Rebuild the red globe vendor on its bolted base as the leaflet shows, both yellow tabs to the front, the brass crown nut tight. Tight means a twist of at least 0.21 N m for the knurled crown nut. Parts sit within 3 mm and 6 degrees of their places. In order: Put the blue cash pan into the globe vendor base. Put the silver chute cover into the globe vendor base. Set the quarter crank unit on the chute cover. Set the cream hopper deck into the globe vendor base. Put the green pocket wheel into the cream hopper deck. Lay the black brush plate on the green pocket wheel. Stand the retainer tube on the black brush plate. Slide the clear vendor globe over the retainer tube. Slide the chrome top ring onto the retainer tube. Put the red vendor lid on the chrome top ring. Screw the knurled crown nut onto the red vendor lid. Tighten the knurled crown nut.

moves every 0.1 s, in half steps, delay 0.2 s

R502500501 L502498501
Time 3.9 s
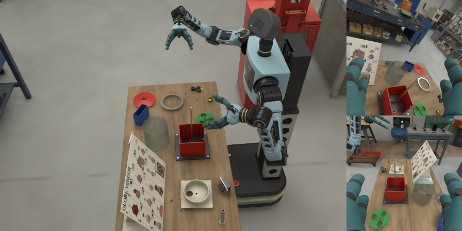C547 R490766629498532405400496501111t519434631i519566631m481566631r481434631e545800697 L523762500416528546532457584112t519566631i519434631m481434631r481566631e595818478

hold
L498496503499502502500
L490494508495502504500
L480490516492504505500
L471484524490506508500e480484487
L464480531486508510500e473478483
L455478538483508513500e470472481
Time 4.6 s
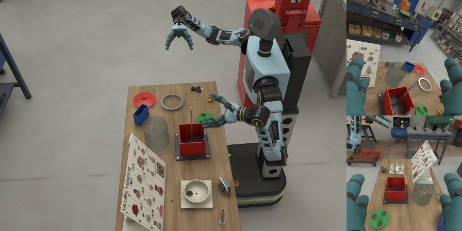C547 R490766629498532405400496501111t519434631i519566631m481566631r481434631e545800697 L520761501416528547534460585112t519566631i519434631m481434631r481566631e595817477

L448478545477510514500e469464478
R504498500 L442478551473510516500e468458475
L438480558469510519500e468452475
L434486560466510521500e468446475
L430492562463510521500e471440475
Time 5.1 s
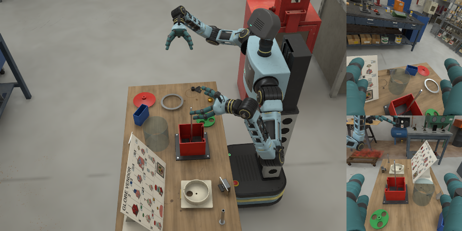C547 R490766629498532405400496501111t519434631i519566631m481566631r481434631e545800697 L509757511417528548543477587112t519566631i519434631m481434631r481566631e589810473

L429500560457510523500e475434475
L428510554452508524500e482426477
L430522543449506525500e492422479
L431534530446504525500e500420481
L435546509442502525500e510418485
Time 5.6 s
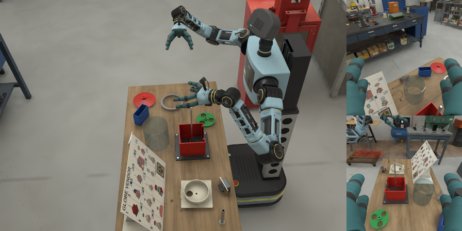C547 R490766629498532405400496501111t519434631i519566631m481566631r481434631e545800697 L492757523416531545550512586112t519566631i519434631m481434631r481566631e583795467

L440554483437498524500e521418485
L446564454436496523500e534420491
L454570431428500528500e545424493
L458576431407516543500e545440496
L468582449379538561500e536466499
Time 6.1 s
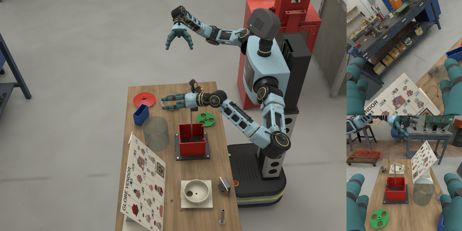C547 R490766629498532405400496501111t519434631i519566631m481566631r481434631e545800697 L478768521410533530544556570112t519566631i519434631m481434631r481566631e585777463

L487592473358558571500e529486499
L513578506352570584500e524498499
L539520546370574598500e520504498
L565462588394580601500e513506499
L588448612409584592500e508506498
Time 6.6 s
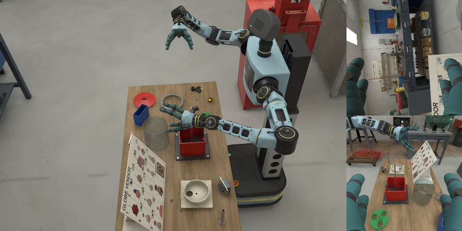C547 R490766629498532405400496501111t519434631i519566631m481566631r481434631e545800697 L474784514409516539508597479112t519566631i519434631m481434631r481566631e594769463

L606474614412586577500e504508498
L613516595408584563500e503506499
L610556565404580551500e499510497
L600588530399574540500e497510498
L584606494395566531500e497508498
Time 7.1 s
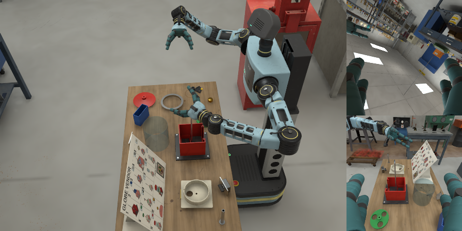C547 R490766629498532405400496501111t519434631i519566631m481566631r481434631e545800697 L494779537442511581431546444112t519566631i519434631m481434631r481566631e596770463

L568612460395554521500e494506498
L549608429396542515500e494506498
L535596404398532509500e492508497
L522580386401522506500e491506499
L511560377406514502500e489506498
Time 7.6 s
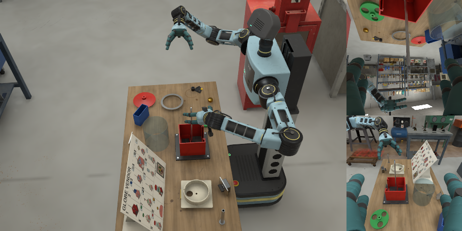C547 R490766629498532405400496501111t519434631i519566631m481566631r481434631e545800697 L510803531471564571406493468112t519566631i519434631m481434631r481566631e598772463

L505540376413506502500e492506497
L502522381422500500500e492506497
L501506390431494501500e494504498
L501496401440492502500e494502498
L501488416450490501500e494502498
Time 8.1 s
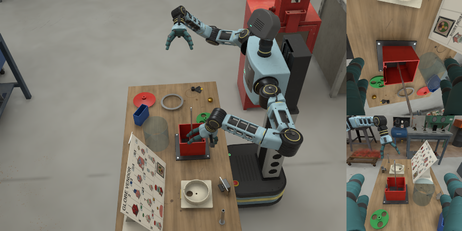C547 R490766629498532405400496501111t519434631i519566631m481566631r481434631e545800697 L513816504474594521404476487112t519566631i519434631m481434631r481566631e598773463

L500486432458490502500e494502498
L500486451468492501500e494502498
L500488467478494501500e494502498
L501492484e494502498
L502496494494498501500
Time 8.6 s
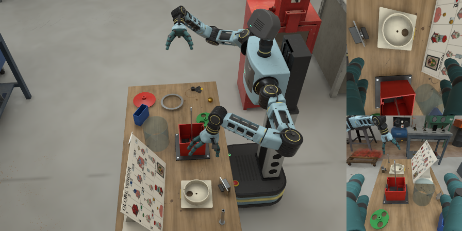C547 R490766629498532405400496501111t519434631i519566631m481566631r481434631e545800697 L513814486473595488405472490112t519566631i519434631m481434631r481566631e597773463

hold
L502498501
hold
hold
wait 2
L503498502
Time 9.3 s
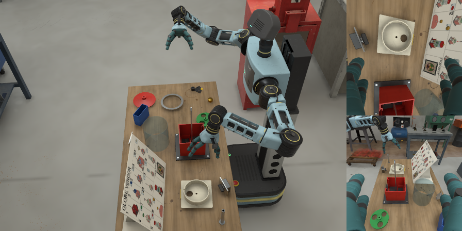C547 R490766629498532405400496501111t519434631i519566631m481566631r481434631e545800697 L513813485473595484405471490112t519566631i519434631m481434631r481566631e597774463

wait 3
B501500503
B506501512
B513501527
B520502542
B526503554
B530505563
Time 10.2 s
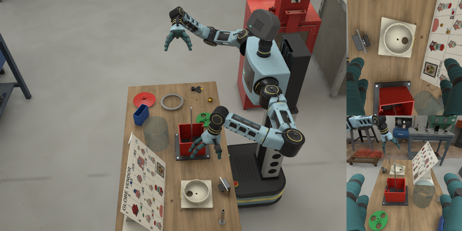C547 R487766625501532405400496497111t519434631i519566631m481566631r481434631e538800694 L515813481473595483405471487112t519566631i519434631m481434631r481566631e599774462

B533505570
B534505573
B534505572
R503498502 B532505568
B528505561
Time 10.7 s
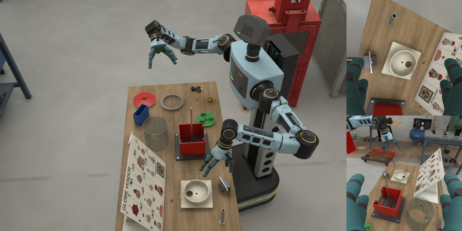C547 R466766591524532408404496474111t519434631i519566631m481566631r481434631e500800671 L527813458478595477411471465112t519566631i519434631m481434631r481566631e614774460

B523504550
B518502537
B511501523
hold
hold
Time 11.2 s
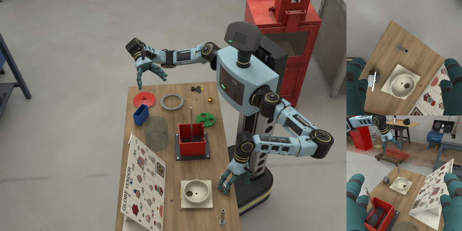C547 R455766557542533415411496454111t519434631i519566631m481566631r481434631e472800644 L543813440483595473420471447112t519566631i519434631m481434631r481566631e628774461

hold
hold
hold
L500500500
hold
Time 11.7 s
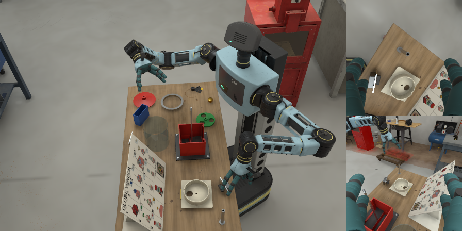C547 R455766556543532416412496453111t519434631i519566631m481566631r481434631e471800642 L544813440484595473421471446112t519566631i519434631m481434631r481566631e629774461

hold
R500506507511504497500t500508500i500492500m500492500r500508500
R498512511521510492500t500512500i500488500m500488500r500512500
R494520513532516490500t500511500
R496522514536520487500t500511499i500489499m500489499r500511499
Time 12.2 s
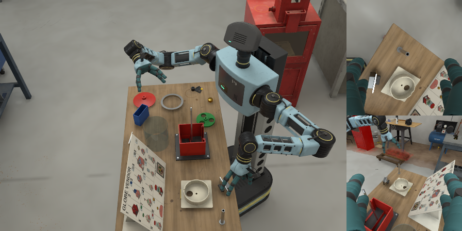C547 R455766556543533416412497453111t519435631i519565631m481565631r481435631e471800642 L544813440484595473421471446112t519566631i519434631m481434631r481566631e629774461

R495524516538522488500t500511500i500489500m500489500r500511500
R497524517538524488500t500511500i500489500m500489500r500511500
R494524517538526488500t500512500i500488500m500488500r500512500
R495524516536526487500t500512500i500489500m500489500r500511500
R495526516535528489500t500512500i500489500m500489500r500511500
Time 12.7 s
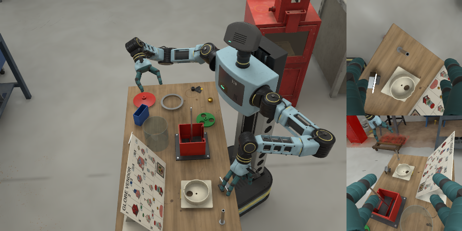C547 R453772559535551422406515468077t519454631i519547631m481547631r481453631e470795646 L544813440484595473421471446112t519566631i519434631m481434631r481566631e629774461

R497526517534530488500t500512500i500488500m500488500r500512500
R495528518532532490500t500512500i500488500m500488500r500512500
R494526517531532489500t500512500i500488500m500488500r500512500
R495526516530534490500t500505500i500488500m500488500r500512500
R495528516530536490500t500506500i500494500m500494500r500506500
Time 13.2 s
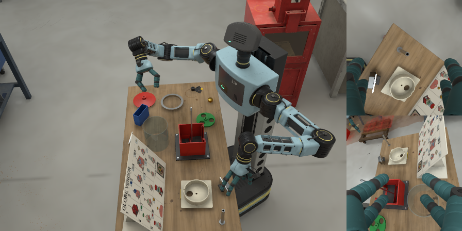C547 R452778562525568431405529495043t519472631i519531631m481531631r481469631e470790649 L544813440484595473421471446112t519566631i519434631m481434631r481566631e629774461

R495528516527538491500t500504500i500494500m500494500r500506500
R494528517526538493500t500504499i500495499m500495499r500505499
R495528518523538493500t500510497i500485495m500485495r500515495
R495528518523540493500t500504499i500494498m500494498r500506498
R494530517521542492500t500499501i500501501m500501501r500499501
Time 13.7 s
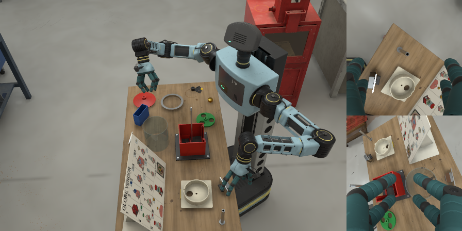C547 R450785565513581442410534527022t519481631i519520631m481520631r481480631e471787651 L544813440484595473421471446112t519566631i519434631m481434631r481566631e628774461

R494530517519542493500
R494530517516542493500i500505502m500505502r500495502
R495530518516544493500
R495530518515544495500
R494530517512544496500
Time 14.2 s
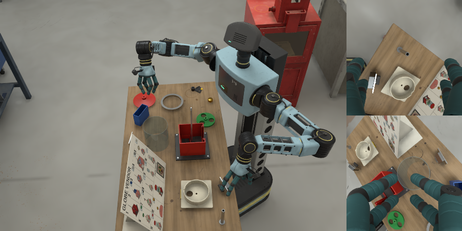C547 R448791569501588453426532558018t519483631i519517631m481517631r481483631e472786653 L544813440484595473421471446112t519566631i519434631m481434631r481566631e628774461

R494532517510544495500
R493532519509546496500
R493532519508546495500
R493532519505546496500
R495532518505546496500
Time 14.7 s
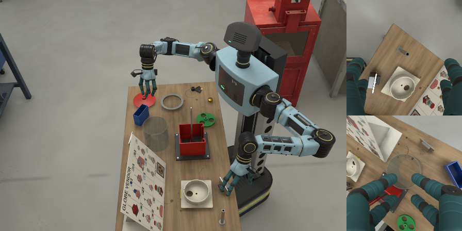C547 R446799573491592463451528583019t519482631i519518631m481518631r481482631e473785656 L544813440484595473421471446112t519566631i519434631m481434631r481566631e628774461

R494532517502546497500
R493532519502546497500
R494532517499544497500
R496522514499530497500
R499510509500516500500
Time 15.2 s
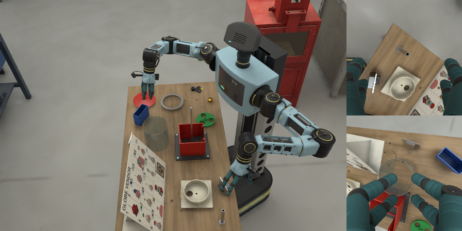C547 R444806577482594471484527595019t519482631i519518631m481518631r481482631e475786659 L544813440484595473421471446112t519566631i519434631m481434631r481566631e628774461

hold
hold
R502498501500500500500
R502500501500502500500
R498510506498516499500
R497522512497530498500
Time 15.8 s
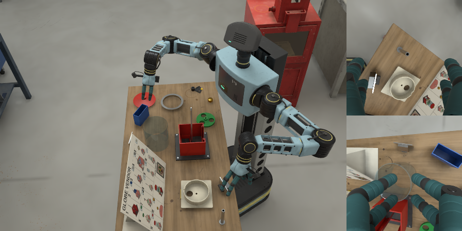C547 R443809578479594473497527596019t519482631i519518631m481518631r481482631e476786661 L544813440484595473421471446112t519566631i519434631m481434631r481566631e628774461

R494530517495542497500
R494534520493546496500
R492534521492546495500
R492534521492546495500
R493532519490544496500
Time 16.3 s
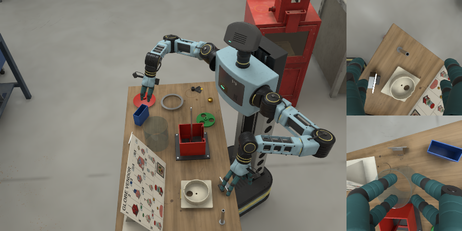C547 R442813581475594476518529594019t519482631i519518631m481518631r481482631e478786663 L544813440484595473421471446112t519566631i519434631m481434631r481566631e628774461

R493532519489544495500
R494532520487544494500
R494532520487544494500
R493532519485544493500
R493532519485544493500
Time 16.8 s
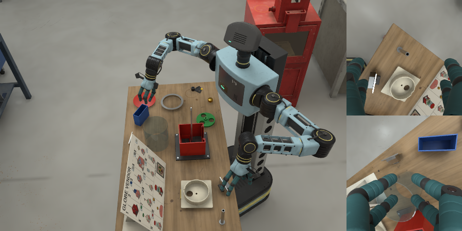C547 R440821585471593478550534580019t519482631i519518631m481518631r481482631e482784667 L544813440484595473421471446112t519566631i519434631m481434631r481566631e628774461

R493532519484544492500
R493532519483542494500
R493532519481542493500
R493532519480542490500
R492532521480542490500
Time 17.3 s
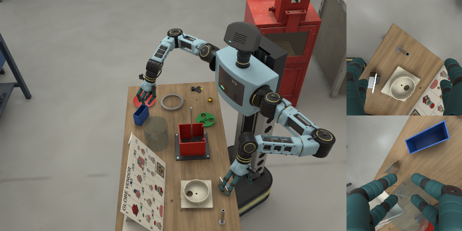C547 R438828588469592477574539554019t519482631i519518631m481518631r481482631e485782671 L544813440484595473421471446112t519566631i519434631m481434631r481566631e628774461

R493532519480540487500
R493530519480540487500
R493530519480538487500
R493530519480538487500
R493530519478538486500
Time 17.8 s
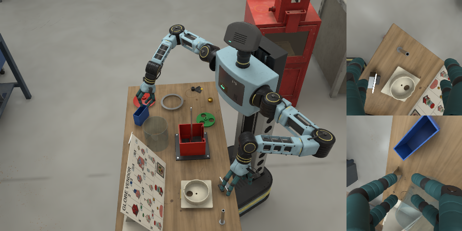C547 R436835592469591473590538523019t519482631i519518631m481518631r481482631e489778674 L544813440484595473421471446112t519566631i519434631m481434631r481566631e628774461

R493530519476538485500
R492530521477538483500
R493530519477536483500
R493530519476536482500
R493530519477536481500
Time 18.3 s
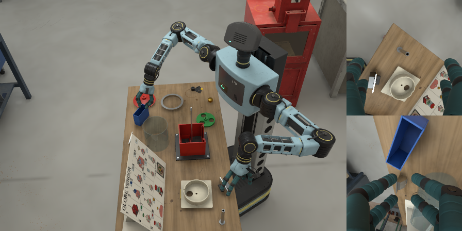C547 R434842596470590467595528490019t519482631i519518631m481518631r481482631e491775676 L544813440484595473421471446112t519566631i519434631m481434631r481566631e628774461

R493528519477534481500
R494526517478532482500
R495524516480528483500
R497518512485520486500
R498512511489514491500
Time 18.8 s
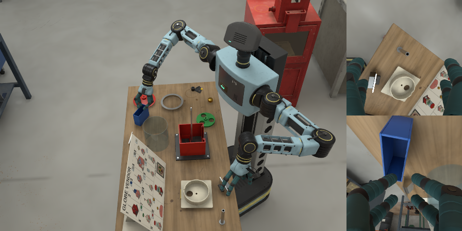C547 R432849600473587459592510461019t519482631i519518631m481518631r481482631e492773677 L544813440484595473421471446112t519566631i519434631m481434631r481566631e628774461

R500506504494508494500
hold
hold
R502498501
hold
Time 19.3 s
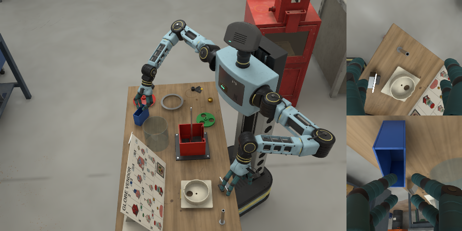C547 R431852601475586455587500451019t519482631i519518631m481518631r481482631e493773677 L544813440484595473421471446112t519566631i519434631m481434631r481566631e628774461

R502500501
R502514501
R501528498
R501534498499500502500
R503534499
R502522501
L502500501
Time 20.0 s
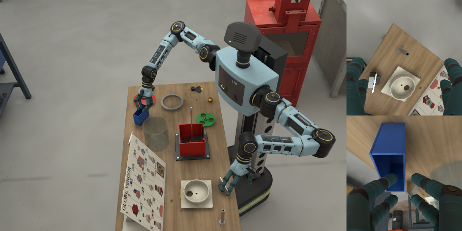C547 R431855601475586455587500451019t519482631i519518631m481518631r481482631e492775677 L544813440484595473421471446112t519566631i519434631m481434631r481566631e628774461

hold
hold
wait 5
Rt500506500i500495500m500495500r500505500
R502498501
Rt500506500i500495500m500495500r500505500
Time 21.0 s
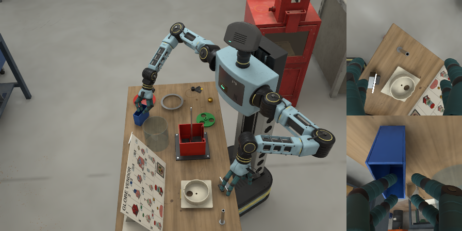C547 R431858601475586455587500451019t519482631i519518631m481518631r481482631e491777676 L544813440484595473421471446112t519566631i519434631m481434631r481566631e628774461

Rt500506500i500495500m500495500r500505500
Rt500506500i500495500m500495500r500505500
Rt500506500i500495500m500495500r500505500
Rt500505500i500495500m500495500r500505500
Rt500501500i500499500m500495500r500505500
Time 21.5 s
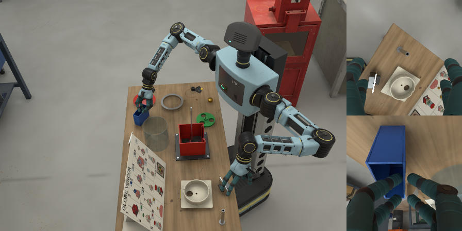C547 R431858601475586455587500451004t519491631i519512631m481512631r481488631e491776676 L544813440484595473421471446112t519566631i519434631m481434631r481566631e628774461

Rt500505498i500494498m500495498r500505498
Rt500512494i500482491m500485492r500515492
Rt500519489i500473483m500476484r500524484
Rt500520488i500470481m500474482r500526482
R503498499m500474483r500526483
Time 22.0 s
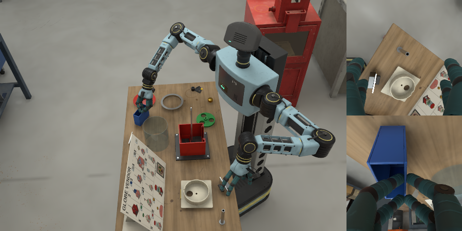C547 R431858601475586455587500451000t519494631i519509632m481506631r481494631e491776676 L544813440484595473421471446112t519566631i519434631m481434631r481566631e628774461

R503496499
R502492501
R502484501
R502476501
R502466501
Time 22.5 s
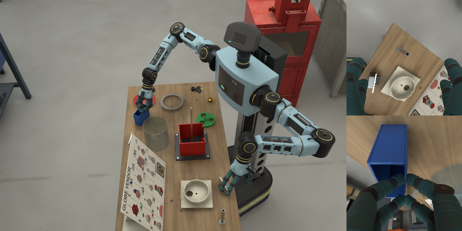C547 R431857601475586455587500451000t519496631i519508631m481505630r481495630e491776676 L544813440484595473421471446112t519566631i519434631m481434631r481566631e628774461

R502462501
R502462501
R502470501
R502480501
hold
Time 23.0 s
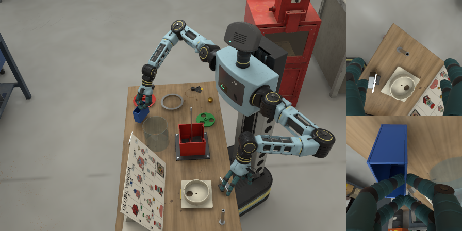C547 R431850601474586455587501451000t519496631i519508631m481505630r481495630e493773677 L544813440484595473421471446112t519566631i519434631m481434631r481566631e628774461

hold
hold
R505466489500496500500
R508432476500492500500
R515400465500488500500
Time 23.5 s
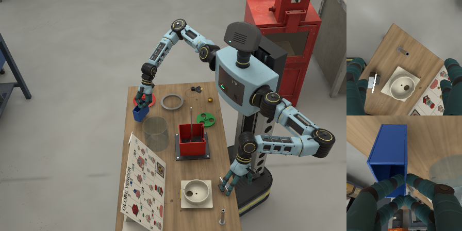C547 R431849601475586455587500451000t519496631i519508631m481505630r481495630e493772678 L544813440484595473421471446112t519566631i519434631m481434631r481566631e628774461

R521384459501484503500
R533380455501482503500
R543380451501482503500
R556388448500482500500
R566394444499482502500
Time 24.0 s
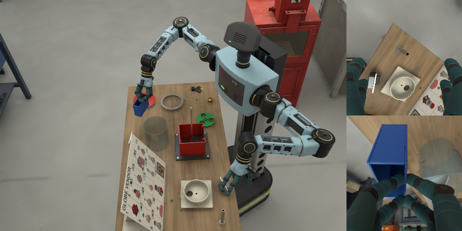C547 R436827592478586453592502460000t519496631i519508631m481505630r481495630e494769678 L544813440484595473421471446112t519566631i519434631m481434631r481566631e628774461

R578406440499482502500
R587416437499480502500
R595428432500480500500
R599436430500480500500e437562451
R600442428499480502500
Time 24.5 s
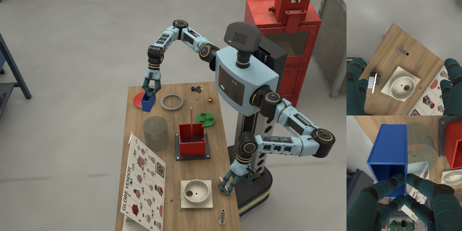C547 R451806580483585451596503473000t519496631i519508631m481505630r481495630e491772676 L544813440484595473421471446112t519566631i519434631m481434631r481566631e628774461

R604448426501480503500
R606454422501478503500
R607460421499478502500
R608464419499478502500
R606468422499480502500
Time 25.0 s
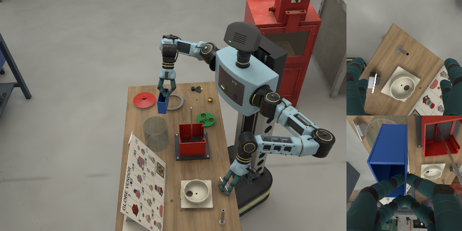C547 R473794564489586449599505487000t519496631i519508631m481505630r481495630e476784660 L544813440484595473421471446112t519566631i519434631m481434631r481566631e628774461

R595476432499480502500
R580486444499484502500
R559504466
R540520485498494499500
R530534498
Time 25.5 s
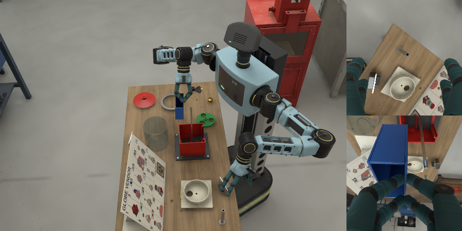C547 R493789548494585448600507501000t519496631i519508631m481505630r481495630e464784633 L544813440484595473421471446112t519566631i519434631m481434631r481566631e628774461

R524536503t500518489i500470480
R518526505
R510512504
hold
R501500503
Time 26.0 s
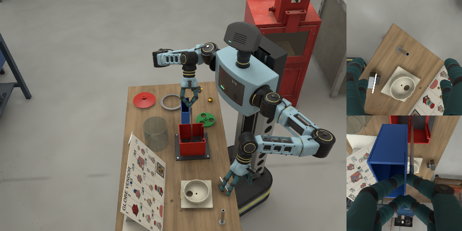C547 R499795547496585448600506502000t519495631i519508631m481505630r481495630e464787630 L544813440484595473421471446112t519566631i519434631m481434631r481566631e628774461

hold
hold
hold
R501500503
R500500504
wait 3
R500514500502500501500
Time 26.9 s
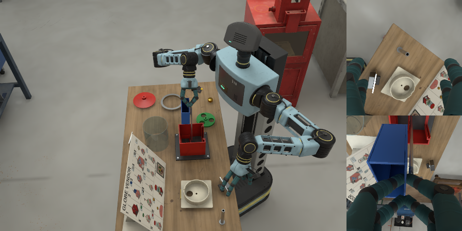C547 R499796547496585448600506502000t519495631i519508631m481505630r481495630e464787630 L544813440484595473421471446112t519566631i519434631m481434631r481566631e628774461

R500516500
hold
hold
R502500504
hold
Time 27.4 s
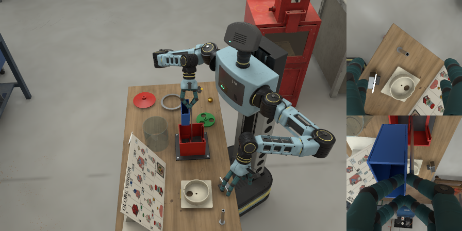C547 R499798547496586448600507502000t519495631i519508631m481505630r481495630e464788631 L544813440484595473421471446112t519566631i519434631m481434631r481566631e628774461

hold
R495480504499500502500
R490462505
R491464504
hold
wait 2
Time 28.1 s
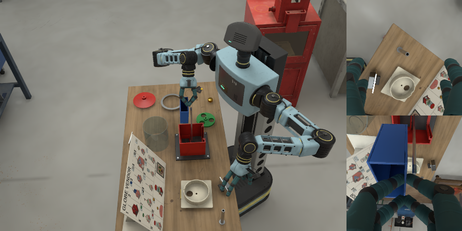C547 R498794547495585448600507502000t519495631i519508631m481505630r481495630e464786630 L544813440484595473421471446112t519566631i519434631m481434631r481566631e628774461

R501498503
hold
R499498502 B499499501
R498498499499502502500 B498497503
R498498496 B497495505
R497498493497504501500 B496493507
R496500491 B494491509
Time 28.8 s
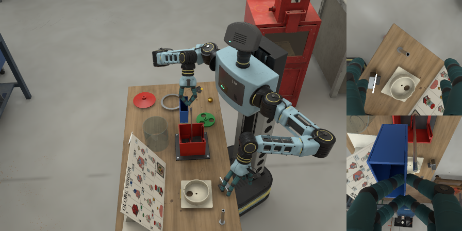C547 R497793547495585448600507503000t519495631i519508631m481505630r481495630e464786630 L545813440484595473421471445112t519566631i519434631m481434631r481566631e629774462

R496500488500504500500 B493489510
R494498487500506500500 B493488511
R493498484500506500500 B493487512
R492500483500506500500 B492487513
R492500483500506500500 B492487513
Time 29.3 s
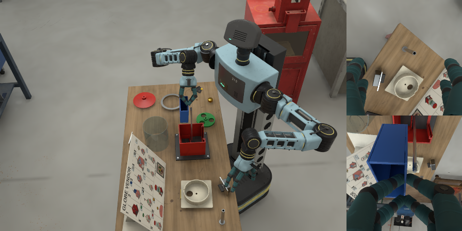C547 R498793547495585448600508503000t519495631i519508631m481505630r481495630e462785629 L550813445485595472423471443112t519566631i519434631m481434631r481566631e633774469

R493498484499506502500 B492487512
R495498485499506502500 B492488511
R495498485497506501500 B493489511
R495498485498506499500 B494490510
R496500488 B495491508
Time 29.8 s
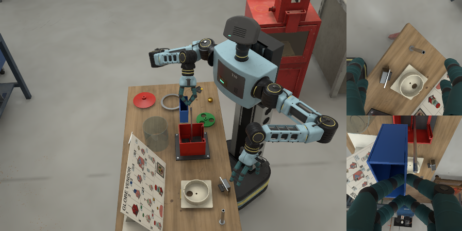C547 R497793548495585448600508503000t519495631i519508631m481505630r481495630e460785628 L556813452486595471426471439112t519566631i519434631m481434631r481566631e638774480

R495500492500502500500 B496493506
R498498496 B497495505
R499498497499502502500
hold
hold
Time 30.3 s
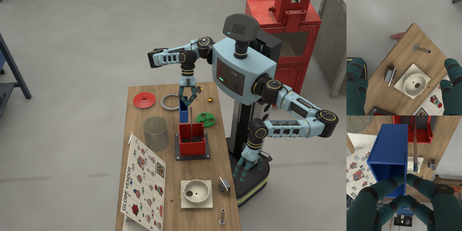C547 R497793548496585448600507503000t519495631i519508631m481505630r481495630e458785628 L559813457487595471428471437112t519566631i519434631m481434631r481566631e640774487

hold
hold
hold
R508510505
R513518506
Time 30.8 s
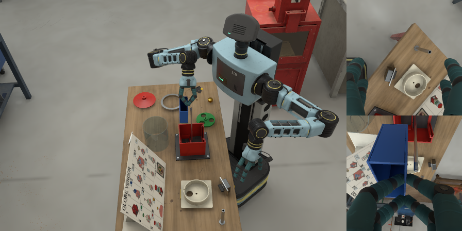C547 R497793547495585447600508502000t519495631i519508631m481505630r481495630e458784627 L559813457487595471428471437112t519566631i519434631m481434631r481566631e641774487

R513518506t500518490i501470480
hold
hold
R501500503
hold
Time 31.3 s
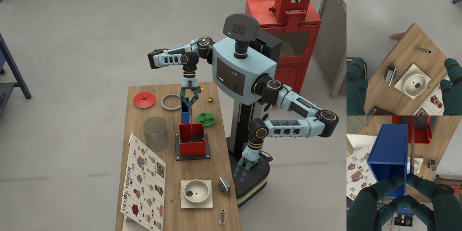C547 R499796547495585447600508502000t519495631i519508631m481505630r481495630e458786627 L559813457487595471428471437112t519566631i519434631m481434631r481566631e641774487

R501502503
R501516503500498500500
R501534503
R501548503
R501554503
R501554503
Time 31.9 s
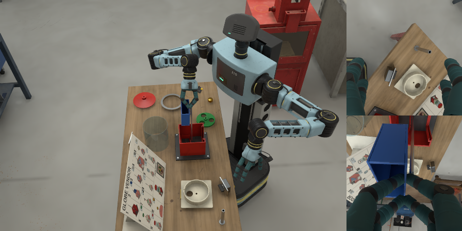C547 R499799547495585447600508503000t519495631i519508631m481505630r481495630e459787628 L559813457487595471428471437112t519566631i519434631m481434631r481566631e641774487

R501556503
R501564503
R500576504
R500584504
R500590504
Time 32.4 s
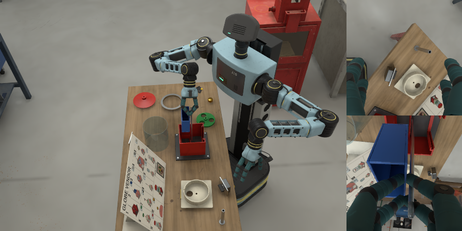C547 R499813547495585447600508503000t519495631i519508631m481505630r481495630e460794633 L559813457487595471428471437112t519566631i519434631m481434631r481566631e641774487

R502590504i501470479
R502592504i501470479
R502592504i501470479
R500592504i501470480e516528524
R500590504i501470480e515526521
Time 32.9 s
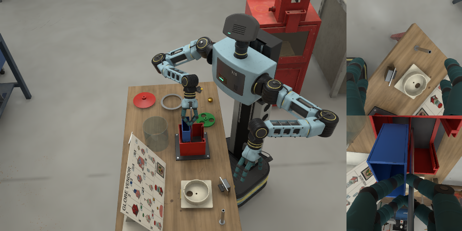C547 R499833547495585447600508503000t519495631i519508631m481505630r481495630e463802639 L559813457487595471428471437112t519566631i519434631m481434631r481566631e641774487

R500586504t499518490i501470480e515524517
R501572503i501470480
R501556503i501470480
R501538503i501470480
R501526503i501470480
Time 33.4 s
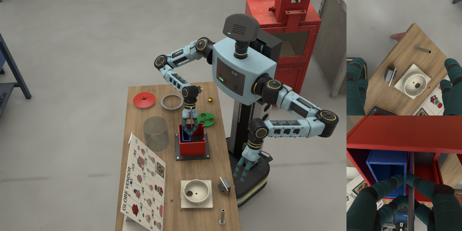C547 R499851547495585447600508503000t518495631i519508631m481505630r481495630e466808644 L559813457487595471428471437112t519566631i519434631m481434631r481566631e641774487

R501514503i501470480
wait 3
R501500503t500509496i501484492m500486493r500514493
Rt501500500i500500499m500501500r500501500
Rt500498500i500502500m500502500r500498500
Rt500496500i500504500m500504500r500496500
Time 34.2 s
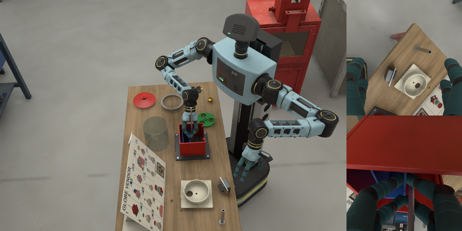C547 R499856547495585447600508503000t518495631i519508631m481505630r481495630e468810645 L559813457487595471428471437112t519566631i519434631m481434631r481566631e641774487

Rt500489500i500510500m500509500r500490500
Rt500487499i500511500
Rt500492500i500506500m500507501r500492501
Ri500501500m500504500
hold
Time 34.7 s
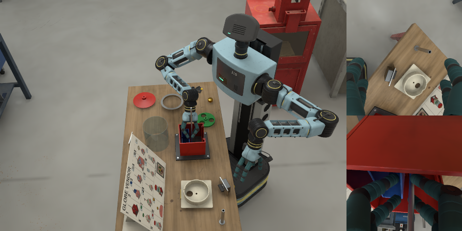C547 R499856547495585447600508503019t518483631i519518631m481514631r481486631e468811645 L559813457487595471428471437112t519566631i519434631m481434631r481566631e641774487

Rm500502500
Rr500499500
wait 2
R505470503
R511444505502500501500
R515432517509500501500
R514440530517500499500
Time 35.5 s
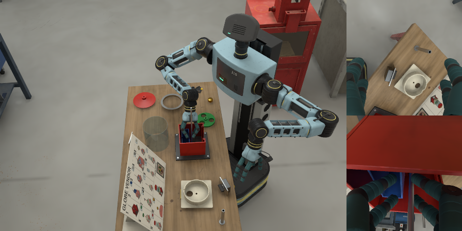C547 R499855547495585447600508503019t518482631i519518631m481517631r481483631e468810645 L559813457487595471428471437112t519566631i519434631m481434631r481566631e641774487

R512450545527500498500
R508458555533500497500t500494500i500506500m500506500r500494500
R499466551528500496500t500489500i500511500m500512500r500488500e485470490
R485474543521500497500i500511500r500489500
R453476537512500500500
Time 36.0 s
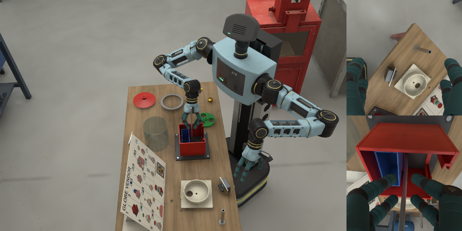C547 R502842554496591459600507504020t518481631i519518631m481518631r481482631e465806641 L559813457487595471428471437112t519566631i519434631m481434631r481566631e641774487

R423474539m500503500
R396472541502502504500
R383472542
R376474540501504506500
R374476539500504507500
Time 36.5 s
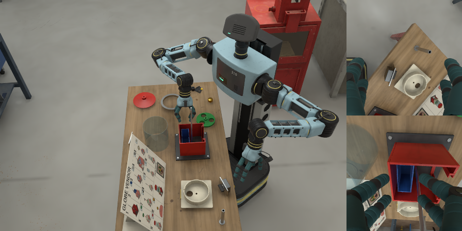C547 R491837563496595468600506505041t518471631i519529631m481529631r481471631e463798650 L559813457487595471428471437112t519566631i519434631m481434631r481566631e641774487

R372480538501506510500
R371484537501508510500
R370488534504508509500
R369492531504508509500
R370496527504508509500
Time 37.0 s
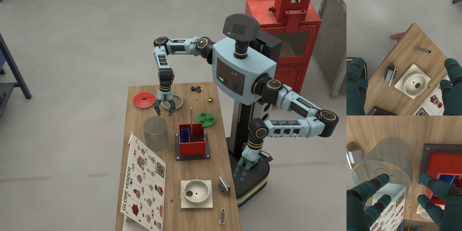C547 R463832571491594468599510502041t518471631i519529631m481529631r481471631e465790664 L559813457487595471428471437112t519566631i519434631m481434631r481566631e641774487

R370504522506510509500
R370514515507510507500
R374526505510510504500e480508452
R382544492511510502500
R399562477513510499500
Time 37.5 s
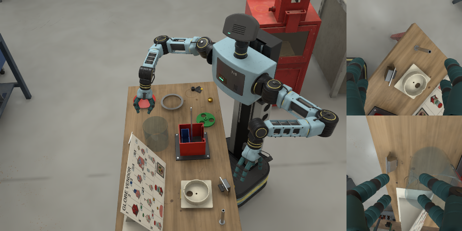C547 R434832576484595473599515496042t518471631i519529631m481529631r481471631e465789664 L559813457487595471428471437112t519566631i519434631m481434631r481566631e641774487

R428582457516512493500
R458596443521512489500
R492600431524512484500
R514596429525510483500
R527576439523508482500
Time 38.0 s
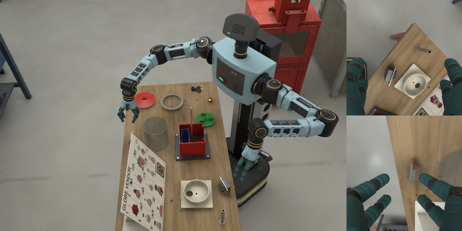C547 R413846570488598484599511490042t518471631i519529631m481529631r481471631e460794645 L559813457487595471428471437112t519566631i519434631m481434631r481566631e641774487

R526554455518508486500
R519528474
R511512490505502496500
hold
R502500501
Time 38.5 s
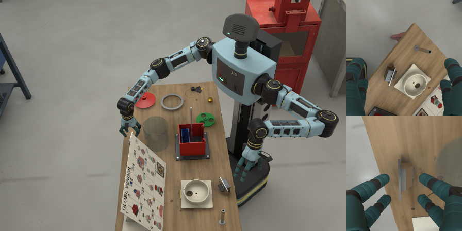C547 R417862559500600499599500485042t518471631i519529631m481529631r481471631e462797621 L559813457487595471428471437112t519566631i519434631m481434631r481566631e641774487

hold
hold
R502520501
R502542501499500502500
R502558501
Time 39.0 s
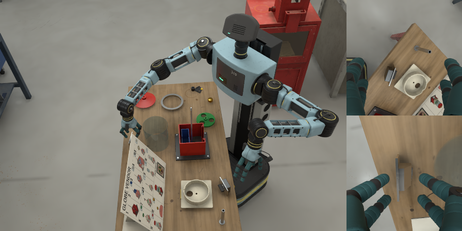C547 R417862559501600500599499485042t518471631i519529631m481529631r481471631e463797619 L559813457487595471428471437112t519566631i519434631m481434631r481566631e641774487

R502562501
R502556501501500503500
R502550501
R502532501
R502516501
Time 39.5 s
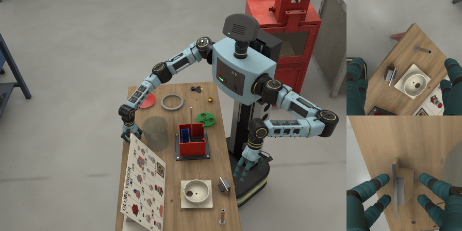C547 R417873558500600500599500485042t518471631i519529631m481529631r481471631e465801616 L559813457487595471428471437112t519566631i519434631m481434631r481566631e641774487

hold
hold
hold
Rt500506500i500494500m500494500r500506500
Rt500512500i500488500m500488500r500512500
Rt500512500i500488500r500512500
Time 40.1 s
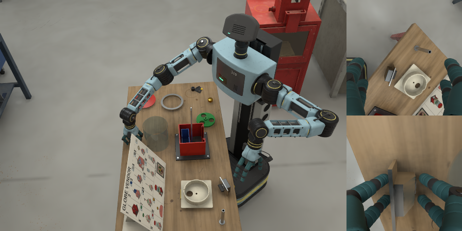C547 R417878558499600500599501485042t518471631i519529631m481529631r481471631e466802614 L559813457487595471428471437112t519566631i519434631m481434631r481566631e641774487

Rt500503500i500498500m500498500r500502500
Rt500507497i500489496m500489496r500511496
Rt500516493i500475489m500475489r500525489
Rt500525488i500463480m500463480r500537480
Rt500523489r500535481
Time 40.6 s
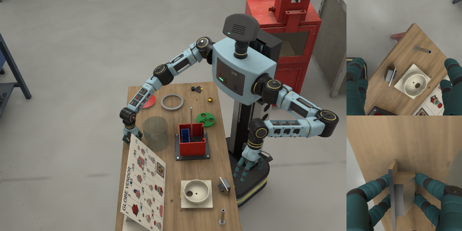C547 R417878558499600500599501485027t518479631i519522631m481522631r481479632e466802614 L559813457487595471428471437112t519566631i519434631m481434631r481566631e641774487

Rm500465481
R501496503
R501494503
R501488503
R503480502
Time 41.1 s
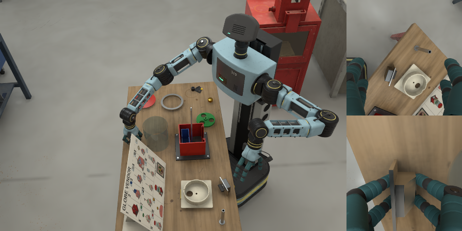C547 R417878558499600500599501485023t518481630i519521631m481520631r481481631e466802614 L559813457487595471428471437112t519566631i519434631m481434631r481566631e641774487

R502470504
R501462503
R501460503
R501462503
R503474502
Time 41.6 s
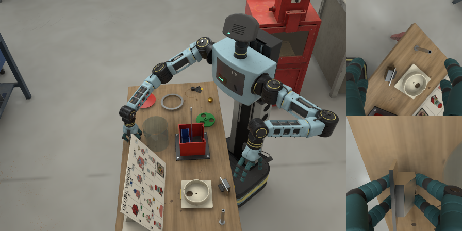C547 R417873558499600500599501485023t518481630i519521631m481520631r481481631e465801616 L559813457487595471428471437112t519566631i519434631m481434631r481566631e641774487

hold
hold
hold
R488466504500494500500
R475430506498488499500
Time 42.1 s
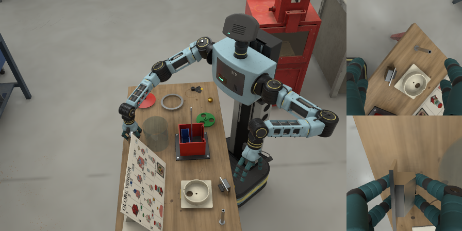C547 R417869558499600500599501485023t518481630i519521631m481520631r481481631e464800618 L559813457487595471428471437112t519566631i519434631m481434631r481566631e641774487

R467396508498482499500
R474380512498478499500
R491374514500476500500
R516378515500476500500
R553396517500478500500
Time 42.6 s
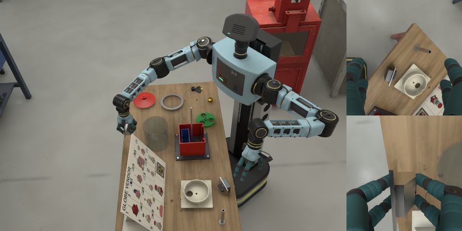C547 R412851559500600499600500496023t518481630i519521631m481520631r481481631e462793618 L559813457487595471428471437112t519566631i519434631m481434631r481566631e641774487

R584418520501478498500
R610444520501478498500
R625464520501476498500
R632474515500478496500
R635476507500478496500
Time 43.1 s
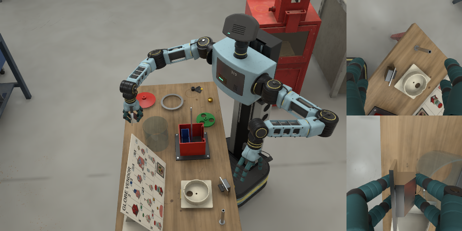C547 R426832562499600499599502513023t518481630i519521631m481520631r481481631e459788631 L559813457487595471428471437112t519566631i519434631m481434631r481566631e641774487

R632472489500478496500
R630470471500478496500e498492477
R622474456500478496500e497486456
R615482452502480497500e497480448
R596490456501484498500e498474451
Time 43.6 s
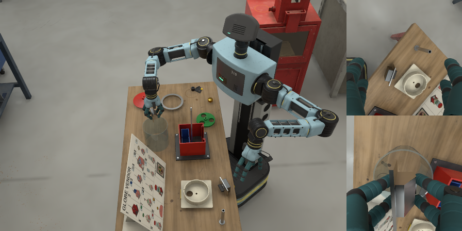C547 R454826561499600499596501529023t518481630i519521631m481520631r481481631e459789637 L559813457487595471428471437112t519566631i519434631m481434631r481566631e641774487

R574496469499488497500
R544498483499492497500t500521491i500464480m500464480
hold
R507498500
hold
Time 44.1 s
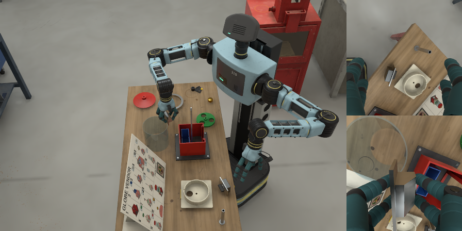C547 R471825553500600500592500539023t518481630i519521631m481520631r481481631e458785628 L559813457487595471428471437112t519566631i519434631m481434631r481566631e641774487

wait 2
B500500499
B497505491
B493513476
B489523459
B486531446
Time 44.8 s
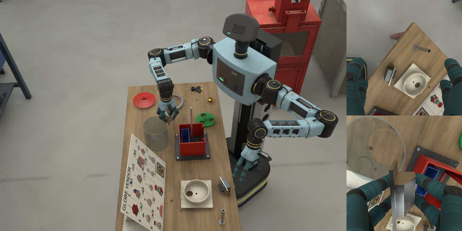C547 R471825554501600499593499537023t518481630i519521631m481520631r481481631e459785628 L558813457487595471426471439112t519566631i519434631m481434631r481566631e640774486

B484536437
B483538433
R500500500 B483538433
B484535438
B487529448
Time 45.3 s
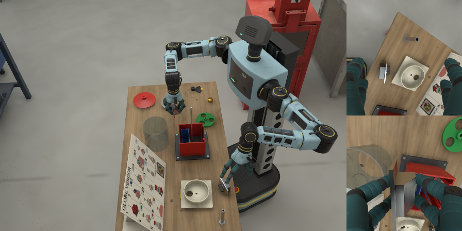C547 R482825568501600499599499516023t518481630i519521631m481520631r481481631e483785642 L545813453480595475415471456112t519566631i519434631m481434631r481566631e632774467

B490520462
B494511479
hold
hold
hold
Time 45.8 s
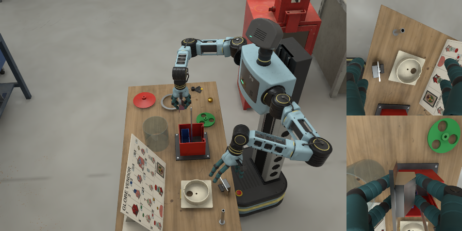C547 R489825575501600499600499502023t518481630i519521631m481520631r481481631e505785650 L535813453477595478410471469112t519566631i519434631m481434631r481566631e622774452

hold
hold
hold
hold
hold
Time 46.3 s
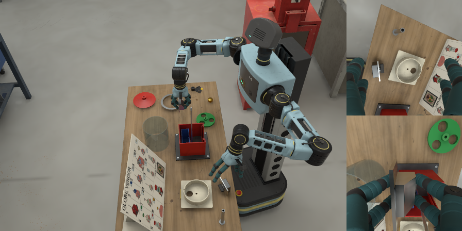C547 R489825575501600499600499502023t518481630i519521631m481520631r481481631e504785649 L535813453477595478410471468112t519566631i519434631m481434631r481566631e622774452

R532508499
R563516490
R595522480
R608524471
R614524458
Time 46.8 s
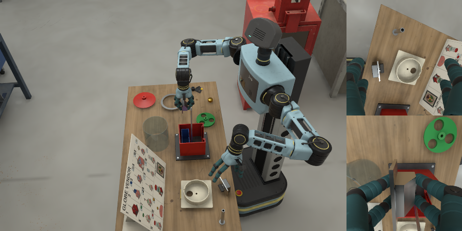C547 R495827574500600499600500502023t518481630i519521631m481520631r481481631e505786649 L535813453477595478410471469112t519566631i519434631m481434631r481566631e622774452

R608526445
R592534428501498498500
R571544417
R543556413
R519564417
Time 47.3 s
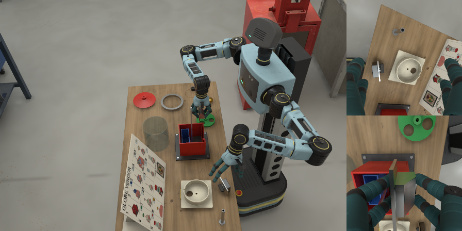C547 R517833563500600500600500502023t518481630i519521631m481520631r481481631e503790639 L535813453477595478410471469112t519566631i519434631m481434631r481566631e622774452

R503562438
R498552461
R496532483
R499516494
hold
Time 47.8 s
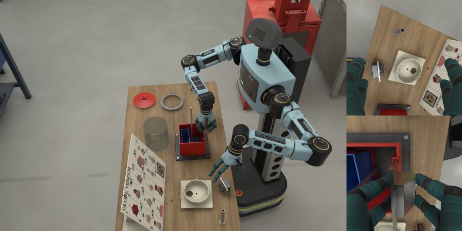C547 R521846548501600501600499503023t518481630i519521631m481520631r481481631e505796623 L535813453477595478410471469112t519566631i519434631m481434631r481566631e622774452

hold
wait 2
R501500503
R502504501497500501500
R502508501
R502508501
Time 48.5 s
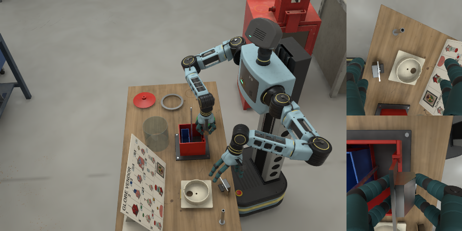C547 R520848547501600500600499503023t518481630i519521631m481520631r481481631e505797623 L535813453477595478410471469112t519566631i519434631m481434631r481566631e622774452

R501508503
R501508503t500520492i500464479m500464479
hold
hold
hold
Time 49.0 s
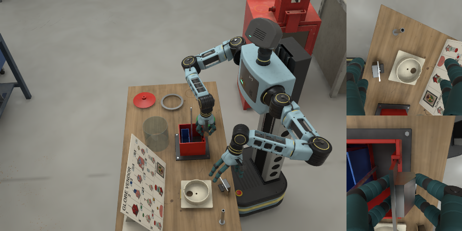C547 R521850547501600499600499503023t518481630i519521630m481520630r481481631e506797623 L535813453477595478410471469112t519566631i519434631m481434631r481566631e622774452

hold
R501520503
R501542503502500501500
R501562503
R501566503
R501568503
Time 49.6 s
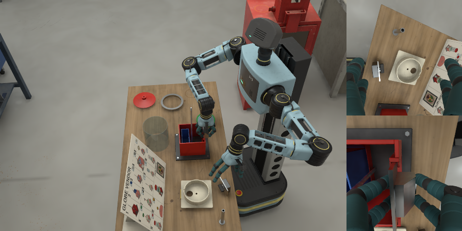C547 R521854547500600499600500503023t518481630i519520630m481520630r481481631e506799623 L535813453477595478410471469112t519566631i519434631m481434631r481566631e622774452

R501566503
R501562503499500502500
R501554503
R501540503
R500526500
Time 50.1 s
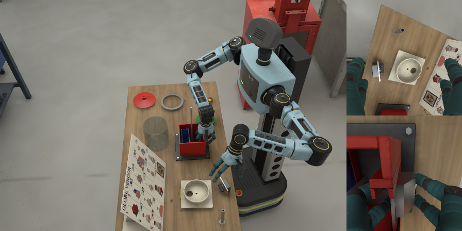C547 R521869547500600500600500503023t518481630i519520630m481520630r481481631e509805623 L535813453477595478410471469112t519566631i519434631m481434631r481566631e622774452

R499514502
hold
R501500503
hold
hold
Rt500511497i500480492m500480492r500518493
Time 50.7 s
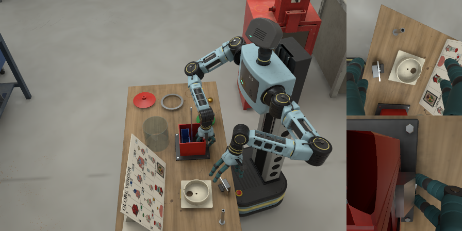C547 R521874547500600500600500503023t518481630i519520630m481520630r481481631e510807622 L535813453477595478410471469112t519566631i519434631m481434631r481566631e622774452

Rt500501500i500501500m500501500r500501500
Rt500498500i500502500m500502500r500498500
Rt500496500i500504500m500504500r500496500
Rt500495500i500503500m500503500r500496500
R502500501
Rr500497500
Rt500498500i500501500m500501500r500497500
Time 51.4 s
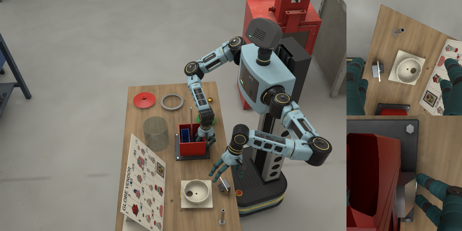C547 R520874547500600500600500503031t518477631i519525631m481524631r481477631e510807623 L535813453477595478410471469112t519566631i519434631m481434631r481566631e622774452

Ri500501500m500501500
Rm500502500
Rt500499500
Ri500501500
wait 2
R501468503 L505524515501500498500t500488500i500512500m500512500r500488500
R501436503 L508550529505500496500
R501406503 L511578542508500491500t500489500i500511500m500511500r500489500
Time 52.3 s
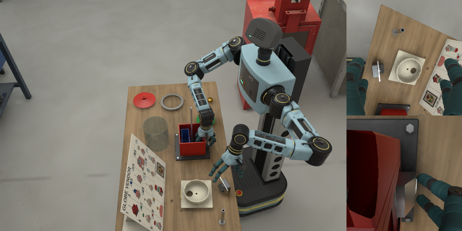C547 R521874547500600500600500503037t518473631i519527631m481527631r481473631e510807622 L535813453477595478410471469112t519566631i519434631m481434631r481566631e622774452

R502398501 L511592550512500489500t500489499i500510499m500510499r500490499
R501398503 L514600553514500485500t500489500i500511500m500511500r500489500
R500406504 L513602555516500482500t500489500i500511500m500511500r500489500
R501422517t500505499i500492498m500492498r500509498 L513602555517500477500t500488500i500512500m500512500r500488500
R503438537502498501500t500502500i500498500m500497500r500502500 L513602555519498474500t500488500i500511500m500511500r500489500
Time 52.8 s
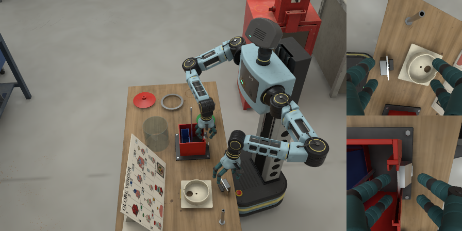C547 R520854547499600499600501503037t518473631i519527631m481527631r481473631e507800623 L537832463485598485408481466079t519546631i519452631m481452631r481548631e620774451

R496456571498498503500t500507499i500489498m500489498r500512498 L512600552520498472500t500488500i500511500m500511500r500489500
R485468599496498507500t500499501i500502501m500501501r500499501 L511594550520498472500t500494500i500512500m500512500r500488500
R471484617491496511500t500499501i500502501r500497501 L509576541517500477500t500495500i500505500m500505500r500495500
R462498625491494514500 L508556533513500482500t500496500i500505500m500505500r500495500
R453516624492492516500 L506532520509500489500t500496499i500504499m500504499r500496499
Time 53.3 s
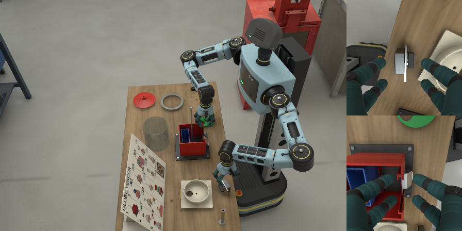C547 R519843559496600497600504504027t518477631i519521630m481521630r481480630e504795633 L540854474505600499407505464048t519532631i519467631m481467631r481533631e608779449

R446526620491492518500 Lt500490498i500516497m500516497r500484497
R440538614492492521500 Lt500496499i500506499m500506499r500495499
R437544607493490522500 Lt500501500i500499500m500499500r500501500
R434550600498488522500 Lt500505501i500494501m500494501
R437554593503488521500 Lr500504501
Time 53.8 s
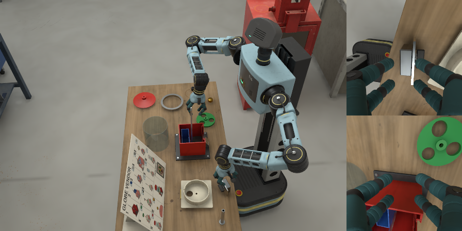C547 R507847585484598488598517509032t518476631i519524631m481524631r481475631e513792665 L541860477512599505407513465030t519523630i519478630m481478630r481523630e603782449

R445550576508490517500
R457542558509492513500
R471526534507496507500
hold
hold
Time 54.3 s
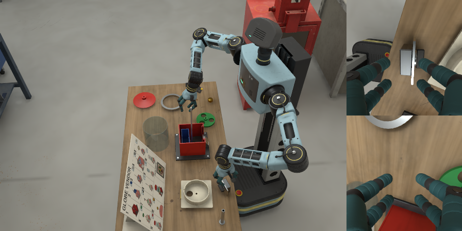C547 R494858601473596489594529517032t518476631i519524631m481524631r481475631e525790680 L541860477512599505407512465040t519528631i519472631m481472631r481528631e603782449

hold
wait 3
R501498498
hold
hold
hold
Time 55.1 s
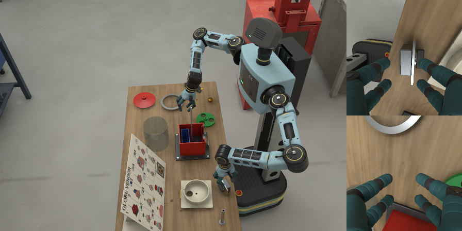C547 R493859602472595490594529517032t518476631i519524631m481524631r481475631e525790681 L541860477512599505407512465040t519528631i519472631m481472631r481528631e603782449

R502500501 L500522500
L500544500
L501558498
L501554498
L503536499e486502500
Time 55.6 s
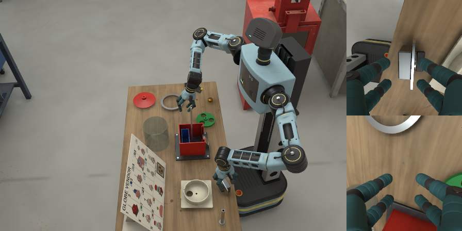C547 R493859602472595490594529517032t518476631i519524631m481524631r481475631e525790681 L541864477512599505407513465040t519528631i519472631m481472631r481528631e602783449

Re498494499 L502516501e492498497
hold
hold
hold
Lt500494500i500506500m500506500r500494500
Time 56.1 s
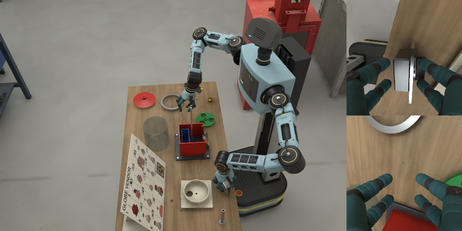C547 R493859602472595490594529517032t518476631i519524631m481524631r481475631e525790681 L541870477512599505407512465040t519528631i519472631m481472631r481528631e599784449

Lt500488500i500512500m500512500r500488500
Lr500488500
Lt500497500i500503500m500503500r500498500
Lt500497498i500507497m500507497r500493497
Lt500496497i500509496m500509496r500492496
Lt500490497i500514495m500515495r500486495
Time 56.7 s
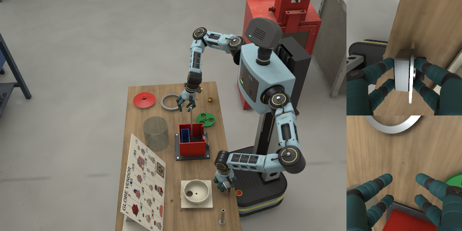C547 R493859602472595490594529517032t518476631i519524631m481524631r481475631e525790681 L541870477511599504407512465026t519520631i519479632m481479632r481521632e600784449

L502498501t500490498i500514496r500485496
L502494501t500489498i500515496m500515496r500484496
L502488501t500489497i500516495m500516495r500483495
L502482501t500488496i500518494m500518494r500482493
L502470501t500487495i500519493m500519493r500480492
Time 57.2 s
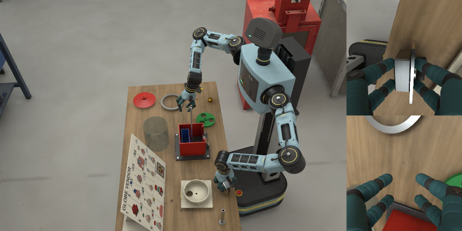C547 R493859602472595490594529517032t518476631i519524631m481524631r481475631e525790681 L541870477511599504407512465023t519519631i519480631m481480631r481520631e600784449

L501462503t500486495i500520492m500520492r500479491
L501458503i500522492m500522492r500478491
L501458503t500485494i500523490m500523490r500477490
L502470501t500484494i500524490m500524490r500476489
Li500525489m500525489r500475488
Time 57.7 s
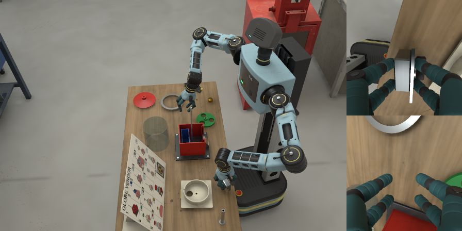C547 R493859602472595490594529517032t518476631i519524631m481524631r481475631e525790681 L541865477511599504407512465023t519519631i519480631m481480631r481519631e601783449

Lt500483493i500526488m500526488r500473488
Lt499482493i500527488m500527488r500472487
Lt499481492i500528486m500528486r500471486
L501494503500502500500i500530486m500530486
L503480507499514502500t500480491i500531485m500531485r500469484
L505462515499526502500t500479491i500532484m500532484
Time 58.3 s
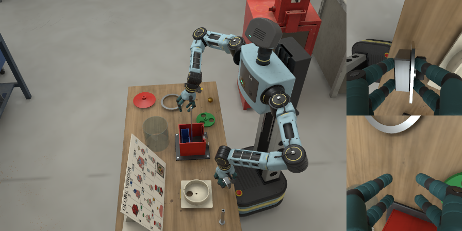C547 R493859602472595490594529517032t518476631i519524631m481524631r481475631e525790681 L541861477512599505407512465022t519519631i519481631m481481631r481519631e602782449

L507446523499536502500t500478490i500532483m500533483r500467482
L506440528500542500500t500477490i500533482m500534482r500466482
L505438529500546500500t500477489i500534481m500534481r500465480
L506440532500548500500t500476488i500535480m500535480r500464479
L504444535500548500500i500536479m500536479
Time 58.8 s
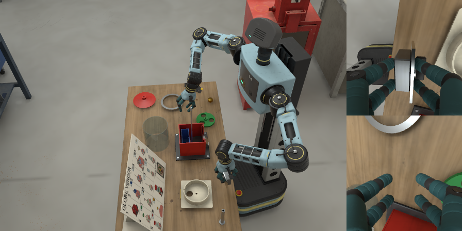C547 R493859602472595490594529517032t518476631i519524631m481524631r481475631e525790681 L541854480511599502402511483022t519519631i519481631m481481631r481519631e603780449

L503446537500548500500
L502448539500548500500
L500450540500548500500
L501454543500548500500
L500456545500548500500
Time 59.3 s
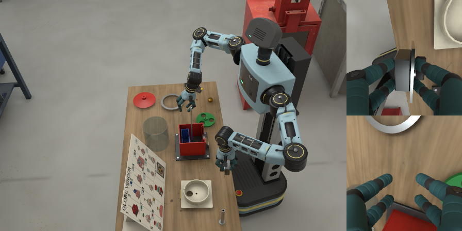C547 R493859602472595490594529517032t518476631i519524631m481524631r481475631e525790681 L542842487511599497402511519021t519518630i519481631m481481631r481519631e601779449

L499458547500546500500
L497462546501546498500
L496464547500546500500e454492506
L495468549500548500500e450488509
L495470549502548501500
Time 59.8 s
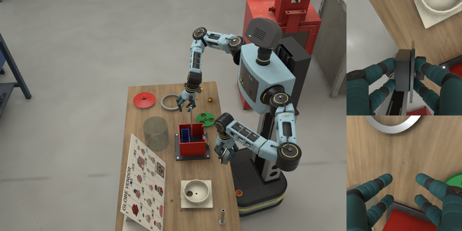C547 R493859602472595490594529517032t518476631i519524631m481524631r481475631e525790681 L541833496509599494416511552021t519518630i519481631m481481631r481519631e594778449

L495472549502548501500
L495476549500548500500
L492478550500546500500
L491480551500546500500
L491482551503546499500
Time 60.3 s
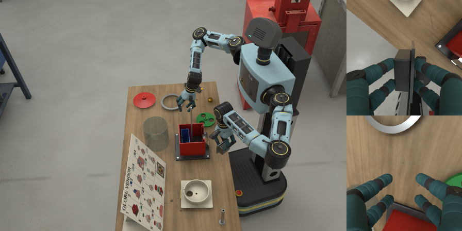C547 R493859602472595490594529517032t518476631i519524631m481524631r481475631e525789681 L540827507506599491440511579021t519518630i519481631m481481631r481519631e583777451

L492486550503548499500
L492488550502548501500
L491490549502548501500
L489490547502544501500
L493492533500530500500
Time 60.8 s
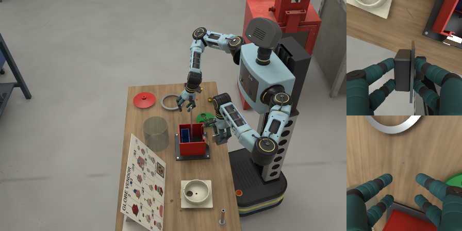C547 R493859602472595490594529517032t518476631i519524631m481524631r481475631e525789681 L537824518503599490471511595021t519518630i519481631m481481631r481519631e571776456

L497494517500516500500
hold
L503498499
hold
hold
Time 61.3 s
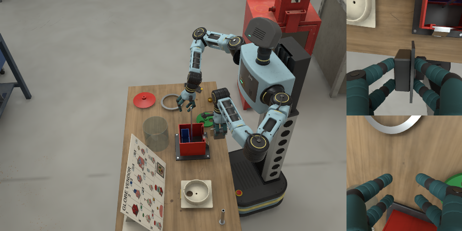C547 R493859602472595490594529517032t518476631i519524631m481524631r481475631e525789681 L535823524501599489492511599021t519518630i519481631m481481631r481519631e565776460

hold
L497496517502516501500e486494508
L494496532502532501500e471492520
L489496543500544500500
L487498546500546500500
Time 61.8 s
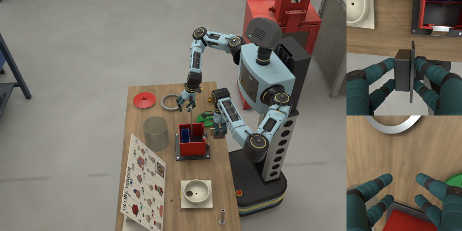C547 R493859602472595490594529517032t518476631i519524631m481524631r481475631e525790681 L535823525500599490497510599021t519518630i519481631m481481631r481519631e564776460

L486500545500548500500
L487502544502548501500
L485504543502548501500
L485506543502548501500
L485508543502548501500
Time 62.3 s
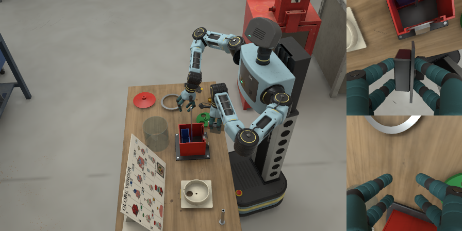C547 R493859602472595490594529517032t518476631i519524631m481524631r481475631e525790681 L532823535497599490532510594021t519518630i519481631m481481631r481519631e556775467

L484508540502546501500
L484510537502546501500t500476489r500463478
L481510533500546500500
L481514533500548500500
L480514532502548501500
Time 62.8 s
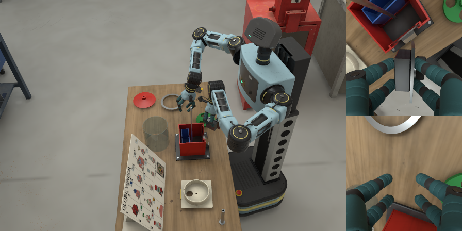C547 R493859602472595490594529517032t518476631i519524631m481524631r481475631e525790681 L527826544494600492563510577021t519518630i519481631m481481631r481519631e549777473

L477518528502548501500
L478518524502548501500
L477522518502548501500
L475524513502548501500
L475524503500546500500
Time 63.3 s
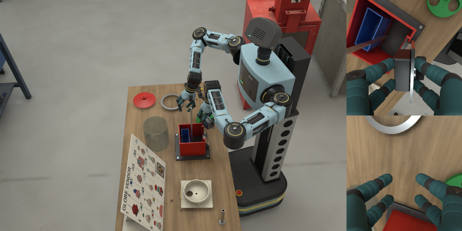C547 R493859602472595490594529517032t518476631i519524631m481524631r481475631e525789681 L522830550492600495586510550021t519518630i519481631m481481631r481519631e545778479

L475524494500546500500
L477522483500546500500
L481520478502544501500
L488520478502536501500
L493518484500526500500
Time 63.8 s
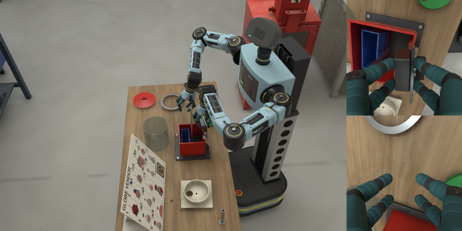C547 R493859602472595490594529517032t518476631i519524631m481524631r481475631e525789681 L516836550491600498598509516021t519518630i519481631m481481631r481519631e545780479

L499510490500514500500
hold
L503498499
hold
hold
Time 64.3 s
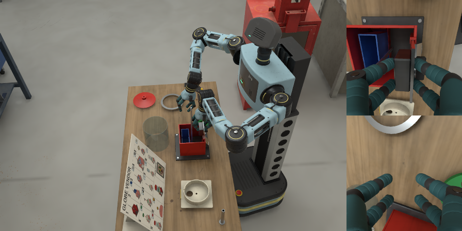C547 R493859602472595490594529517032t518476631i519524631m481524631r481475631e525789681 L515839548491600500600509501021t519518630i519481631m481481631r481519631e547782476

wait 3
L502496497
hold
hold
L503498499
hold
hold
L503500499
L504504500497502501500
L504506500
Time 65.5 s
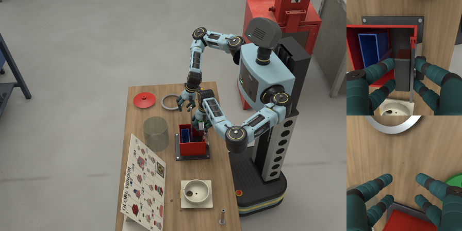C547 R493859602472595490594529517032t518476631i519524631m481524631r481475631e525789681 L515840547491600500600509502021t519518630i519481631m481481631r481519631e548782476

L504508500
L503508499t499477490i501537479r501463478
L503508499
hold
hold
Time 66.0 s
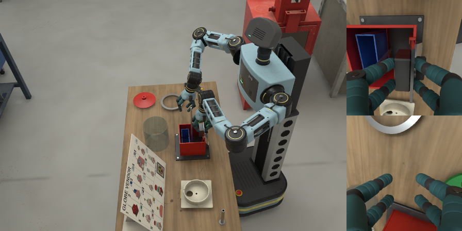C547 R493859602472595490594529517032t518476631i519524631m481524631r481475631e525789681 L515842547491600499600509501021t519518630i519481631m481481631r481519631e547782477

hold
L503516499
L503538499
L501552498499498502500
L501554498
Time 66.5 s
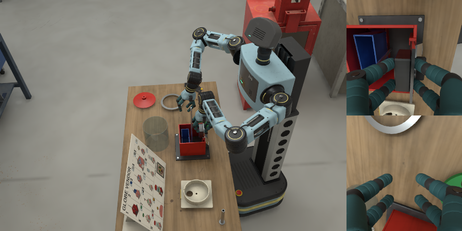C547 R493859602472595490594529517032t518476631i519524631m481524631r481475631e525789681 L515844547491600499600509501021t518518630i519481631m481481631r481519631e547783477

L503542499
L503528499
L503514499
L503506499502500501500
hold
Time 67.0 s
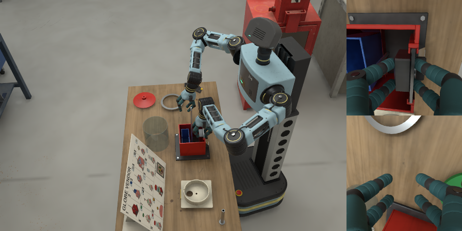C547 R493859602472595490594529517032t518476631i519524631m481524631r481475631e525789681 L515854547490600498600510502021t518519631i519481631m481481631r481519631e547788478

hold
hold
L503498499
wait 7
Lt500483494i500527487m500528487r500472487
Lt500495498i500508497m500509497r500491497
Lt500501500i500499500m500499500r500501500
Lt500503500i500497500m500497500r500503500
Lt500505500i500495500m500495500r500506500
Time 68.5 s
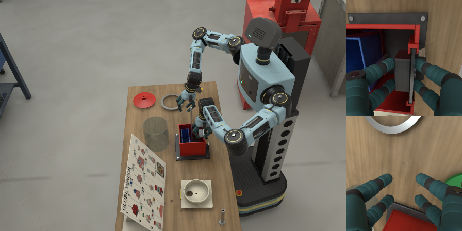C547 R493859602472595490594529517032t518476631i519524631m481524631r481475631e525789681 L515854547490599499599510502023t518519631i519480631m481480631r481519631e548788477

Lt500506500i500495500m500495500r500506500
hold
Li500498500
Lr500501500
hold
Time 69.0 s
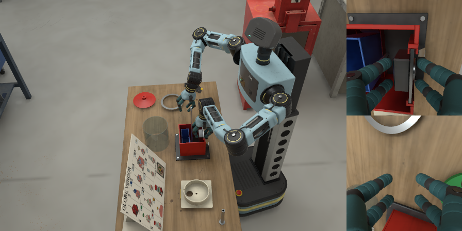C547 R493859602472595490594529517032t518476631i519524631m481524631r481475631e525789681 L515854547490599499599510502036t518526631i519474631m481474631r481526631e548788477

hold
L506474499
L510450499t500496500i500505500m500505500r500494500
L513444499499498502500
L514452497501494503500t500496500i500505500m500505500
L521462489501488506500t500496500i500504500m500505500r500496500
L526464481502482508500t500498500i500504499m500505499r500495499
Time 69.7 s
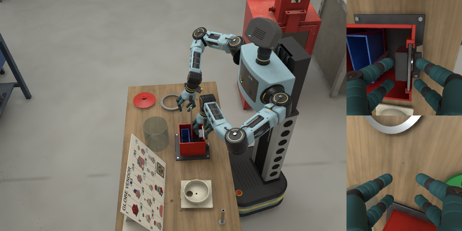C547 R493859602472595490594529517032t518476631i519524631m481524631r481475631e525789681 L516847547489599499599511502030t518523631i519477631m481477631r481522631e548785476

L531464465504476509500t500490497i500515495m500516495r500484494
L530464448503472511500t500497499i500505498m500506498r500494498
L520472427503466511500t500491497i500513495m500513495r500487495
L507486410501462513500t500503502i500493503m500493503r500508503
L491502398501458513500i500493503m500492503
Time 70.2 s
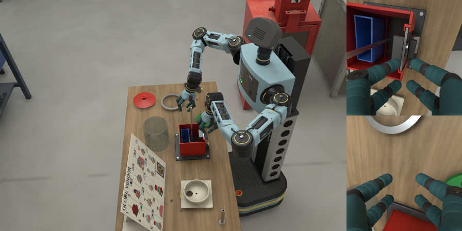C547 R493859602472595490594529517032t518476631i519524631m481524631r481475631e525789681 L521839541482598499597518518012t518516629i519488628m481488629r481511628e553782470

L483516392500456512500
L476528392496456510500
L473538393494456510500
L472546395492456509500
L473550396490456508500
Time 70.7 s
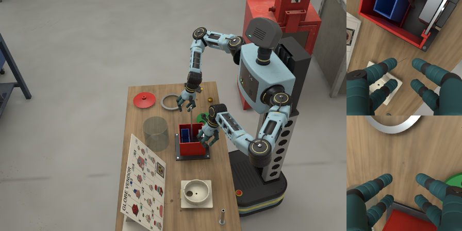C547 R493859602472595490594529517032t518476631i519524631m481524631r481475631e525789681 L518841519475597493584525547021t518519631i519482631m481482631r481518631e569782458

L477556398487456509500
L480560400486458508500
L487564404484460507500
L492564412484462507500
L496554427484468507500
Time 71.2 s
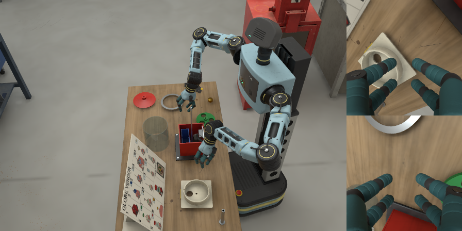C547 R493859602472595490594529517032t518476631i519524631m481524631r481475631e525789681 L512853496475594477563534570021t518519631i519481631m481481631r481519631e577785454

L501542446487476506500
L502524471
L503510488496494502500
hold
hold
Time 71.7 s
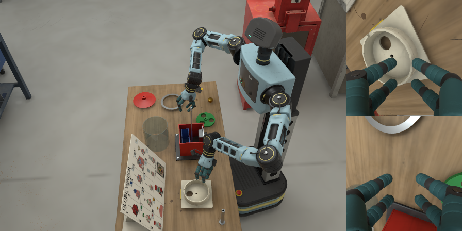C547 R493859602472595490594529517032t518476631i519524631m481524631r481475631e525789681 L512863482478591464548542577021t518519631i519481631m481481631r481519631e579788454

L502500501
hold
hold
hold
L501500503
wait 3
L501520498
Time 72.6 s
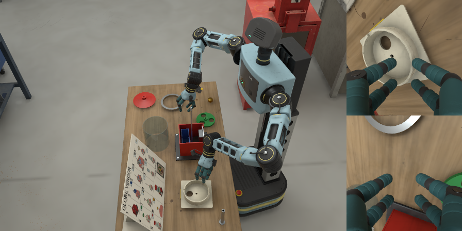C547 R493859602472595490594529517032t518476631i519524631m481524631r481475631e525789681 L512863483477590464548543577021t518519631i519481631m481481631r481519631e578789454

L501540498
L501552498
L500550500500500500500
L503534499
hold
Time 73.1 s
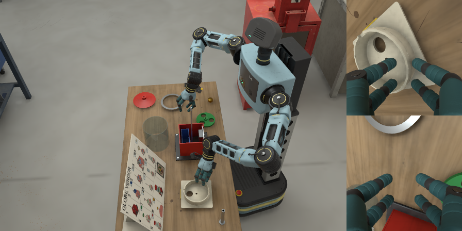C547 R493859602472595490594529517032t518476631i519524631m481524631r481475631e525790681 L511869482478591464547542577021t518519631i519481631m481481631r481519631e577791455

hold
hold
Lt500495500i500505500m500506500r500495500
hold
Lt500495500i500505500r500495500
Lt500495500i500505500m500506500r500495500
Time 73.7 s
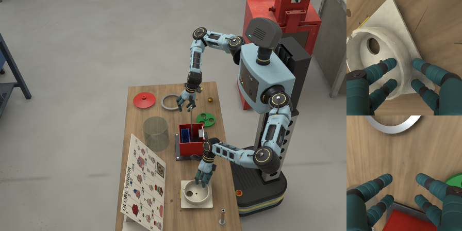C547 R493859602472595490594529517032t518476631i519524631m481524631r481475631e525789681 L512873482478591464548542577020t518518631i519482631m481482631r481518631e577792456

Lt500495500i500505500m500506500r500495500
Lt500499500i500505500r500495500
Lt500501500i500505500m500501500r500499500
Lt500495498i500506498m500508497r500493497
Lt500484493i500519490m500521489r500479489
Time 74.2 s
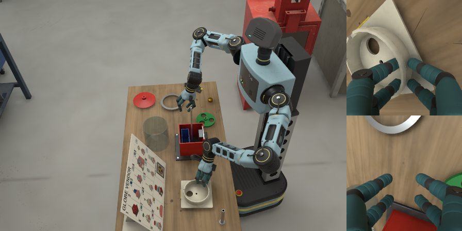C547 R493859602472595490594529517032t518476631i519524631m481524631r481475631e525789681 L512873482478591464548542577007t518513632i519490632m481489632r481512632e577792456

L502500501t500480490i500525485m500528484r500472484
Lm500526484
L502496501t500481490i500527482m500529481r500472483
L502494501t500479489i500530479m500532478r500469480
L502486501t500477487i500533476m500535475r500467477
L502478501
L502468501e500484496
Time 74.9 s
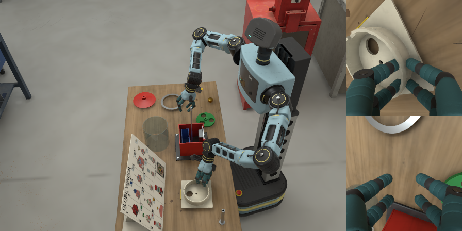C547 R493859602472595490594529517032t518476631i519524631m481524631r481475631e525790681 L512873482478591464548542577002t519509630i519491631m481491631r481509630e577792456

L502462501t499478488r500467478e502480494
L502456501
L502458501
L502470501
hold
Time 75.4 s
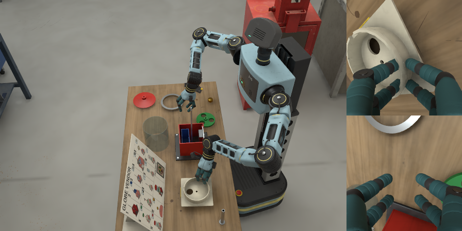C547 R493859602472595490594529517032t518476631i519524631m481524631r481475631e525790681 L512866482478591465548542577002t519509630i519491631m481491631r481509630e578789455

hold
hold
L512496503497488501500
L526498504497474501500
L536500506496462502500
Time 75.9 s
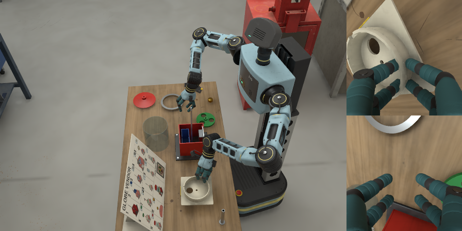C547 R493859602472595490594529517032t518476631i519524631m481524631r481475631e525790681 L512864482478591465548542578002t519509630i519491631m481491631r481509630e578788454

L541500507496456502500
L543500506497452501500
L543500506497452501500t500479488i500534475m500535474
L543498506497452501500
L545498507497452501500
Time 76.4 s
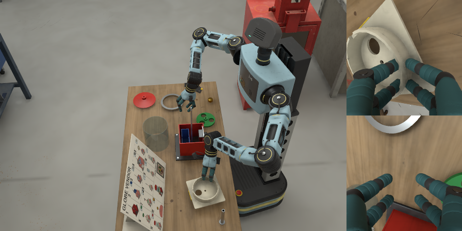C547 R493859602472595490594529517032t518476631i519524631m481524631r481475631e525790681 L520865483490591459523542588002t519509630i519491631m481491631r481509630e578790455

L547494508497452501500
L547494508497452501500
L549492509497452501500
L547490511498452499500
L546486513498452499500
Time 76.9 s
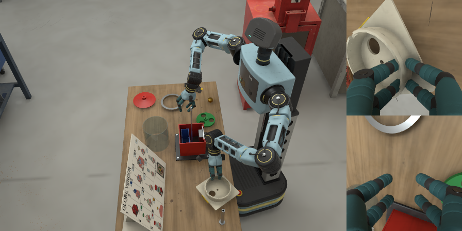C547 R493859602472595490594529517032t518476631i519524631m481524631r481475631e525790681 L530864484504591458490542590001t519509630i519491631m481491631r481509630e578792455

L546486513498452499500
L546482513497452498500t499480490r500468479
L545480514497452498500
L546474517497452498500
L545472519498452499500
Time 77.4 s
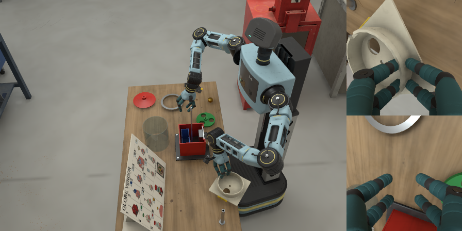C547 R493859602472595490594529517032t518476631i519524631m481524631r481475631e525790681 L540862487519591462458542580001t519509630i519491631m481491631r481509630e581793455

L541468521498452499500
L538464522499454497500
L534458524498454496500e503486495
L532454525498452496500
L526450526498452496500
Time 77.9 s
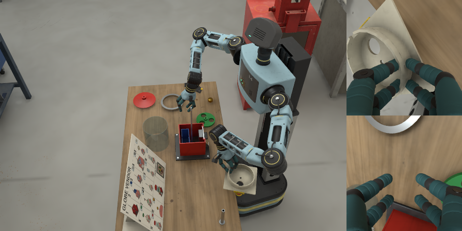C547 R493859602472595490594529517032t518476631i519524631m481524631r481475631e525790681 L549856491531591472433542561002t519509630i519491631m481491631r481509630e584792453

L521448527499452497500
L515444528499452497500
L511444528499454497500i501535474m501535473
L506458520499468497500
hold
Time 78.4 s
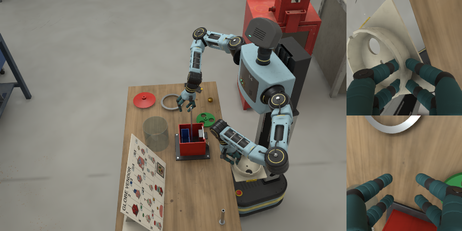C547 R493859602472595490594529517032t518476631i519524631m481524631r481475631e525790681 L554846497539591484416542533002t519509630i519491631m481491631r481509630e586789452

hold
hold
hold
L500476512499484497500
L499456521499468497500
L494438529499456497500
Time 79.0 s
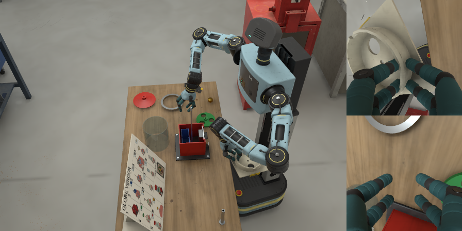C547 R493859602472595490594529517032t518476631i519524631m481524631r481475631e525790681 L554842499541590489413543524002t519509630i519491631m481491631r481509630e586788452

L490434531499452497500
L484432533499452497500
L478432531501452498500
L475430532501452498500
L471428531502452497500
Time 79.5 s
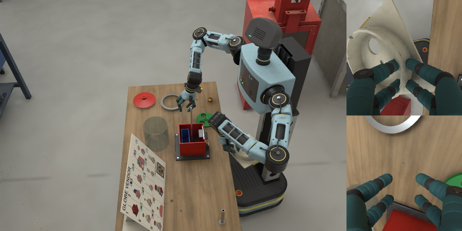C547 R493859602472595490594529517032t518476631i519524631m481524631r481475631e525790681 L552831505543590501410543497002t519509630i519491631m481491631r481509630e584785452

L465426533502452497500
L458424533502452497500
L452424536501452498500
L446420537501452498500e454474516
L437418540501452498500t499480490i501535473m501536473r501468480e451468518
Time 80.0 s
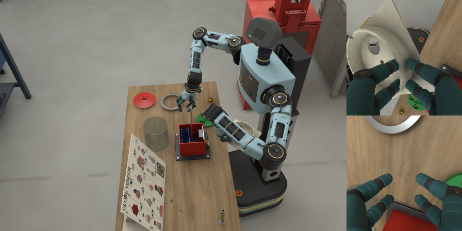C547 R493859602472595490594529517032t518476631i519524631m481524631r481475631e525790681 L545816512540590517417543466002t519509630i519491631m481491631r481509630e579781453

L428416542501454498500
L418414543504456498500
L408416544503458499500
L401422544503460499500e434448548
L394430544503466499500e433446557
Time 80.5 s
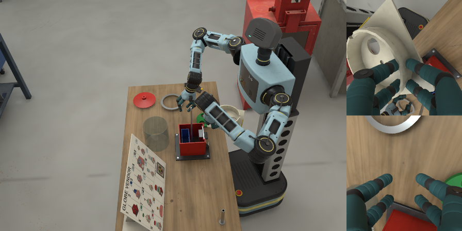C547 R493859602472595490594529517032t518476631i519524631m481524631r481475631e525790681 L530798520532590530434543439002t518509630i519491631m481492631r481509630e568774458

L388446543502472501500e432452566
L385466541502476501500e431468575
L394500533502482501500e444486566
L413528526502488501500
L445546515
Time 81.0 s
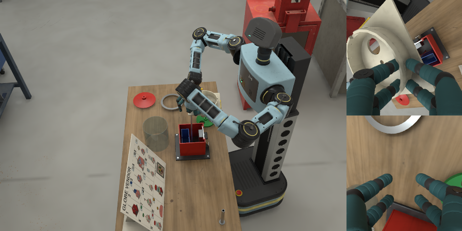C547 R493859602472595490594529517032t518476631i519524631m481524631r481475631e525789681 L506785530524590537451544425002t518509630i519491631m481492631r481509630e553764471

L472550506
L493538500
hold
hold
hold
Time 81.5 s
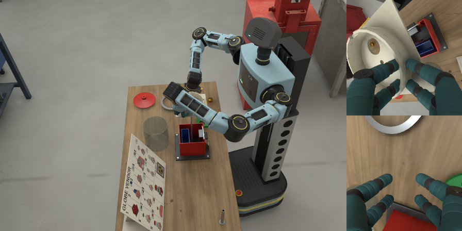C547 R493859602472595490594529517032t518476631i519524631m481524631r481475631e525789681 L494793534522590538455544422002t518509630i519491631m481492631r481509630e546766478

L503496499503498499500
hold
L504496498504500498500
Lt500481491i501535472m501536472r501468480
hold
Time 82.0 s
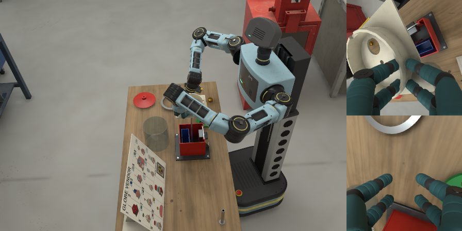C547 R493859602472595490594529517032t518476631i519524631m481524631r481475631e525789681 L494794534521590538456544422002t518509630i519491631m481492631r481509630e547766478

L503498499503500499500
L503498499506500499500
L503500499
L504504498506500499500
L504508498
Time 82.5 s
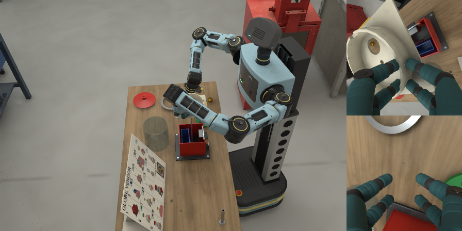C547 R493859602472595490594529517032t518476631i519524631m481524631r481475631e525789681 L494794534522589540456545423002t519509630i519491631m481492631r481509630e547767477

L504508498
L503508499
L503508499
L503510499
L503510499
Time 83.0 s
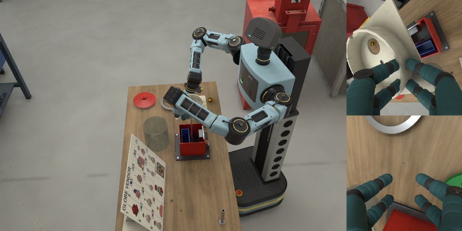C547 R493859602472595490594529517032t518476631i519524631m481524631r481475631e525789681 L494796533522589541456546423002t519509630i519491631m481492631r481509630e547768477

L503510499
L503508499
L504508498
L504508498
L504508500t499481491i501536471m501536471r501469480
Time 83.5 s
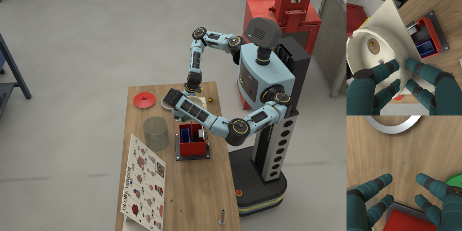C547 R493859602472595490594529517032t518476631i519524631m481524631r481475631e525789681 L494799533522589541456546423002t519509630i519491631m481492631r481509630e547770476

L504508500
L503508499
L503506499
hold
hold
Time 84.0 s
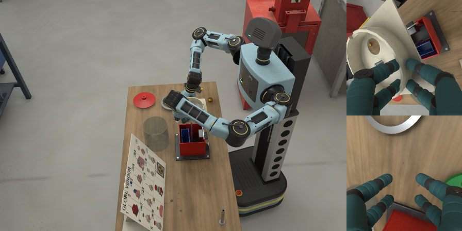C547 R493859602472595490594529517032t518476631i519524631m481524631r481475631e525789681 L494802533522589541456546423002t519509630i519491631m481492631r481509630e548771476

hold
hold
hold
L504494498
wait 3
L504524498
L504554498501500498500
L504578498
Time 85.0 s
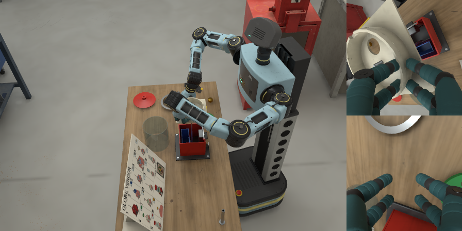C547 R493859602472595490594529517032t518476631i519524631m481524631r481475631e525789681 L494802533522589541456546423002t519509630i519491631m481492631r481509630e548771476

L503586499i501536471m501536471r501469480
L503588499i501536471m501536471r501469480
L504590500i501536471m501536471r501469480
L506588499500500500500i501536470m501536471r501469480
L506588499i501536470m501536471r501469480
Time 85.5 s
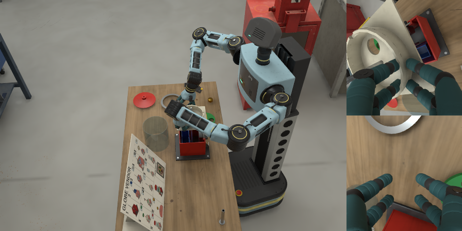C547 R493859602472595490594529517032t518476631i519524631m481524631r481475631e525789681 L494818533523589541456547423002t519509630i519491631m481492631r481509630e548778475

L504584498i501536470m501536471r501469480
L503578499i501536471m501536472r501469481
L503558499i501536471m501536472r501469481
L503540499i501536470m501536471r501469480
L503526499i501536470m501536471r501469480
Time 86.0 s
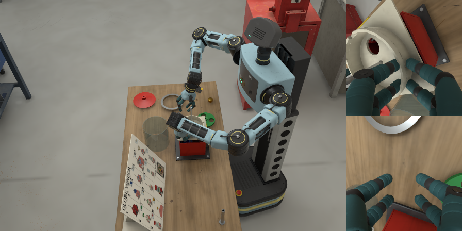C547 R493859602472595490594529517032t518476631i519524631m481524631r481475631e525789681 L494838533523589540456546423002t519509630i519492630m481492631r481509630e549786475

L503520499i501536470m501536471r501469480
Li501536470m501536471r501469480
L504504498i501536470m501536471r501469480
Li501535471m501536471r501469480
Li501536471m501536472r501469481
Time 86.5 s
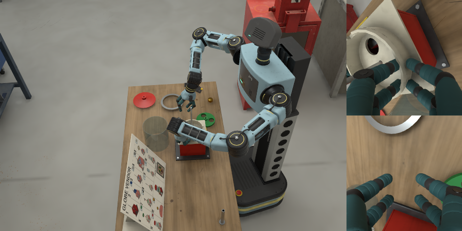C547 R493859602472595490594529517032t518476631i519524631m481524631r481475631e525789681 L494845533523589540456546423002t519509630i519492630m481492631r481509630e549789476

L503498499501500498500i501536471m501536472r501469481
Li501536470m501536471r501469480
Lt499481491i501536470m501536471r501469480
L503500499500500500500t499486494i501529480m501529480r501476487
Lt500495499i500511495m500511495r500491497
Lt500501500i500499500m500499500r500501500
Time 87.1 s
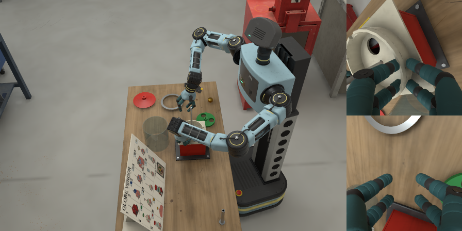C547 R493859602472595490594529517032t518476631i519524631m481524631r481475631e525789681 L494845533522589540456545423002t519509630i519492630m481492631r481509630e549789476

Lt500503500i500497500m500497500r500503500
Lt500505500i500496500m500496500r500505500
Li500498499m500498499
hold
Li500498500m500497500r500501500
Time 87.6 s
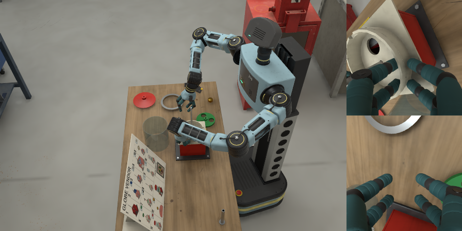C547 R493859602472595490594529517032t518476631i519524631m481524631r481475631e525789681 L494845533522589539456545422009t519512630i519488631m481488631r481512631e549789476

Lm500497500r500501500
Lt500501500
Li500498500
L503498499
Li500499500
hold
R506500499498498499500 L503494499
R518500495494494494500 L503474499
R533504492489486484500 L503452499t500505500i500495500m500495500r500505500
R549506490483480478500 L506448494496502507500
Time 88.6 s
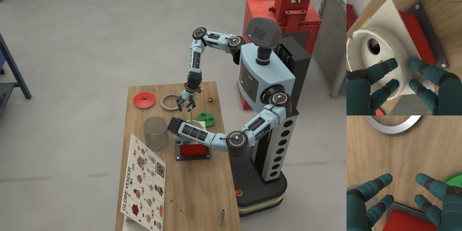C547 R493859602472595490594529517032t518476631i519524631m481524631r481475631e525789681 L494845533522589540456545423016t519516631i519484631m481484631r481515631e549789476

R557508489479476473500 L509460489491504514500
R561508486476476471500 L517472477486508522500
R560508483474474470500 L522480464482512529500
R559508485473474469500 L527486453479514534500
R559508485471474470500 L530490448475516536500
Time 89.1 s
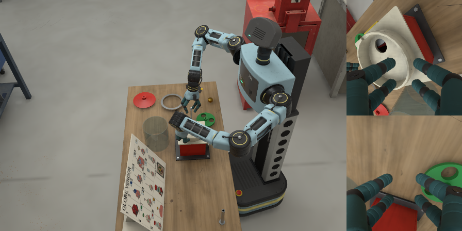C547 R503861600490596476594517528032t518476631i519524631m481524631r481475631e529788684 L495837532517592535451539422025t519521631i519480631m481480631r481520631e551785472

R558508487470476472500 L535496444473516535500
R558508487468478473500 L536498440473518535500
R557510489468478473500 L538502436473518532500
R553510486468480475500 L538504432472518530500
R545508488473482478500 L540502426470518529500
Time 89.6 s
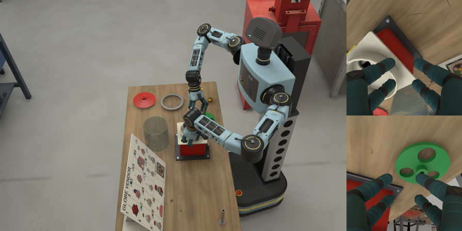C547 R516862596517589457590504543032t518476631i519524631m481524631r481475631e533788687 L501835520494598517436509424025t519521631i519479631m481479631r481520631e563780461

R536506492477486483500 L540502421471518527500
R522504495 L539500427473518523500
L534500439478514517500
L522498462486508510500
hold
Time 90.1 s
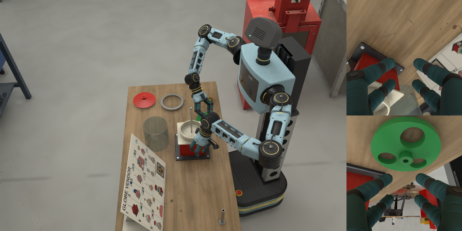C547 R526864594535575444584500554032t518476631i519524631m481524631r481475631e534789688 L508836504473596498427479435025t519521631i519479631m481479631r481520631e579779453

hold
hold
hold
hold
hold
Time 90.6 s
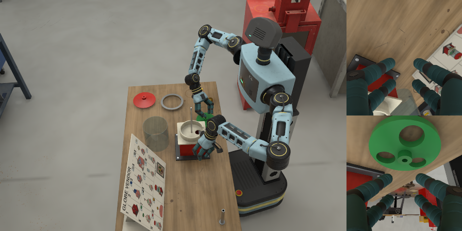C547 R526864594536575444584500554032t518476631i519524631m481524631r481475631e534790688 L511836499469595494426472439025t519521631i519479631m481479631r481520631e585779451

R503518499
R503536499498500499500
R504548500
R503546502
R502530501500500500500
R502514501
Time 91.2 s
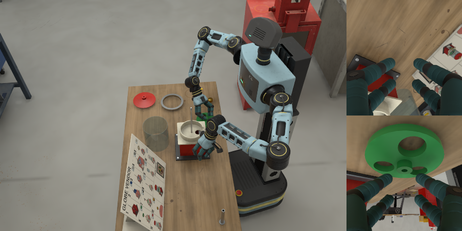C547 R526870593536574443584500554032t518476631i519524631m481524631r481475631e533792687 L511836499469595494426472439025t519521631i519479631m481479631r481520631e585779451

L503500499
hold
hold
Rt500506500i500496500m500496500r500505500
hold
Rm500496500r500505500
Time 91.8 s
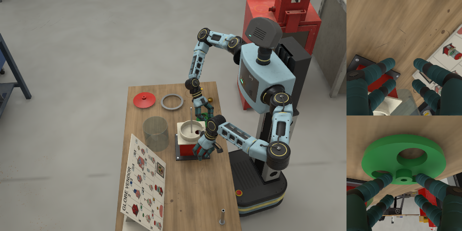C547 R526873594536574443584500554032t518476631i519524631m481524631r481475631e533794686 L511836499469595494426472439025t519521631i519479631m481479631r481520631e585779451

Rt500506500i500496500m500496500r500505500
Rt500501500i500495500m500496500r500505500
Rm500496500r500505500
Ri500501500m500496500r500505500
Ri500501500m500496500r500505500
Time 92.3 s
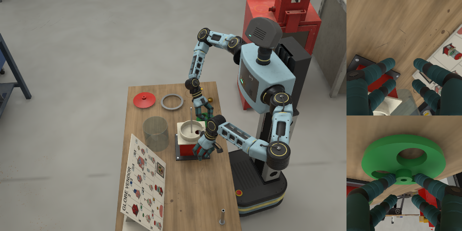C547 R526873594536574444584500554024t518482632i519522631m481519631r481482631e533794686 L511836499469595494426472439025t519521631i519479631m481479631r481520631e585779451

Rm500496500r500505500
Rm500496500r500505499
Rm500496500r500505499
Rm500496500r500505500
Rm500498500
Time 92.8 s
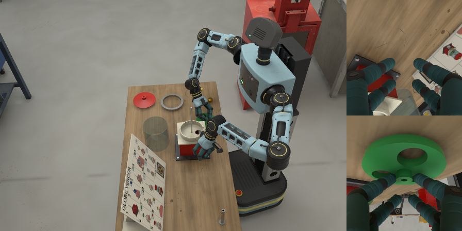C547 R526873594536574444584500554024t518481631i519522631m481513631r481489631e533794686 L511836498469595494426472439025t519521631i519479631m481479631r481520631e585779451

Rm500502500r500504500
Rt500504498i500496499m500496498r500503498
Rt500510496i500487496m500488494r500511494
Rt500515494i500479492m500480490r500517490
Rt500515495i500479492m500480490r500518490
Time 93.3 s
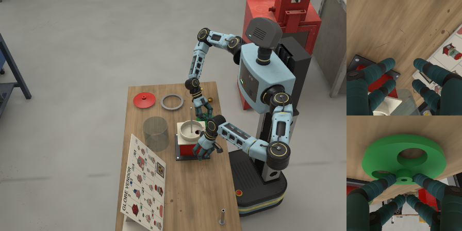C547 R526873594536574444584500554022t518482631i519521631m481510630r481495630e533794686 L511836498469595494426472439025t519521631i519479631m481479631r481520631e585779451

Rt500509497i500487496m500488495r500511494
R502498501t500505499i500493498m500494498r500506497
R502496501
R503490499
R503482499m500493497
R503472499
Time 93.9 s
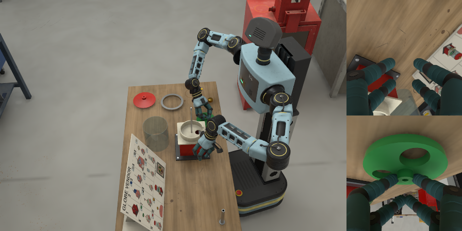C547 R526873594536574443584500554018t518485631i519519630m481508630r481496629e533794686 L511836499469595494426472439025t519521631i519479631m481479631r481520631e585779451

R500464500
R500460500t500506498i500491498m500492497r500507497
R502464501t500508497i500488496m500489495r500510495
R503474499t500509496i500486495m500487494r500512494
Rt500510496i500484494m500486493r500514493
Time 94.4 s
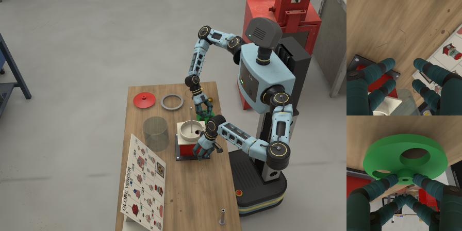C547 R526866594536574443584500554018t518485631i519519630m481507630r481496629e534791687 L511836499469595494426472439025t519521631i519479631m481479631r481520631e585779451

Rt500511495i500481492m500484491r500516491
Rt500512495i500479491m500482490r500518490
R502500501
R500494500
R494470491500508500500
R486440482500516500500
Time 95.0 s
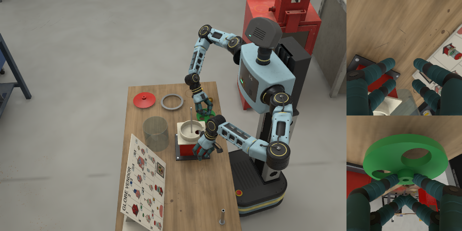C547 R526864594536574443584500554016t518486630i519519630m481507629r481496629e534790688 L511836499469595494426472439025t519521631i519479631m481479631r481520631e585779451

R478412474500524500500
R476394471500526500500
R474384470501528498500
R473380471499528497500
R471380470499528497500
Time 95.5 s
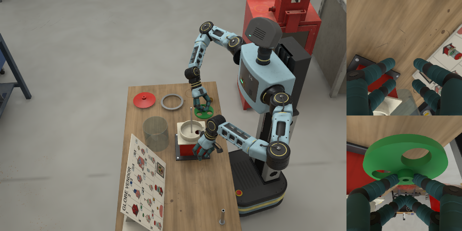C547 R522848589528574439591500542016t518486630i519519630m481507629r481496629e536786690 L511836499469595494426472439025t519521631i519479631m481479631r481520631e585779451

R471380470498528499500
R470382469498526499500
R471382467498526499500e474476486
R470382465498526499500 Le497494501
R470382457498526499500
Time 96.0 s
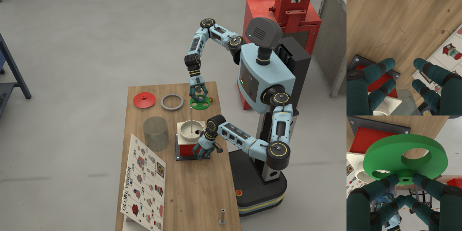C547 R515822583515574435598499522016t518486630i519519630m481507629r481496629e535780690 L511836499469595494426472439025t519521631i519479631m481479631r481520631e585779451

R469388452498524499500
R470392443498524499500
R470400431498522499500
R470410420500522500500
R472428406500522500500
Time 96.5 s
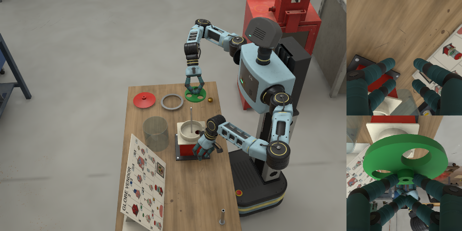C547 R507798572504574433600498503016t518486630i519519630m481507629r481496629e525776683 L511836499469595494426472439025t519521631i519479631m481479631r481520631e585778451

R473450396499522502500
R481482396497520501500
R488510407497518501500e461482419
R496530436497514501500
R499538464499510502500
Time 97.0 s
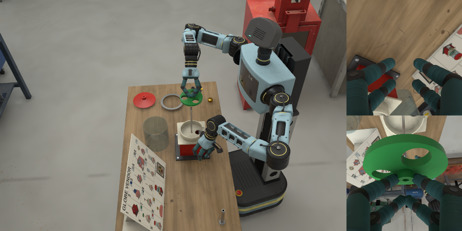C547 R501786551494575434599497488016t518486630i519519630m481507629r481496629e509769662 L511836498469595494426472439025t519521631i519479631m481479631r481520631e585778451

R501530487
hold
hold
hold
hold
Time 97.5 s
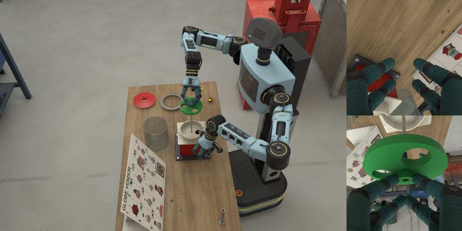C547 R500792544490574434598498482016t518486630i519519630m481507629r481496629e506769655 L511836498469595494426472439025t519521631i519479631m481479631r481520631e585778451

hold
hold
hold
R502498504
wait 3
R502500501
R502504501497500501500
R503508502
R503512502
R502512504
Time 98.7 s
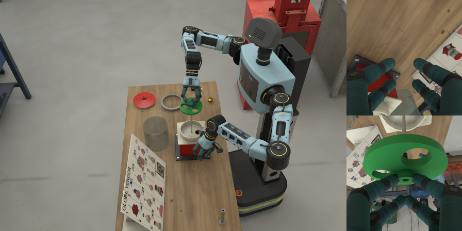C547 R500793544490574434598498482016t518486630i519519630m481507629r481496629e506769655 L511836498469595494426472439025t519521631i519479631m481479631r481520631e585778451

R501512503
R502512501t500511496i500478490
R502512501
R502512501
R502512501
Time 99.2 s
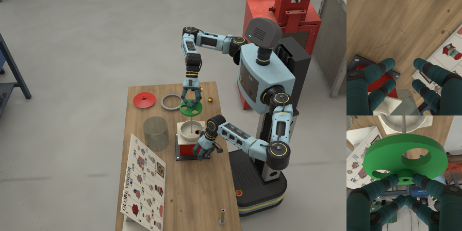C547 R500795545489574433598498482016t518486630i519519630m481507629r481496629e506771656 L511836498469595494426472439025t519521631i519479631m481479631r481520631e585778451

R503512502
R503514502
R503512502
R502508501
hold
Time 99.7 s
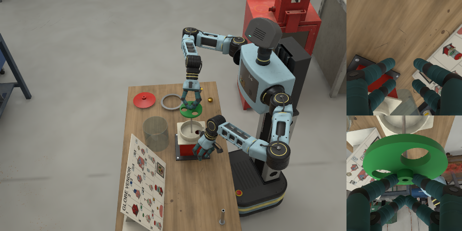C547 R500798544489574433598498482016t519485630i519518630m481507629r481496629e506772657 L511836498469595494426472439025t519521631i519479631m481479631r481520631e585778451

hold
hold
R503528502
R503556502
R503580502
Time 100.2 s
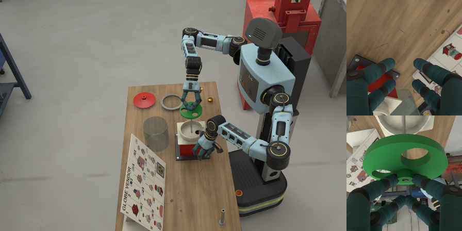C547 R500800544489574433598498482016t519485630i519518630m481507629r481496629e506773657 L511836498469595494426472439025t519521631i519479631m481479631r481520631e585778451

R502586504501500503500
R502590504
R503590502e503532502
R503590502
R503586502502502501500
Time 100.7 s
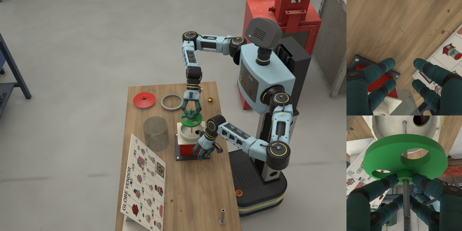C547 R500817545489574433598499482016t519485630i519518630m481507629r481496629e507780658 L511836498469595494426472439025t519521631i519479631m481479631r481520631e585778451

R503576502
R503566502
R501554503
R502546504
R502536501
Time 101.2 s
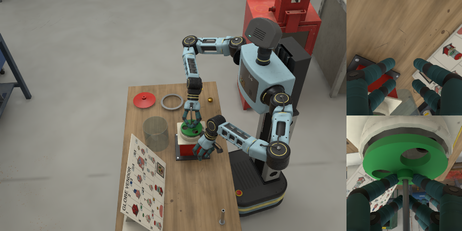C547 R501835544488574434598499482016t519485630i519518630m481507629r481496629e508787657 L511836498469595494426472439025t519521631i519479631m481479631r481520631e585778451

R502526501
R502516501
hold
hold
hold
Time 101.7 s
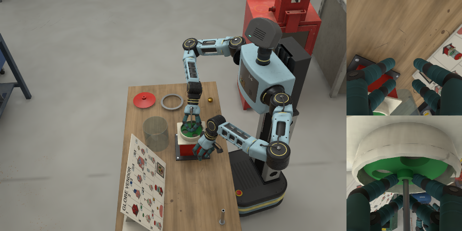C547 R500841544488574434598499481016t519485630i519518630m481507629r481496629e508791657 L511836498469595494426472439025t519521631i519479631m481479631r481520631e585778451

Rt500506498i500489496m500491496r500509495
Rt500501500i500501500m500499500r500499500
Rt500498500i500502500m500502500r500498500
Rt500496500i500504500m500504500r500496500
Rt500492500i500507500m500513500r500487500
Rt500491500i500509500m500513501r500485501
Rt500496501i500505501m500511501r500487501
Ri500500501m500506501r500492501
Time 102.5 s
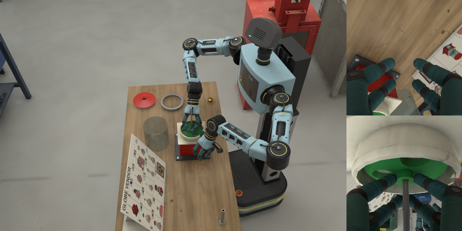C547 R501841544488574434598499481025t519481630i519522630m481511630r481491630e508791657 L511836498469595494426472439025t519521631i519479631m481479631r481520631e585778451

Rm500503501
Ri500497500m500502500
hold
Ri500498500m500501500r500499500
Ri500498500
hold
R502492504
R503476511
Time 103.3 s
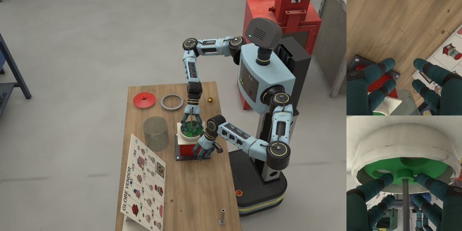C547 R501841544488574434598499481032t519477631i519525631m481523631r481477631e508791657 L511836498469595494426472439025t519521631i519479631m481479631r481520631e585778451

R508466529i500499500
R511466554i500499500e519472552
R512472567502500501500t500499500i500501500m500501500r500499500
R509476565506500502500i500501500
R502480560514500504500
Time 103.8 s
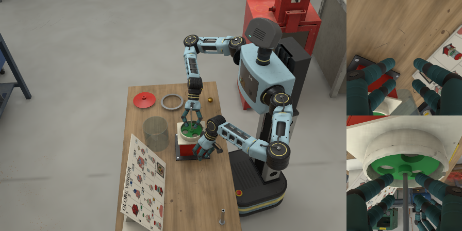C547 R502836550488574434598500481030t518477631i519524631m481523631r481477631e510789661 L511836498469595494426472439025t519521631i519479631m481479631r481520631e585778451

R496482563522500507500
R490492576531500508500
R486506593535500508500
R486524605540500508500
R486540612540500508500e532486539
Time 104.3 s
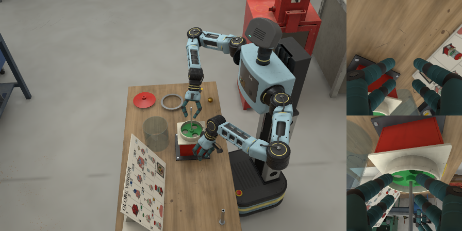C547 R501833565484582445598506481032t518476631i519524631m481524631r481476631e515783671 L511836498469595494426472439025t519521631i519479631m481479631r481520631e585778451

R490552614540500508500e535492541
R493558616535500508500e543496544
R497562617532498506500e549500545
R504562618526498504500
R510558620521496501500
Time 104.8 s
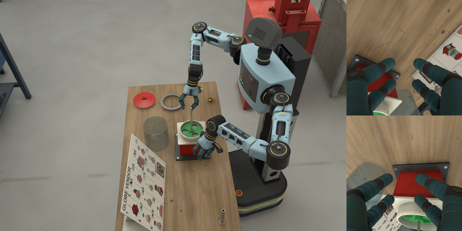C547 R498843590479592468597517485032t518476631i519524631m481524631r481476631e523780681 L511836498469595494426472439025t519521631i519479631m481479631r481520631e585778451

R514554620514494500500
R518546622507492497500
R523542625500492496500
R526536628492492495500
R529530627485490493500
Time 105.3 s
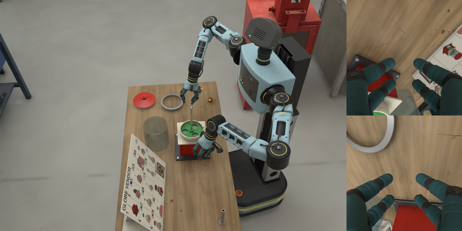C547 R500855616480595477598519491032t518476631i519524631m481524631r481476631e540779693 L511836499469595494426472439025t519521631i519479631m481479631r481520631e585778451

R529526627477490488500e617474521
R525524625471488486500
R522522618464488487500
R519522609461488487500
R516520595460490489500
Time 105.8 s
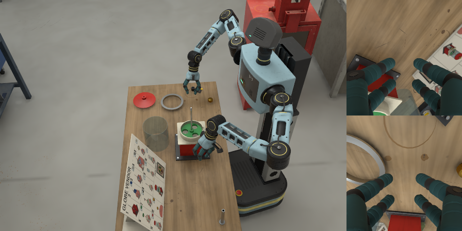C547 R506862643490592462599510497032t519476631i519525631m481524631r481476631e566773700 L511836499469595494426472439025t519521631i519479631m481479631r481520631e585778451

R512518578461490490500
R508514562465492492500
R506510544473494495500
R505506527483496497500
hold
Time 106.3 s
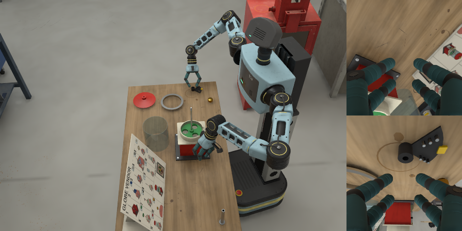C547 R509866661501577437600501502032t518476631i519525631m481524631r481476631e569775700 L511836499469595494426472439025t519521631i519479631m481479631r481520631e585778451

hold
hold
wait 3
R502498497
hold
hold
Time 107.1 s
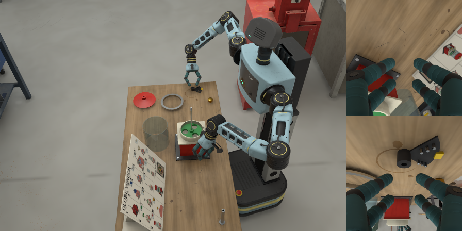C547 R509866664502574433600500503032t518476631i519525631m481524631r481476631e567777700 L511836499469595494426472439025t519521631i519479631m481479631r481520631e585778451

hold
R503516499e497510498
R503532499500502500500e479512499
R501540498e473508497
R500538500e466500498
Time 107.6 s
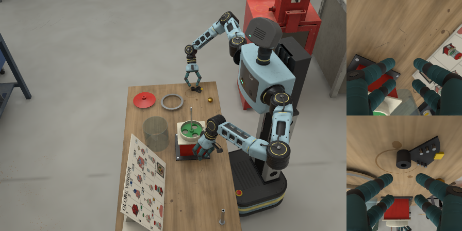C547 R509868663502574433600500503032t518476631i519525631m481524631r481476631e567777700 L511836499469595494426472439025t519521631i519479631m481479631r481520631e585778451

R501526498502502501500
hold
R503502499
hold
hold
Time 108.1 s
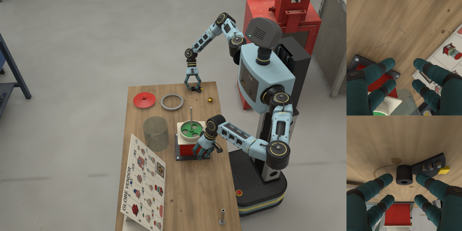C547 R509874663501574433600500502032t518476631i519525631m481524631r481476631e562778699 L511836499469595494426472439025t519521631i519479631m481479631r481520631e585778451

Rt500506500i500495500m500495500r500505500
hold
Rt500506500m500495500
Rt500506500i500495500m500495500r500505500
Rt500506500i500495500m500495500r500505500
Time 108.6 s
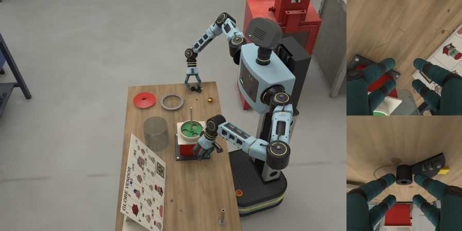C547 R509874663501574433600500502024t518481631i519521631m481520631r481480631e562778699 L511836499469595494426472439025t519521631i519479631m481479631r481520631e585778451

Rt500501499i500499500m500495500r500505500
Ri500500499m500495500r500505500
Ri500500499m500495500r500505500
Rm500495500r500505500
Rm500495500r500505500
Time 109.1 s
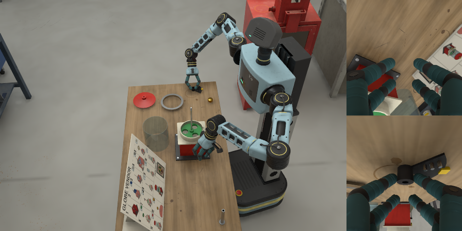C547 R509874663501574433600500502022t518483631i519521631m481514631r481486631e562778699 L511836499469595494426472439025t519521631i519479631m481479631r481520631e585778451

Rm500495500r500505500
Rm500495500r500505500
Rm500495500r500505500
Rt500505499i500492498m500493497r500506497
Rt500510496i500483494m500486492r500514492
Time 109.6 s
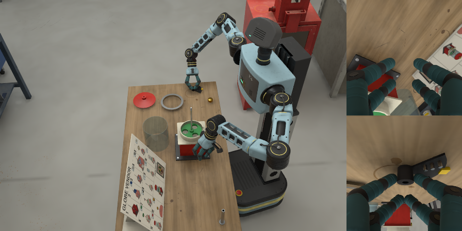C547 R509874663501574433600500502022t519483631i519521631m481507631r481493631e562778699 L511836499469595494426472439025t519521631i519479631m481479631r481520631e585778451

Rt500515494i500477491m500480487r500520487
hold
Ri500478491m500480489r500520489
R503494499
R503488499e499494502
R503482499i500478491e506488502
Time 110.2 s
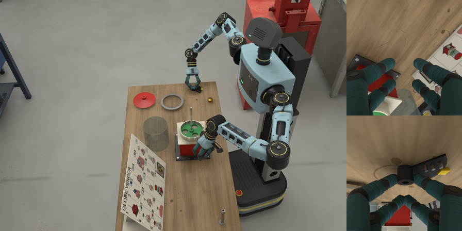C547 R509874663501574433600500502018t519485630i519519631m481505630r481495630e562778699 L511836499469595494426472439025t519521631i519479631m481479631r481520631e585778451

R501472498
R501464498
R501460498
R503464499
R503476499
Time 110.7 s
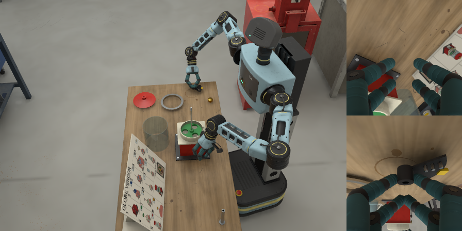C547 R509870663501575433600500502018t519485630i519519631m481505630r481495630e564776700 L511836499469595494426472439025t519521631i519479631m481479631r481520631e585778451

R502488501
hold
hold
hold
R505478470
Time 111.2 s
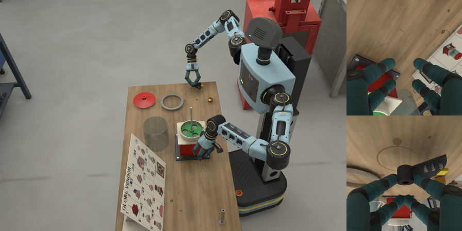C547 R509865663501574433600500502018t519485630i519519631m481505630r481495630e567774700 L511836499469595494426472439025t519521631i519479631m481479631r481520631e585778451

R506458442500498500500
R506438416
R506428404
R506420397498498499500e522488499
R504416396
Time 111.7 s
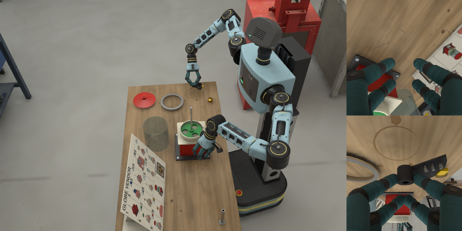C547 R509859656502575433600500503018t519485630i519519631m481505630r481495630e570773700 L511836499469595494426472439025t519521631i519479631m481479631r481520631e585778451

R502416400498496499500
R501414401
R498414402
R496412401498498499500
R496412401498496499500
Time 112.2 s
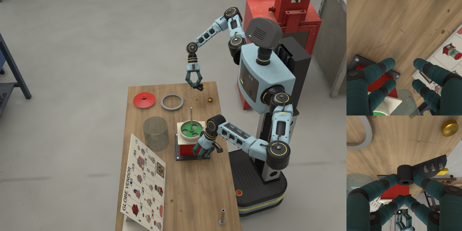C547 R510842634503575434600500504018t519485630i519519631m481505630r481495630e572770700 L511836499469595494426472439025t519521631i519479631m481479631r481520631e585778451

R495412402
R494414401
R492414400497498501500
R493416399
R491418398497496498500
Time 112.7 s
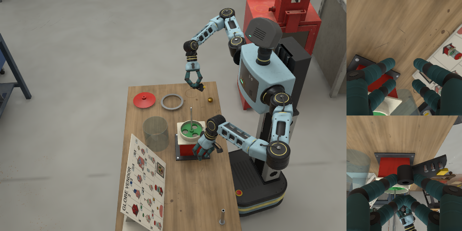C547 R508823612505575434600499506018t519485630i519519631m481505630r481495630e562771699 L511836499469595494426472439025t519521631i519479631m481479631r481520631e585778451

R491420395
R491422395e382506447 Le498500499
R490426392497498501500e383496434
R491430390499498502500e386486421
R492436386
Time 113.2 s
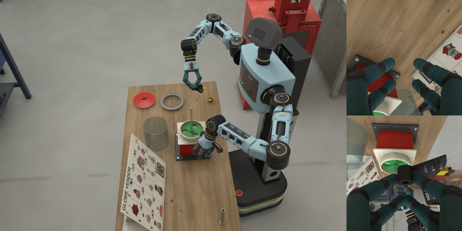C547 R506805590507575434600498508018t519485630i519519631m481505630r481495630e539775692 L511836499469595494426472439025t519521631i519479631m481479631r481520631e585778451

R491440383497498501500
R490448380497498501500
R490458380498496499500
R490478385
R491498395
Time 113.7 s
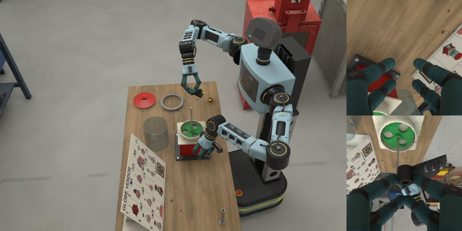C547 R504792565508575434599498510017t519485630i519519631m481505630r481495630e516771673 L511836499469595494426472439025t519521631i519479631m481479631r481520631e585778451

R493520425
R496532457
R498528485
hold
hold
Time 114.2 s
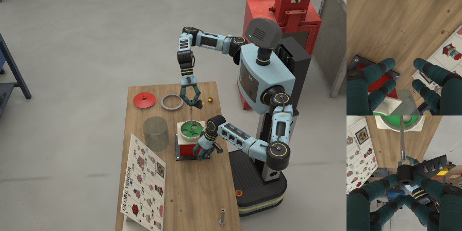C547 R502791544510575435599497512017t519485630i519519631m481505630r481495630e506770654 L511836498469595494426472439025t519521631i519479631m481479631r481520631e585778451

hold
Ri500477490
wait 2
R502498504
R501498506
hold
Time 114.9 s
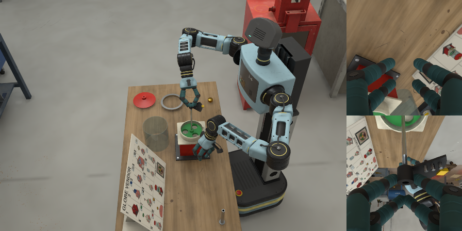C547 R501794544509575434599498512017t519485630i519519631m481505630r481495630e505771654 L511836498469595494426472439025t519521631i519479631m481479631r481520631e585778451

hold
hold
R502500501500498500500
R502500501500496500500
R503502499500494500500
R503506499
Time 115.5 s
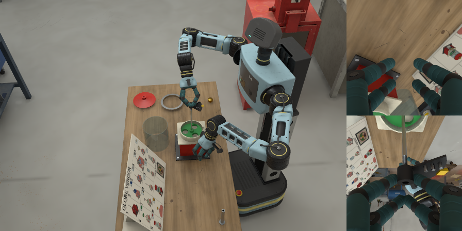C547 R501794544510575434599498512017t519485630i519519631m481505630r481495630e506771655 L511836498469595494426472439025t519521631i519479631m481479631r481520631e585778451

R503510502
R503512502
R503512502
R502512501
R502512501
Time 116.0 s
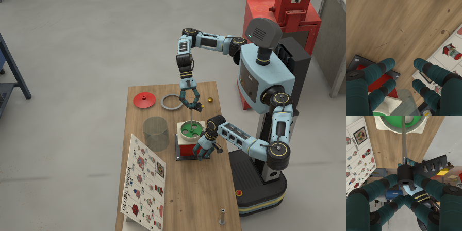C547 R501795544511575434599498514017t519485630i519519631m481505630r481495630e505772654 L511836498469595494426472439025t519521631i519479631m481479631r481520631e585778451

R501512503
R501512503
R502512501
R503514502
R503514502e501500503
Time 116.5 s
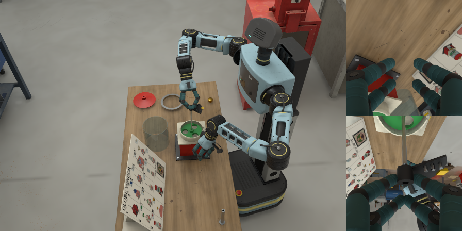C547 R501798544511575434599498514017t519485630i519519631m481505630r481495630e506773655 L511836498469595494426472439025t519521631i519479631m481479631r481520631e585778451

R503512502
R502508501
hold
hold
hold
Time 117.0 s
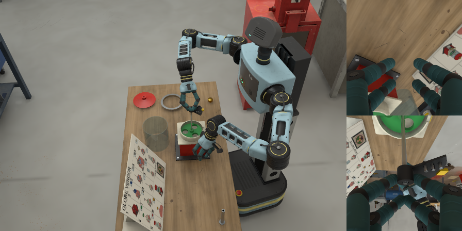C547 R502801544511575434599497514017t519485630i519519631m481505630r481495630e506773655 L511836498469595494426472439025t519521631i519479631m481479631r481520631e585777451

R502524501
R503550502
R502570504502500501500
R501578503
R501580503
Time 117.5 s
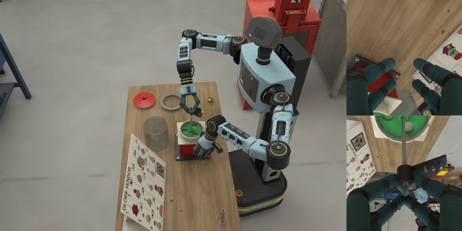C547 R502806544511575434599497514017t519485630i519519631m481505630r481495630e506775655 L511836498469595494426472439025t519521631i519479631m481479631r481520631e585777451

R502580501
R503580502500502500500
R503578502
R502574504
R501564503
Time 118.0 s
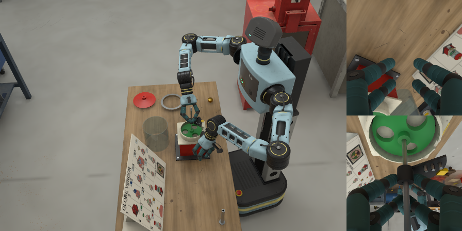C547 R501824544511575435599498514017t519485630i519519631m481505630r481495630e506782656 L511836498469595494426472439025t519521631i519479631m481479631r481520631e585777451

R502546501
R502530501e498504496
R502518501e498502496
R502514501
hold
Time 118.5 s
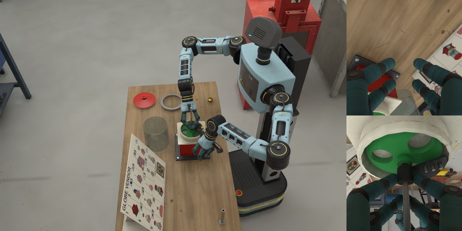C547 R501836544511575435599498514017t519485630i519519631m481505630r481495630e507787656 L511836498469595494426472439025t519521631i519479631m481479631r481520631e585778451

hold
hold
Rt500512496
hold
Rt500509497i500482493m500485492r500515492
Rt500503499i500494498m500495498r500505498
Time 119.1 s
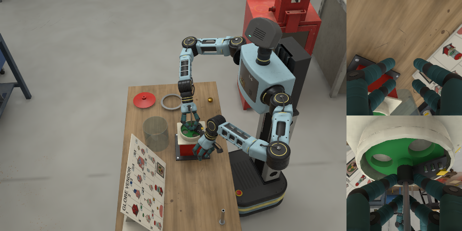C547 R501837544511575435599498514017t519485630i519519631m481505630r481495630e507788655 L511836498469595494426472439025t519521631i519479631m481479631r481520631e585778451

Rt500499500i500501500m500501500r500499500
Rt500497500i500503500m500503500r500497500
Rt500495500i500505500m500505500r500495500
Rt500491500i500508500m500515500r500486500
Rt500493500i500506500r500486500
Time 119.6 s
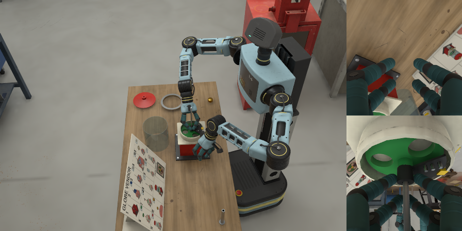C547 R501837544511575435599498514023t519482630i519521631m481508631r481492631e507787655 L511836498469595494426472439025t519521631i519479631m481479631r481520631e585778451

Rt500498500i500501500m500512500
Ri500497500m500506500r500494500
Ri500496500
hold
hold
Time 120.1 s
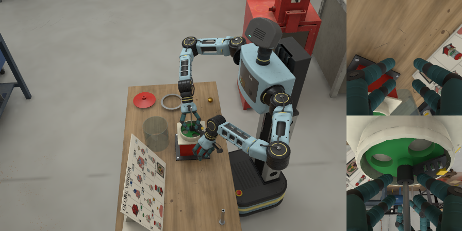C547 R501837544511575435599498514032t519477630i519525631m481522631r481478631e507787655 L511836498469595494426472439025t519521631i519479631m481479631r481520631e585778451

R501486510 L510504476494510498500
R500472519 L519510451488520497500
R495466542 L531514425481530493500
R493470560t500504500i500496500m500496500r500504500 L538514410479534492500
R489480562502500504500 L540510402477538488500
R489486552507500507500i500496500m500496500 L540504402477538488500
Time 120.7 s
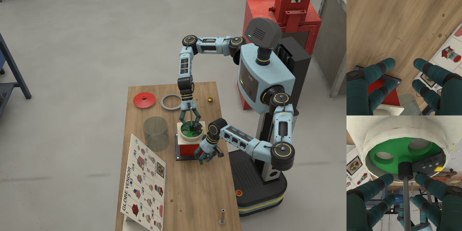C547 R501833547511575435599498514030t519477630i519523631m481523631r481478631e508786658 L513837491470595491420470448025t519521631i519479631m481479631r481520631e591778450

R481490545515498514500t500501500i500497499m500497499r500503499 L541502401476538485500
R472488544523498519500t500508497i500486495m500486495r500513495 L541500401477538483500
R466488547529498525500t500502500i500495499m500495499r500504499 L540502400480536480500
R462486549532498527500t500508498i500487496m500487496r500512496 L539504401481536478500
R457486553533498530500t500499501i500501501m500501501r500499501 L536510402481536478500
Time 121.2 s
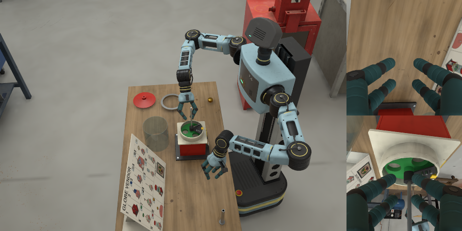C547 R497830559505580440599504514019t519482630i519517630m481517630r481484630e511782666 L522839470476596484406472478025t519521631i519479631m481479631r481520631e606777449

R455486557535498531500t500497502i500506503m500507503r500494503 L533516403482536477500
R451486559536496530500t500495502e497468498 L531522406483534475500
R450486561536496530500m500507502e498470496 L527526413484532476500
R447486561536496530500e499468497 L523526427487528480500
R450486561534496529500i500502500e499476497 L518522445489520484500e494506498
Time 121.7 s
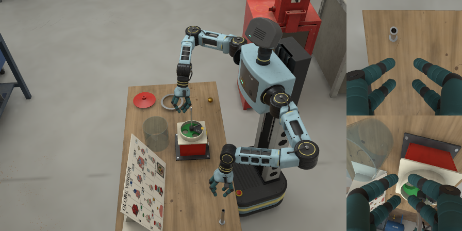C547 R487828570487591461596521519015t519483631i519515630m481515630r481485630e511776667 L530842448487596476401488507025t519521631i519479631m481479631r481520631e612776449

R456488555530496524500r500499500 L512512470493512489500
R464488546524496518500
R478494531517498511500
hold
L502498501
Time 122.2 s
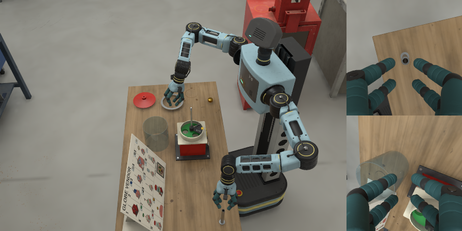C547 R476825583471594482590533529019t519482631i519518631m481518631r481482631e512771667 L533846436494596472402500522025t519521631i519479631m481479631r481520631e611777449

hold
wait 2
L501498503
L498498503
hold
hold
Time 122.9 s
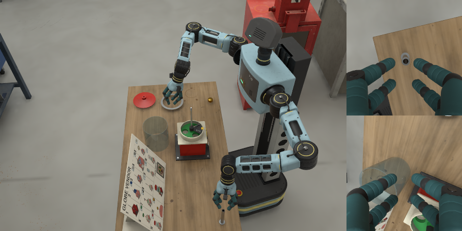C547 R475825585469594485589534530020t519482631i519518631m481518631r481482631e511771667 L533846436494596471402501522025t519521631i519479631m481479631r481520631e611777449

hold
hold
L502518504
L502538504
L501552503
L501554503501500503500
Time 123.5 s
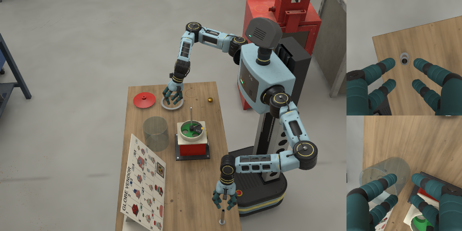C547 R475825585469594485589534530020t519482631i519518631m481518631r481482631e511771667 L533847436494596471402501522025t519521631i519479631m481479631r481520631e611777449

L501552503
L502546504
L501528503
L502512501
hold
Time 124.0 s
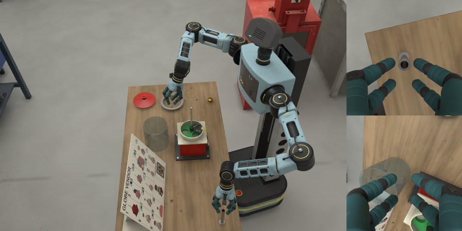C547 R475825584469594485589534530020t519482631i519518631m481518631r481482631e511771667 L533858437494596472402500521025t519521631i519479631m481479631r481520631e608779449

hold
L501498503500502500500
hold
hold
L502498501t500496500i500504500m500505500r500496500
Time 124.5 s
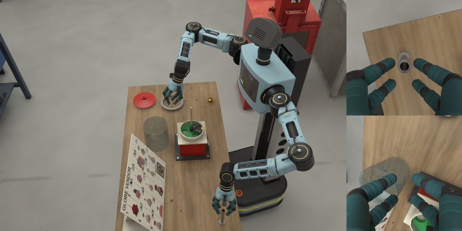C547 R475825585469594485589534530020t519482631i519518631m481518631r481482631e511771667 L533860436493596472402500522025t519521631i519479631m481479631r481520631e608779449

hold
Lt500496500i500504500m500505500
Lt500496500i500504500m500505500r500496500
Lt500496500i500504500m500505500r500496500
Lt500496500i500504500m500505500r500496500
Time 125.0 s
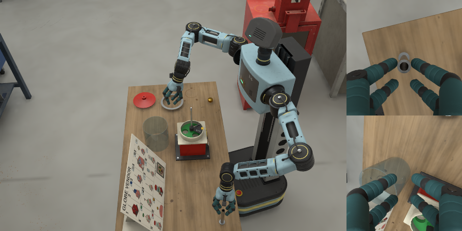C547 R475825585469594485589534530020t519482631i519518631m481518631r481482631e511771667 L533860436493596472403500522018t519517631i519483631m481484631r481517631e608779449

Lt500496500i500504500m500505500r500496500
Lt500501500i500499500m500505500r500496500
Li500499500m500505500r500496500
Lm500505500r500496500
Lm500505500r500496500
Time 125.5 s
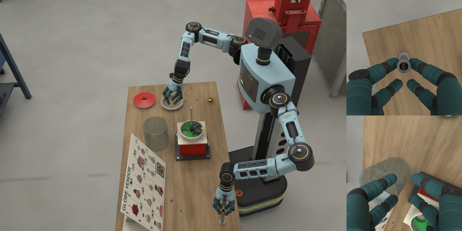C547 R475825585469594485589534530020t519482631i519518631m481518631r481482631e511771667 L533860436493596472403500522013t519514631i519485631m481491631r481511631e608779449

Lr500496500
Lm500502500r500496500
Lt500498500i500504499m500503499r500497499
Lt500494498i500510497m500510495r500491496
Lt500496500i500505500m500502499r500496500
Lt500499499i500503499m500505498r500496498
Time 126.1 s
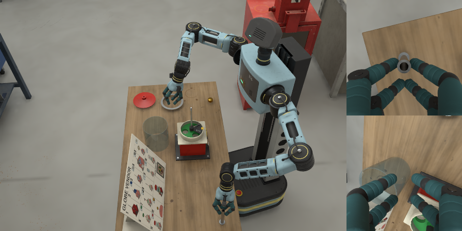C547 R475825585469594485589534530020t519482631i519518631m481518631r481482631e511771667 L533860436493596472403500522014t519515631i519485631m481494632r481508631e608779449

Lt500495498i500508496m500510495r500490495
Lt500491496i500515493m500517492r500484492
Lt500490496i500515493m500518491r500484492
Lr500484492
hold
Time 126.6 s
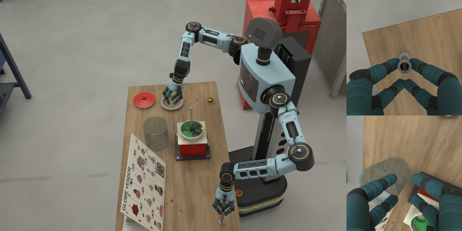C547 R475825585469594485589534530020t519482631i519518631m481518631r481482631e511771667 L533860436493596472403500522010t519513630i519488630m481495631r481506631e608779449

L501494503
L502488501
L502480501
L502472501
L501464503
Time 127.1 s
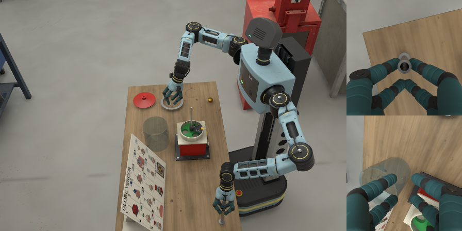C547 R475825584469594485589534530020t519482631i519518631m481518631r481482631e511771667 L533859436493596472403500522009t519513630i519488630m481496631r481507631e608779449

L502460501
L503462502
L502474501
hold
hold
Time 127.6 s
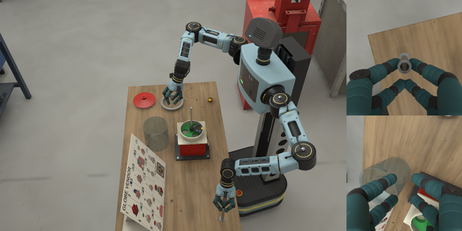C547 R475825585469594485589534530020t519482631i519518631m481518631r481482631e511771667 L533852436493596472403500522009t518513630i519488630m481496631r481507631e610778449

hold
L496478528500504500500
L492454554500510500500
L486430579500518500500
L481420590500522500500
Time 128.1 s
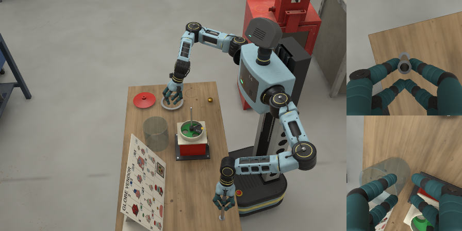C547 R475825584469594485589534530020t519482631i519518631m481518631r481482631e511771667 L532849439493596472403500524009t518513630i519488630m481496631r481507631e610778449

L478412595500524500500
L477412597500526500500
L477410597500528500500
L478410595501528498500
Re501500498 L477410597501530498500e443474500
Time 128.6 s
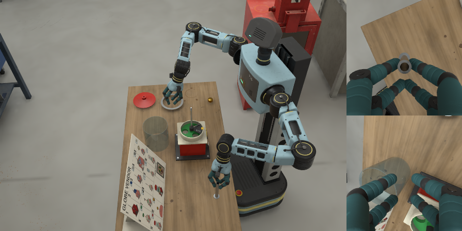C547 R475825585469594485589534530020t519482631i519518631m481518631r481482631e511771667 L528832458488595473408499540009t518513630i519488630m481496631r481507631e608776449

L477410597501530498500e437470503
L476412598500532500500e429464507
L476414598500534500500
L478414599500536500500
L477414601501536498500
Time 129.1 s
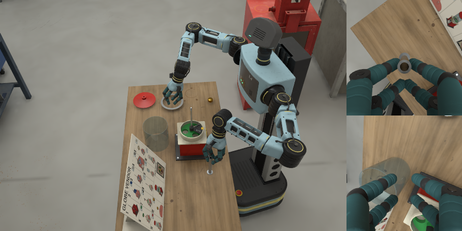C547 R475825585469594486589534530020t519482631i519518631m481518631r481482631e511771667 L522813478482595476419500559009t518513630i519488630m481496631r481507631e596772449

L475416603501538498500
L475418603501538498500
L476422605500540500500
L478424607502540501500e425450547
L477428608502542501500e436438552
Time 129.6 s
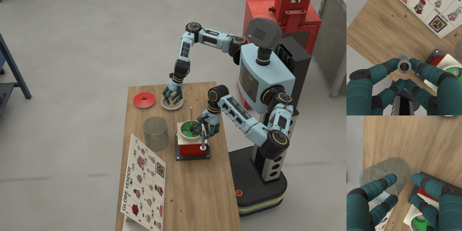C547 R475825585469594485589534530020t519482631i519518631m481518631r481482631e511771667 L516795500477596481438501579009t518513630i519488630m481496631r481507631e579764454

L477430611502542501500e440436557
L478436614502544501500
L477446615502544501500
L478460614502544501500
L480472610502544501500
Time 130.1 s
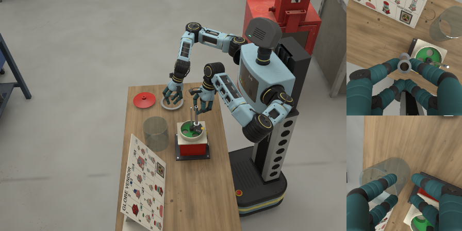C547 R475825585469594485589534530020t519482631i519518631m481518631r481482631e511771667 L511780524473596490466501594009t518513630i519488630m481496631r481507631e564751465

L485488595501538503500
L491504575501530503500
L496518547501520503500
L499526528502514501500
L503522511
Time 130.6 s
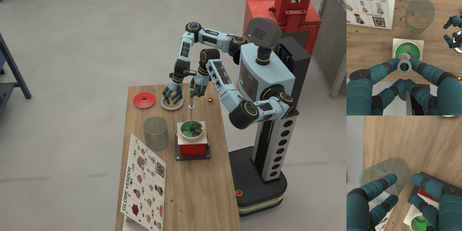C547 R475825585469594485589534530020t519482631i519518631m481518631r481482631e511771667 L507776545471596497494501600009t518513630i519488630m481496631r481507631e553747479

L502512504
hold
hold
hold
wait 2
L505500496
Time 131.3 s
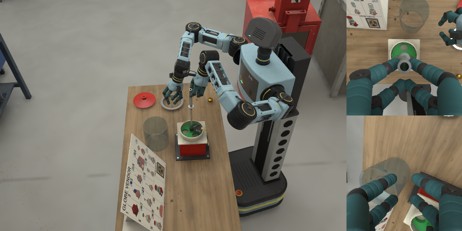C547 R475825585469594485589534530020t519482631i519518631m481518631r481482631e512771667 L506780548470596499498500600009t518513630i519488630m481496631r481507631e551748480

hold
hold
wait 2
L501500498
L500506500
L502510501499500502500
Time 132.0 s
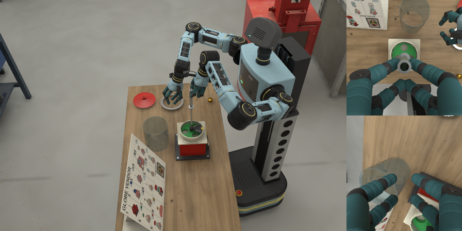C547 R475825585469594485589534530020t519482631i519518631m481518631r481482631e511771667 L507780547470596499498500600009t518513630i519488630m481496631r481507631e551748480

L503512499
L503512499
L503512499
L503514499
L503514499
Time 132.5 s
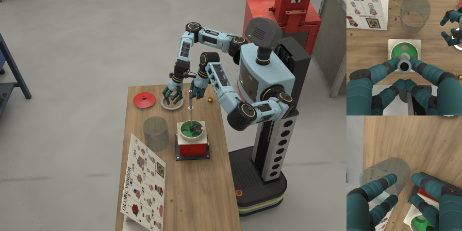C547 R475825585469594485589534530020t519482631i519518631m481518631r481482631e511771667 L506782547470595499498501600009t518513630i519488630m481496631r481507631e551749480

L503512499
L503512499
L503512499
L503512499
L503510499
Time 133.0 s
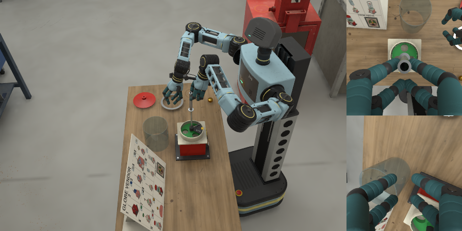C547 R475825585469594485589534530020t519482631i519518631m481518631r481482631e511771667 L506785547470595499498501600009t518513630i519488630m481496631r481507631e551751479

hold
hold
hold
hold
L503526499
L503554499
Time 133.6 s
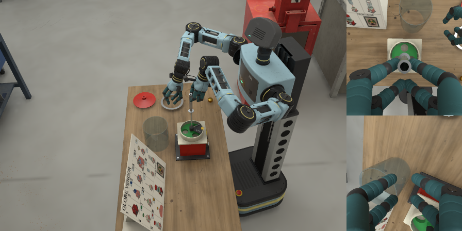C547 R475825585469594485589534530020t519482631i519518631m481518631r481482631e511771667 L506787547470595499498501600009t518513630i519488630m481496631r481507631e550751479

L503576499e497528489
L504584498
L506586499
L504586500
L504582500
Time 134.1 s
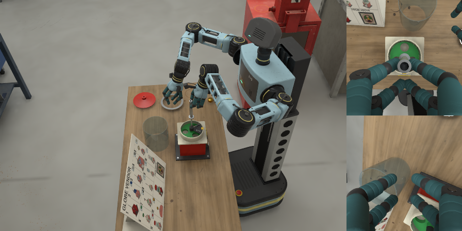C547 R475825585469594485589534530020t519482631i519518631m481518631r481482631e512772667 L506800547470595499498501600009t518513630i519488630m481496631r481507631e550756477

L503574499
L503554499
L503534499
hold
hold
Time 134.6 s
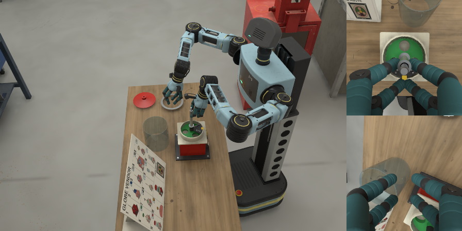C547 R475825585469594485589534530020t519482631i519518631m481518631r481482631e512772667 L506816547470595499498501600009t518513630i519488630m481496631r481507631e549763476

L503500499
hold
hold
Lt500496498i500507497m500509496r500492496
Lt500501500i500500501m500501500r500501500
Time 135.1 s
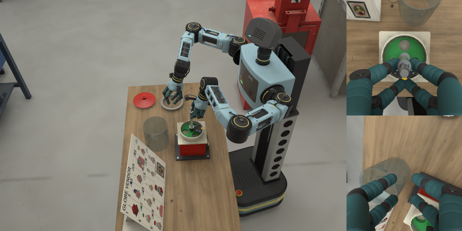C547 R475825585469594485589534530020t519482631i519518631m481518631r481482631e512772667 L507818547470595499498501600009t518513630i519488630m481496631r481507631e549764476

Lt500502500i500498500m500498500r500502500
Lt500504500i500496500m500496500r500504500
Lt500507500i500493499m500488499r500510499
Lt500507501i500493500m500487500r500510500
Lt500502501i500497500m500489500
Lm500494500
hold
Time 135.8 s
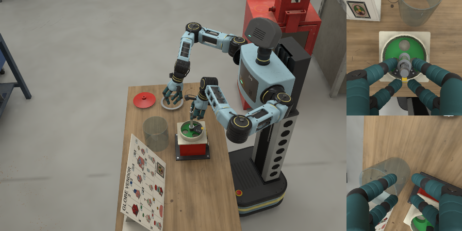C547 R475825585469594485589534530020t519482631i519518631m481518631r481482631e512772667 L507817547470595499498501600022t518520630i519481630m481487631r481515631e549764476

hold
R495506490499492502500 L512470500
R488514481501482503500 L521440501
R480522471501474503500 L528414501
R475526465500468504500 L530410498
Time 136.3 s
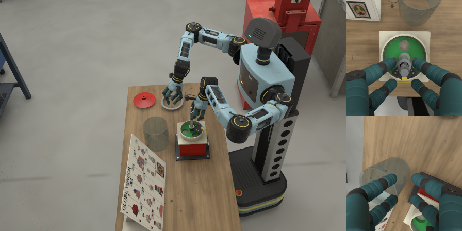C547 R474825584469594485589534531020t519482631i519518631m481518631r481482631e511772667 L507816547470595499498501600022t518519631i519481631m481481631r481519631e549764476

R472528461501464506500e485508472 L529422492
R469530459500462507500e484508469 L524440480
R471528460500462507500 L519456451500498500500
R472528461498464506500 L516468418
R479524466498468506500 L511482393500496500500
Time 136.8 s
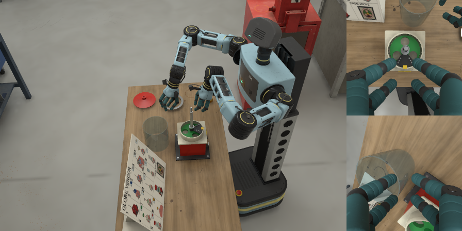C547 R469831577471593479578536551020t519482631i519518631m481518631r481482631e508774661 L512800546469595499498500600022t518519631i519481631m481481631r481519631e552756474

R484518473498476506500 L504494377498494499500e583520429
R491510485498486506500 L498506371496494500500
L496514372494494498500
R498500499499498502500 L497520373493494500500
L497524373493494500500
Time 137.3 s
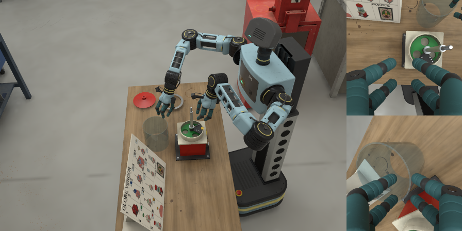C547 R464836570473592472564539566020t519482631i519518631m481518631r481482631e506776657 L513796524469595498495500600022t518519631i519481631m481481631r481519631e567759460

L502524373491494499500
R503498499 L506524378491494499500
L509518399491496499500
L510514424
L509506456496498500500
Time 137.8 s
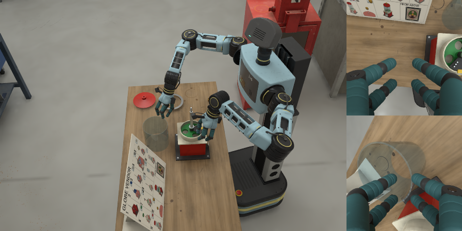C547 R463836570473592472563539567020t519482631i519518631m481518631r481482631e506776656 L513801497469595493491505599022t518519631i519481631m481481631r481519631e585766451

hold
L502500497
hold
hold
hold
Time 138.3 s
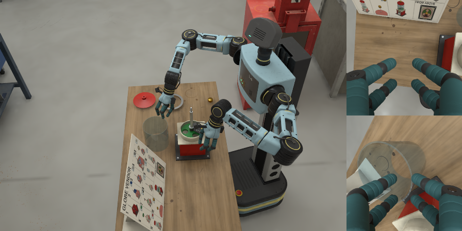C547 R464836570473592472563539567020t519482631i519518631m481518631r481482631e506776656 L514802486470595490490507599022t518519631i519481631m481481631r481519631e592768450

hold
hold
L502498504
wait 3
R503522502
R503544502
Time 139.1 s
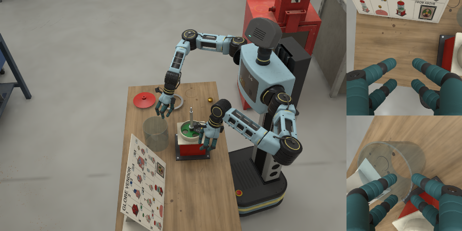C547 R463836570473592472563539567020t519482631i519518631m481518631r481482631e506776656 L514802487470595490490507599022t518519631i519481631m481481631r481519631e592768450

R503558502 L501500503
R502556501
R503538502
R503520502500498500500 L502498501
hold
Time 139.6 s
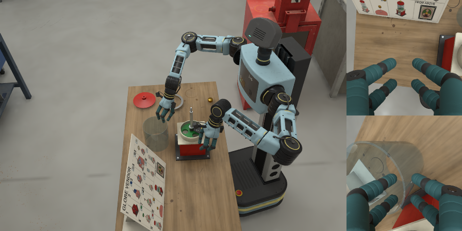C547 R464846570473592472563539567020t519482631i519518631m481518631r481482631e506780656 L514803487470595490490507599022t518519631i519481631m481481631r481519631e591768450

R501500503
hold
Rt500505500i500495500m500495500r500505500
hold
Rt500505500i500495500r500505500
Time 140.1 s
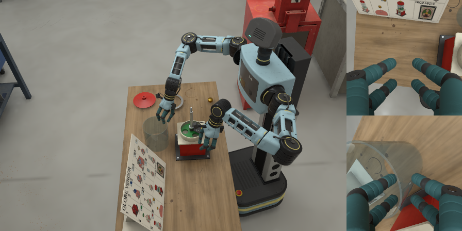C547 R464847570473592472563539567020t519482631i519518631m481518631r481482631e506781656 L514802487470595490490507599022t518519631i519481631m481481631r481519631e591768450

Rt500505500i500495500m500495500r500505500
Rt500505500i500495500m500495500r500505500
Rt500505500i500495500r500505500
Rt500501500i500495500m500495500r500505500
Rt500499500i500495500m500495500r500505500
Rt500502499i500498499m500499499r500502499
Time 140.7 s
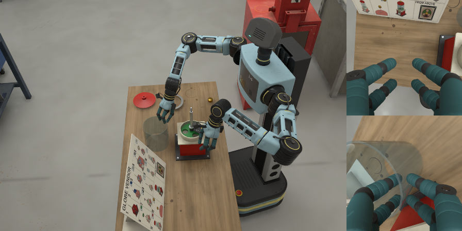C547 R464847570473592472563539567003t519490631i519510631m481510631r481490631e506781656 L514802487470595490490507599022t518519631i519481631m481481631r481519631e591768450

Rt500512495i500486493m500486493r500515492
Rt500520490i500473483m500474483r500528482
Rt500524486i500466475m500466476r500535475
hold
R502496501i500468477r500533476
R502492501m500469478
R502486501
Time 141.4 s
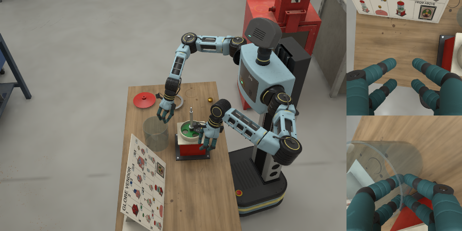C547 R464847570473592472563539568000t518493630i519506630m481506630r481493631e506781655 L514802487470595490490507599022t518519631i519481631m481481631r481519631e591768450

R502480501
R502470501
R502462501
R503458502
R503462502
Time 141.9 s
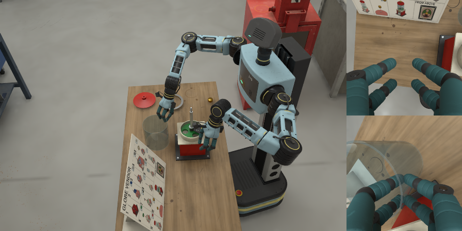C547 R464844570473592472563539567000t518493630i519506630m481506630r481493631e506780656 L514802487470595490490507599022t518519631i519481631m481481631r481519631e591768450

R503474499
R502486501
hold
hold
R505464503497498501500
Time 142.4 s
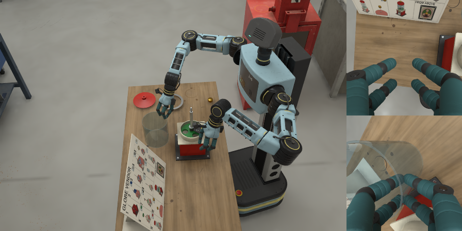C547 R464838570473592472563539567000t518493630i519506630m481506630r481493631e506778656 L514802487470595490490507599022t518519631i519481631m481481631r481519631e591768450

R511430505497496501500e504468509 Le497500501
R516396505499492502500
R520378506500490500500
R523370505500490500500
R524368503500490500500
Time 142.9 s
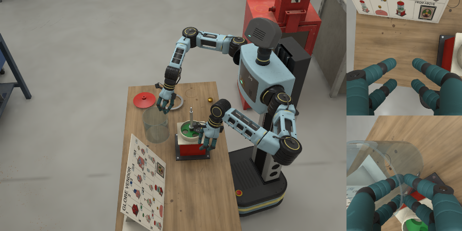C547 R465826571474592471561539569000t518493630i519506630m481506630r481493631e507773658 L514802487470595490490507599022t518519631i519481631m481481631r481519631e591768450

R527370503500490500500
R529370499500490500500
R533370497500490500500
R536370495500490500500e505446482
R544372494500490500500e507444481
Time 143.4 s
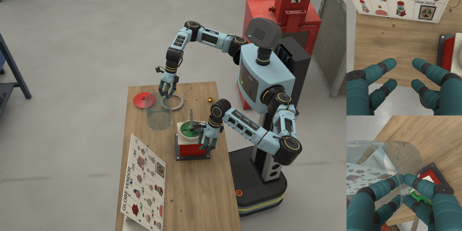C547 R470798571476592469556539573000t518493630i519506630m481506630r481493631e508764659 L514802487470595490490507599022t518519631i519481631m481481631r481519631e591768450

R550374491500490500500
R561382486500490500500
R572390484500492500500
R587406479500492500500
R602426477500492500500
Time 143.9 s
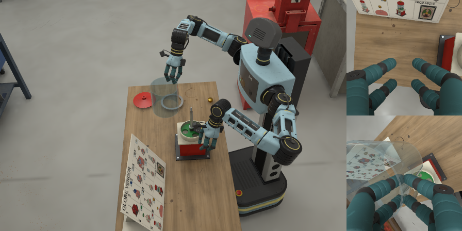C547 R480772569479592468550539578000t518493630i519506630m481506630r481493631e510752655 L514802487470595490490508599022t518519631i519481631m481481631r481519631e591768450

R615460475498492499500
R618490478498492499500
R599516485
R575532490500496500500
R544552494e497508508
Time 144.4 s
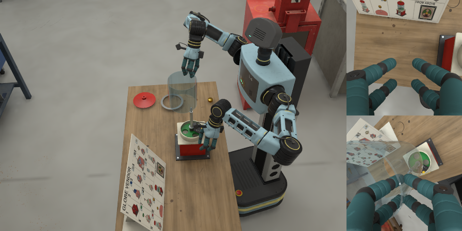C547 R503762563480592467546539580000t518493630i519506630m481506630r481493631e512744651 L514802487470595490490507599022t518519631i519481631m481481631r481519631e591768450

R522570499e494520513
R508590503e490534520
R502604504e487544520
R502614504e488546519
R502614504t501523486i500469478m500470479r500533475e489546517
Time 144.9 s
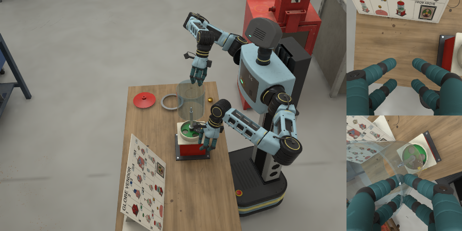C547 R510776562481592467545538581000t518493630i519506630m481506630r481493631e511747652 L514802487470595490490507599022t518519631i519481631m481481631r481519631e591768450

R503610502e489546514
R503602502e489542510
R503582502
R505558503
R503530502
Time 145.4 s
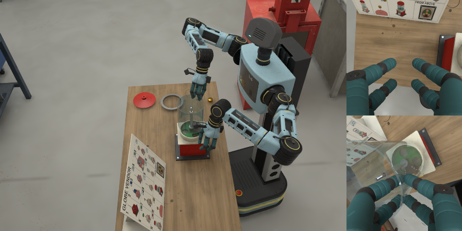C547 R510800562481592467545538581000t519493630i519506630m481506630r481493631e509756655 L514802487470595490490507599022t518519631i519481631m481481631r481519631e591768450

R502512504
hold
hold
hold
hold
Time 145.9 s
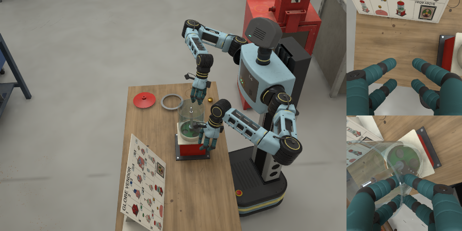C547 R510806562481592467545538581000t519493630i519506630m481506630r481493631e508760656 L514802487470595490490507599022t518519631i519481631m481481631r481519631e591768450

R502498501500498500500
hold
R503504502
R503508502
R503510502
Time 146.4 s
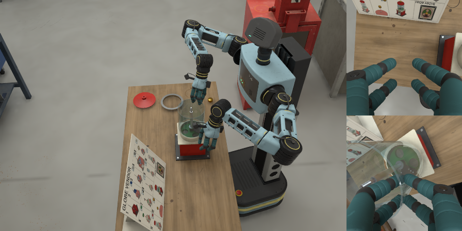C547 R510807562482593467544538581000t519493630i519506630m481506630r481493631e508760656 L514802487470595490490507599022t518519631i519481631m481481631r481519631e591768450

R502512501
R502512501
R501512503
R501512503
R501512503
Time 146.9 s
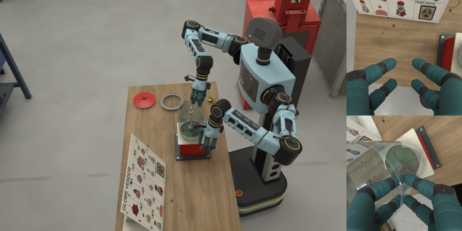C547 R510809562482593467544538581000t519493630i519506630m481506630r481493631e507761655 L514802487470595490490507599022t518519631i519481631m481481631r481519631e591768450

R502510501
R502510501
R502510501
R502512501
R502512501
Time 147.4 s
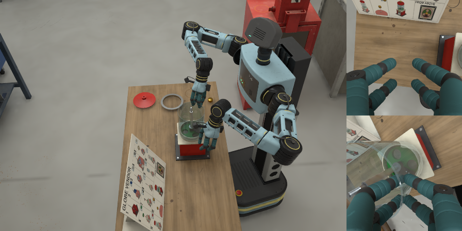C547 R510812562482593467544538581000t519493630i519506630m481506630r481493631e507762655 L514802487470595490490507599022t518519631i519481631m481481631r481519631e591768450

R503512502
R503512502
R503510502
R502506501
hold
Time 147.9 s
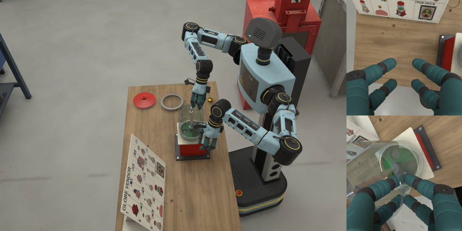C547 R510815562482593467544538581000t519493630i519506630m481506630r481493631e507764655 L514802487470595490490507599022t518519631i519481631m481481631r481519631e591768450

hold
R501500503t500518490i500476486m500476486r500527483
Rt500506497i500491496m500492496r500510495
Rt500499500i500501500m500501500r500499500
Rt500497500i500503500m500503500r500497500
Rt500495500i500505500m500505500r500495500
Rt500493500i500508500m500508500r500493499
Rt500493501i500508501m500509501r500493500
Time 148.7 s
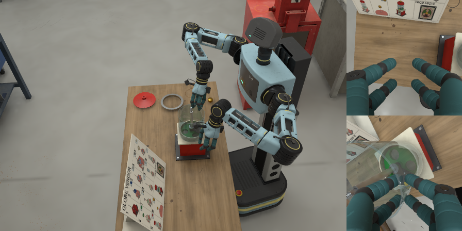C547 R510816562481593467544538581002t518490631i519509630m481508630r481490631e507764655 L514802487470595490490507599022t518519631i519481631m481481631r481519631e591768450

Rt500496501i500505501m500505501r500496500
Rt500499500
hold
hold
R502472501
R501446503t500494500i500506500m500506500r500494500
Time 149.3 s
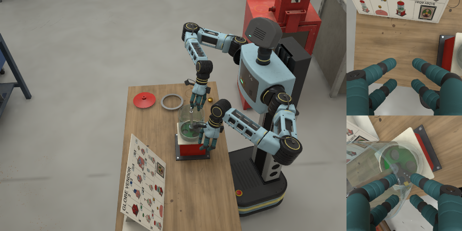C547 R510816562481592467544538581016t518484631i519516631m481516631r481484631e507764656 L514802487470595490490507599022t518519631i519481631m481481631r481519631e591768450

R498434511502500501500t500482500i500518500m500518500r500482500
R494442525503502502500t500474500i500526500m500526500r500474500
R482460548508506503500e519480533
R468480570511508505500r500486500
R458510589513510506500
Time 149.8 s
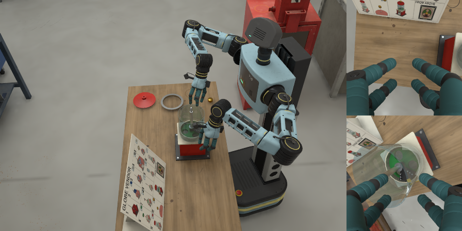C547 R509806564480593468544537581052t518465631i519533632m481533631r481467631e508761657 L514802487470595490490507599022t518519631i519481631m481481631r481519631e591768450

R453536601513510506500
R452560602512510503500
R453574601513510501500
R456584595513510501500
R460590590513510499500
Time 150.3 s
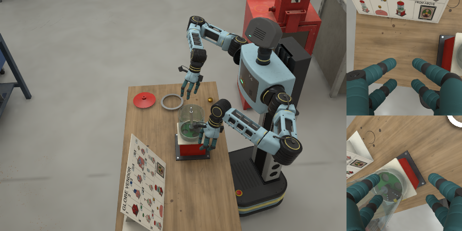C547 R499811584476594477549532581069t518457631i519543631m481542631r481458631e515763671 L514802487470595490490507599022t518519631i519481631m481481631r481519631e591768450

R462596587513510499500
R463598585512510496500
R463598585511510493500
R463598585511510490500
R463600585509510489500
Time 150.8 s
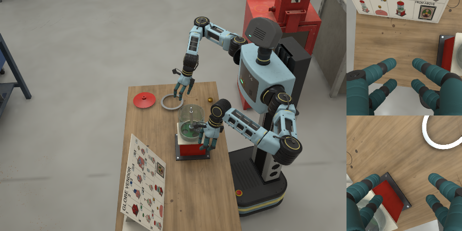C547 R490831603476596487555524580069t518457631i519543631m481542631r481457631e524772682 L514802487470595490490507599022t518519631i519481631m481481631r481519631e591768450

R463600585509508486500e515514514
R464598586510508485500
R463596585508508484500
R463592585509510482500
R464586584507508481500
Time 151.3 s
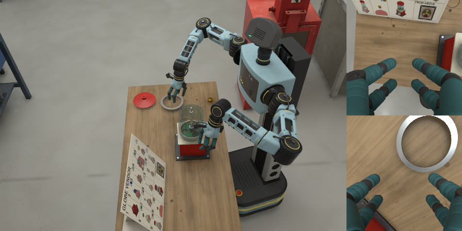C547 R481852621486599495562513577069t518457631i519543631m481542631r481457631e529777686 L514802487470595490490507599022t518519631i519481631m481481631r481519631e591768450

R469570572506508483500
R476550556504506486500
R487528532
hold
R500502504
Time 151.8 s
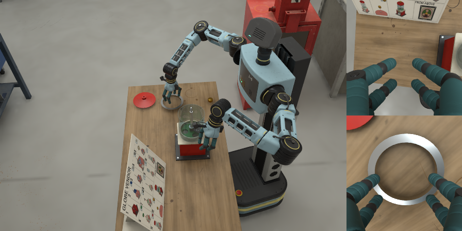C547 R474868637500600499568501574069t518457631i519543631m481542631r481457631e526780684 L514802487470595490490508599022t518519631i519481631m481481631r481519631e591768450

hold
hold
R501518498
R501538498
R501550498
R501546498502500501500
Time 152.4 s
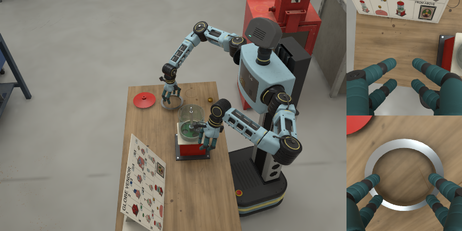C547 R474871638500600499568500573069t518457631i519543631m481542631r481457631e526781683 L514802487470595490490508599022t518519631i519481631m481481631r481519631e591768450

R502530501
hold
hold
hold
hold
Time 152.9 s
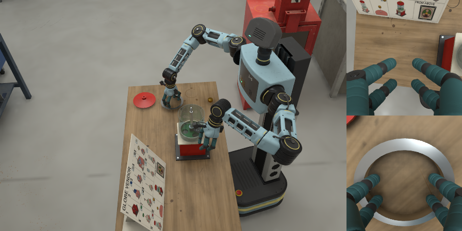C547 R474878638500600500568500573069t518457631i519543631m481542631r481457631e523784681 L514802487470595490490508599022t518519631i519481631m481481631r481519631e591768450

hold
R501498498
R502498497
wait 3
Rt500494500i500506500m500506500r500494500
Rt500491500i500509500m500509500r500491500
hold
hold
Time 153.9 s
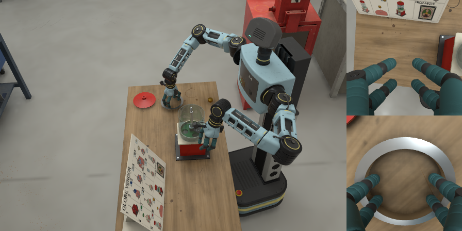C547 R474878637500600500568500573070t518457631i519543631m481543631r481457631e523784681 L514802487470595490490508599022t518519631i519481631m481481631r481519631e591768450

Rt500495500m500505500r500495500
Ri500505499m500506500r500495499
Rt501494500i500506499m500507499r500494499
Ri500507499m500508499r500493499
Rt501493499i500508499m500509499
Ri500509499m500510499r500492499
R502496501t501492498i500510498m500511498r500491498
R502490501i500511498m500512498
R502482501t501491498i500512498m500513498r500490498
R502470501t501490498i500513497m500514497r500489498
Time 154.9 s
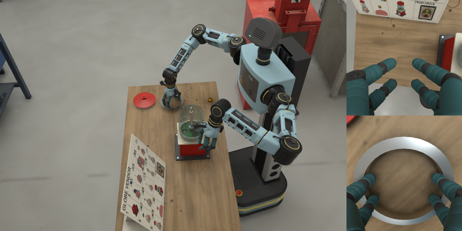C547 R474878637500600500568500573080t518451632i519547632m481547632r481452632e523784681 L514802487470595490490508599022t518519631i519481631m481481631r481519631e591768450

R503462499m500515497
R501460498t501489498i500514497m500516497r500488498
R501464498i500515497m500517496r500487497
R502476501t501488498i500516497m500518496
Ri500517496m500519495r500486497
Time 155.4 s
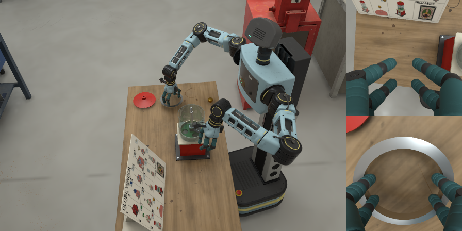C547 R474872637500600500568500573080t518451632i519547632m481547632r481452632e525782682 L514802487470595490490508599022t518519631i519481631m481481631r481519631e591768450

R502494501t501487497i500518496m500520495r500485497
Rt501486497
Ri500519495m500521494r500484496
R502494497t501485496i500520495m500522494r500483496
R503474476t501484496i500521495m500523494r500482496
R504448453i500522495m500524494e482482487
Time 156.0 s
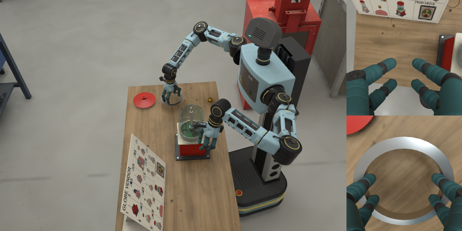C547 R474869637500600500568500573080t518451632i519548632m481547632r481452632e526781683 L514802487470595490490508599022t518519631i519481631m481481631r481519631e591768450

R506424430t501483496i500522494m500525493r500481495
R508408420i500523494m500526493r500480495
R512398418t501482496i500524494
R513394419t501481495i500525493m500527492r500479494
R515392420m500528492r500478494
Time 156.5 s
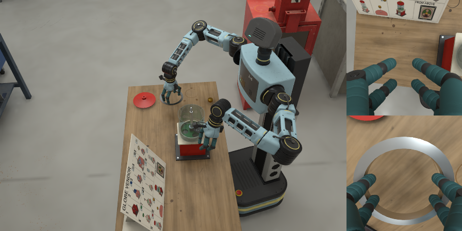C547 R474856625499600500568500573080t518451631i519548632m481547631r481452631e523778681 L514802487470595490490508599022t518519631i519481631m481481631r481519631e591768450

R516392422t501480495i500526492m500529491r500477494
R520390423498502499500i500527492m500530491
R522390424t501479495i500528492r500476494
R526392422t501478494i500528491m500531490r500475493e469456452
R528396421i500529491m500532490
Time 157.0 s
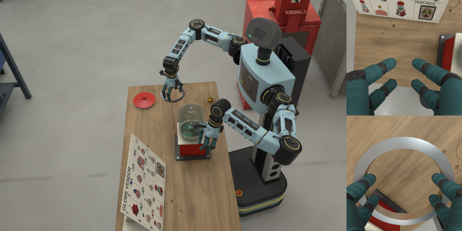C547 R477833608499600500568500573080t518451631i519548632m481547631r481452631e517772675 L514802487470595490490508599022t518519631i519481631m481481631r481519631e591768450

R531398418t501477494i500530491m500533490r500474493
R536402414t502477493i500531490m500534489r500473492
R538406410t502476493i500532490m500535488
R540412407r500472492
R540418402t502475493i500533489m500536487r500471491
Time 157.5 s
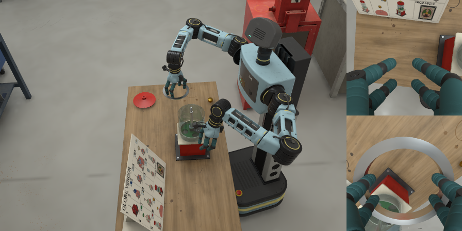C547 R484811591500600500569500573080t518451631i519548632m481547632r481452632e511763664 L514802487470595490490508599022t518519631i519481631m481481631r481519631e591768450

R543426397i500534489m500537487
R546436394500502500500t502474492i500534488m500538486r500470490e489456401
R548446391t502473492i500535488m500539486e495458395
R549462389i500536487m500539485r500469490e501466394
R549482392t502472491m500540484r500468489
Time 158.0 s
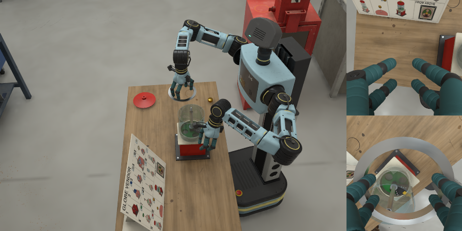C547 R492795568500600501569500572080t518451631i519548632m481547632r481452632e506753645 L514802487470595490490508599022t518519631i519481631m481481631r481519631e591768450

R543510409i500537486m500541484
R533534433t502471491i500538486r500467489
R521556463t502471490i500539485m500542483r500466488
R509570486t502470490
R503572499t502469490i500540484m500543482r500465487
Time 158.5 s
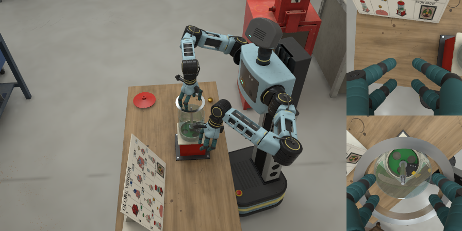C547 R501795548500600501569499572080t518451632i519548632m481547632r481452632e507749624 L514803486470595490490507599022t518519631i519481631m481481631r481519631e591768450

R501566503r500464487
R502542504498500499500t502468489i500541483m500544481
R502522504i500542482r500463486
R502504504i500543482
Rt502467488m500545480r500462485
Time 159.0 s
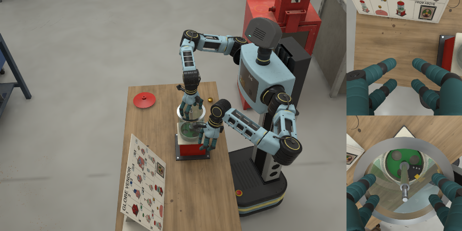C547 R502808547500600500569500572080t518451632i519548632m481547632r481452632e505755623 L514802487470595490490507599022t518519631i519481631m481481631r481519631e591768450

Rt502466488i500543481r500461485
Ri500544481
Ri500544480r500460484
Ri500545480
R501498506r500460483
Rr500460483
Rr500459483
Rr500459482
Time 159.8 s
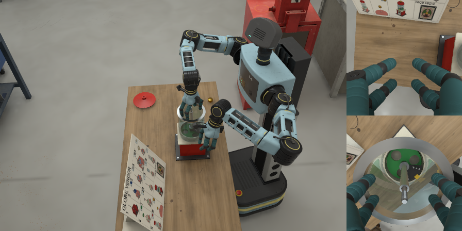C547 R502808547500600500569500572080t518451632i519547632m481547632r481451632e505755624 L514802487470595490490507599022t518519631i519481631m481481631r481519631e591768450

hold
Rr500458482
R502500501t503466487
R503504502r500458481
R503508502r500457481
R502512504
R502512504r500457480
R502512504r500456480
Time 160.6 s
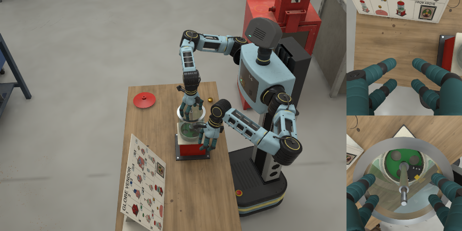C547 R502809547500600500569500572080t518451632i519547632m481547632r481451632e505756624 L514802487470595490490507599022t518519631i519481631m481481631r481519631e591768450

R502510504
hold
hold
hold
Rt501495498i500510497m500510497r500491497
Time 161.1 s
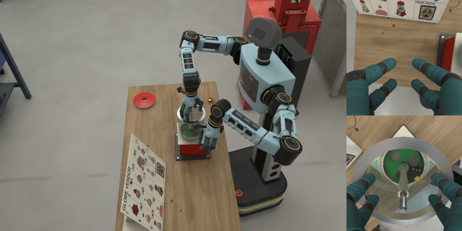C547 R502812547500600500569500572080t518451631i519547631m481547631r481451631e504757624 L514802487470595490490507599022t518519631i519481631m481481631r481519631e591768450

Rt500501499i500501499m500501499r500500499
Rt500503500i500499500m500499500r500503500
Rt500505500i500493500m500493500r500507500
Rt500516500i500476498m500476498r500523499
Rt500524498i500463494m500463494r500536495
Rt500499500i500504500m500504500r500498500
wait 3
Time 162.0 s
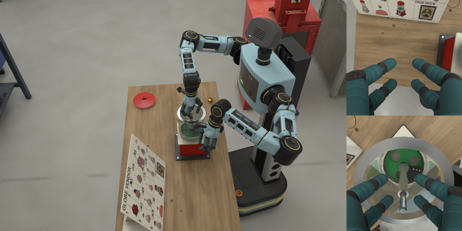C547 R502812547500600500569500572036t518470630i519522629m481521629r481477630e504757624 L514802487470595490490507599022t518519631i519481631m481481631r481519631e591768450

hold
Rr500498500
hold
hold
R501468503
R501436503
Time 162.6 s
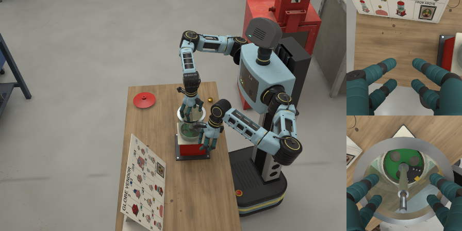C547 R502812547500600500569500572072t518456631i519544631m481544631r481456631e504757624 L514802487470595490490507599022t518519631i519481631m481481631r481519631e591768450

R501414503
R502412504499502502500t500506500i500494500m500494500r500505500
R497428512498508503500t500512500i500488500m500488500r500511500
R488446526497514508500t500512500i500488500m500488500r500511500
R473466547495522511500t500512500i500488500m500488500r500511500
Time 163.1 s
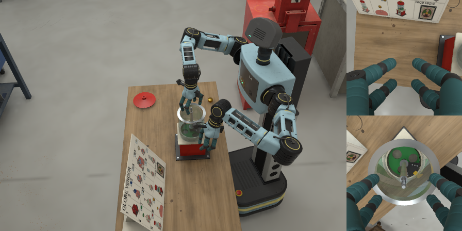C547 R502798547500600500570501572068t518458631i519543631m481542631r481458631e506752624 L514802487470595490490507599022t518519631i519481631m481481631r481519631e592768450

R461480565496530514500t500505500i500495500m500495500r500510500
R450498580493536515500t500505500i500495500m500495500r500505500
R446510586492538516500t500501500i500499500m500499500r500501500
R445524588490540515500t500507499i500489498m500489498r500509498e510508589
R442534589490542515500t500502500i500497500m500497500r500502500
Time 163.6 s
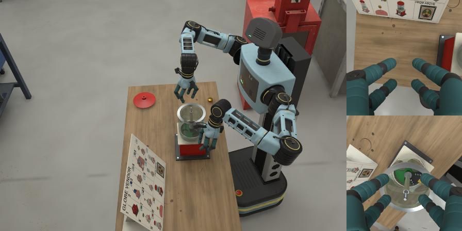C547 R494792559490599496582510556043t518471631i519530631m481530631r481471632e507749634 L514802487470595490490507599022t518519631i519481631m481481631r481519631e591768450

R442540589490542512500t500507499i500490498m500490498r500511498
R440544588488542511500t500498500i500502500m500502500r500499500
R440550588486542510500t500498500r500498500
R439554585485542509500i500504501m500504501
R439558585486542508500
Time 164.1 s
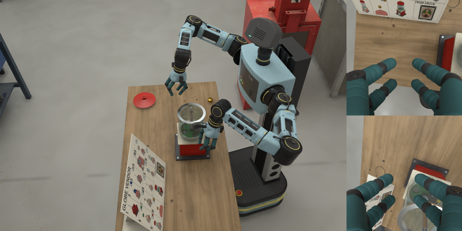C547 R480800577479597493594523527031t518476631i519523630m481523630r481477630e509753654 L514802487470595490490507599022t518519631i519481631m481481631r481519631e592768450

R438560584486542508500
R438562584485542505500
R438566584483542504500
R439568582483542504500
R437570581483542501500
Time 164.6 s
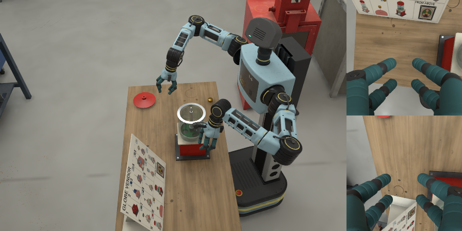C547 R466814595471595490596528493037t518473631i519527631m481526631r481474631e514762669 L514802487470595490490507599022t518519631i519481631m481481631r481519631e591768450

R437572581483542501500e521528530
R435572580482542498500e517524522
R435574580482542498500
R435576580483540497500
R437578578484540495500
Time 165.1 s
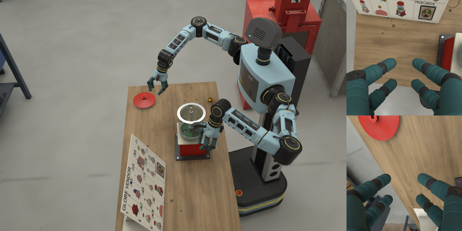C547 R452829613468594487588524460037t518473631i519527631m481526631r481474631e520769677 L514802487470595490490507599022t518519631i519481631m481481631r481519631e591768450

R436578575483540494500
R436578575484542492500
R434578574484542492500
R435578573485540490500
R438576568485538490500
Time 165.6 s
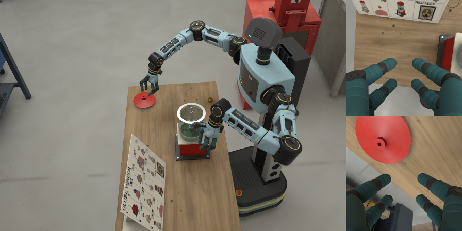C547 R438847630469594484573513433037t518473631i519527631m481526631r481474631e519775677 L514802487470595490490508599022t518519631i519481631m481481631r481519631e591768450

R450564556489532491500
R462548542493524493500
R478526524495514497500
hold
hold
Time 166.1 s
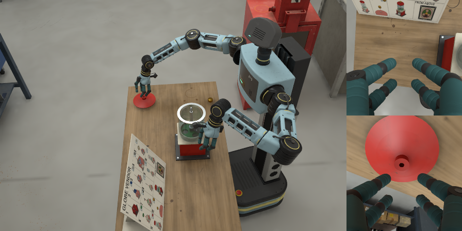C547 R426861643473595483555501417037t518473631i519527631m481526631r481474631e513784668 L514802487470595490490508599022t518519631i519481631m481481631r481519631e591768450

hold
hold
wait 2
R502498497
hold
hold
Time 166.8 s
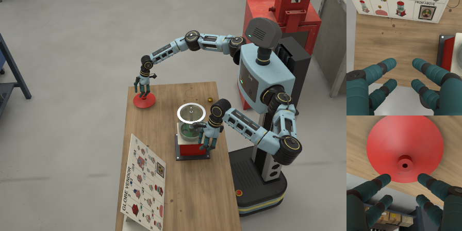C547 R425862643472595483554500416037t518473631i519527631m481526631r481474631e512785666 L514802487470595490490508599022t518519631i519481631m481481631r481519631e591768450

R504500498
hold
hold
hold
R503518499
R502536501
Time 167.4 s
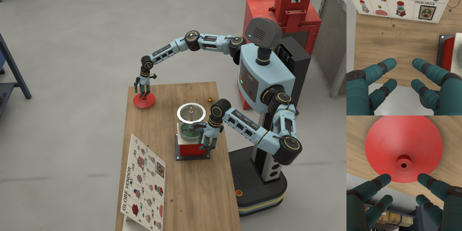C547 R425862643472595483554500416037t518473631i519527631m481526631r481474631e512785666 L514802487470595490490508599022t518519631i519481631m481481631r481519631e591768450

R502550501500502500500
R502546501
R504532500
R504514500
R503502499
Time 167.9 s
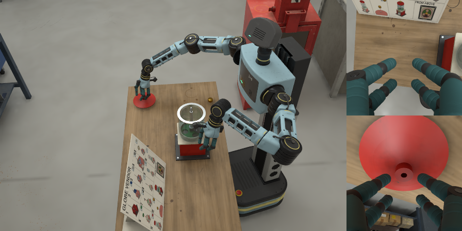C547 R425870643473595483553500415037t518473631i519527631m481526631r481474631e511789663 L514802487470595490490508599022t518519631i519481631m481481631r481519631e591768450

hold
hold
Rt500504500i500495500m500495500r500504500
hold
Rt500504500i500495500m500495500r500504500
Rt500504500i500495500m500495500r500504500
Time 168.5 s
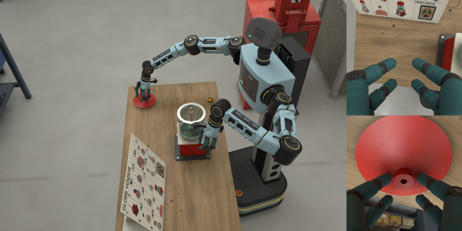C547 R425872643472595483553500415034t518475631i519525631m481525631r481475631e511790663 L514802487470595490490508599022t518519631i519481631m481481631r481519631e591768450

Rt500504500i500495500m500495500r500504500
Rt500504500i500495500m500495500r500504500
Rt500499500i500495500m500495500r500504500
Rt500499500i500500499m500495500r500504500
Ri500500499m500495500r500504500
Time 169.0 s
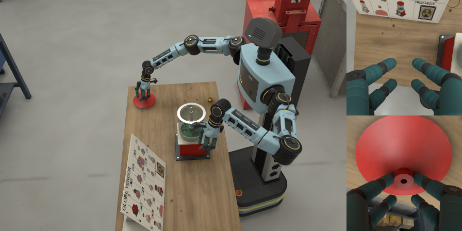C547 R425872643472595483553500415024t518480631i519520631m481518631r481481631e511790663 L514802487470595490490508599022t518519631i519481631m481481631r481519631e591768450

Rm500495500r500504500
Rm500495500r500504500
Ri500501500m500495500r500504500
Rm500495500r500501500
Rm500495500r500498500
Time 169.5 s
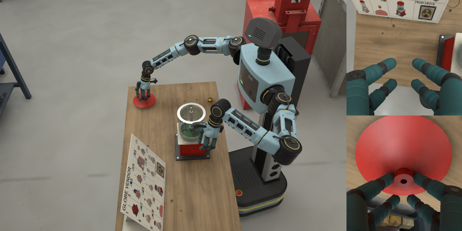C547 R425872643472595483553500415025t518478631i519520631m481511631r481486631e511790663 L514802487470595490490508599022t518519631i519481631m481481631r481519631e591768450

Rm500497500r500499500
Rt500508498i500489497m500491495r500511496
Rt500505500i500496500m500498500r500504500
Rt500499500i500501500
Rr500502501
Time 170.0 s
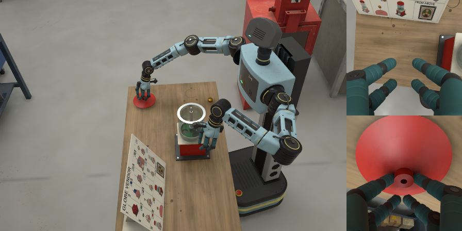C547 R425872643472595483553500415022t518480631i519519630m481504630r481490630e511790663 L514802487470595490490508599022t518519631i519481631m481481631r481519631e591768450

Rt500499500i500501500r500503501
Rr500504500
Rr500505500
Rt500505499i500493499m500492497r500507497
Rt500512496i500482494m500482490r500517491
Rt500519493i500473488m500472483r500526484
Rt500519492i500472487m500472482r500527483
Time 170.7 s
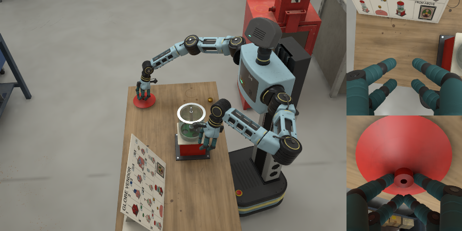C547 R425872643472595483553500415023t518480631i519519631m481505631r481492631e511790663 L514802487470595490490508599022t518519631i519481631m481481631r481519631e591768450

Rm500472482
R503496499i500473487
R503494499
R503488499
R503480499
R503468499
R503460499
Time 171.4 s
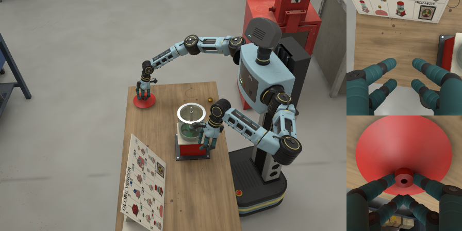C547 R425871643472595483553500415020t519482630i519518631m481503631r481493631e511790663 L514802487470595490490508599022t518519631i519481631m481481631r481519631e591768450

R503458502
R504460500
R504472500
R503484499
hold
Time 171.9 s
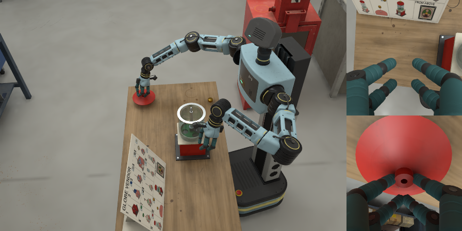C547 R425864643472595483553500415020t518482630i519518631m481503631r481493631e512786666 L514802487470595490490508599022t518519631i519481631m481481631r481519631e592768450

hold
R517474480501490498500
R533448459501482498500e514466523
R549422441500472500500e516456534
R557410432500468500500
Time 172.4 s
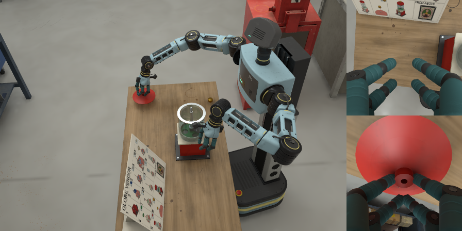C547 R427861641473595482555500417020t518482630i519518631m481503631r481493631e512785667 L514802487470595490490508599022t518519631i519481631m481481631r481519631e591768450

R560406427500466500500
R561404422498466499500
R561404422499466497500
R562404421499466497500
R562406421499466497500
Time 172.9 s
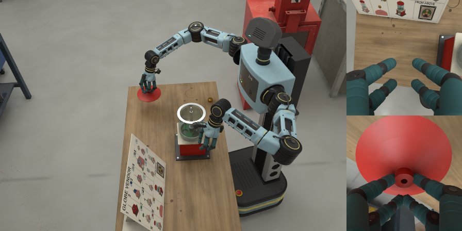C547 R438842626477595477573501432020t518482630i519518631m481503631r481493631e517776675 L514802487470595490490508599022t518519631i519481631m481481631r481519631e592768450

R563406419498466499500
R563408419498466499500
R564410417500466500500
R565412416501466498500e486466477
R566414414501466498500e481464469
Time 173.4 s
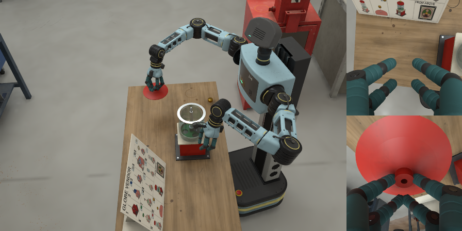C547 R451822609484595472588500452020t518482630i519518631m481503631r481493631e518770676 L514802487470595490490508599022t518519631i519481631m481481631r481519631e591768450

R568416415501466498500t500517493i500472486e481466467
R569418413498466499500e480464461
R570420412498466499500e478464456
R571422410498468499500
R572428408501468498500
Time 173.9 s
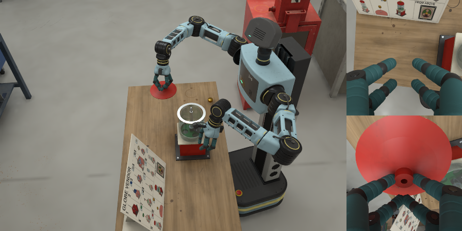C547 R466805590492595469597500475020t518482630i519518631m481503631r481493631e515763670 L514802487470595490490508599022t518519631i519481631m481481631r481519631e591768450

R574432405500468500500
R577440404500468500500
R578444403498468499500
R581454402498468499500
R581466402498468499500
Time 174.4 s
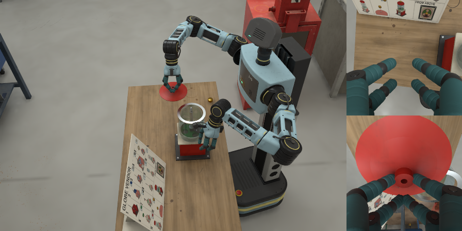C547 R481790570499595469600500499020t518482630i519518631m481503631r481493631e510756658 L514802487470595490490508599022t518519631i519481631m481481631r481519631e591768450

R581482402500470500500
R579498405500472500500
R565516423498476499500
R547530447498482499500
R526542474498490499500e495508478
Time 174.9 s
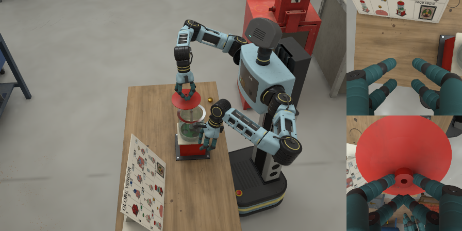C547 R498786548507595470598500521020t518482630i519518631m481503631r481493631e507751641 L514802487470595490490508599022t518519631i519481631m481481631r481519631e591768450

R511546493e494514494
R504534500e496512502
hold
hold
hold
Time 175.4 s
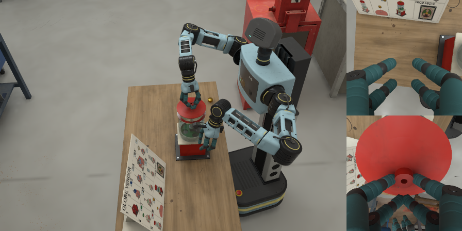C547 R503794543509595470596499527020t518482630i519518631m481503631r481493631e505753635 L514802487470595490490507599022t518519631i519481631m481481631r481519631e591768450

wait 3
R501498506
R500498507
hold
R501498506
hold
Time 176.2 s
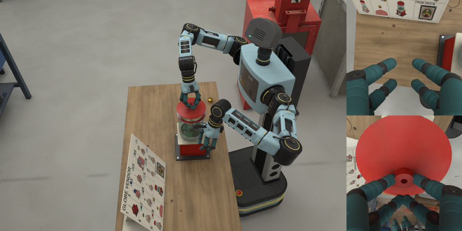C547 R503795543509595470596499527020t518482630i519518631m481503631r481493631e505753636 L514802487470595490490507599022t518519631i519481631m481481631r481519631e591768450

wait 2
R503502502
R503506502500498500500
R502508501
R501510503
R501510503
R502510504
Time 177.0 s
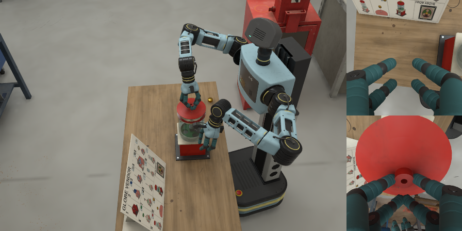C547 R503796543510595470596499528020t518482630i519518631m481503631r481493631e505754636 L514802487470595490490507599022t518519631i519481631m481481631r481519631e591768450

R502508504
R502510504
R502510504
R502510501
R502510501
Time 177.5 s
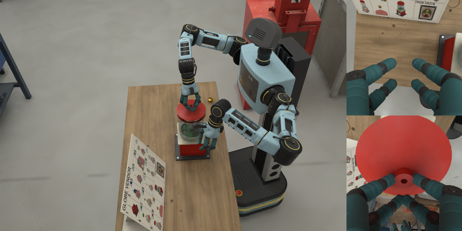C547 R503798543510595470596499528020t518482630i519518631m481503631r481493631e505755636 L514802487470595490490507599022t518519631i519481631m481481631r481519631e591768450

R503510502
R502510504
R502510504
R501510503
R501510503
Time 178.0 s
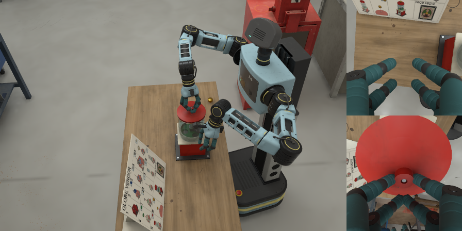C547 R503801543510595470596499528020t518482630i519518631m481503631r481493631e504756636 L514802487470595490490507599022t518519631i519481631m481481631r481519631e591768450

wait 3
R502500504t500513495i500476489m500477486r500522487
Rt500505499i500491497m500491496r500509496
Rt500499500i500501500m500501500r500499500
Rt500497500i500503500m500503500r500497500
Rt500496500i500505500m500505500r500495500
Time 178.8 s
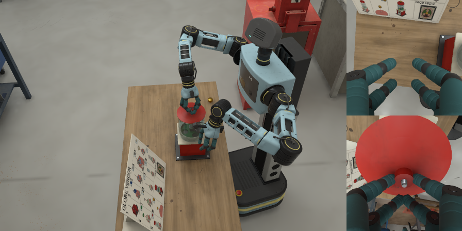C547 R503803543509595470596499528021t518481630i519518631m481504631r481493631e504757636 L514802487470595490490507599022t518519631i519481631m481481631r481519631e591768450

Rt500491500i500509500m500518500r500485500
Rm500518500
Rt500497501i500502501r500488500
Rt500503500i500498500
Ri500497500
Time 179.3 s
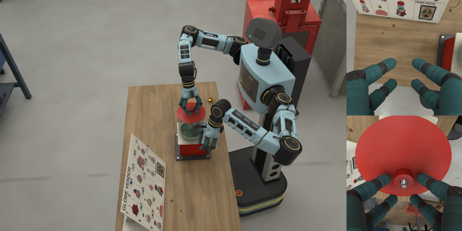C547 R503803544510595470596499528039t518472631i519527631m481519632r481479631e504757636 L514802487470595490490507599022t518519631i519481631m481481631r481519631e591768450

hold
Rt500501500
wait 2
R502472501
R501448503t500504500i500495500m500496500r500504500
R498440506500496504500t500506498i500490497m500490497r500510497
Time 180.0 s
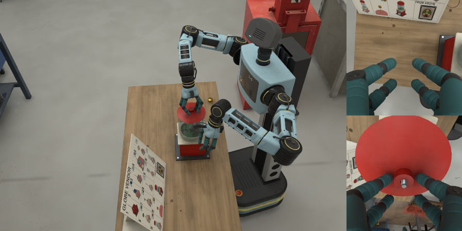C547 R503803544510595470596499528033t518476631i519525631m481524631r481475631e504757636 L514802487470595490490507599022t518519631i519481631m481481631r481519631e591768450

R495452511501492510500t500504500i500496500m500496500r500504500
R484464525503486518500t500507498i500488496m500487496r500512496
R473472540505480527500t500498501i500502501m500501501r500499501
R465482556506474532500t500499501m500503501r500498501
R463492566508470533500
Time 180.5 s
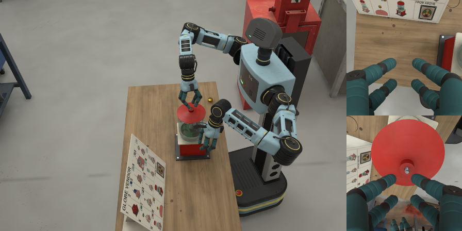C547 R501793546505596471594506533017t518482630i519516629m481515630r481484629e505753637 L514802487470595490490507599022t518519631i519481631m481481631r481519631e591768450

R464504576509468531500
R465516582511466528500
R467530586512464526500
R472542586514462523500e517518567
R479554586514460518500
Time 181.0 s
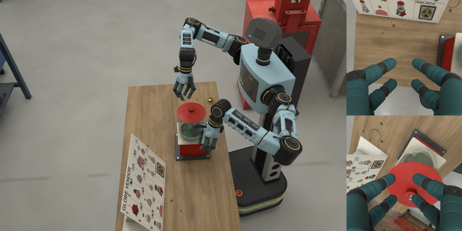C547 R492793561488596475580524555023t518480631i519520631m481520631r481481631e508752648 L514802487470595490490507599022t518519631i519481631m481481631r481519631e591768450

R486566586516460515500
R493578583516458512500
R499588580516458508500
R506598577515458502500
R511604573515458498500
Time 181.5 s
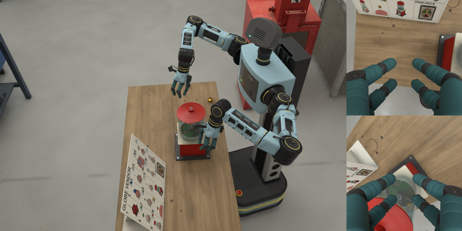C547 R488807579482596480556526579023t518480631i519520631m481520631r481480631e512759663 L514802487470595490490507599022t518519631i519481631m481481631r481519631e591768450

R514608568513458494500
R519612564514458490500
R521612560511458486500e517536525
R521610556510460485500e515532521
R518592547505468484500e510526511
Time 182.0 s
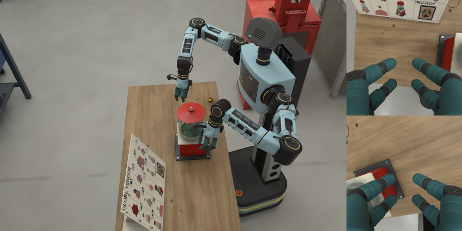C547 R490831594491599486529516594023t518480631i519520631m481520631r481480631e517769674 L514802487470595490490507599022t518519631i519481631m481481631r481519631e591768450

R513570536503476488500
R508542521503486492500
hold
R502504504
hold
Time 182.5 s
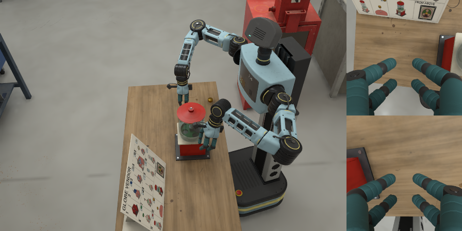C547 R493847603503599489510511599023t518480631i519520631m481520631r481480631e519775678 L514802487470595490490507599022t518519631i519481631m481481631r481519631e591768450

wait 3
R501498498
hold
hold
R503500499
hold
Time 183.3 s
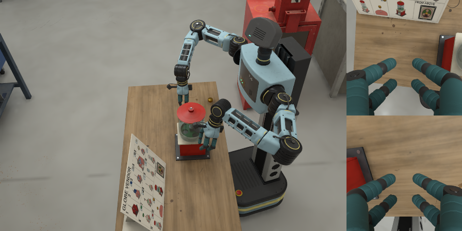C547 R493847603503599489510510599023t518480631i519520631m481520631r481480631e519775677 L514802487470595490490507599022t518519631i519481631m481481631r481519631e591768450

hold
B496501500
B484504501
B469508501
B457511501
B452512501
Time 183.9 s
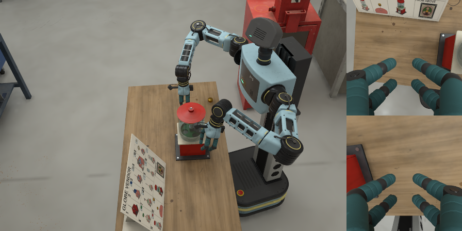C547 R496848602504599489510510599023t518480631i519520631m481520631r481480631e522775677 L517803487471595490490508599022t518519631i519481631m481481631r481519631e594768450

B456511502
B468509501
B484505500
hold
hold
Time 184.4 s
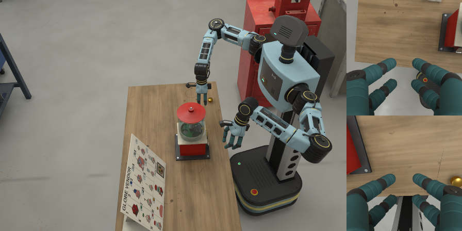C547 R521847602503599489509510599023t518480631i519520631m481520631r481480631e544775677 L542802487469595490489507599022t518519631i519481631m481481631r481519631e617768450

hold
hold
hold
hold
hold
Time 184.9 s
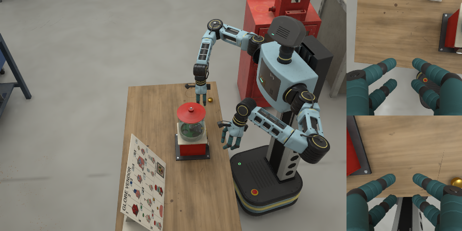C547 R519848602503599489509510599023t518480631i519520631m481520631r481480631e545775677 L541802487470595490489508599022t518519631i519481631m481481631r481519631e618768450

hold
hold
hold
R511508516502492504500
R519518533502482508500
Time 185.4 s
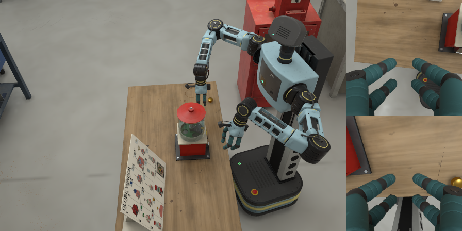C547 R519848602503599489509510599023t518480631i519520631m481520631r481480631e545775677 L541802487470595490489507599022t518519631i519481631m481481631r481519631e618768450

R528530553504472512500
R534536566506466513500
R537540576507462511500
R540544579509460508500
R540546579508458505500
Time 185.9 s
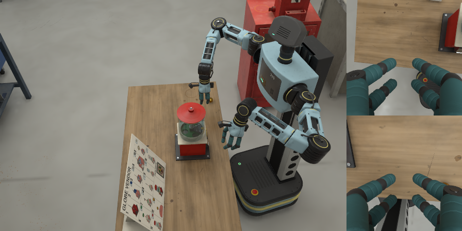C547 R524853612498600492492508599023t518480631i519520631m481520631r481480631e551776683 L541802487470595490489507599022t518519631i519481631m481481631r481519631e618768450

R540546579509458501500
R539544577508458498500
R537540573509460496500
R532534562508466495500
R524526548505474496500
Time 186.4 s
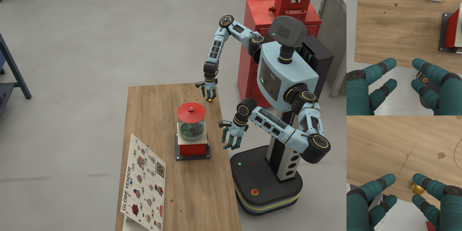C547 R532863629497600497461502592023t518480631i519520631m481520631r481480631e565779693 L541802487470595490489507599022t518519631i519481631m481481631r481519631e618768450

R516516531
R509508515501494498500
R504502505501498498500
hold
hold
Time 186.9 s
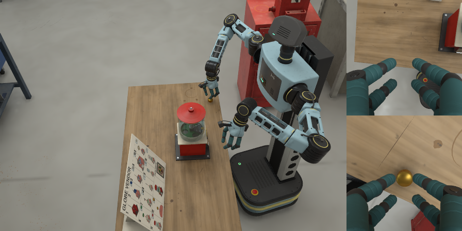C547 R536867637500600499448501586023t518480631i519520631m481520631r481480631e572779696 L541802487470595490489507599022t518519631i519481631m481481631r481519631e618768450

R500520500502500501500
R500540500
R498554499
R501550498
R501534498
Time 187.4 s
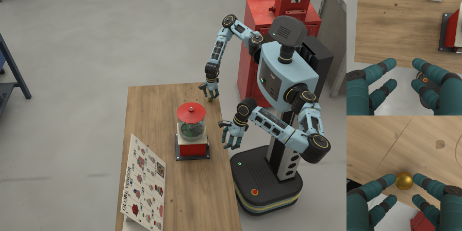C547 R535872637500600500448500585023t518480631i519520631m481520631r481480631e570779695 L541802487470595490489508599022t518519631i519481631m481481631r481519631e618768450

hold
hold
hold
hold
Rt500505500i500496500m500495500r500505500
hold
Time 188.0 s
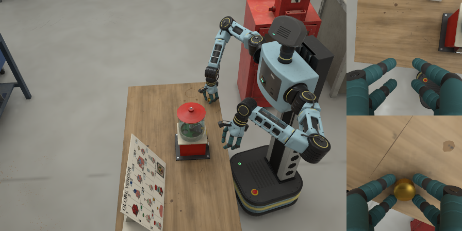C547 R535877637500600500448500585023t518480631i519520631m481520631r481480631e566781693 L541802487470595490489508599022t518519631i519481631m481481631r481519631e618768450

Rt500505500m500495500r500505500
Rt500505500i500496500m500495500r500505500
Rt500505500i500496500m500495500r500505500
Rt500505500m500499500r500505500
R502500501t500505500i500496501r500500499
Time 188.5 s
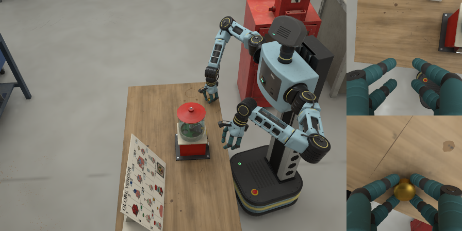C547 R535877637500600500448500585013t518486631i519515631m481515631r481486631e566781693 L541802487470595490489508599022t518519631i519481631m481481631r481519631e618768450

Rt500506499i500499500r500499499
Rt500506499i500501500
Rt500503498i500496498m500495498r500504499
Rt500507496i500488495m500487495r500512496
Rt500511494i500480491m500480491r500519492
Ri500483493m500482492r500516493
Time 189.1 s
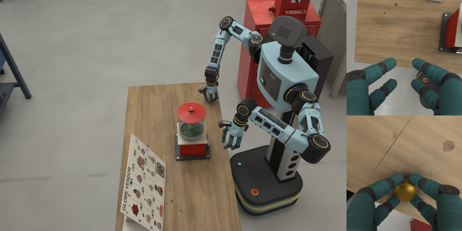C547 R535877637500600500448500585007t519492631i519515631m481515632r481487631e566781693 L541802487470595490489507599022t518519631i519481631m481481631r481519631e618768450

R503496499t500507497i500488495m500486494r500512495
R503494499
R500488500
R500482500
R500470500
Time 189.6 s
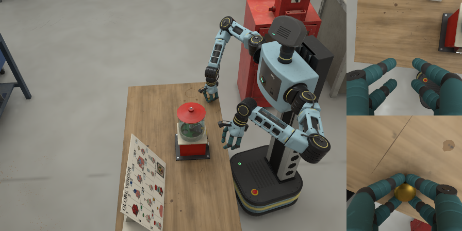C547 R535877637500600500448500585000t520494630i519509630m481513631r481489630e567781693 L541802487470595490489508599022t518519631i519481631m481481631r481519631e618768450

R502464501
R502460501
R503464499t499507497i500488495m500486494r500514494
R503474499t499508496i500487494m500484493r500515493
Rt499509496i500485493m500482492r500517492
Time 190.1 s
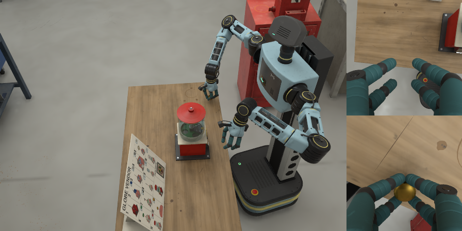C547 R535871637500600500448500585000t520494630i519509630m481513631r481489630e570780695 L541802487470595490489508599022t518519631i519481631m481481631r481519631e618768450

Rt499510495i500484492m500481491r500518491
hold
hold
R492474479500488500500
R483446456500476500500
R475422435500464500500
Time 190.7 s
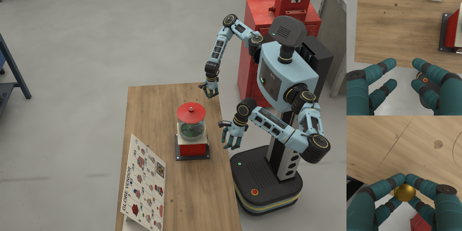C547 R535868637500600500448500585000t519494629i519509630m481512631r481489630e571779695 L541802487470595490489508599022t518519631i519481631m481481631r481519631e618768450

R473410424500456500500e435484471
R472406421500454500500
R471406423500452500500
R474408425500452500500
R474410425500452500500
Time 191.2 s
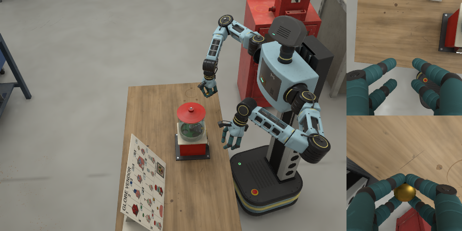C547 R530853624500600500428500569000t519495629i519509629m481512631r481489630e561777691 L541802487470595489489508599022t518519631i519481631m481481631r481519631e618768450

R476412426500452500500
R476414426500452500500
R478416427500452500500
R478416427500454500500e451458439
R477420428498454499500
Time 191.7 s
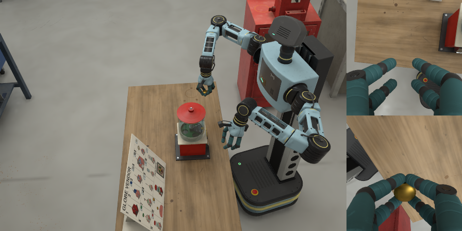C547 R524834608500600501408499539000t519495629i519509629m481512631r481489630e548770680 L541802487470595489489508599022t518519631i519481631m481481631r481519631e618768450

R477422428498454499500
R478424430500452500500
R479426428499452502500
R479430428499452502500
R478434427499452502500
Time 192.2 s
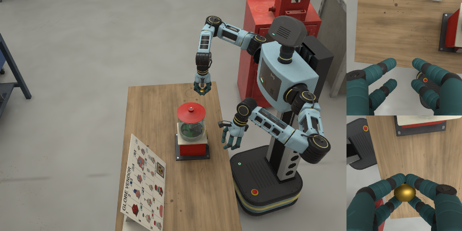C547 R519816592500600500400500505000t519495629i519509629m481512631r481489630e538762666 L541802487470595489489508599022t518519631i519481631m481481631r481519631e618768450

R475436427499452502500
R476440426500454500500
R474446425500454500500
R474452425497454501500e491478414
R473458424497452501500e496480412
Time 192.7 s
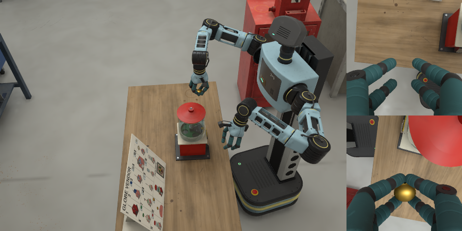C547 R513802575500600501405500469000t519495629i519509629m481512631r481489630e532756649 L541802487470595489489508599022t518519631i519481631m481481631r481519631e618768450

R471464423499452502500
R471474423499454502500
R469486426499456502500
R471500437499462502500
R476510452498468503500
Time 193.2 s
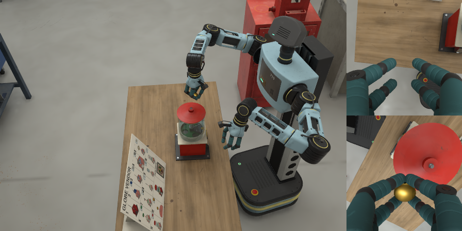C547 R507793558501600501422501437000t519495629i519509629m481512631r481489630e531753629 L541802487470595490489508599022t518519631i519481631m481481631r481519631e618768450

R486520470498478503500
R491528485
R496522495499494502500
hold
hold
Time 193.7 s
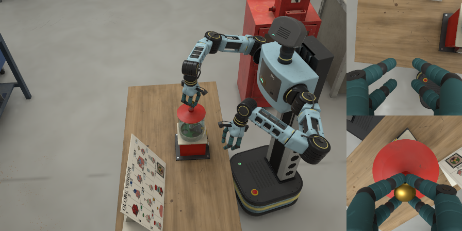C547 R502795547501600500438501422000t519495629i519509629m481512631r481489630e532755616 L541802487470595490489507599022t518519631i519481631m481481631r481519631e618768450

R502500504
hold
hold
hold
R503500507
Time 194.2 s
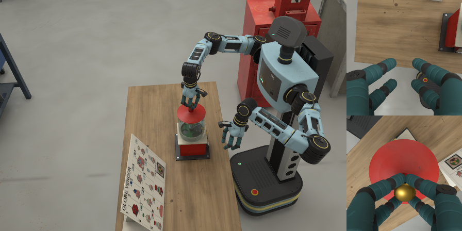C547 R502797547500600500439500421000t519495629i519509629m481512631r481489630e532755616 L541802487470595490489507599022t518519631i519481631m481481631r481519631e618768450

R503502507
R503506507
R502508504
R502508504
hold
R501502503
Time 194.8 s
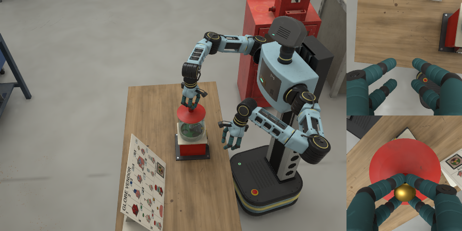C547 R502798547500600500439500421000t519495629i519509629m481512631r481489630e532756617 L541802487470595490489507599022t518519631i519481631m481481631r481519631e618768450

hold
hold
hold
R501500503500546500500
R501500503500592500500
R502500504500624500500
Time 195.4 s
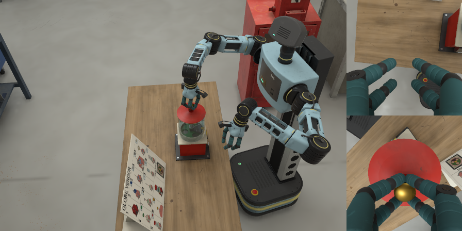C547 R502799547500600500438500422000t520495629i519509629m481512630r481490630e532756617 L541802487470595490489507599022t518519631i519481631m481481631r481519631e618768450

R501500506499634502500
R501500506499636502500
R501500506500636500500e504488498
R501500506498636499500
R501500506498636499500
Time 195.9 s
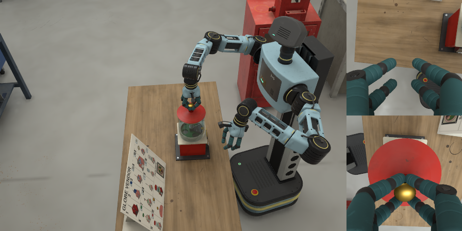C547 R502799547499600501400499501000t520495629i519509629m481512630r481490630e532755617 L541803486470595490489507599022t518519631i519481631m481481631r481519631e618768450

R501500506499636502500
R503500507500636500500
R503500507500636500500
R503500507500636500500
R503500507500636500500e508484498
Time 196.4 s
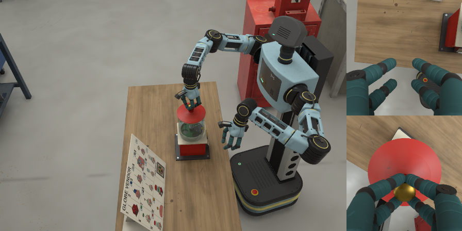C547 R502799547500600500449500586000t520495629i519509629m481511630r481490630e533753617 L541803487470595490489507599022t518519631i519481631m481481631r481519631e618768450

R504500505500636500500
R504500505500636500500
R504500505500636500500
R504500505500636500500
R504500505500636500500
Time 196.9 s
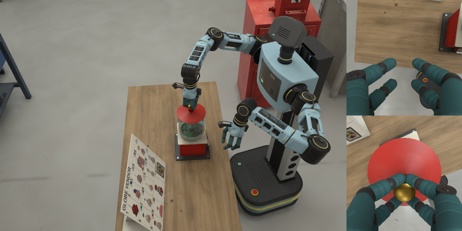C547 R501799547501600500546500589000t520495629i519508629m481511630r481490630e534750617 L541803487470595490489507599022t518519631i519481631m481481631r481519631e618768450

R504500505502636501500
R505500503502636501500
R505500503500636500500
R505500503500634500500e510482492
R503500502500634500500
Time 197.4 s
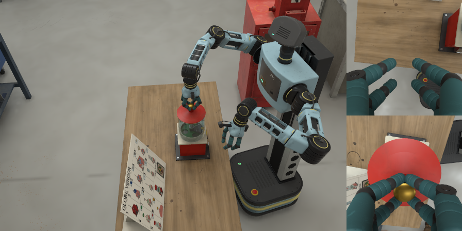C547 R501799547500600500600500507000t520495629i519508629m481511630r481490630e535747617 L541802487470595490489507599022t518519631i519481631m481481631r481519631e618768450

R503500502501634498500
R503500502500636500500
R502500504498636499500t499509496i500486493m500483492r500517492
R502500504500636500500t499503498i500492496m500489495r500511495
R502500504500628500500t499493501i500503500m500500499r500500499
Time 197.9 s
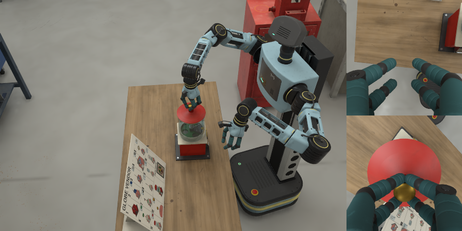C547 R502799547500600500559500419000t520495629i519508629m481511630r481490630e537743616 L541802487470595490489507599022t518519631i519481631m481481631r481519631e619768450

R502500504500590500500t499486502i500511502m500508501r500491501
Rt499486502i500512502m500509501r500490501
Rt499487501i500513502m500509501r500490501
Rt500496500i500507501m500507501r500495501
Ri500502500m500502500
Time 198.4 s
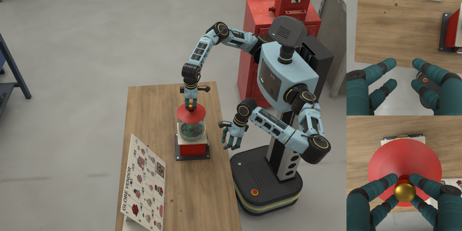C547 R502800547500600500493500400019t519482631i519517631m481518631r481482631e539740615 L541802487470595490489507599022t518519631i519481631m481481631r481519631e618768450

Rt500502500m500499500r500501500
Ri500499500r500501500
Ri500499500
hold
R502500504
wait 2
R502498504
hold
R501498503500492500500
R501496503500478500500
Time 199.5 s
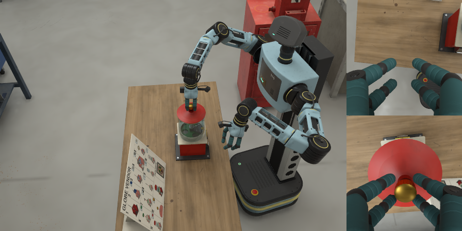C547 R502800548500600500493500400024t519480631i519520631m481520631r481480631e539740615 L541802487470595490489507599022t518519631i519481631m481481631r481519631e618768450

R501496503500448500500
R501498503500412500500
R502498504500384500500e492514502
R502500504500372500500
R502498504500368500500
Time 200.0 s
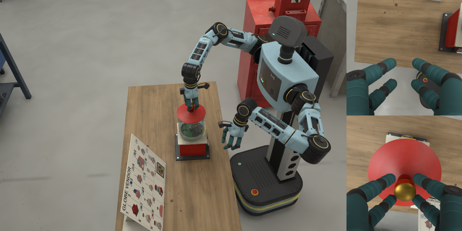C547 R502799548500600500528500404024t519480631i519520631m481520631r481480631e538741615 L541802487470595490489507599022t518519631i519481631m481481631r481519631e618768450

R501500503500366500500
R501500503500366500500
R502500501500366500500
R503498502500366500500
R502498504500364500500
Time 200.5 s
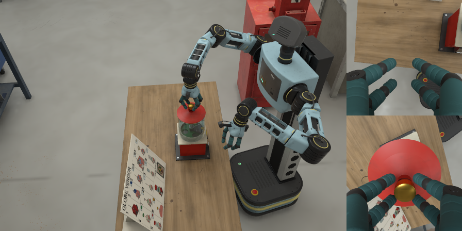C547 R502799548500600500596500472024t519480631i519520631m481520631r481480631e536745616 L541802487470595490489507599022t518519631i519481631m481481631r481519631e618768450

R502498504500364500500
R502500504500366500500e496512500
R501500503500366500500
R501500503500366500500
R502500504500366500500
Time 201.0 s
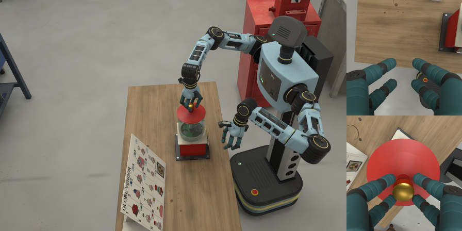C547 R502799548501600500574499567024t519480631i519520631m481520631r481480631e534748617 L541802487470595490489507599022t518519631i519481631m481481631r481519631e618768450

R502500504498366499500
R502498504498366499500
R501498503500366500500
R502498501499366502500
R503500502499366502500
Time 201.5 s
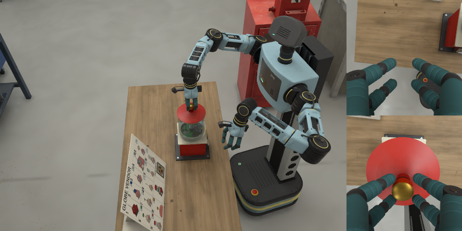C547 R502799548501600501483499598024t519480631i519520631m481520631r481480631e533751617 L541802487470595490489507599022t518519631i519481631m481481631r481519631e618768450

R502500504500366500500
R502500504500366500500e498506499
R501498503500366500500
R502500501500364500500
R502498504500364500500
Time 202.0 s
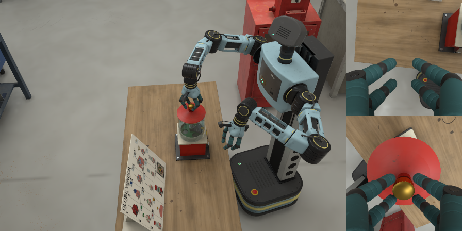C547 R502799548500600501407499538024t519480631i519520631m481520631r481480631e532754617 L541802487470595490489507599022t518519631i519481631m481481631r481519631e618768450

R502500504501366498500
R502498504500366500500t500505500i500495500m500495500r500505500
R501500503500366500500
R501500503500390500500t500505500i500495500m500495500r500505500
R501500503500434500500t500505500i500495500m500495500r500505500
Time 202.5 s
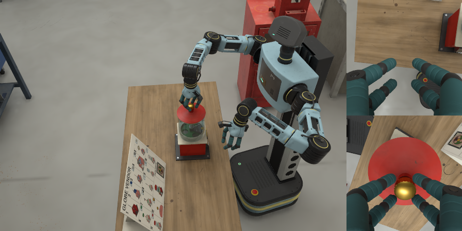C547 R502799548499600500419500441020t519482631i519519631m481518631r481482631e532756618 L541802487470595490489507599022t518519631i519481631m481481631r481519631e618768450

R502498504500472500500t500505500i500499500m500495500r500505500
Rt500505500m500495500r500505500
R502498504t500499500m500497500r500505500
Rm500500499r500505500
R501500503500526500500r500505500
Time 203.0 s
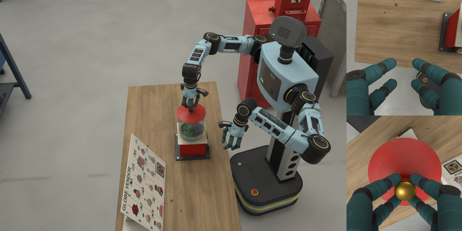C547 R502799548499600500449500414012t519488632i519516632m481513632r481488631e531757618 L541802487470595490489507599022t518519631i519481631m481481631r481519631e618768450

R502500504500570500500t500506499i500494498m500493498r500504498
R502500504500608500500t500511497i500486495m500485495r500511494
R503500502500630500500t500515494i500480491m500479491r500517490e505488496
R501498503500636500500i500479490r500517490
R501498503500638500500t499513493m500484492
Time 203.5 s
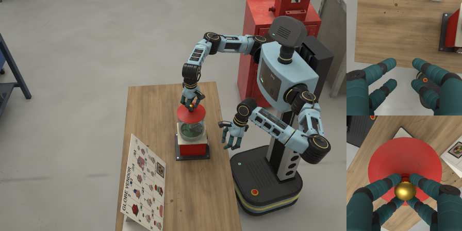C547 R502799548500600500418500443009t519489631i519515631m481509630r481493630e531756618 L541802487470595490489507599022t518519631i519481631m481481631r481519631e618768450

R501498503499638502500t499513494i500480491r500516492
R501498503499638502500
R500498504499638502500m500486493
R500498504500638500500
R500498504500638500500e507486497
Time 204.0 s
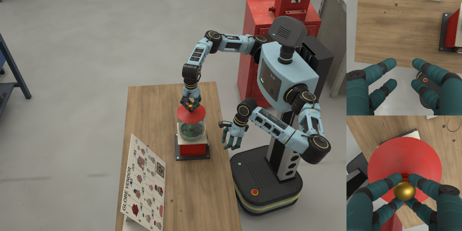C547 R502799547500600501409500542007t519489631i519513630m481507630r481494630e532754617 L541802487470595490489507599022t518519631i519481631m481481631r481519631e618768450

R500498504499638502500
R498498506499638502500r500515493
R498498506499638502500
R500498507500638500500i500481492m500484492r500516492
R500498507500638500500
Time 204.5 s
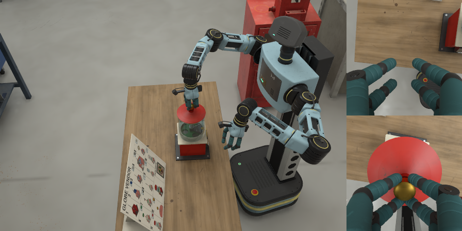C547 R502799547500600500490500599007t519489631i519513630m481507630r481494630e533751617 L541802486470595490489507599022t518519631i519481631m481481631r481519631e618768450

R500498507500638500500
R500498507500638500500
R500498507502638501500e510482492
R502498508502638501500
R502498508500638500500
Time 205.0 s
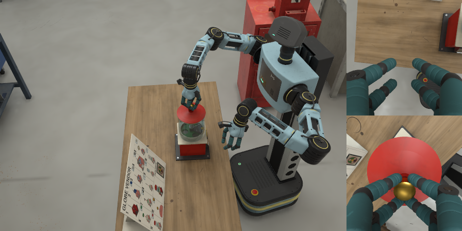C547 R502799547500600499581500559007t519489631i519513631m481507630r481493630e534749617 L541803486470595490489507599022t518519631i519481631m481481631r481519631e618768450

R502498508500638500500
R504498509500638500500
R504498509500638500500
R505498508500638500500
R505498508500638500500e514482490
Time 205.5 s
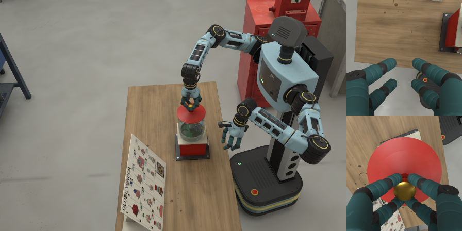C547 R501800547500600499592500461007t519490631i519513631m481507630r481494630e536745617 L541803487470595490489507599022t518519631i519481631m481481631r481519631e618768450

R505498508500638500500t499511495i500484492m500487493r500514493e516480486
R506498506501638498500t499503498i500493496m500497497r500503497
R506498506498614499500t499494500i500503499m500509500r500491500
R504498505500570500500t499490500i500506500m500512501r500486501
Rt500490501i500507501m500513502r500485502
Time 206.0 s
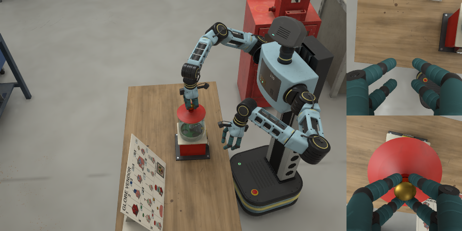C547 R501800547500600500513500401009t519489631i519514631m481508630r481493630e539741615 L541803487470595490489507599022t518519631i519481631m481481631r481519631e618768450

Ri500506501m500511502r500488502
Rt500498501m500507501r500496501
Rt500501500i500501500m500501500
Ri500499500
R502498504498498499500m500498500
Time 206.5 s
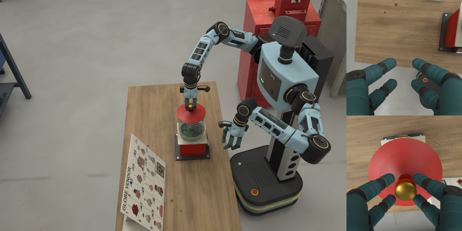C547 R502799548500600500492500400026t519479632i519521631m481522632r481479631e540740615 L541802487470595490489507599022t518519631i519481631m481481631r481519631e618768450

R502498504498484499500m500498500
R503498502500464500500
R503500502500428500500
R502500504500398500500
R502500504500376500500
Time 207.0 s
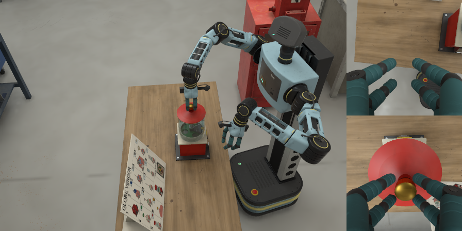C547 R502799548500600500505500400023t519480631i519520631m481520631r481479631e539740615 L541802487470595490489507599022t518519631i519481631m481481631r481519631e618768450

R501500503500368500500
R501500503500366500500
R501498503500366500500
R502498504500366500500
R502498504500366500500
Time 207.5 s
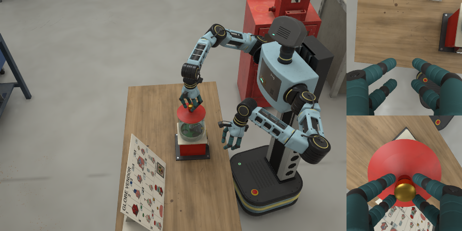C547 R502799548501600500583499445023t519480631i519520631m481520631r481479631e537744616 L541802487470595490489507599022t518519631i519481631m481481631r481519631e618768450

R503500502499366502500
R501500503499366502500e494512501
R502500504500366500500
R502498504500366500500
R503498502500366500500
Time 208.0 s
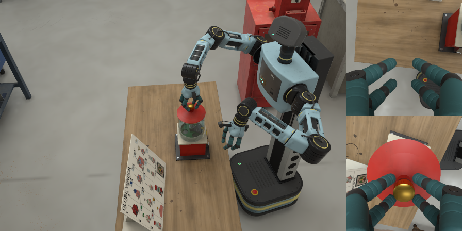C547 R501799548500600500591500541023t519480631i519520631m481520631r481479631e535748617 L541802487470595490489507599022t518519631i519481631m481481631r481519631e618768450

R501500503500366500500
R501500503500366500500
R501500503500366500500
R502500504500364500500
R502500504500364500500
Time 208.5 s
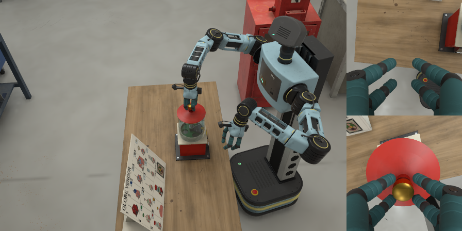C547 R501799548500600501513499599023t519480631i519520631m481520631r481479631e533751617 L541802487470595490489507599022t518519631i519481631m481481631r481519631e618768450

R503498502498366499500e498508499
R502498504498366499500
R502498501498366499500
R501500503500366500500
R501500503500366500500
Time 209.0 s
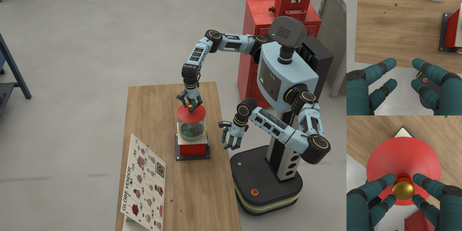C547 R502799548500600500423500563023t519480631i519520631m481520631r481479631e533753617 L541802487470595490489507599022t518519631i519481631m481481631r481519631e618768450

R502500504500366500500
R502500504500366500500
R502498504500366500500t500505500i500495500m500494500r500506500
R502498504500366500500
R503498502500372500500t500505500i500495500r500506500
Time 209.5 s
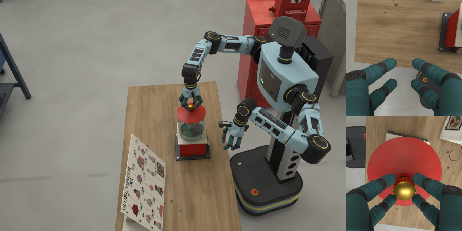C547 R502799548500600500405500468023t519480631i519520631m481520631r481479631e532756617 L541802487470595490489507599022t518519631i519481631m481481631r481519631e618768450

R501500503500410500500t500505500i500499500m500494500r500506500
Rt500505500m500494500r500506500
Rt500505500m500494500r500506500
R502498504500496500500t500500499m500500499r500506500
Rt500499499m500501499r500506499
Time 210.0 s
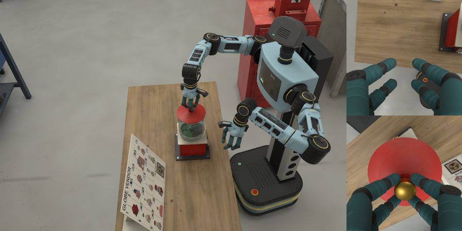C547 R501799548500600500448500415013t519487632i519517632m481512632r481488632e531757617 L541802487470595490489507599022t518519631i519481631m481481631r481519631e618768450

Rt500505498i500493498m500492497r500505497
R502500501500508500500t500510497i500486495m500484494r500511494
R503500502500548500500t500512496i500484494m500482493r500512494e502492497
R503498502500592500500m500485494r500512494
R503498502499622502500r500512494
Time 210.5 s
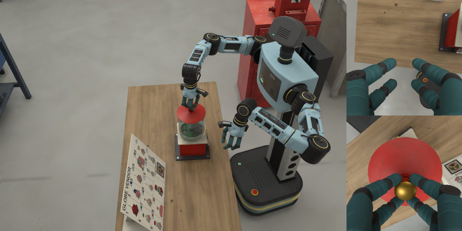C547 R501799548500600500446500416008t519489631i519514631m481510631r481493630e531757617 L541802487470595490489507599022t518519631i519481631m481481631r481519631e618768450

R502498504499634502500t499510495i500485493m500485492r500513493
R502498504499636502500t499512495i500483492m500483491r500515492
R501498503498638499500t499512494i500482491m500482490r500516491
R501498503500638500500i500482492m500482491
R501498503500638500500e506486494
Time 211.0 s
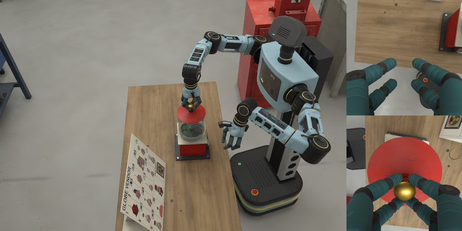C547 R502800548500600501400500491006t520490630i519513630m481508630r481494630e532755617 L541802487470595490489507599022t518519631i519481631m481481631r481519631e619768450

R501498503499638502500t499512495
R500498504499638502500
R500498504499638502500
R500498504500638500500
R500498504500638500500
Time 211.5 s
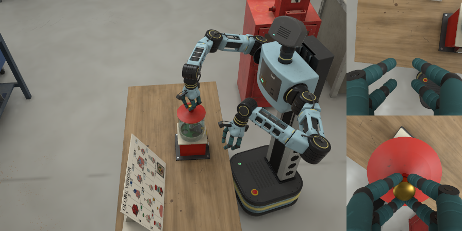C547 R502800547500600500442500581006t520490630i519512630m481507630r481494630e533753617 L541802487470595490489507599022t518519631i519481631m481481631r481519631e618768450

R500498504500638500500
R498498506500638500500
R500498507500638500500e506484494
R500498507500640500500
R500498507500640500500
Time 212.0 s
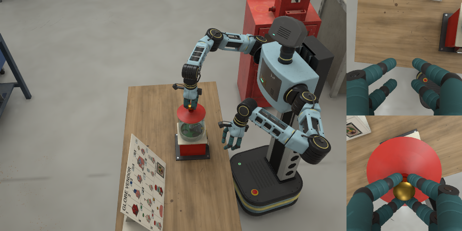C547 R502800547501600500540500591005t520490630i519512630m481507630r481494630e533751617 L541802486470595490489507599022t518519631i519481631m481481631r481519631e618768450

R500498507500638500500
R500498507500638500500
R502498508500638500500
R502498508501638498500
R502498508501638498500e511482490
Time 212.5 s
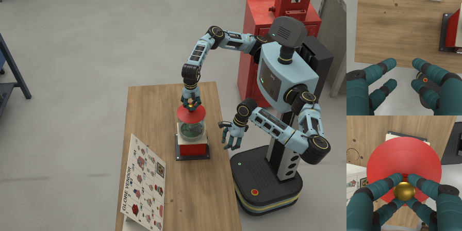C547 R502800547500600499599500511005t520490630i519512630m481507630r481494630e535748617 L541803487470595490489507599022t518519631i519481631m481481631r481519631e618768450

R502498508500638500500
R504498509500638500500
R505498508500638500500i500484492m500483491r500515492
R505498508500638500500t499506497i500489495m500490494r500509495
R505498508500630500500t499497500i500499499m500502499r500496500
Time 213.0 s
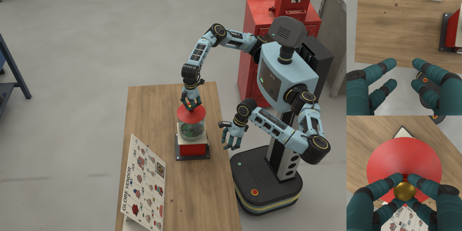C547 R501800547500600499560500420005t520491630i519512630m481508630r481494630e537743616 L541803487470595490489507599022t518519631i519481631m481481631r481519631e618768450

R506498506500592500500t499490501i500506501m500511501r500487502
R504498505500548500500t499489501i500507501m500512501r500485502
Rt499489501i500507501m500512501r500484502
Rt499496500i500506500m500509500r500491500
Ri500502500m500503500r500498500
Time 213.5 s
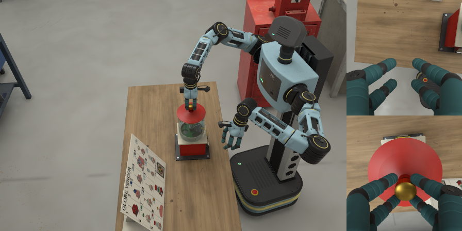C547 R502800548500600500493500400020t519482631i519518631m481517631r481484631e539741615 L541802487470595490489507599022t518519631i519481631m481481631r481519631e618768450

Rm500499500
Rt500501500i500499500
R502498504500492500500
R502498504500476500500
R502498504500448500500
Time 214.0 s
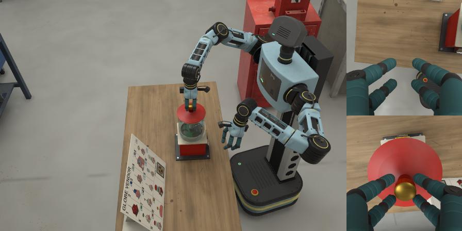C547 R501800548500600500492500400025t518479631i519521631m481521631r481479631e539741615 L541803487470595490489507599022t518519631i519481631m481481631r481519631e618768450

R502500504500412500500
R502500504500384500500
R502498504500370500500
R501498503500368500500
R501498503500366500500e494516498
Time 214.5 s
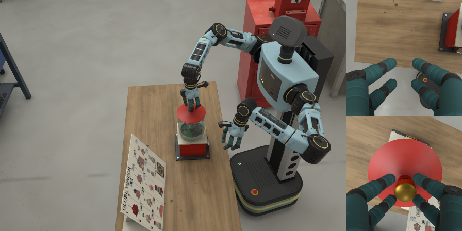C547 R502800548500600500546500411024t518480631i519520631m481520631r481480631e537743616 L541802487470595490489507599022t518519631i519481631m481481631r481519631e618768450

R502500501500366500500
R503500502500366500500
R502500504500366500500
R502500504500366500500
R502498504500366500500
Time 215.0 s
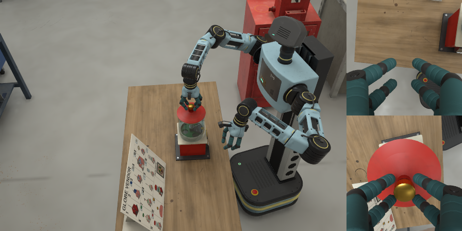C547 R502800547500600500600500492024t518480631i519520631m481520631r481480631e536746617 L541802487470595490489507599022t518519631i519481631m481481631r481519631e618768450

R502500504500366500500
R502498501500366500500
R501500503500366500500
R501500503499366502500e497506498
R502500504500366500500
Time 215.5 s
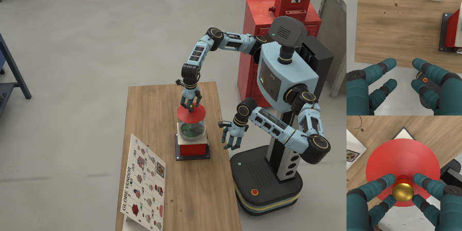C547 R502800548501600501560499580024t518480631i519520631m481520631r481480631e534750617 L541802487470595490489507599022t518519631i519481631m481481631r481519631e618768450

R502498504500364500500
R503498502500364500500
R503498502498366499500
R501500503498366499500
R502500504500366500500
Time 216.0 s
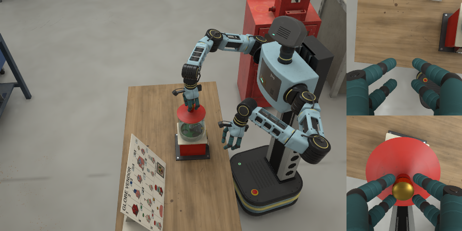C547 R502800548500600501463499593024t518480631i519520631m481520631r481480631e533752617 L541802487470595490489507599022t518519631i519481631m481481631r481519631e618768450

R501500503500366500500
R502500504500366500500
R502500504500366500500
R502498504500366500500
R501498503500366500500
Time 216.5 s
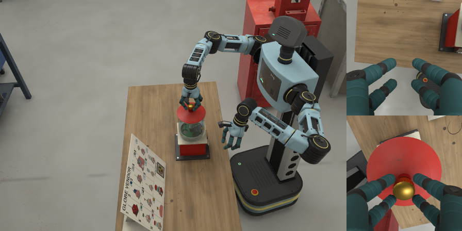C547 R502800548500600501402500518024t518480631i519520631m481520631r481480631e532755617 L541802487470595490489507599022t518519631i519481631m481481631r481519631e618768450

R501498503500366500500t500505500i500495500m500495500r500505500
R501500503500366500500
R502500504500390500500t500505500i500495500m500495500r500505500
R502500504500432500500t500505500i500495500m500495500r500505500
Rt500505500i500499500m500495500r500505500
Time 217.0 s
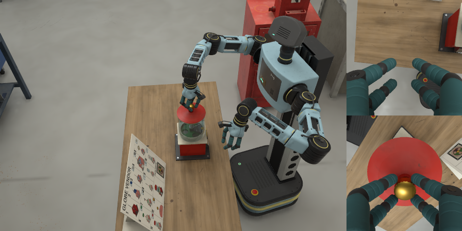C547 R502800548499600500432500426017t518484631i519517631m481517631r481483631e531757618 L541802487470595490489507599022t518519631i519481631m481481631r481519631e618768450

Rt500505500i500500499m500495500r500505500
Rt501500500m500499500r500505500
Rt500499500r500505500
R501498503500526500500r500505500e503492495
R502498501500570500500t500502499m500497499r500501499
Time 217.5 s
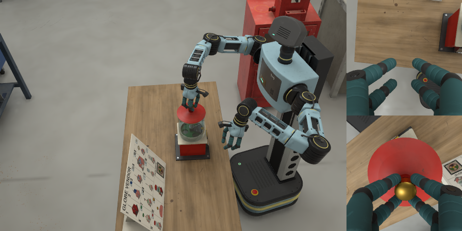C547 R502800548499600500449500414013t519487632i519517631m481513632r481489631e531758618 L541802487470595490489507599022t518519631i519481631m481481631r481519631e618768450

R502498501500608500500t500507497i500492498m500490496r500507496
R503500502498630499500t500512495i500485495m500483493r500513493
R503498502497636501500t500515494i500481492m500481491r500517491
R501498503499638502500m500485493
R501498503500638500500r500514493
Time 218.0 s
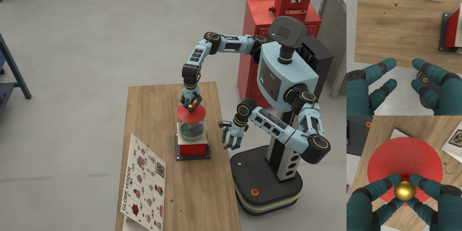C547 R502800548500600500408500461010t519488631i519515630m481508630r481494630e532756617 L541802487470595490489507599022t518519631i519481631m481481631r481519631e618768450

R501498503500638500500m500486493r500514493
R501498503500638500500e505486496
R500498504500638500500
R500498504500638500500m500484492r500515492
R500498504499638502500
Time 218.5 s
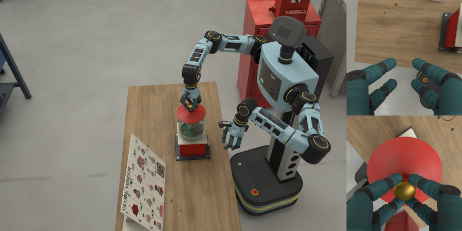C547 R502800547500600500420500560007t520490630i519513630m481508630r481494630e532754617 L541802487470595490489507599022t518519631i519481631m481481631r481519631e618768450

R500498504502638501500
R498498506502638501500
R498498506500638500500
R498498506500638500500e508484495
R500498507500638500500
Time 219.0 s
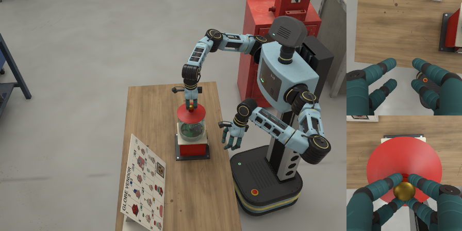C547 R502800547501600500511500599006t520490630i519513630m481507630r481494630e533752617 L541803486470595490489507599022t518519631i519481631m481481631r481519631e618768450

R500498507500638500500
R500498507500638500500
R500498507500640500500
R502498508500640500500
R502498508501638498500
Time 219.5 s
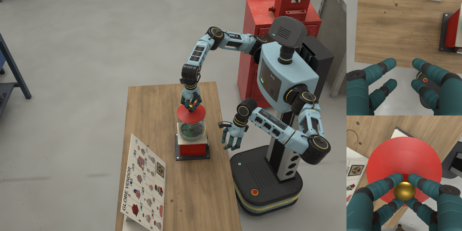C547 R502800547500600499591500541006t520491630i519513630m481507630r481494630e534749617 L541803486470595490489507599022t518519631i519481631m481481631r481519631e618768450

R502498508501638498500
R504498509501638498500
R504498509500638500500e513480491
R505498508500638500500
R505498508500638500500t499509496i500486494m500486493r500513493
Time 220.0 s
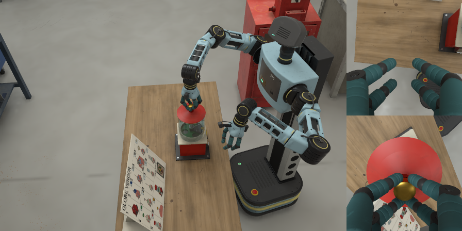C547 R501800547500600500581500442005t520491630i519513630m481508630r481495630e536746617 L541803487470595490489507599022t518519631i519481631m481481631r481519631e618768450

R505498508500638500500t499501499i500494498m500496498r500502498
R506498506500612500500t499492501i500503501m500508501r500490501
R506498506500568500500t499489501i500506501m500512501r500485502
Rt499489501i500507501m500513501r500484502
Ri500507501m500511501r500487502
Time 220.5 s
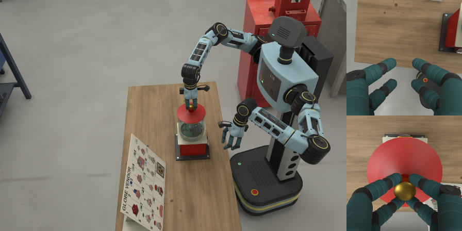C547 R501800547500600500499500400011t520488630i519515630m481511630r481492629e538741615 L541802487470595490489507599022t518519631i519481631m481481631r481519631e618768450

Rt499498500i500503500m500507500r500495500
Rm500501500r500499500
Rt500501500i500499500m500498500r500502500
R501498503500498500500
R502498504500486500500r500501500
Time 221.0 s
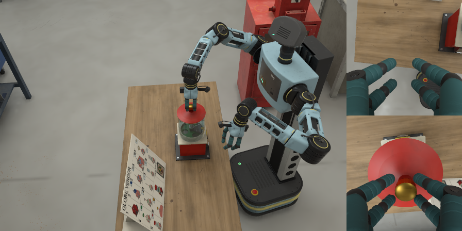C547 R502800548500600500493500400025t518479631i519521631m481523631r481478631e539741615 L541802487470595490489507599022t518519631i519481631m481481631r481519631e618768450

R502498504500466500500
R503500502500430500500
R501500503500396500500
R501500503500376500500
R501498503500368500500
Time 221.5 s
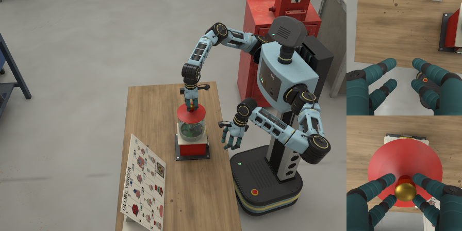C547 R502800548500600500519500402024t519480631i519520631m481520631r481480631e538742615 L541802487470595490489507599022t518519631i519481631m481481631r481519631e618768450

R502498504500366500500
R502498504500366500500
R503500502500366500500
R502500504500366500500e493514500
R501500503500366500500
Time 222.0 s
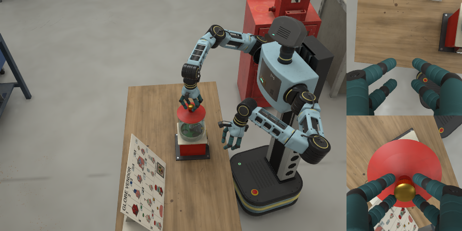C547 R502800548500600500593500462024t519480631i519520631m481520631r481480631e536746617 L541802487470595490489507599022t518519631i519481631m481481631r481519631e618768450

R501498503500366500500
R502500504500366500500
R503498502500366500500
R502500504500366500500
R501500503500364500500
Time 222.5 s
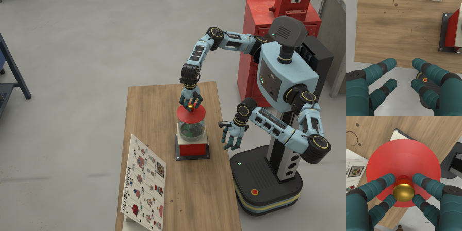C547 R502800548500600500581499559024t519480631i519520631m481520631r481480631e534749617 L541802487470595490489507599022t518519631i519481631m481481631r481519631e618768450

R501500503498364499500
R502500504500366500500
R502498504500366500500e498506499
R503498502500366500500
R503498502500366500500
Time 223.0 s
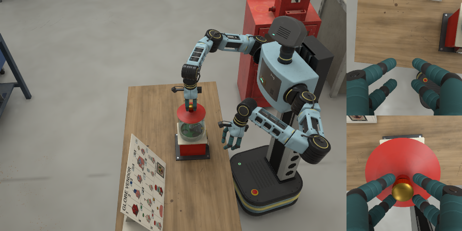C547 R501800548500600501493499600024t519480631i519520631m481520631r481480631e533752617 L541802487470595490489507599022t518519631i519481631m481481631r481519631e618768450

R502500501498366499500
R501500503498366499500
R501500503498366499500
R502500504500366500500
R502498504500366500500
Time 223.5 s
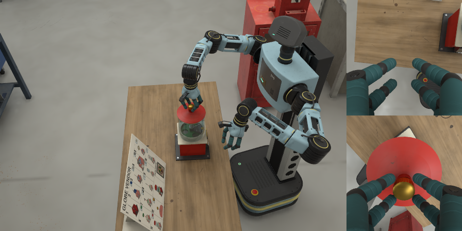C547 R502800548500600501412500547024t519480631i519520631m481520631r481480631e532754617 L541802487470595490489507599022t518519631i519481631m481481631r481519631e618768450

R502498504500366500500
R502498504500366500500t500505500i500495500m500495500r500506500
R501500503500366500500
R501500503500372500500t500505500i500495500m500495500
R501500503500410500500t500505500m500495500r500506500
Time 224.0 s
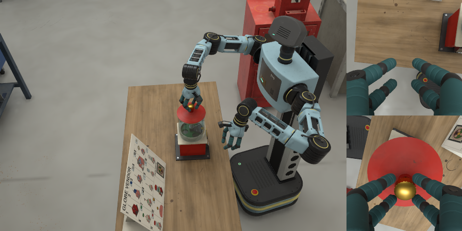C547 R502800548500600500414500450020t519482631i519518631m481519631r481482631e531757618 L541802487470595490489507599022t518519631i519481631m481481631r481519631e618768450

R502498504500454500500t500505500i500500499m500495500r500506500
R502498504t500505500m500495500
Rt500500499m500497500r500506500
Rt500499500m500500499r500506500
R502500504500508500500t500505498i500494498m500492497r500506497
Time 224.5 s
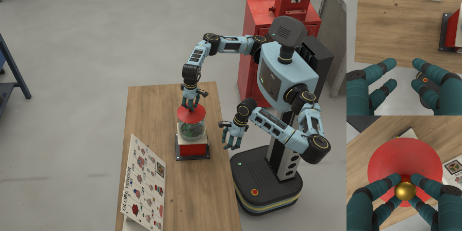C547 R502800548500600500448500414013t519488632i519517631m481513632r481490632e531758618 L541802487470595490489507599022t518519631i519481631m481481631r481519631e618768450

R503500502500546500500t500515494i500481492m500479490r500518490e504492498
R502500501500590500500t500520490i500473487m500472484r500525484
R502498501499622502500t500517491m500475486r500523486
R501498503499634502500t499518491i500473486m500474484r500525484
R501496503499636502500t499520489i500471483m500472482r500528481
R501496503498638499500t498522487i500468480m500470479r500530478
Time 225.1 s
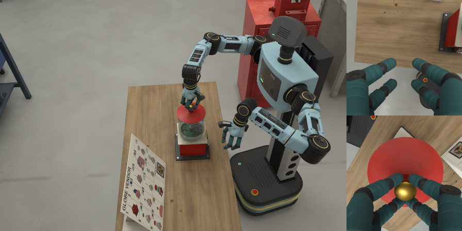C547 R502800548500600501418500443005t520492630i519513630m481507629r481495630e532756617 L541802487470595490489507599022t518519631i519481631m481481631r481519631e618768450

R501496503500638500500
R501496503500638500500m500474481r500526480
R501496503499638502500m500473481r500527480e504486498
R502496504499638502500
R501496503499638502500
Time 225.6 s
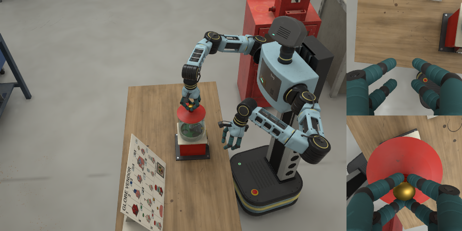C547 R502800547500600501409500542001t521494629i519511629m481504628r481498628e532755617 L541802487470595490489507599022t518519631i519481631m481481631r481519631e618768450

R501496503500638500500
R500496504500638500500
R500496504500638500500
R500496504500638500500e508484495
R500496504500638500500
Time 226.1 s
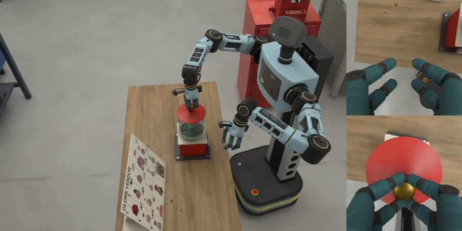C547 R502800547500600500490500599000t521494628i519511629m481504628r481497629e533753617 L541802487470595490489507599022t518519631i519481631m481481631r481519631e618768450

R498496506500638500500
R498496506500634500500
R500496507500616500500t497517491i500473484m500475483r500525482
R500496507502598501500t497513493i500478488m500480487r500520487
R500496507502584501500
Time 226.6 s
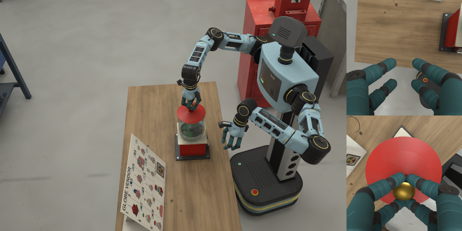C547 R502801547501600500580499560000t521495628i519511629m481504628r481497628e534750617 L541803486470595490489507599022t518519631i519481631m481481631r481519631e618768450

R499496509500580500500t497515493m500479487r500521487
R501496510499578502500t497516492i500476487m500478486r500522486
R501496510500578500500t497516491i500475485m500476484r500523484
R502496508500578500500t497518490i500474484m500474483r500524483
R502496508500576500500i500473484m500473482
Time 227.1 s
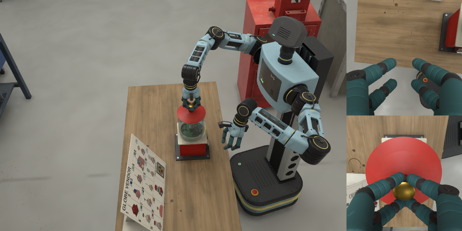C547 R502800547500600500600500498001t521494629i519511629m481505629r481498628e535748617 L541803486470595490489507599022t518519631i519481631m481481631r481519631e618768450

R502496508500562500500t497519489i500472483m500472481r500525482e507488493
R502496508500546500500t497520488i500471481m500470479r500526480
R504498505500484500500
hold
Rt497521488i500470481m500469478r500527479
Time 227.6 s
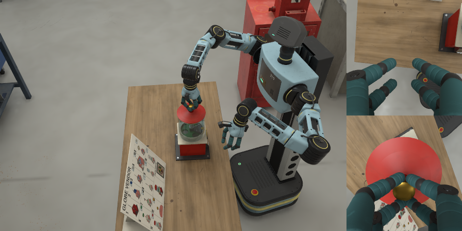C547 R501801547500600500587500451000t521494629i519510629m481506630r481499628e536745617 L541803486470595490489507599022t518519631i519481631m481481631r481519631e618768450

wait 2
Rt498517489i500472482m500474481r500526481
Rt498506496i500484492m500488492r500511492
Rt498491501i500502500m500507500r500491501
Rt498484503i500510502m500517503r500482503
Rt497484502i500511502m500519503r500480503
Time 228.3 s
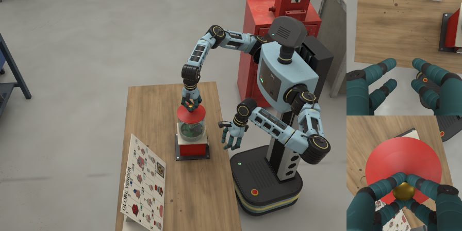C547 R502801547500600500593500462000t522495629i519510629m481504629r481498629e536746616 L541803487470595490489507599022t518519631i519481631m481481631r481519631e618768450

Rt497484502i500512502m500519503r500479503
Rt497491501i500505501m500508501r500482502
Rt499499500i500501500m500501500r500495500
Rt500503500r500502500
Rr500505500
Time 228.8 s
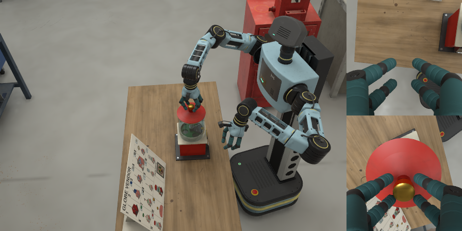C547 R502800547500600500593500462030t519476631i519522631m481523631r481477631e536746617 L541802487470595490489507599022t518519631i519481631m481481631r481519631e618768450

Rt500503500
Rm500499500
Rt500501500
hold
R501486503
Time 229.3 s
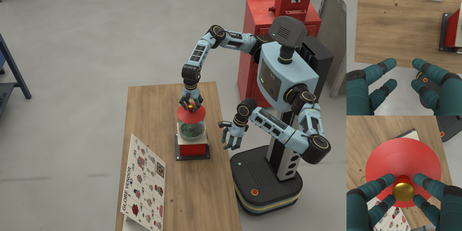C547 R502800547500600500593500462026t518479631i519521631m481521631r481479631e536746616 L541802487470595490489507599022t518519631i519481631m481481631r481519631e618768450

R502460501
R504442505499498502500t500489500i500510500m500510500r500490500
R507444511497496505500t500483500i500517500m500517500r500483500
R515454526495492508500t500484500
R524462541493486512500
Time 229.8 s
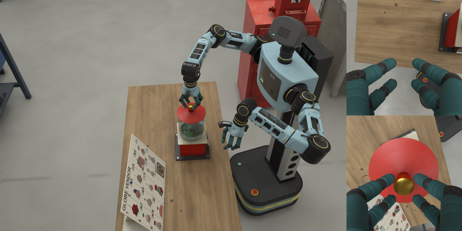C547 R502795547500600500593500463028t518478631i519522631m481522631r481478631e537744616 L541802487470595490489507599022t518519631i519481631m481481631r481519631e618768450

R533464564490480515500
R542468588490472520500
R549474609492468524500
R554482621494464525500
R553488626498464522500
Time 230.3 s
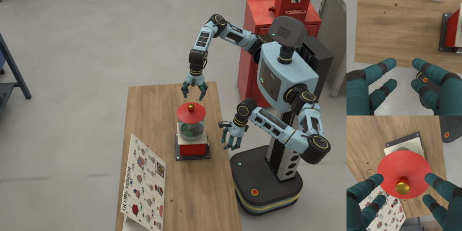C547 R506787556490599493596508474059t518462631i519538631m481537631r481463631e538738632 L541803487470595490489507599022t518519631i519481631m481481631r481519631e618768450

R553494626503462518500
R553498626507464516500
R553500623510464514500
R552498613511468509500
R547494591513474506500
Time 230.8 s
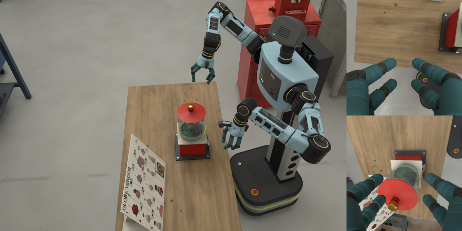C547 R517784583476596486597524500059t518462631i519538631m481537631r481462631e547740664 L541802487470595490489507599022t518519631i519481631m481481631r481519631e619768450

R535494565511482502500
R519496533
hold
R503498502503498499500
hold
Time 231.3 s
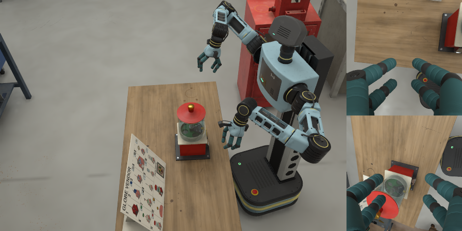C547 R526783601473595487594529519059t518462631i519538631m481537631r481462631e555749680 L541802487470595490489507599022t518519631i519481631m481481631r481519631e618768450

hold
hold
hold
R502500501
hold
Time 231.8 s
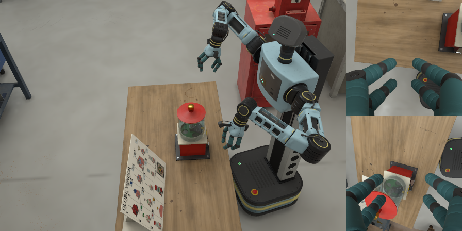C547 R526783601473596488594529520059t518462631i519538631m481537631r481462631e555748680 L541802487470595490489507599022t518519631i519481631m481481631r481519631e618768450

hold
hold
hold
hold
hold
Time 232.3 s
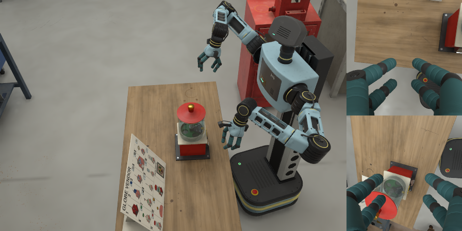C547 R526783601473596488594529520059t518462631i519538631m481537631r481462631e555748680 L541802487470595490489507599022t518519631i519481631m481481631r481519631e618768450

done
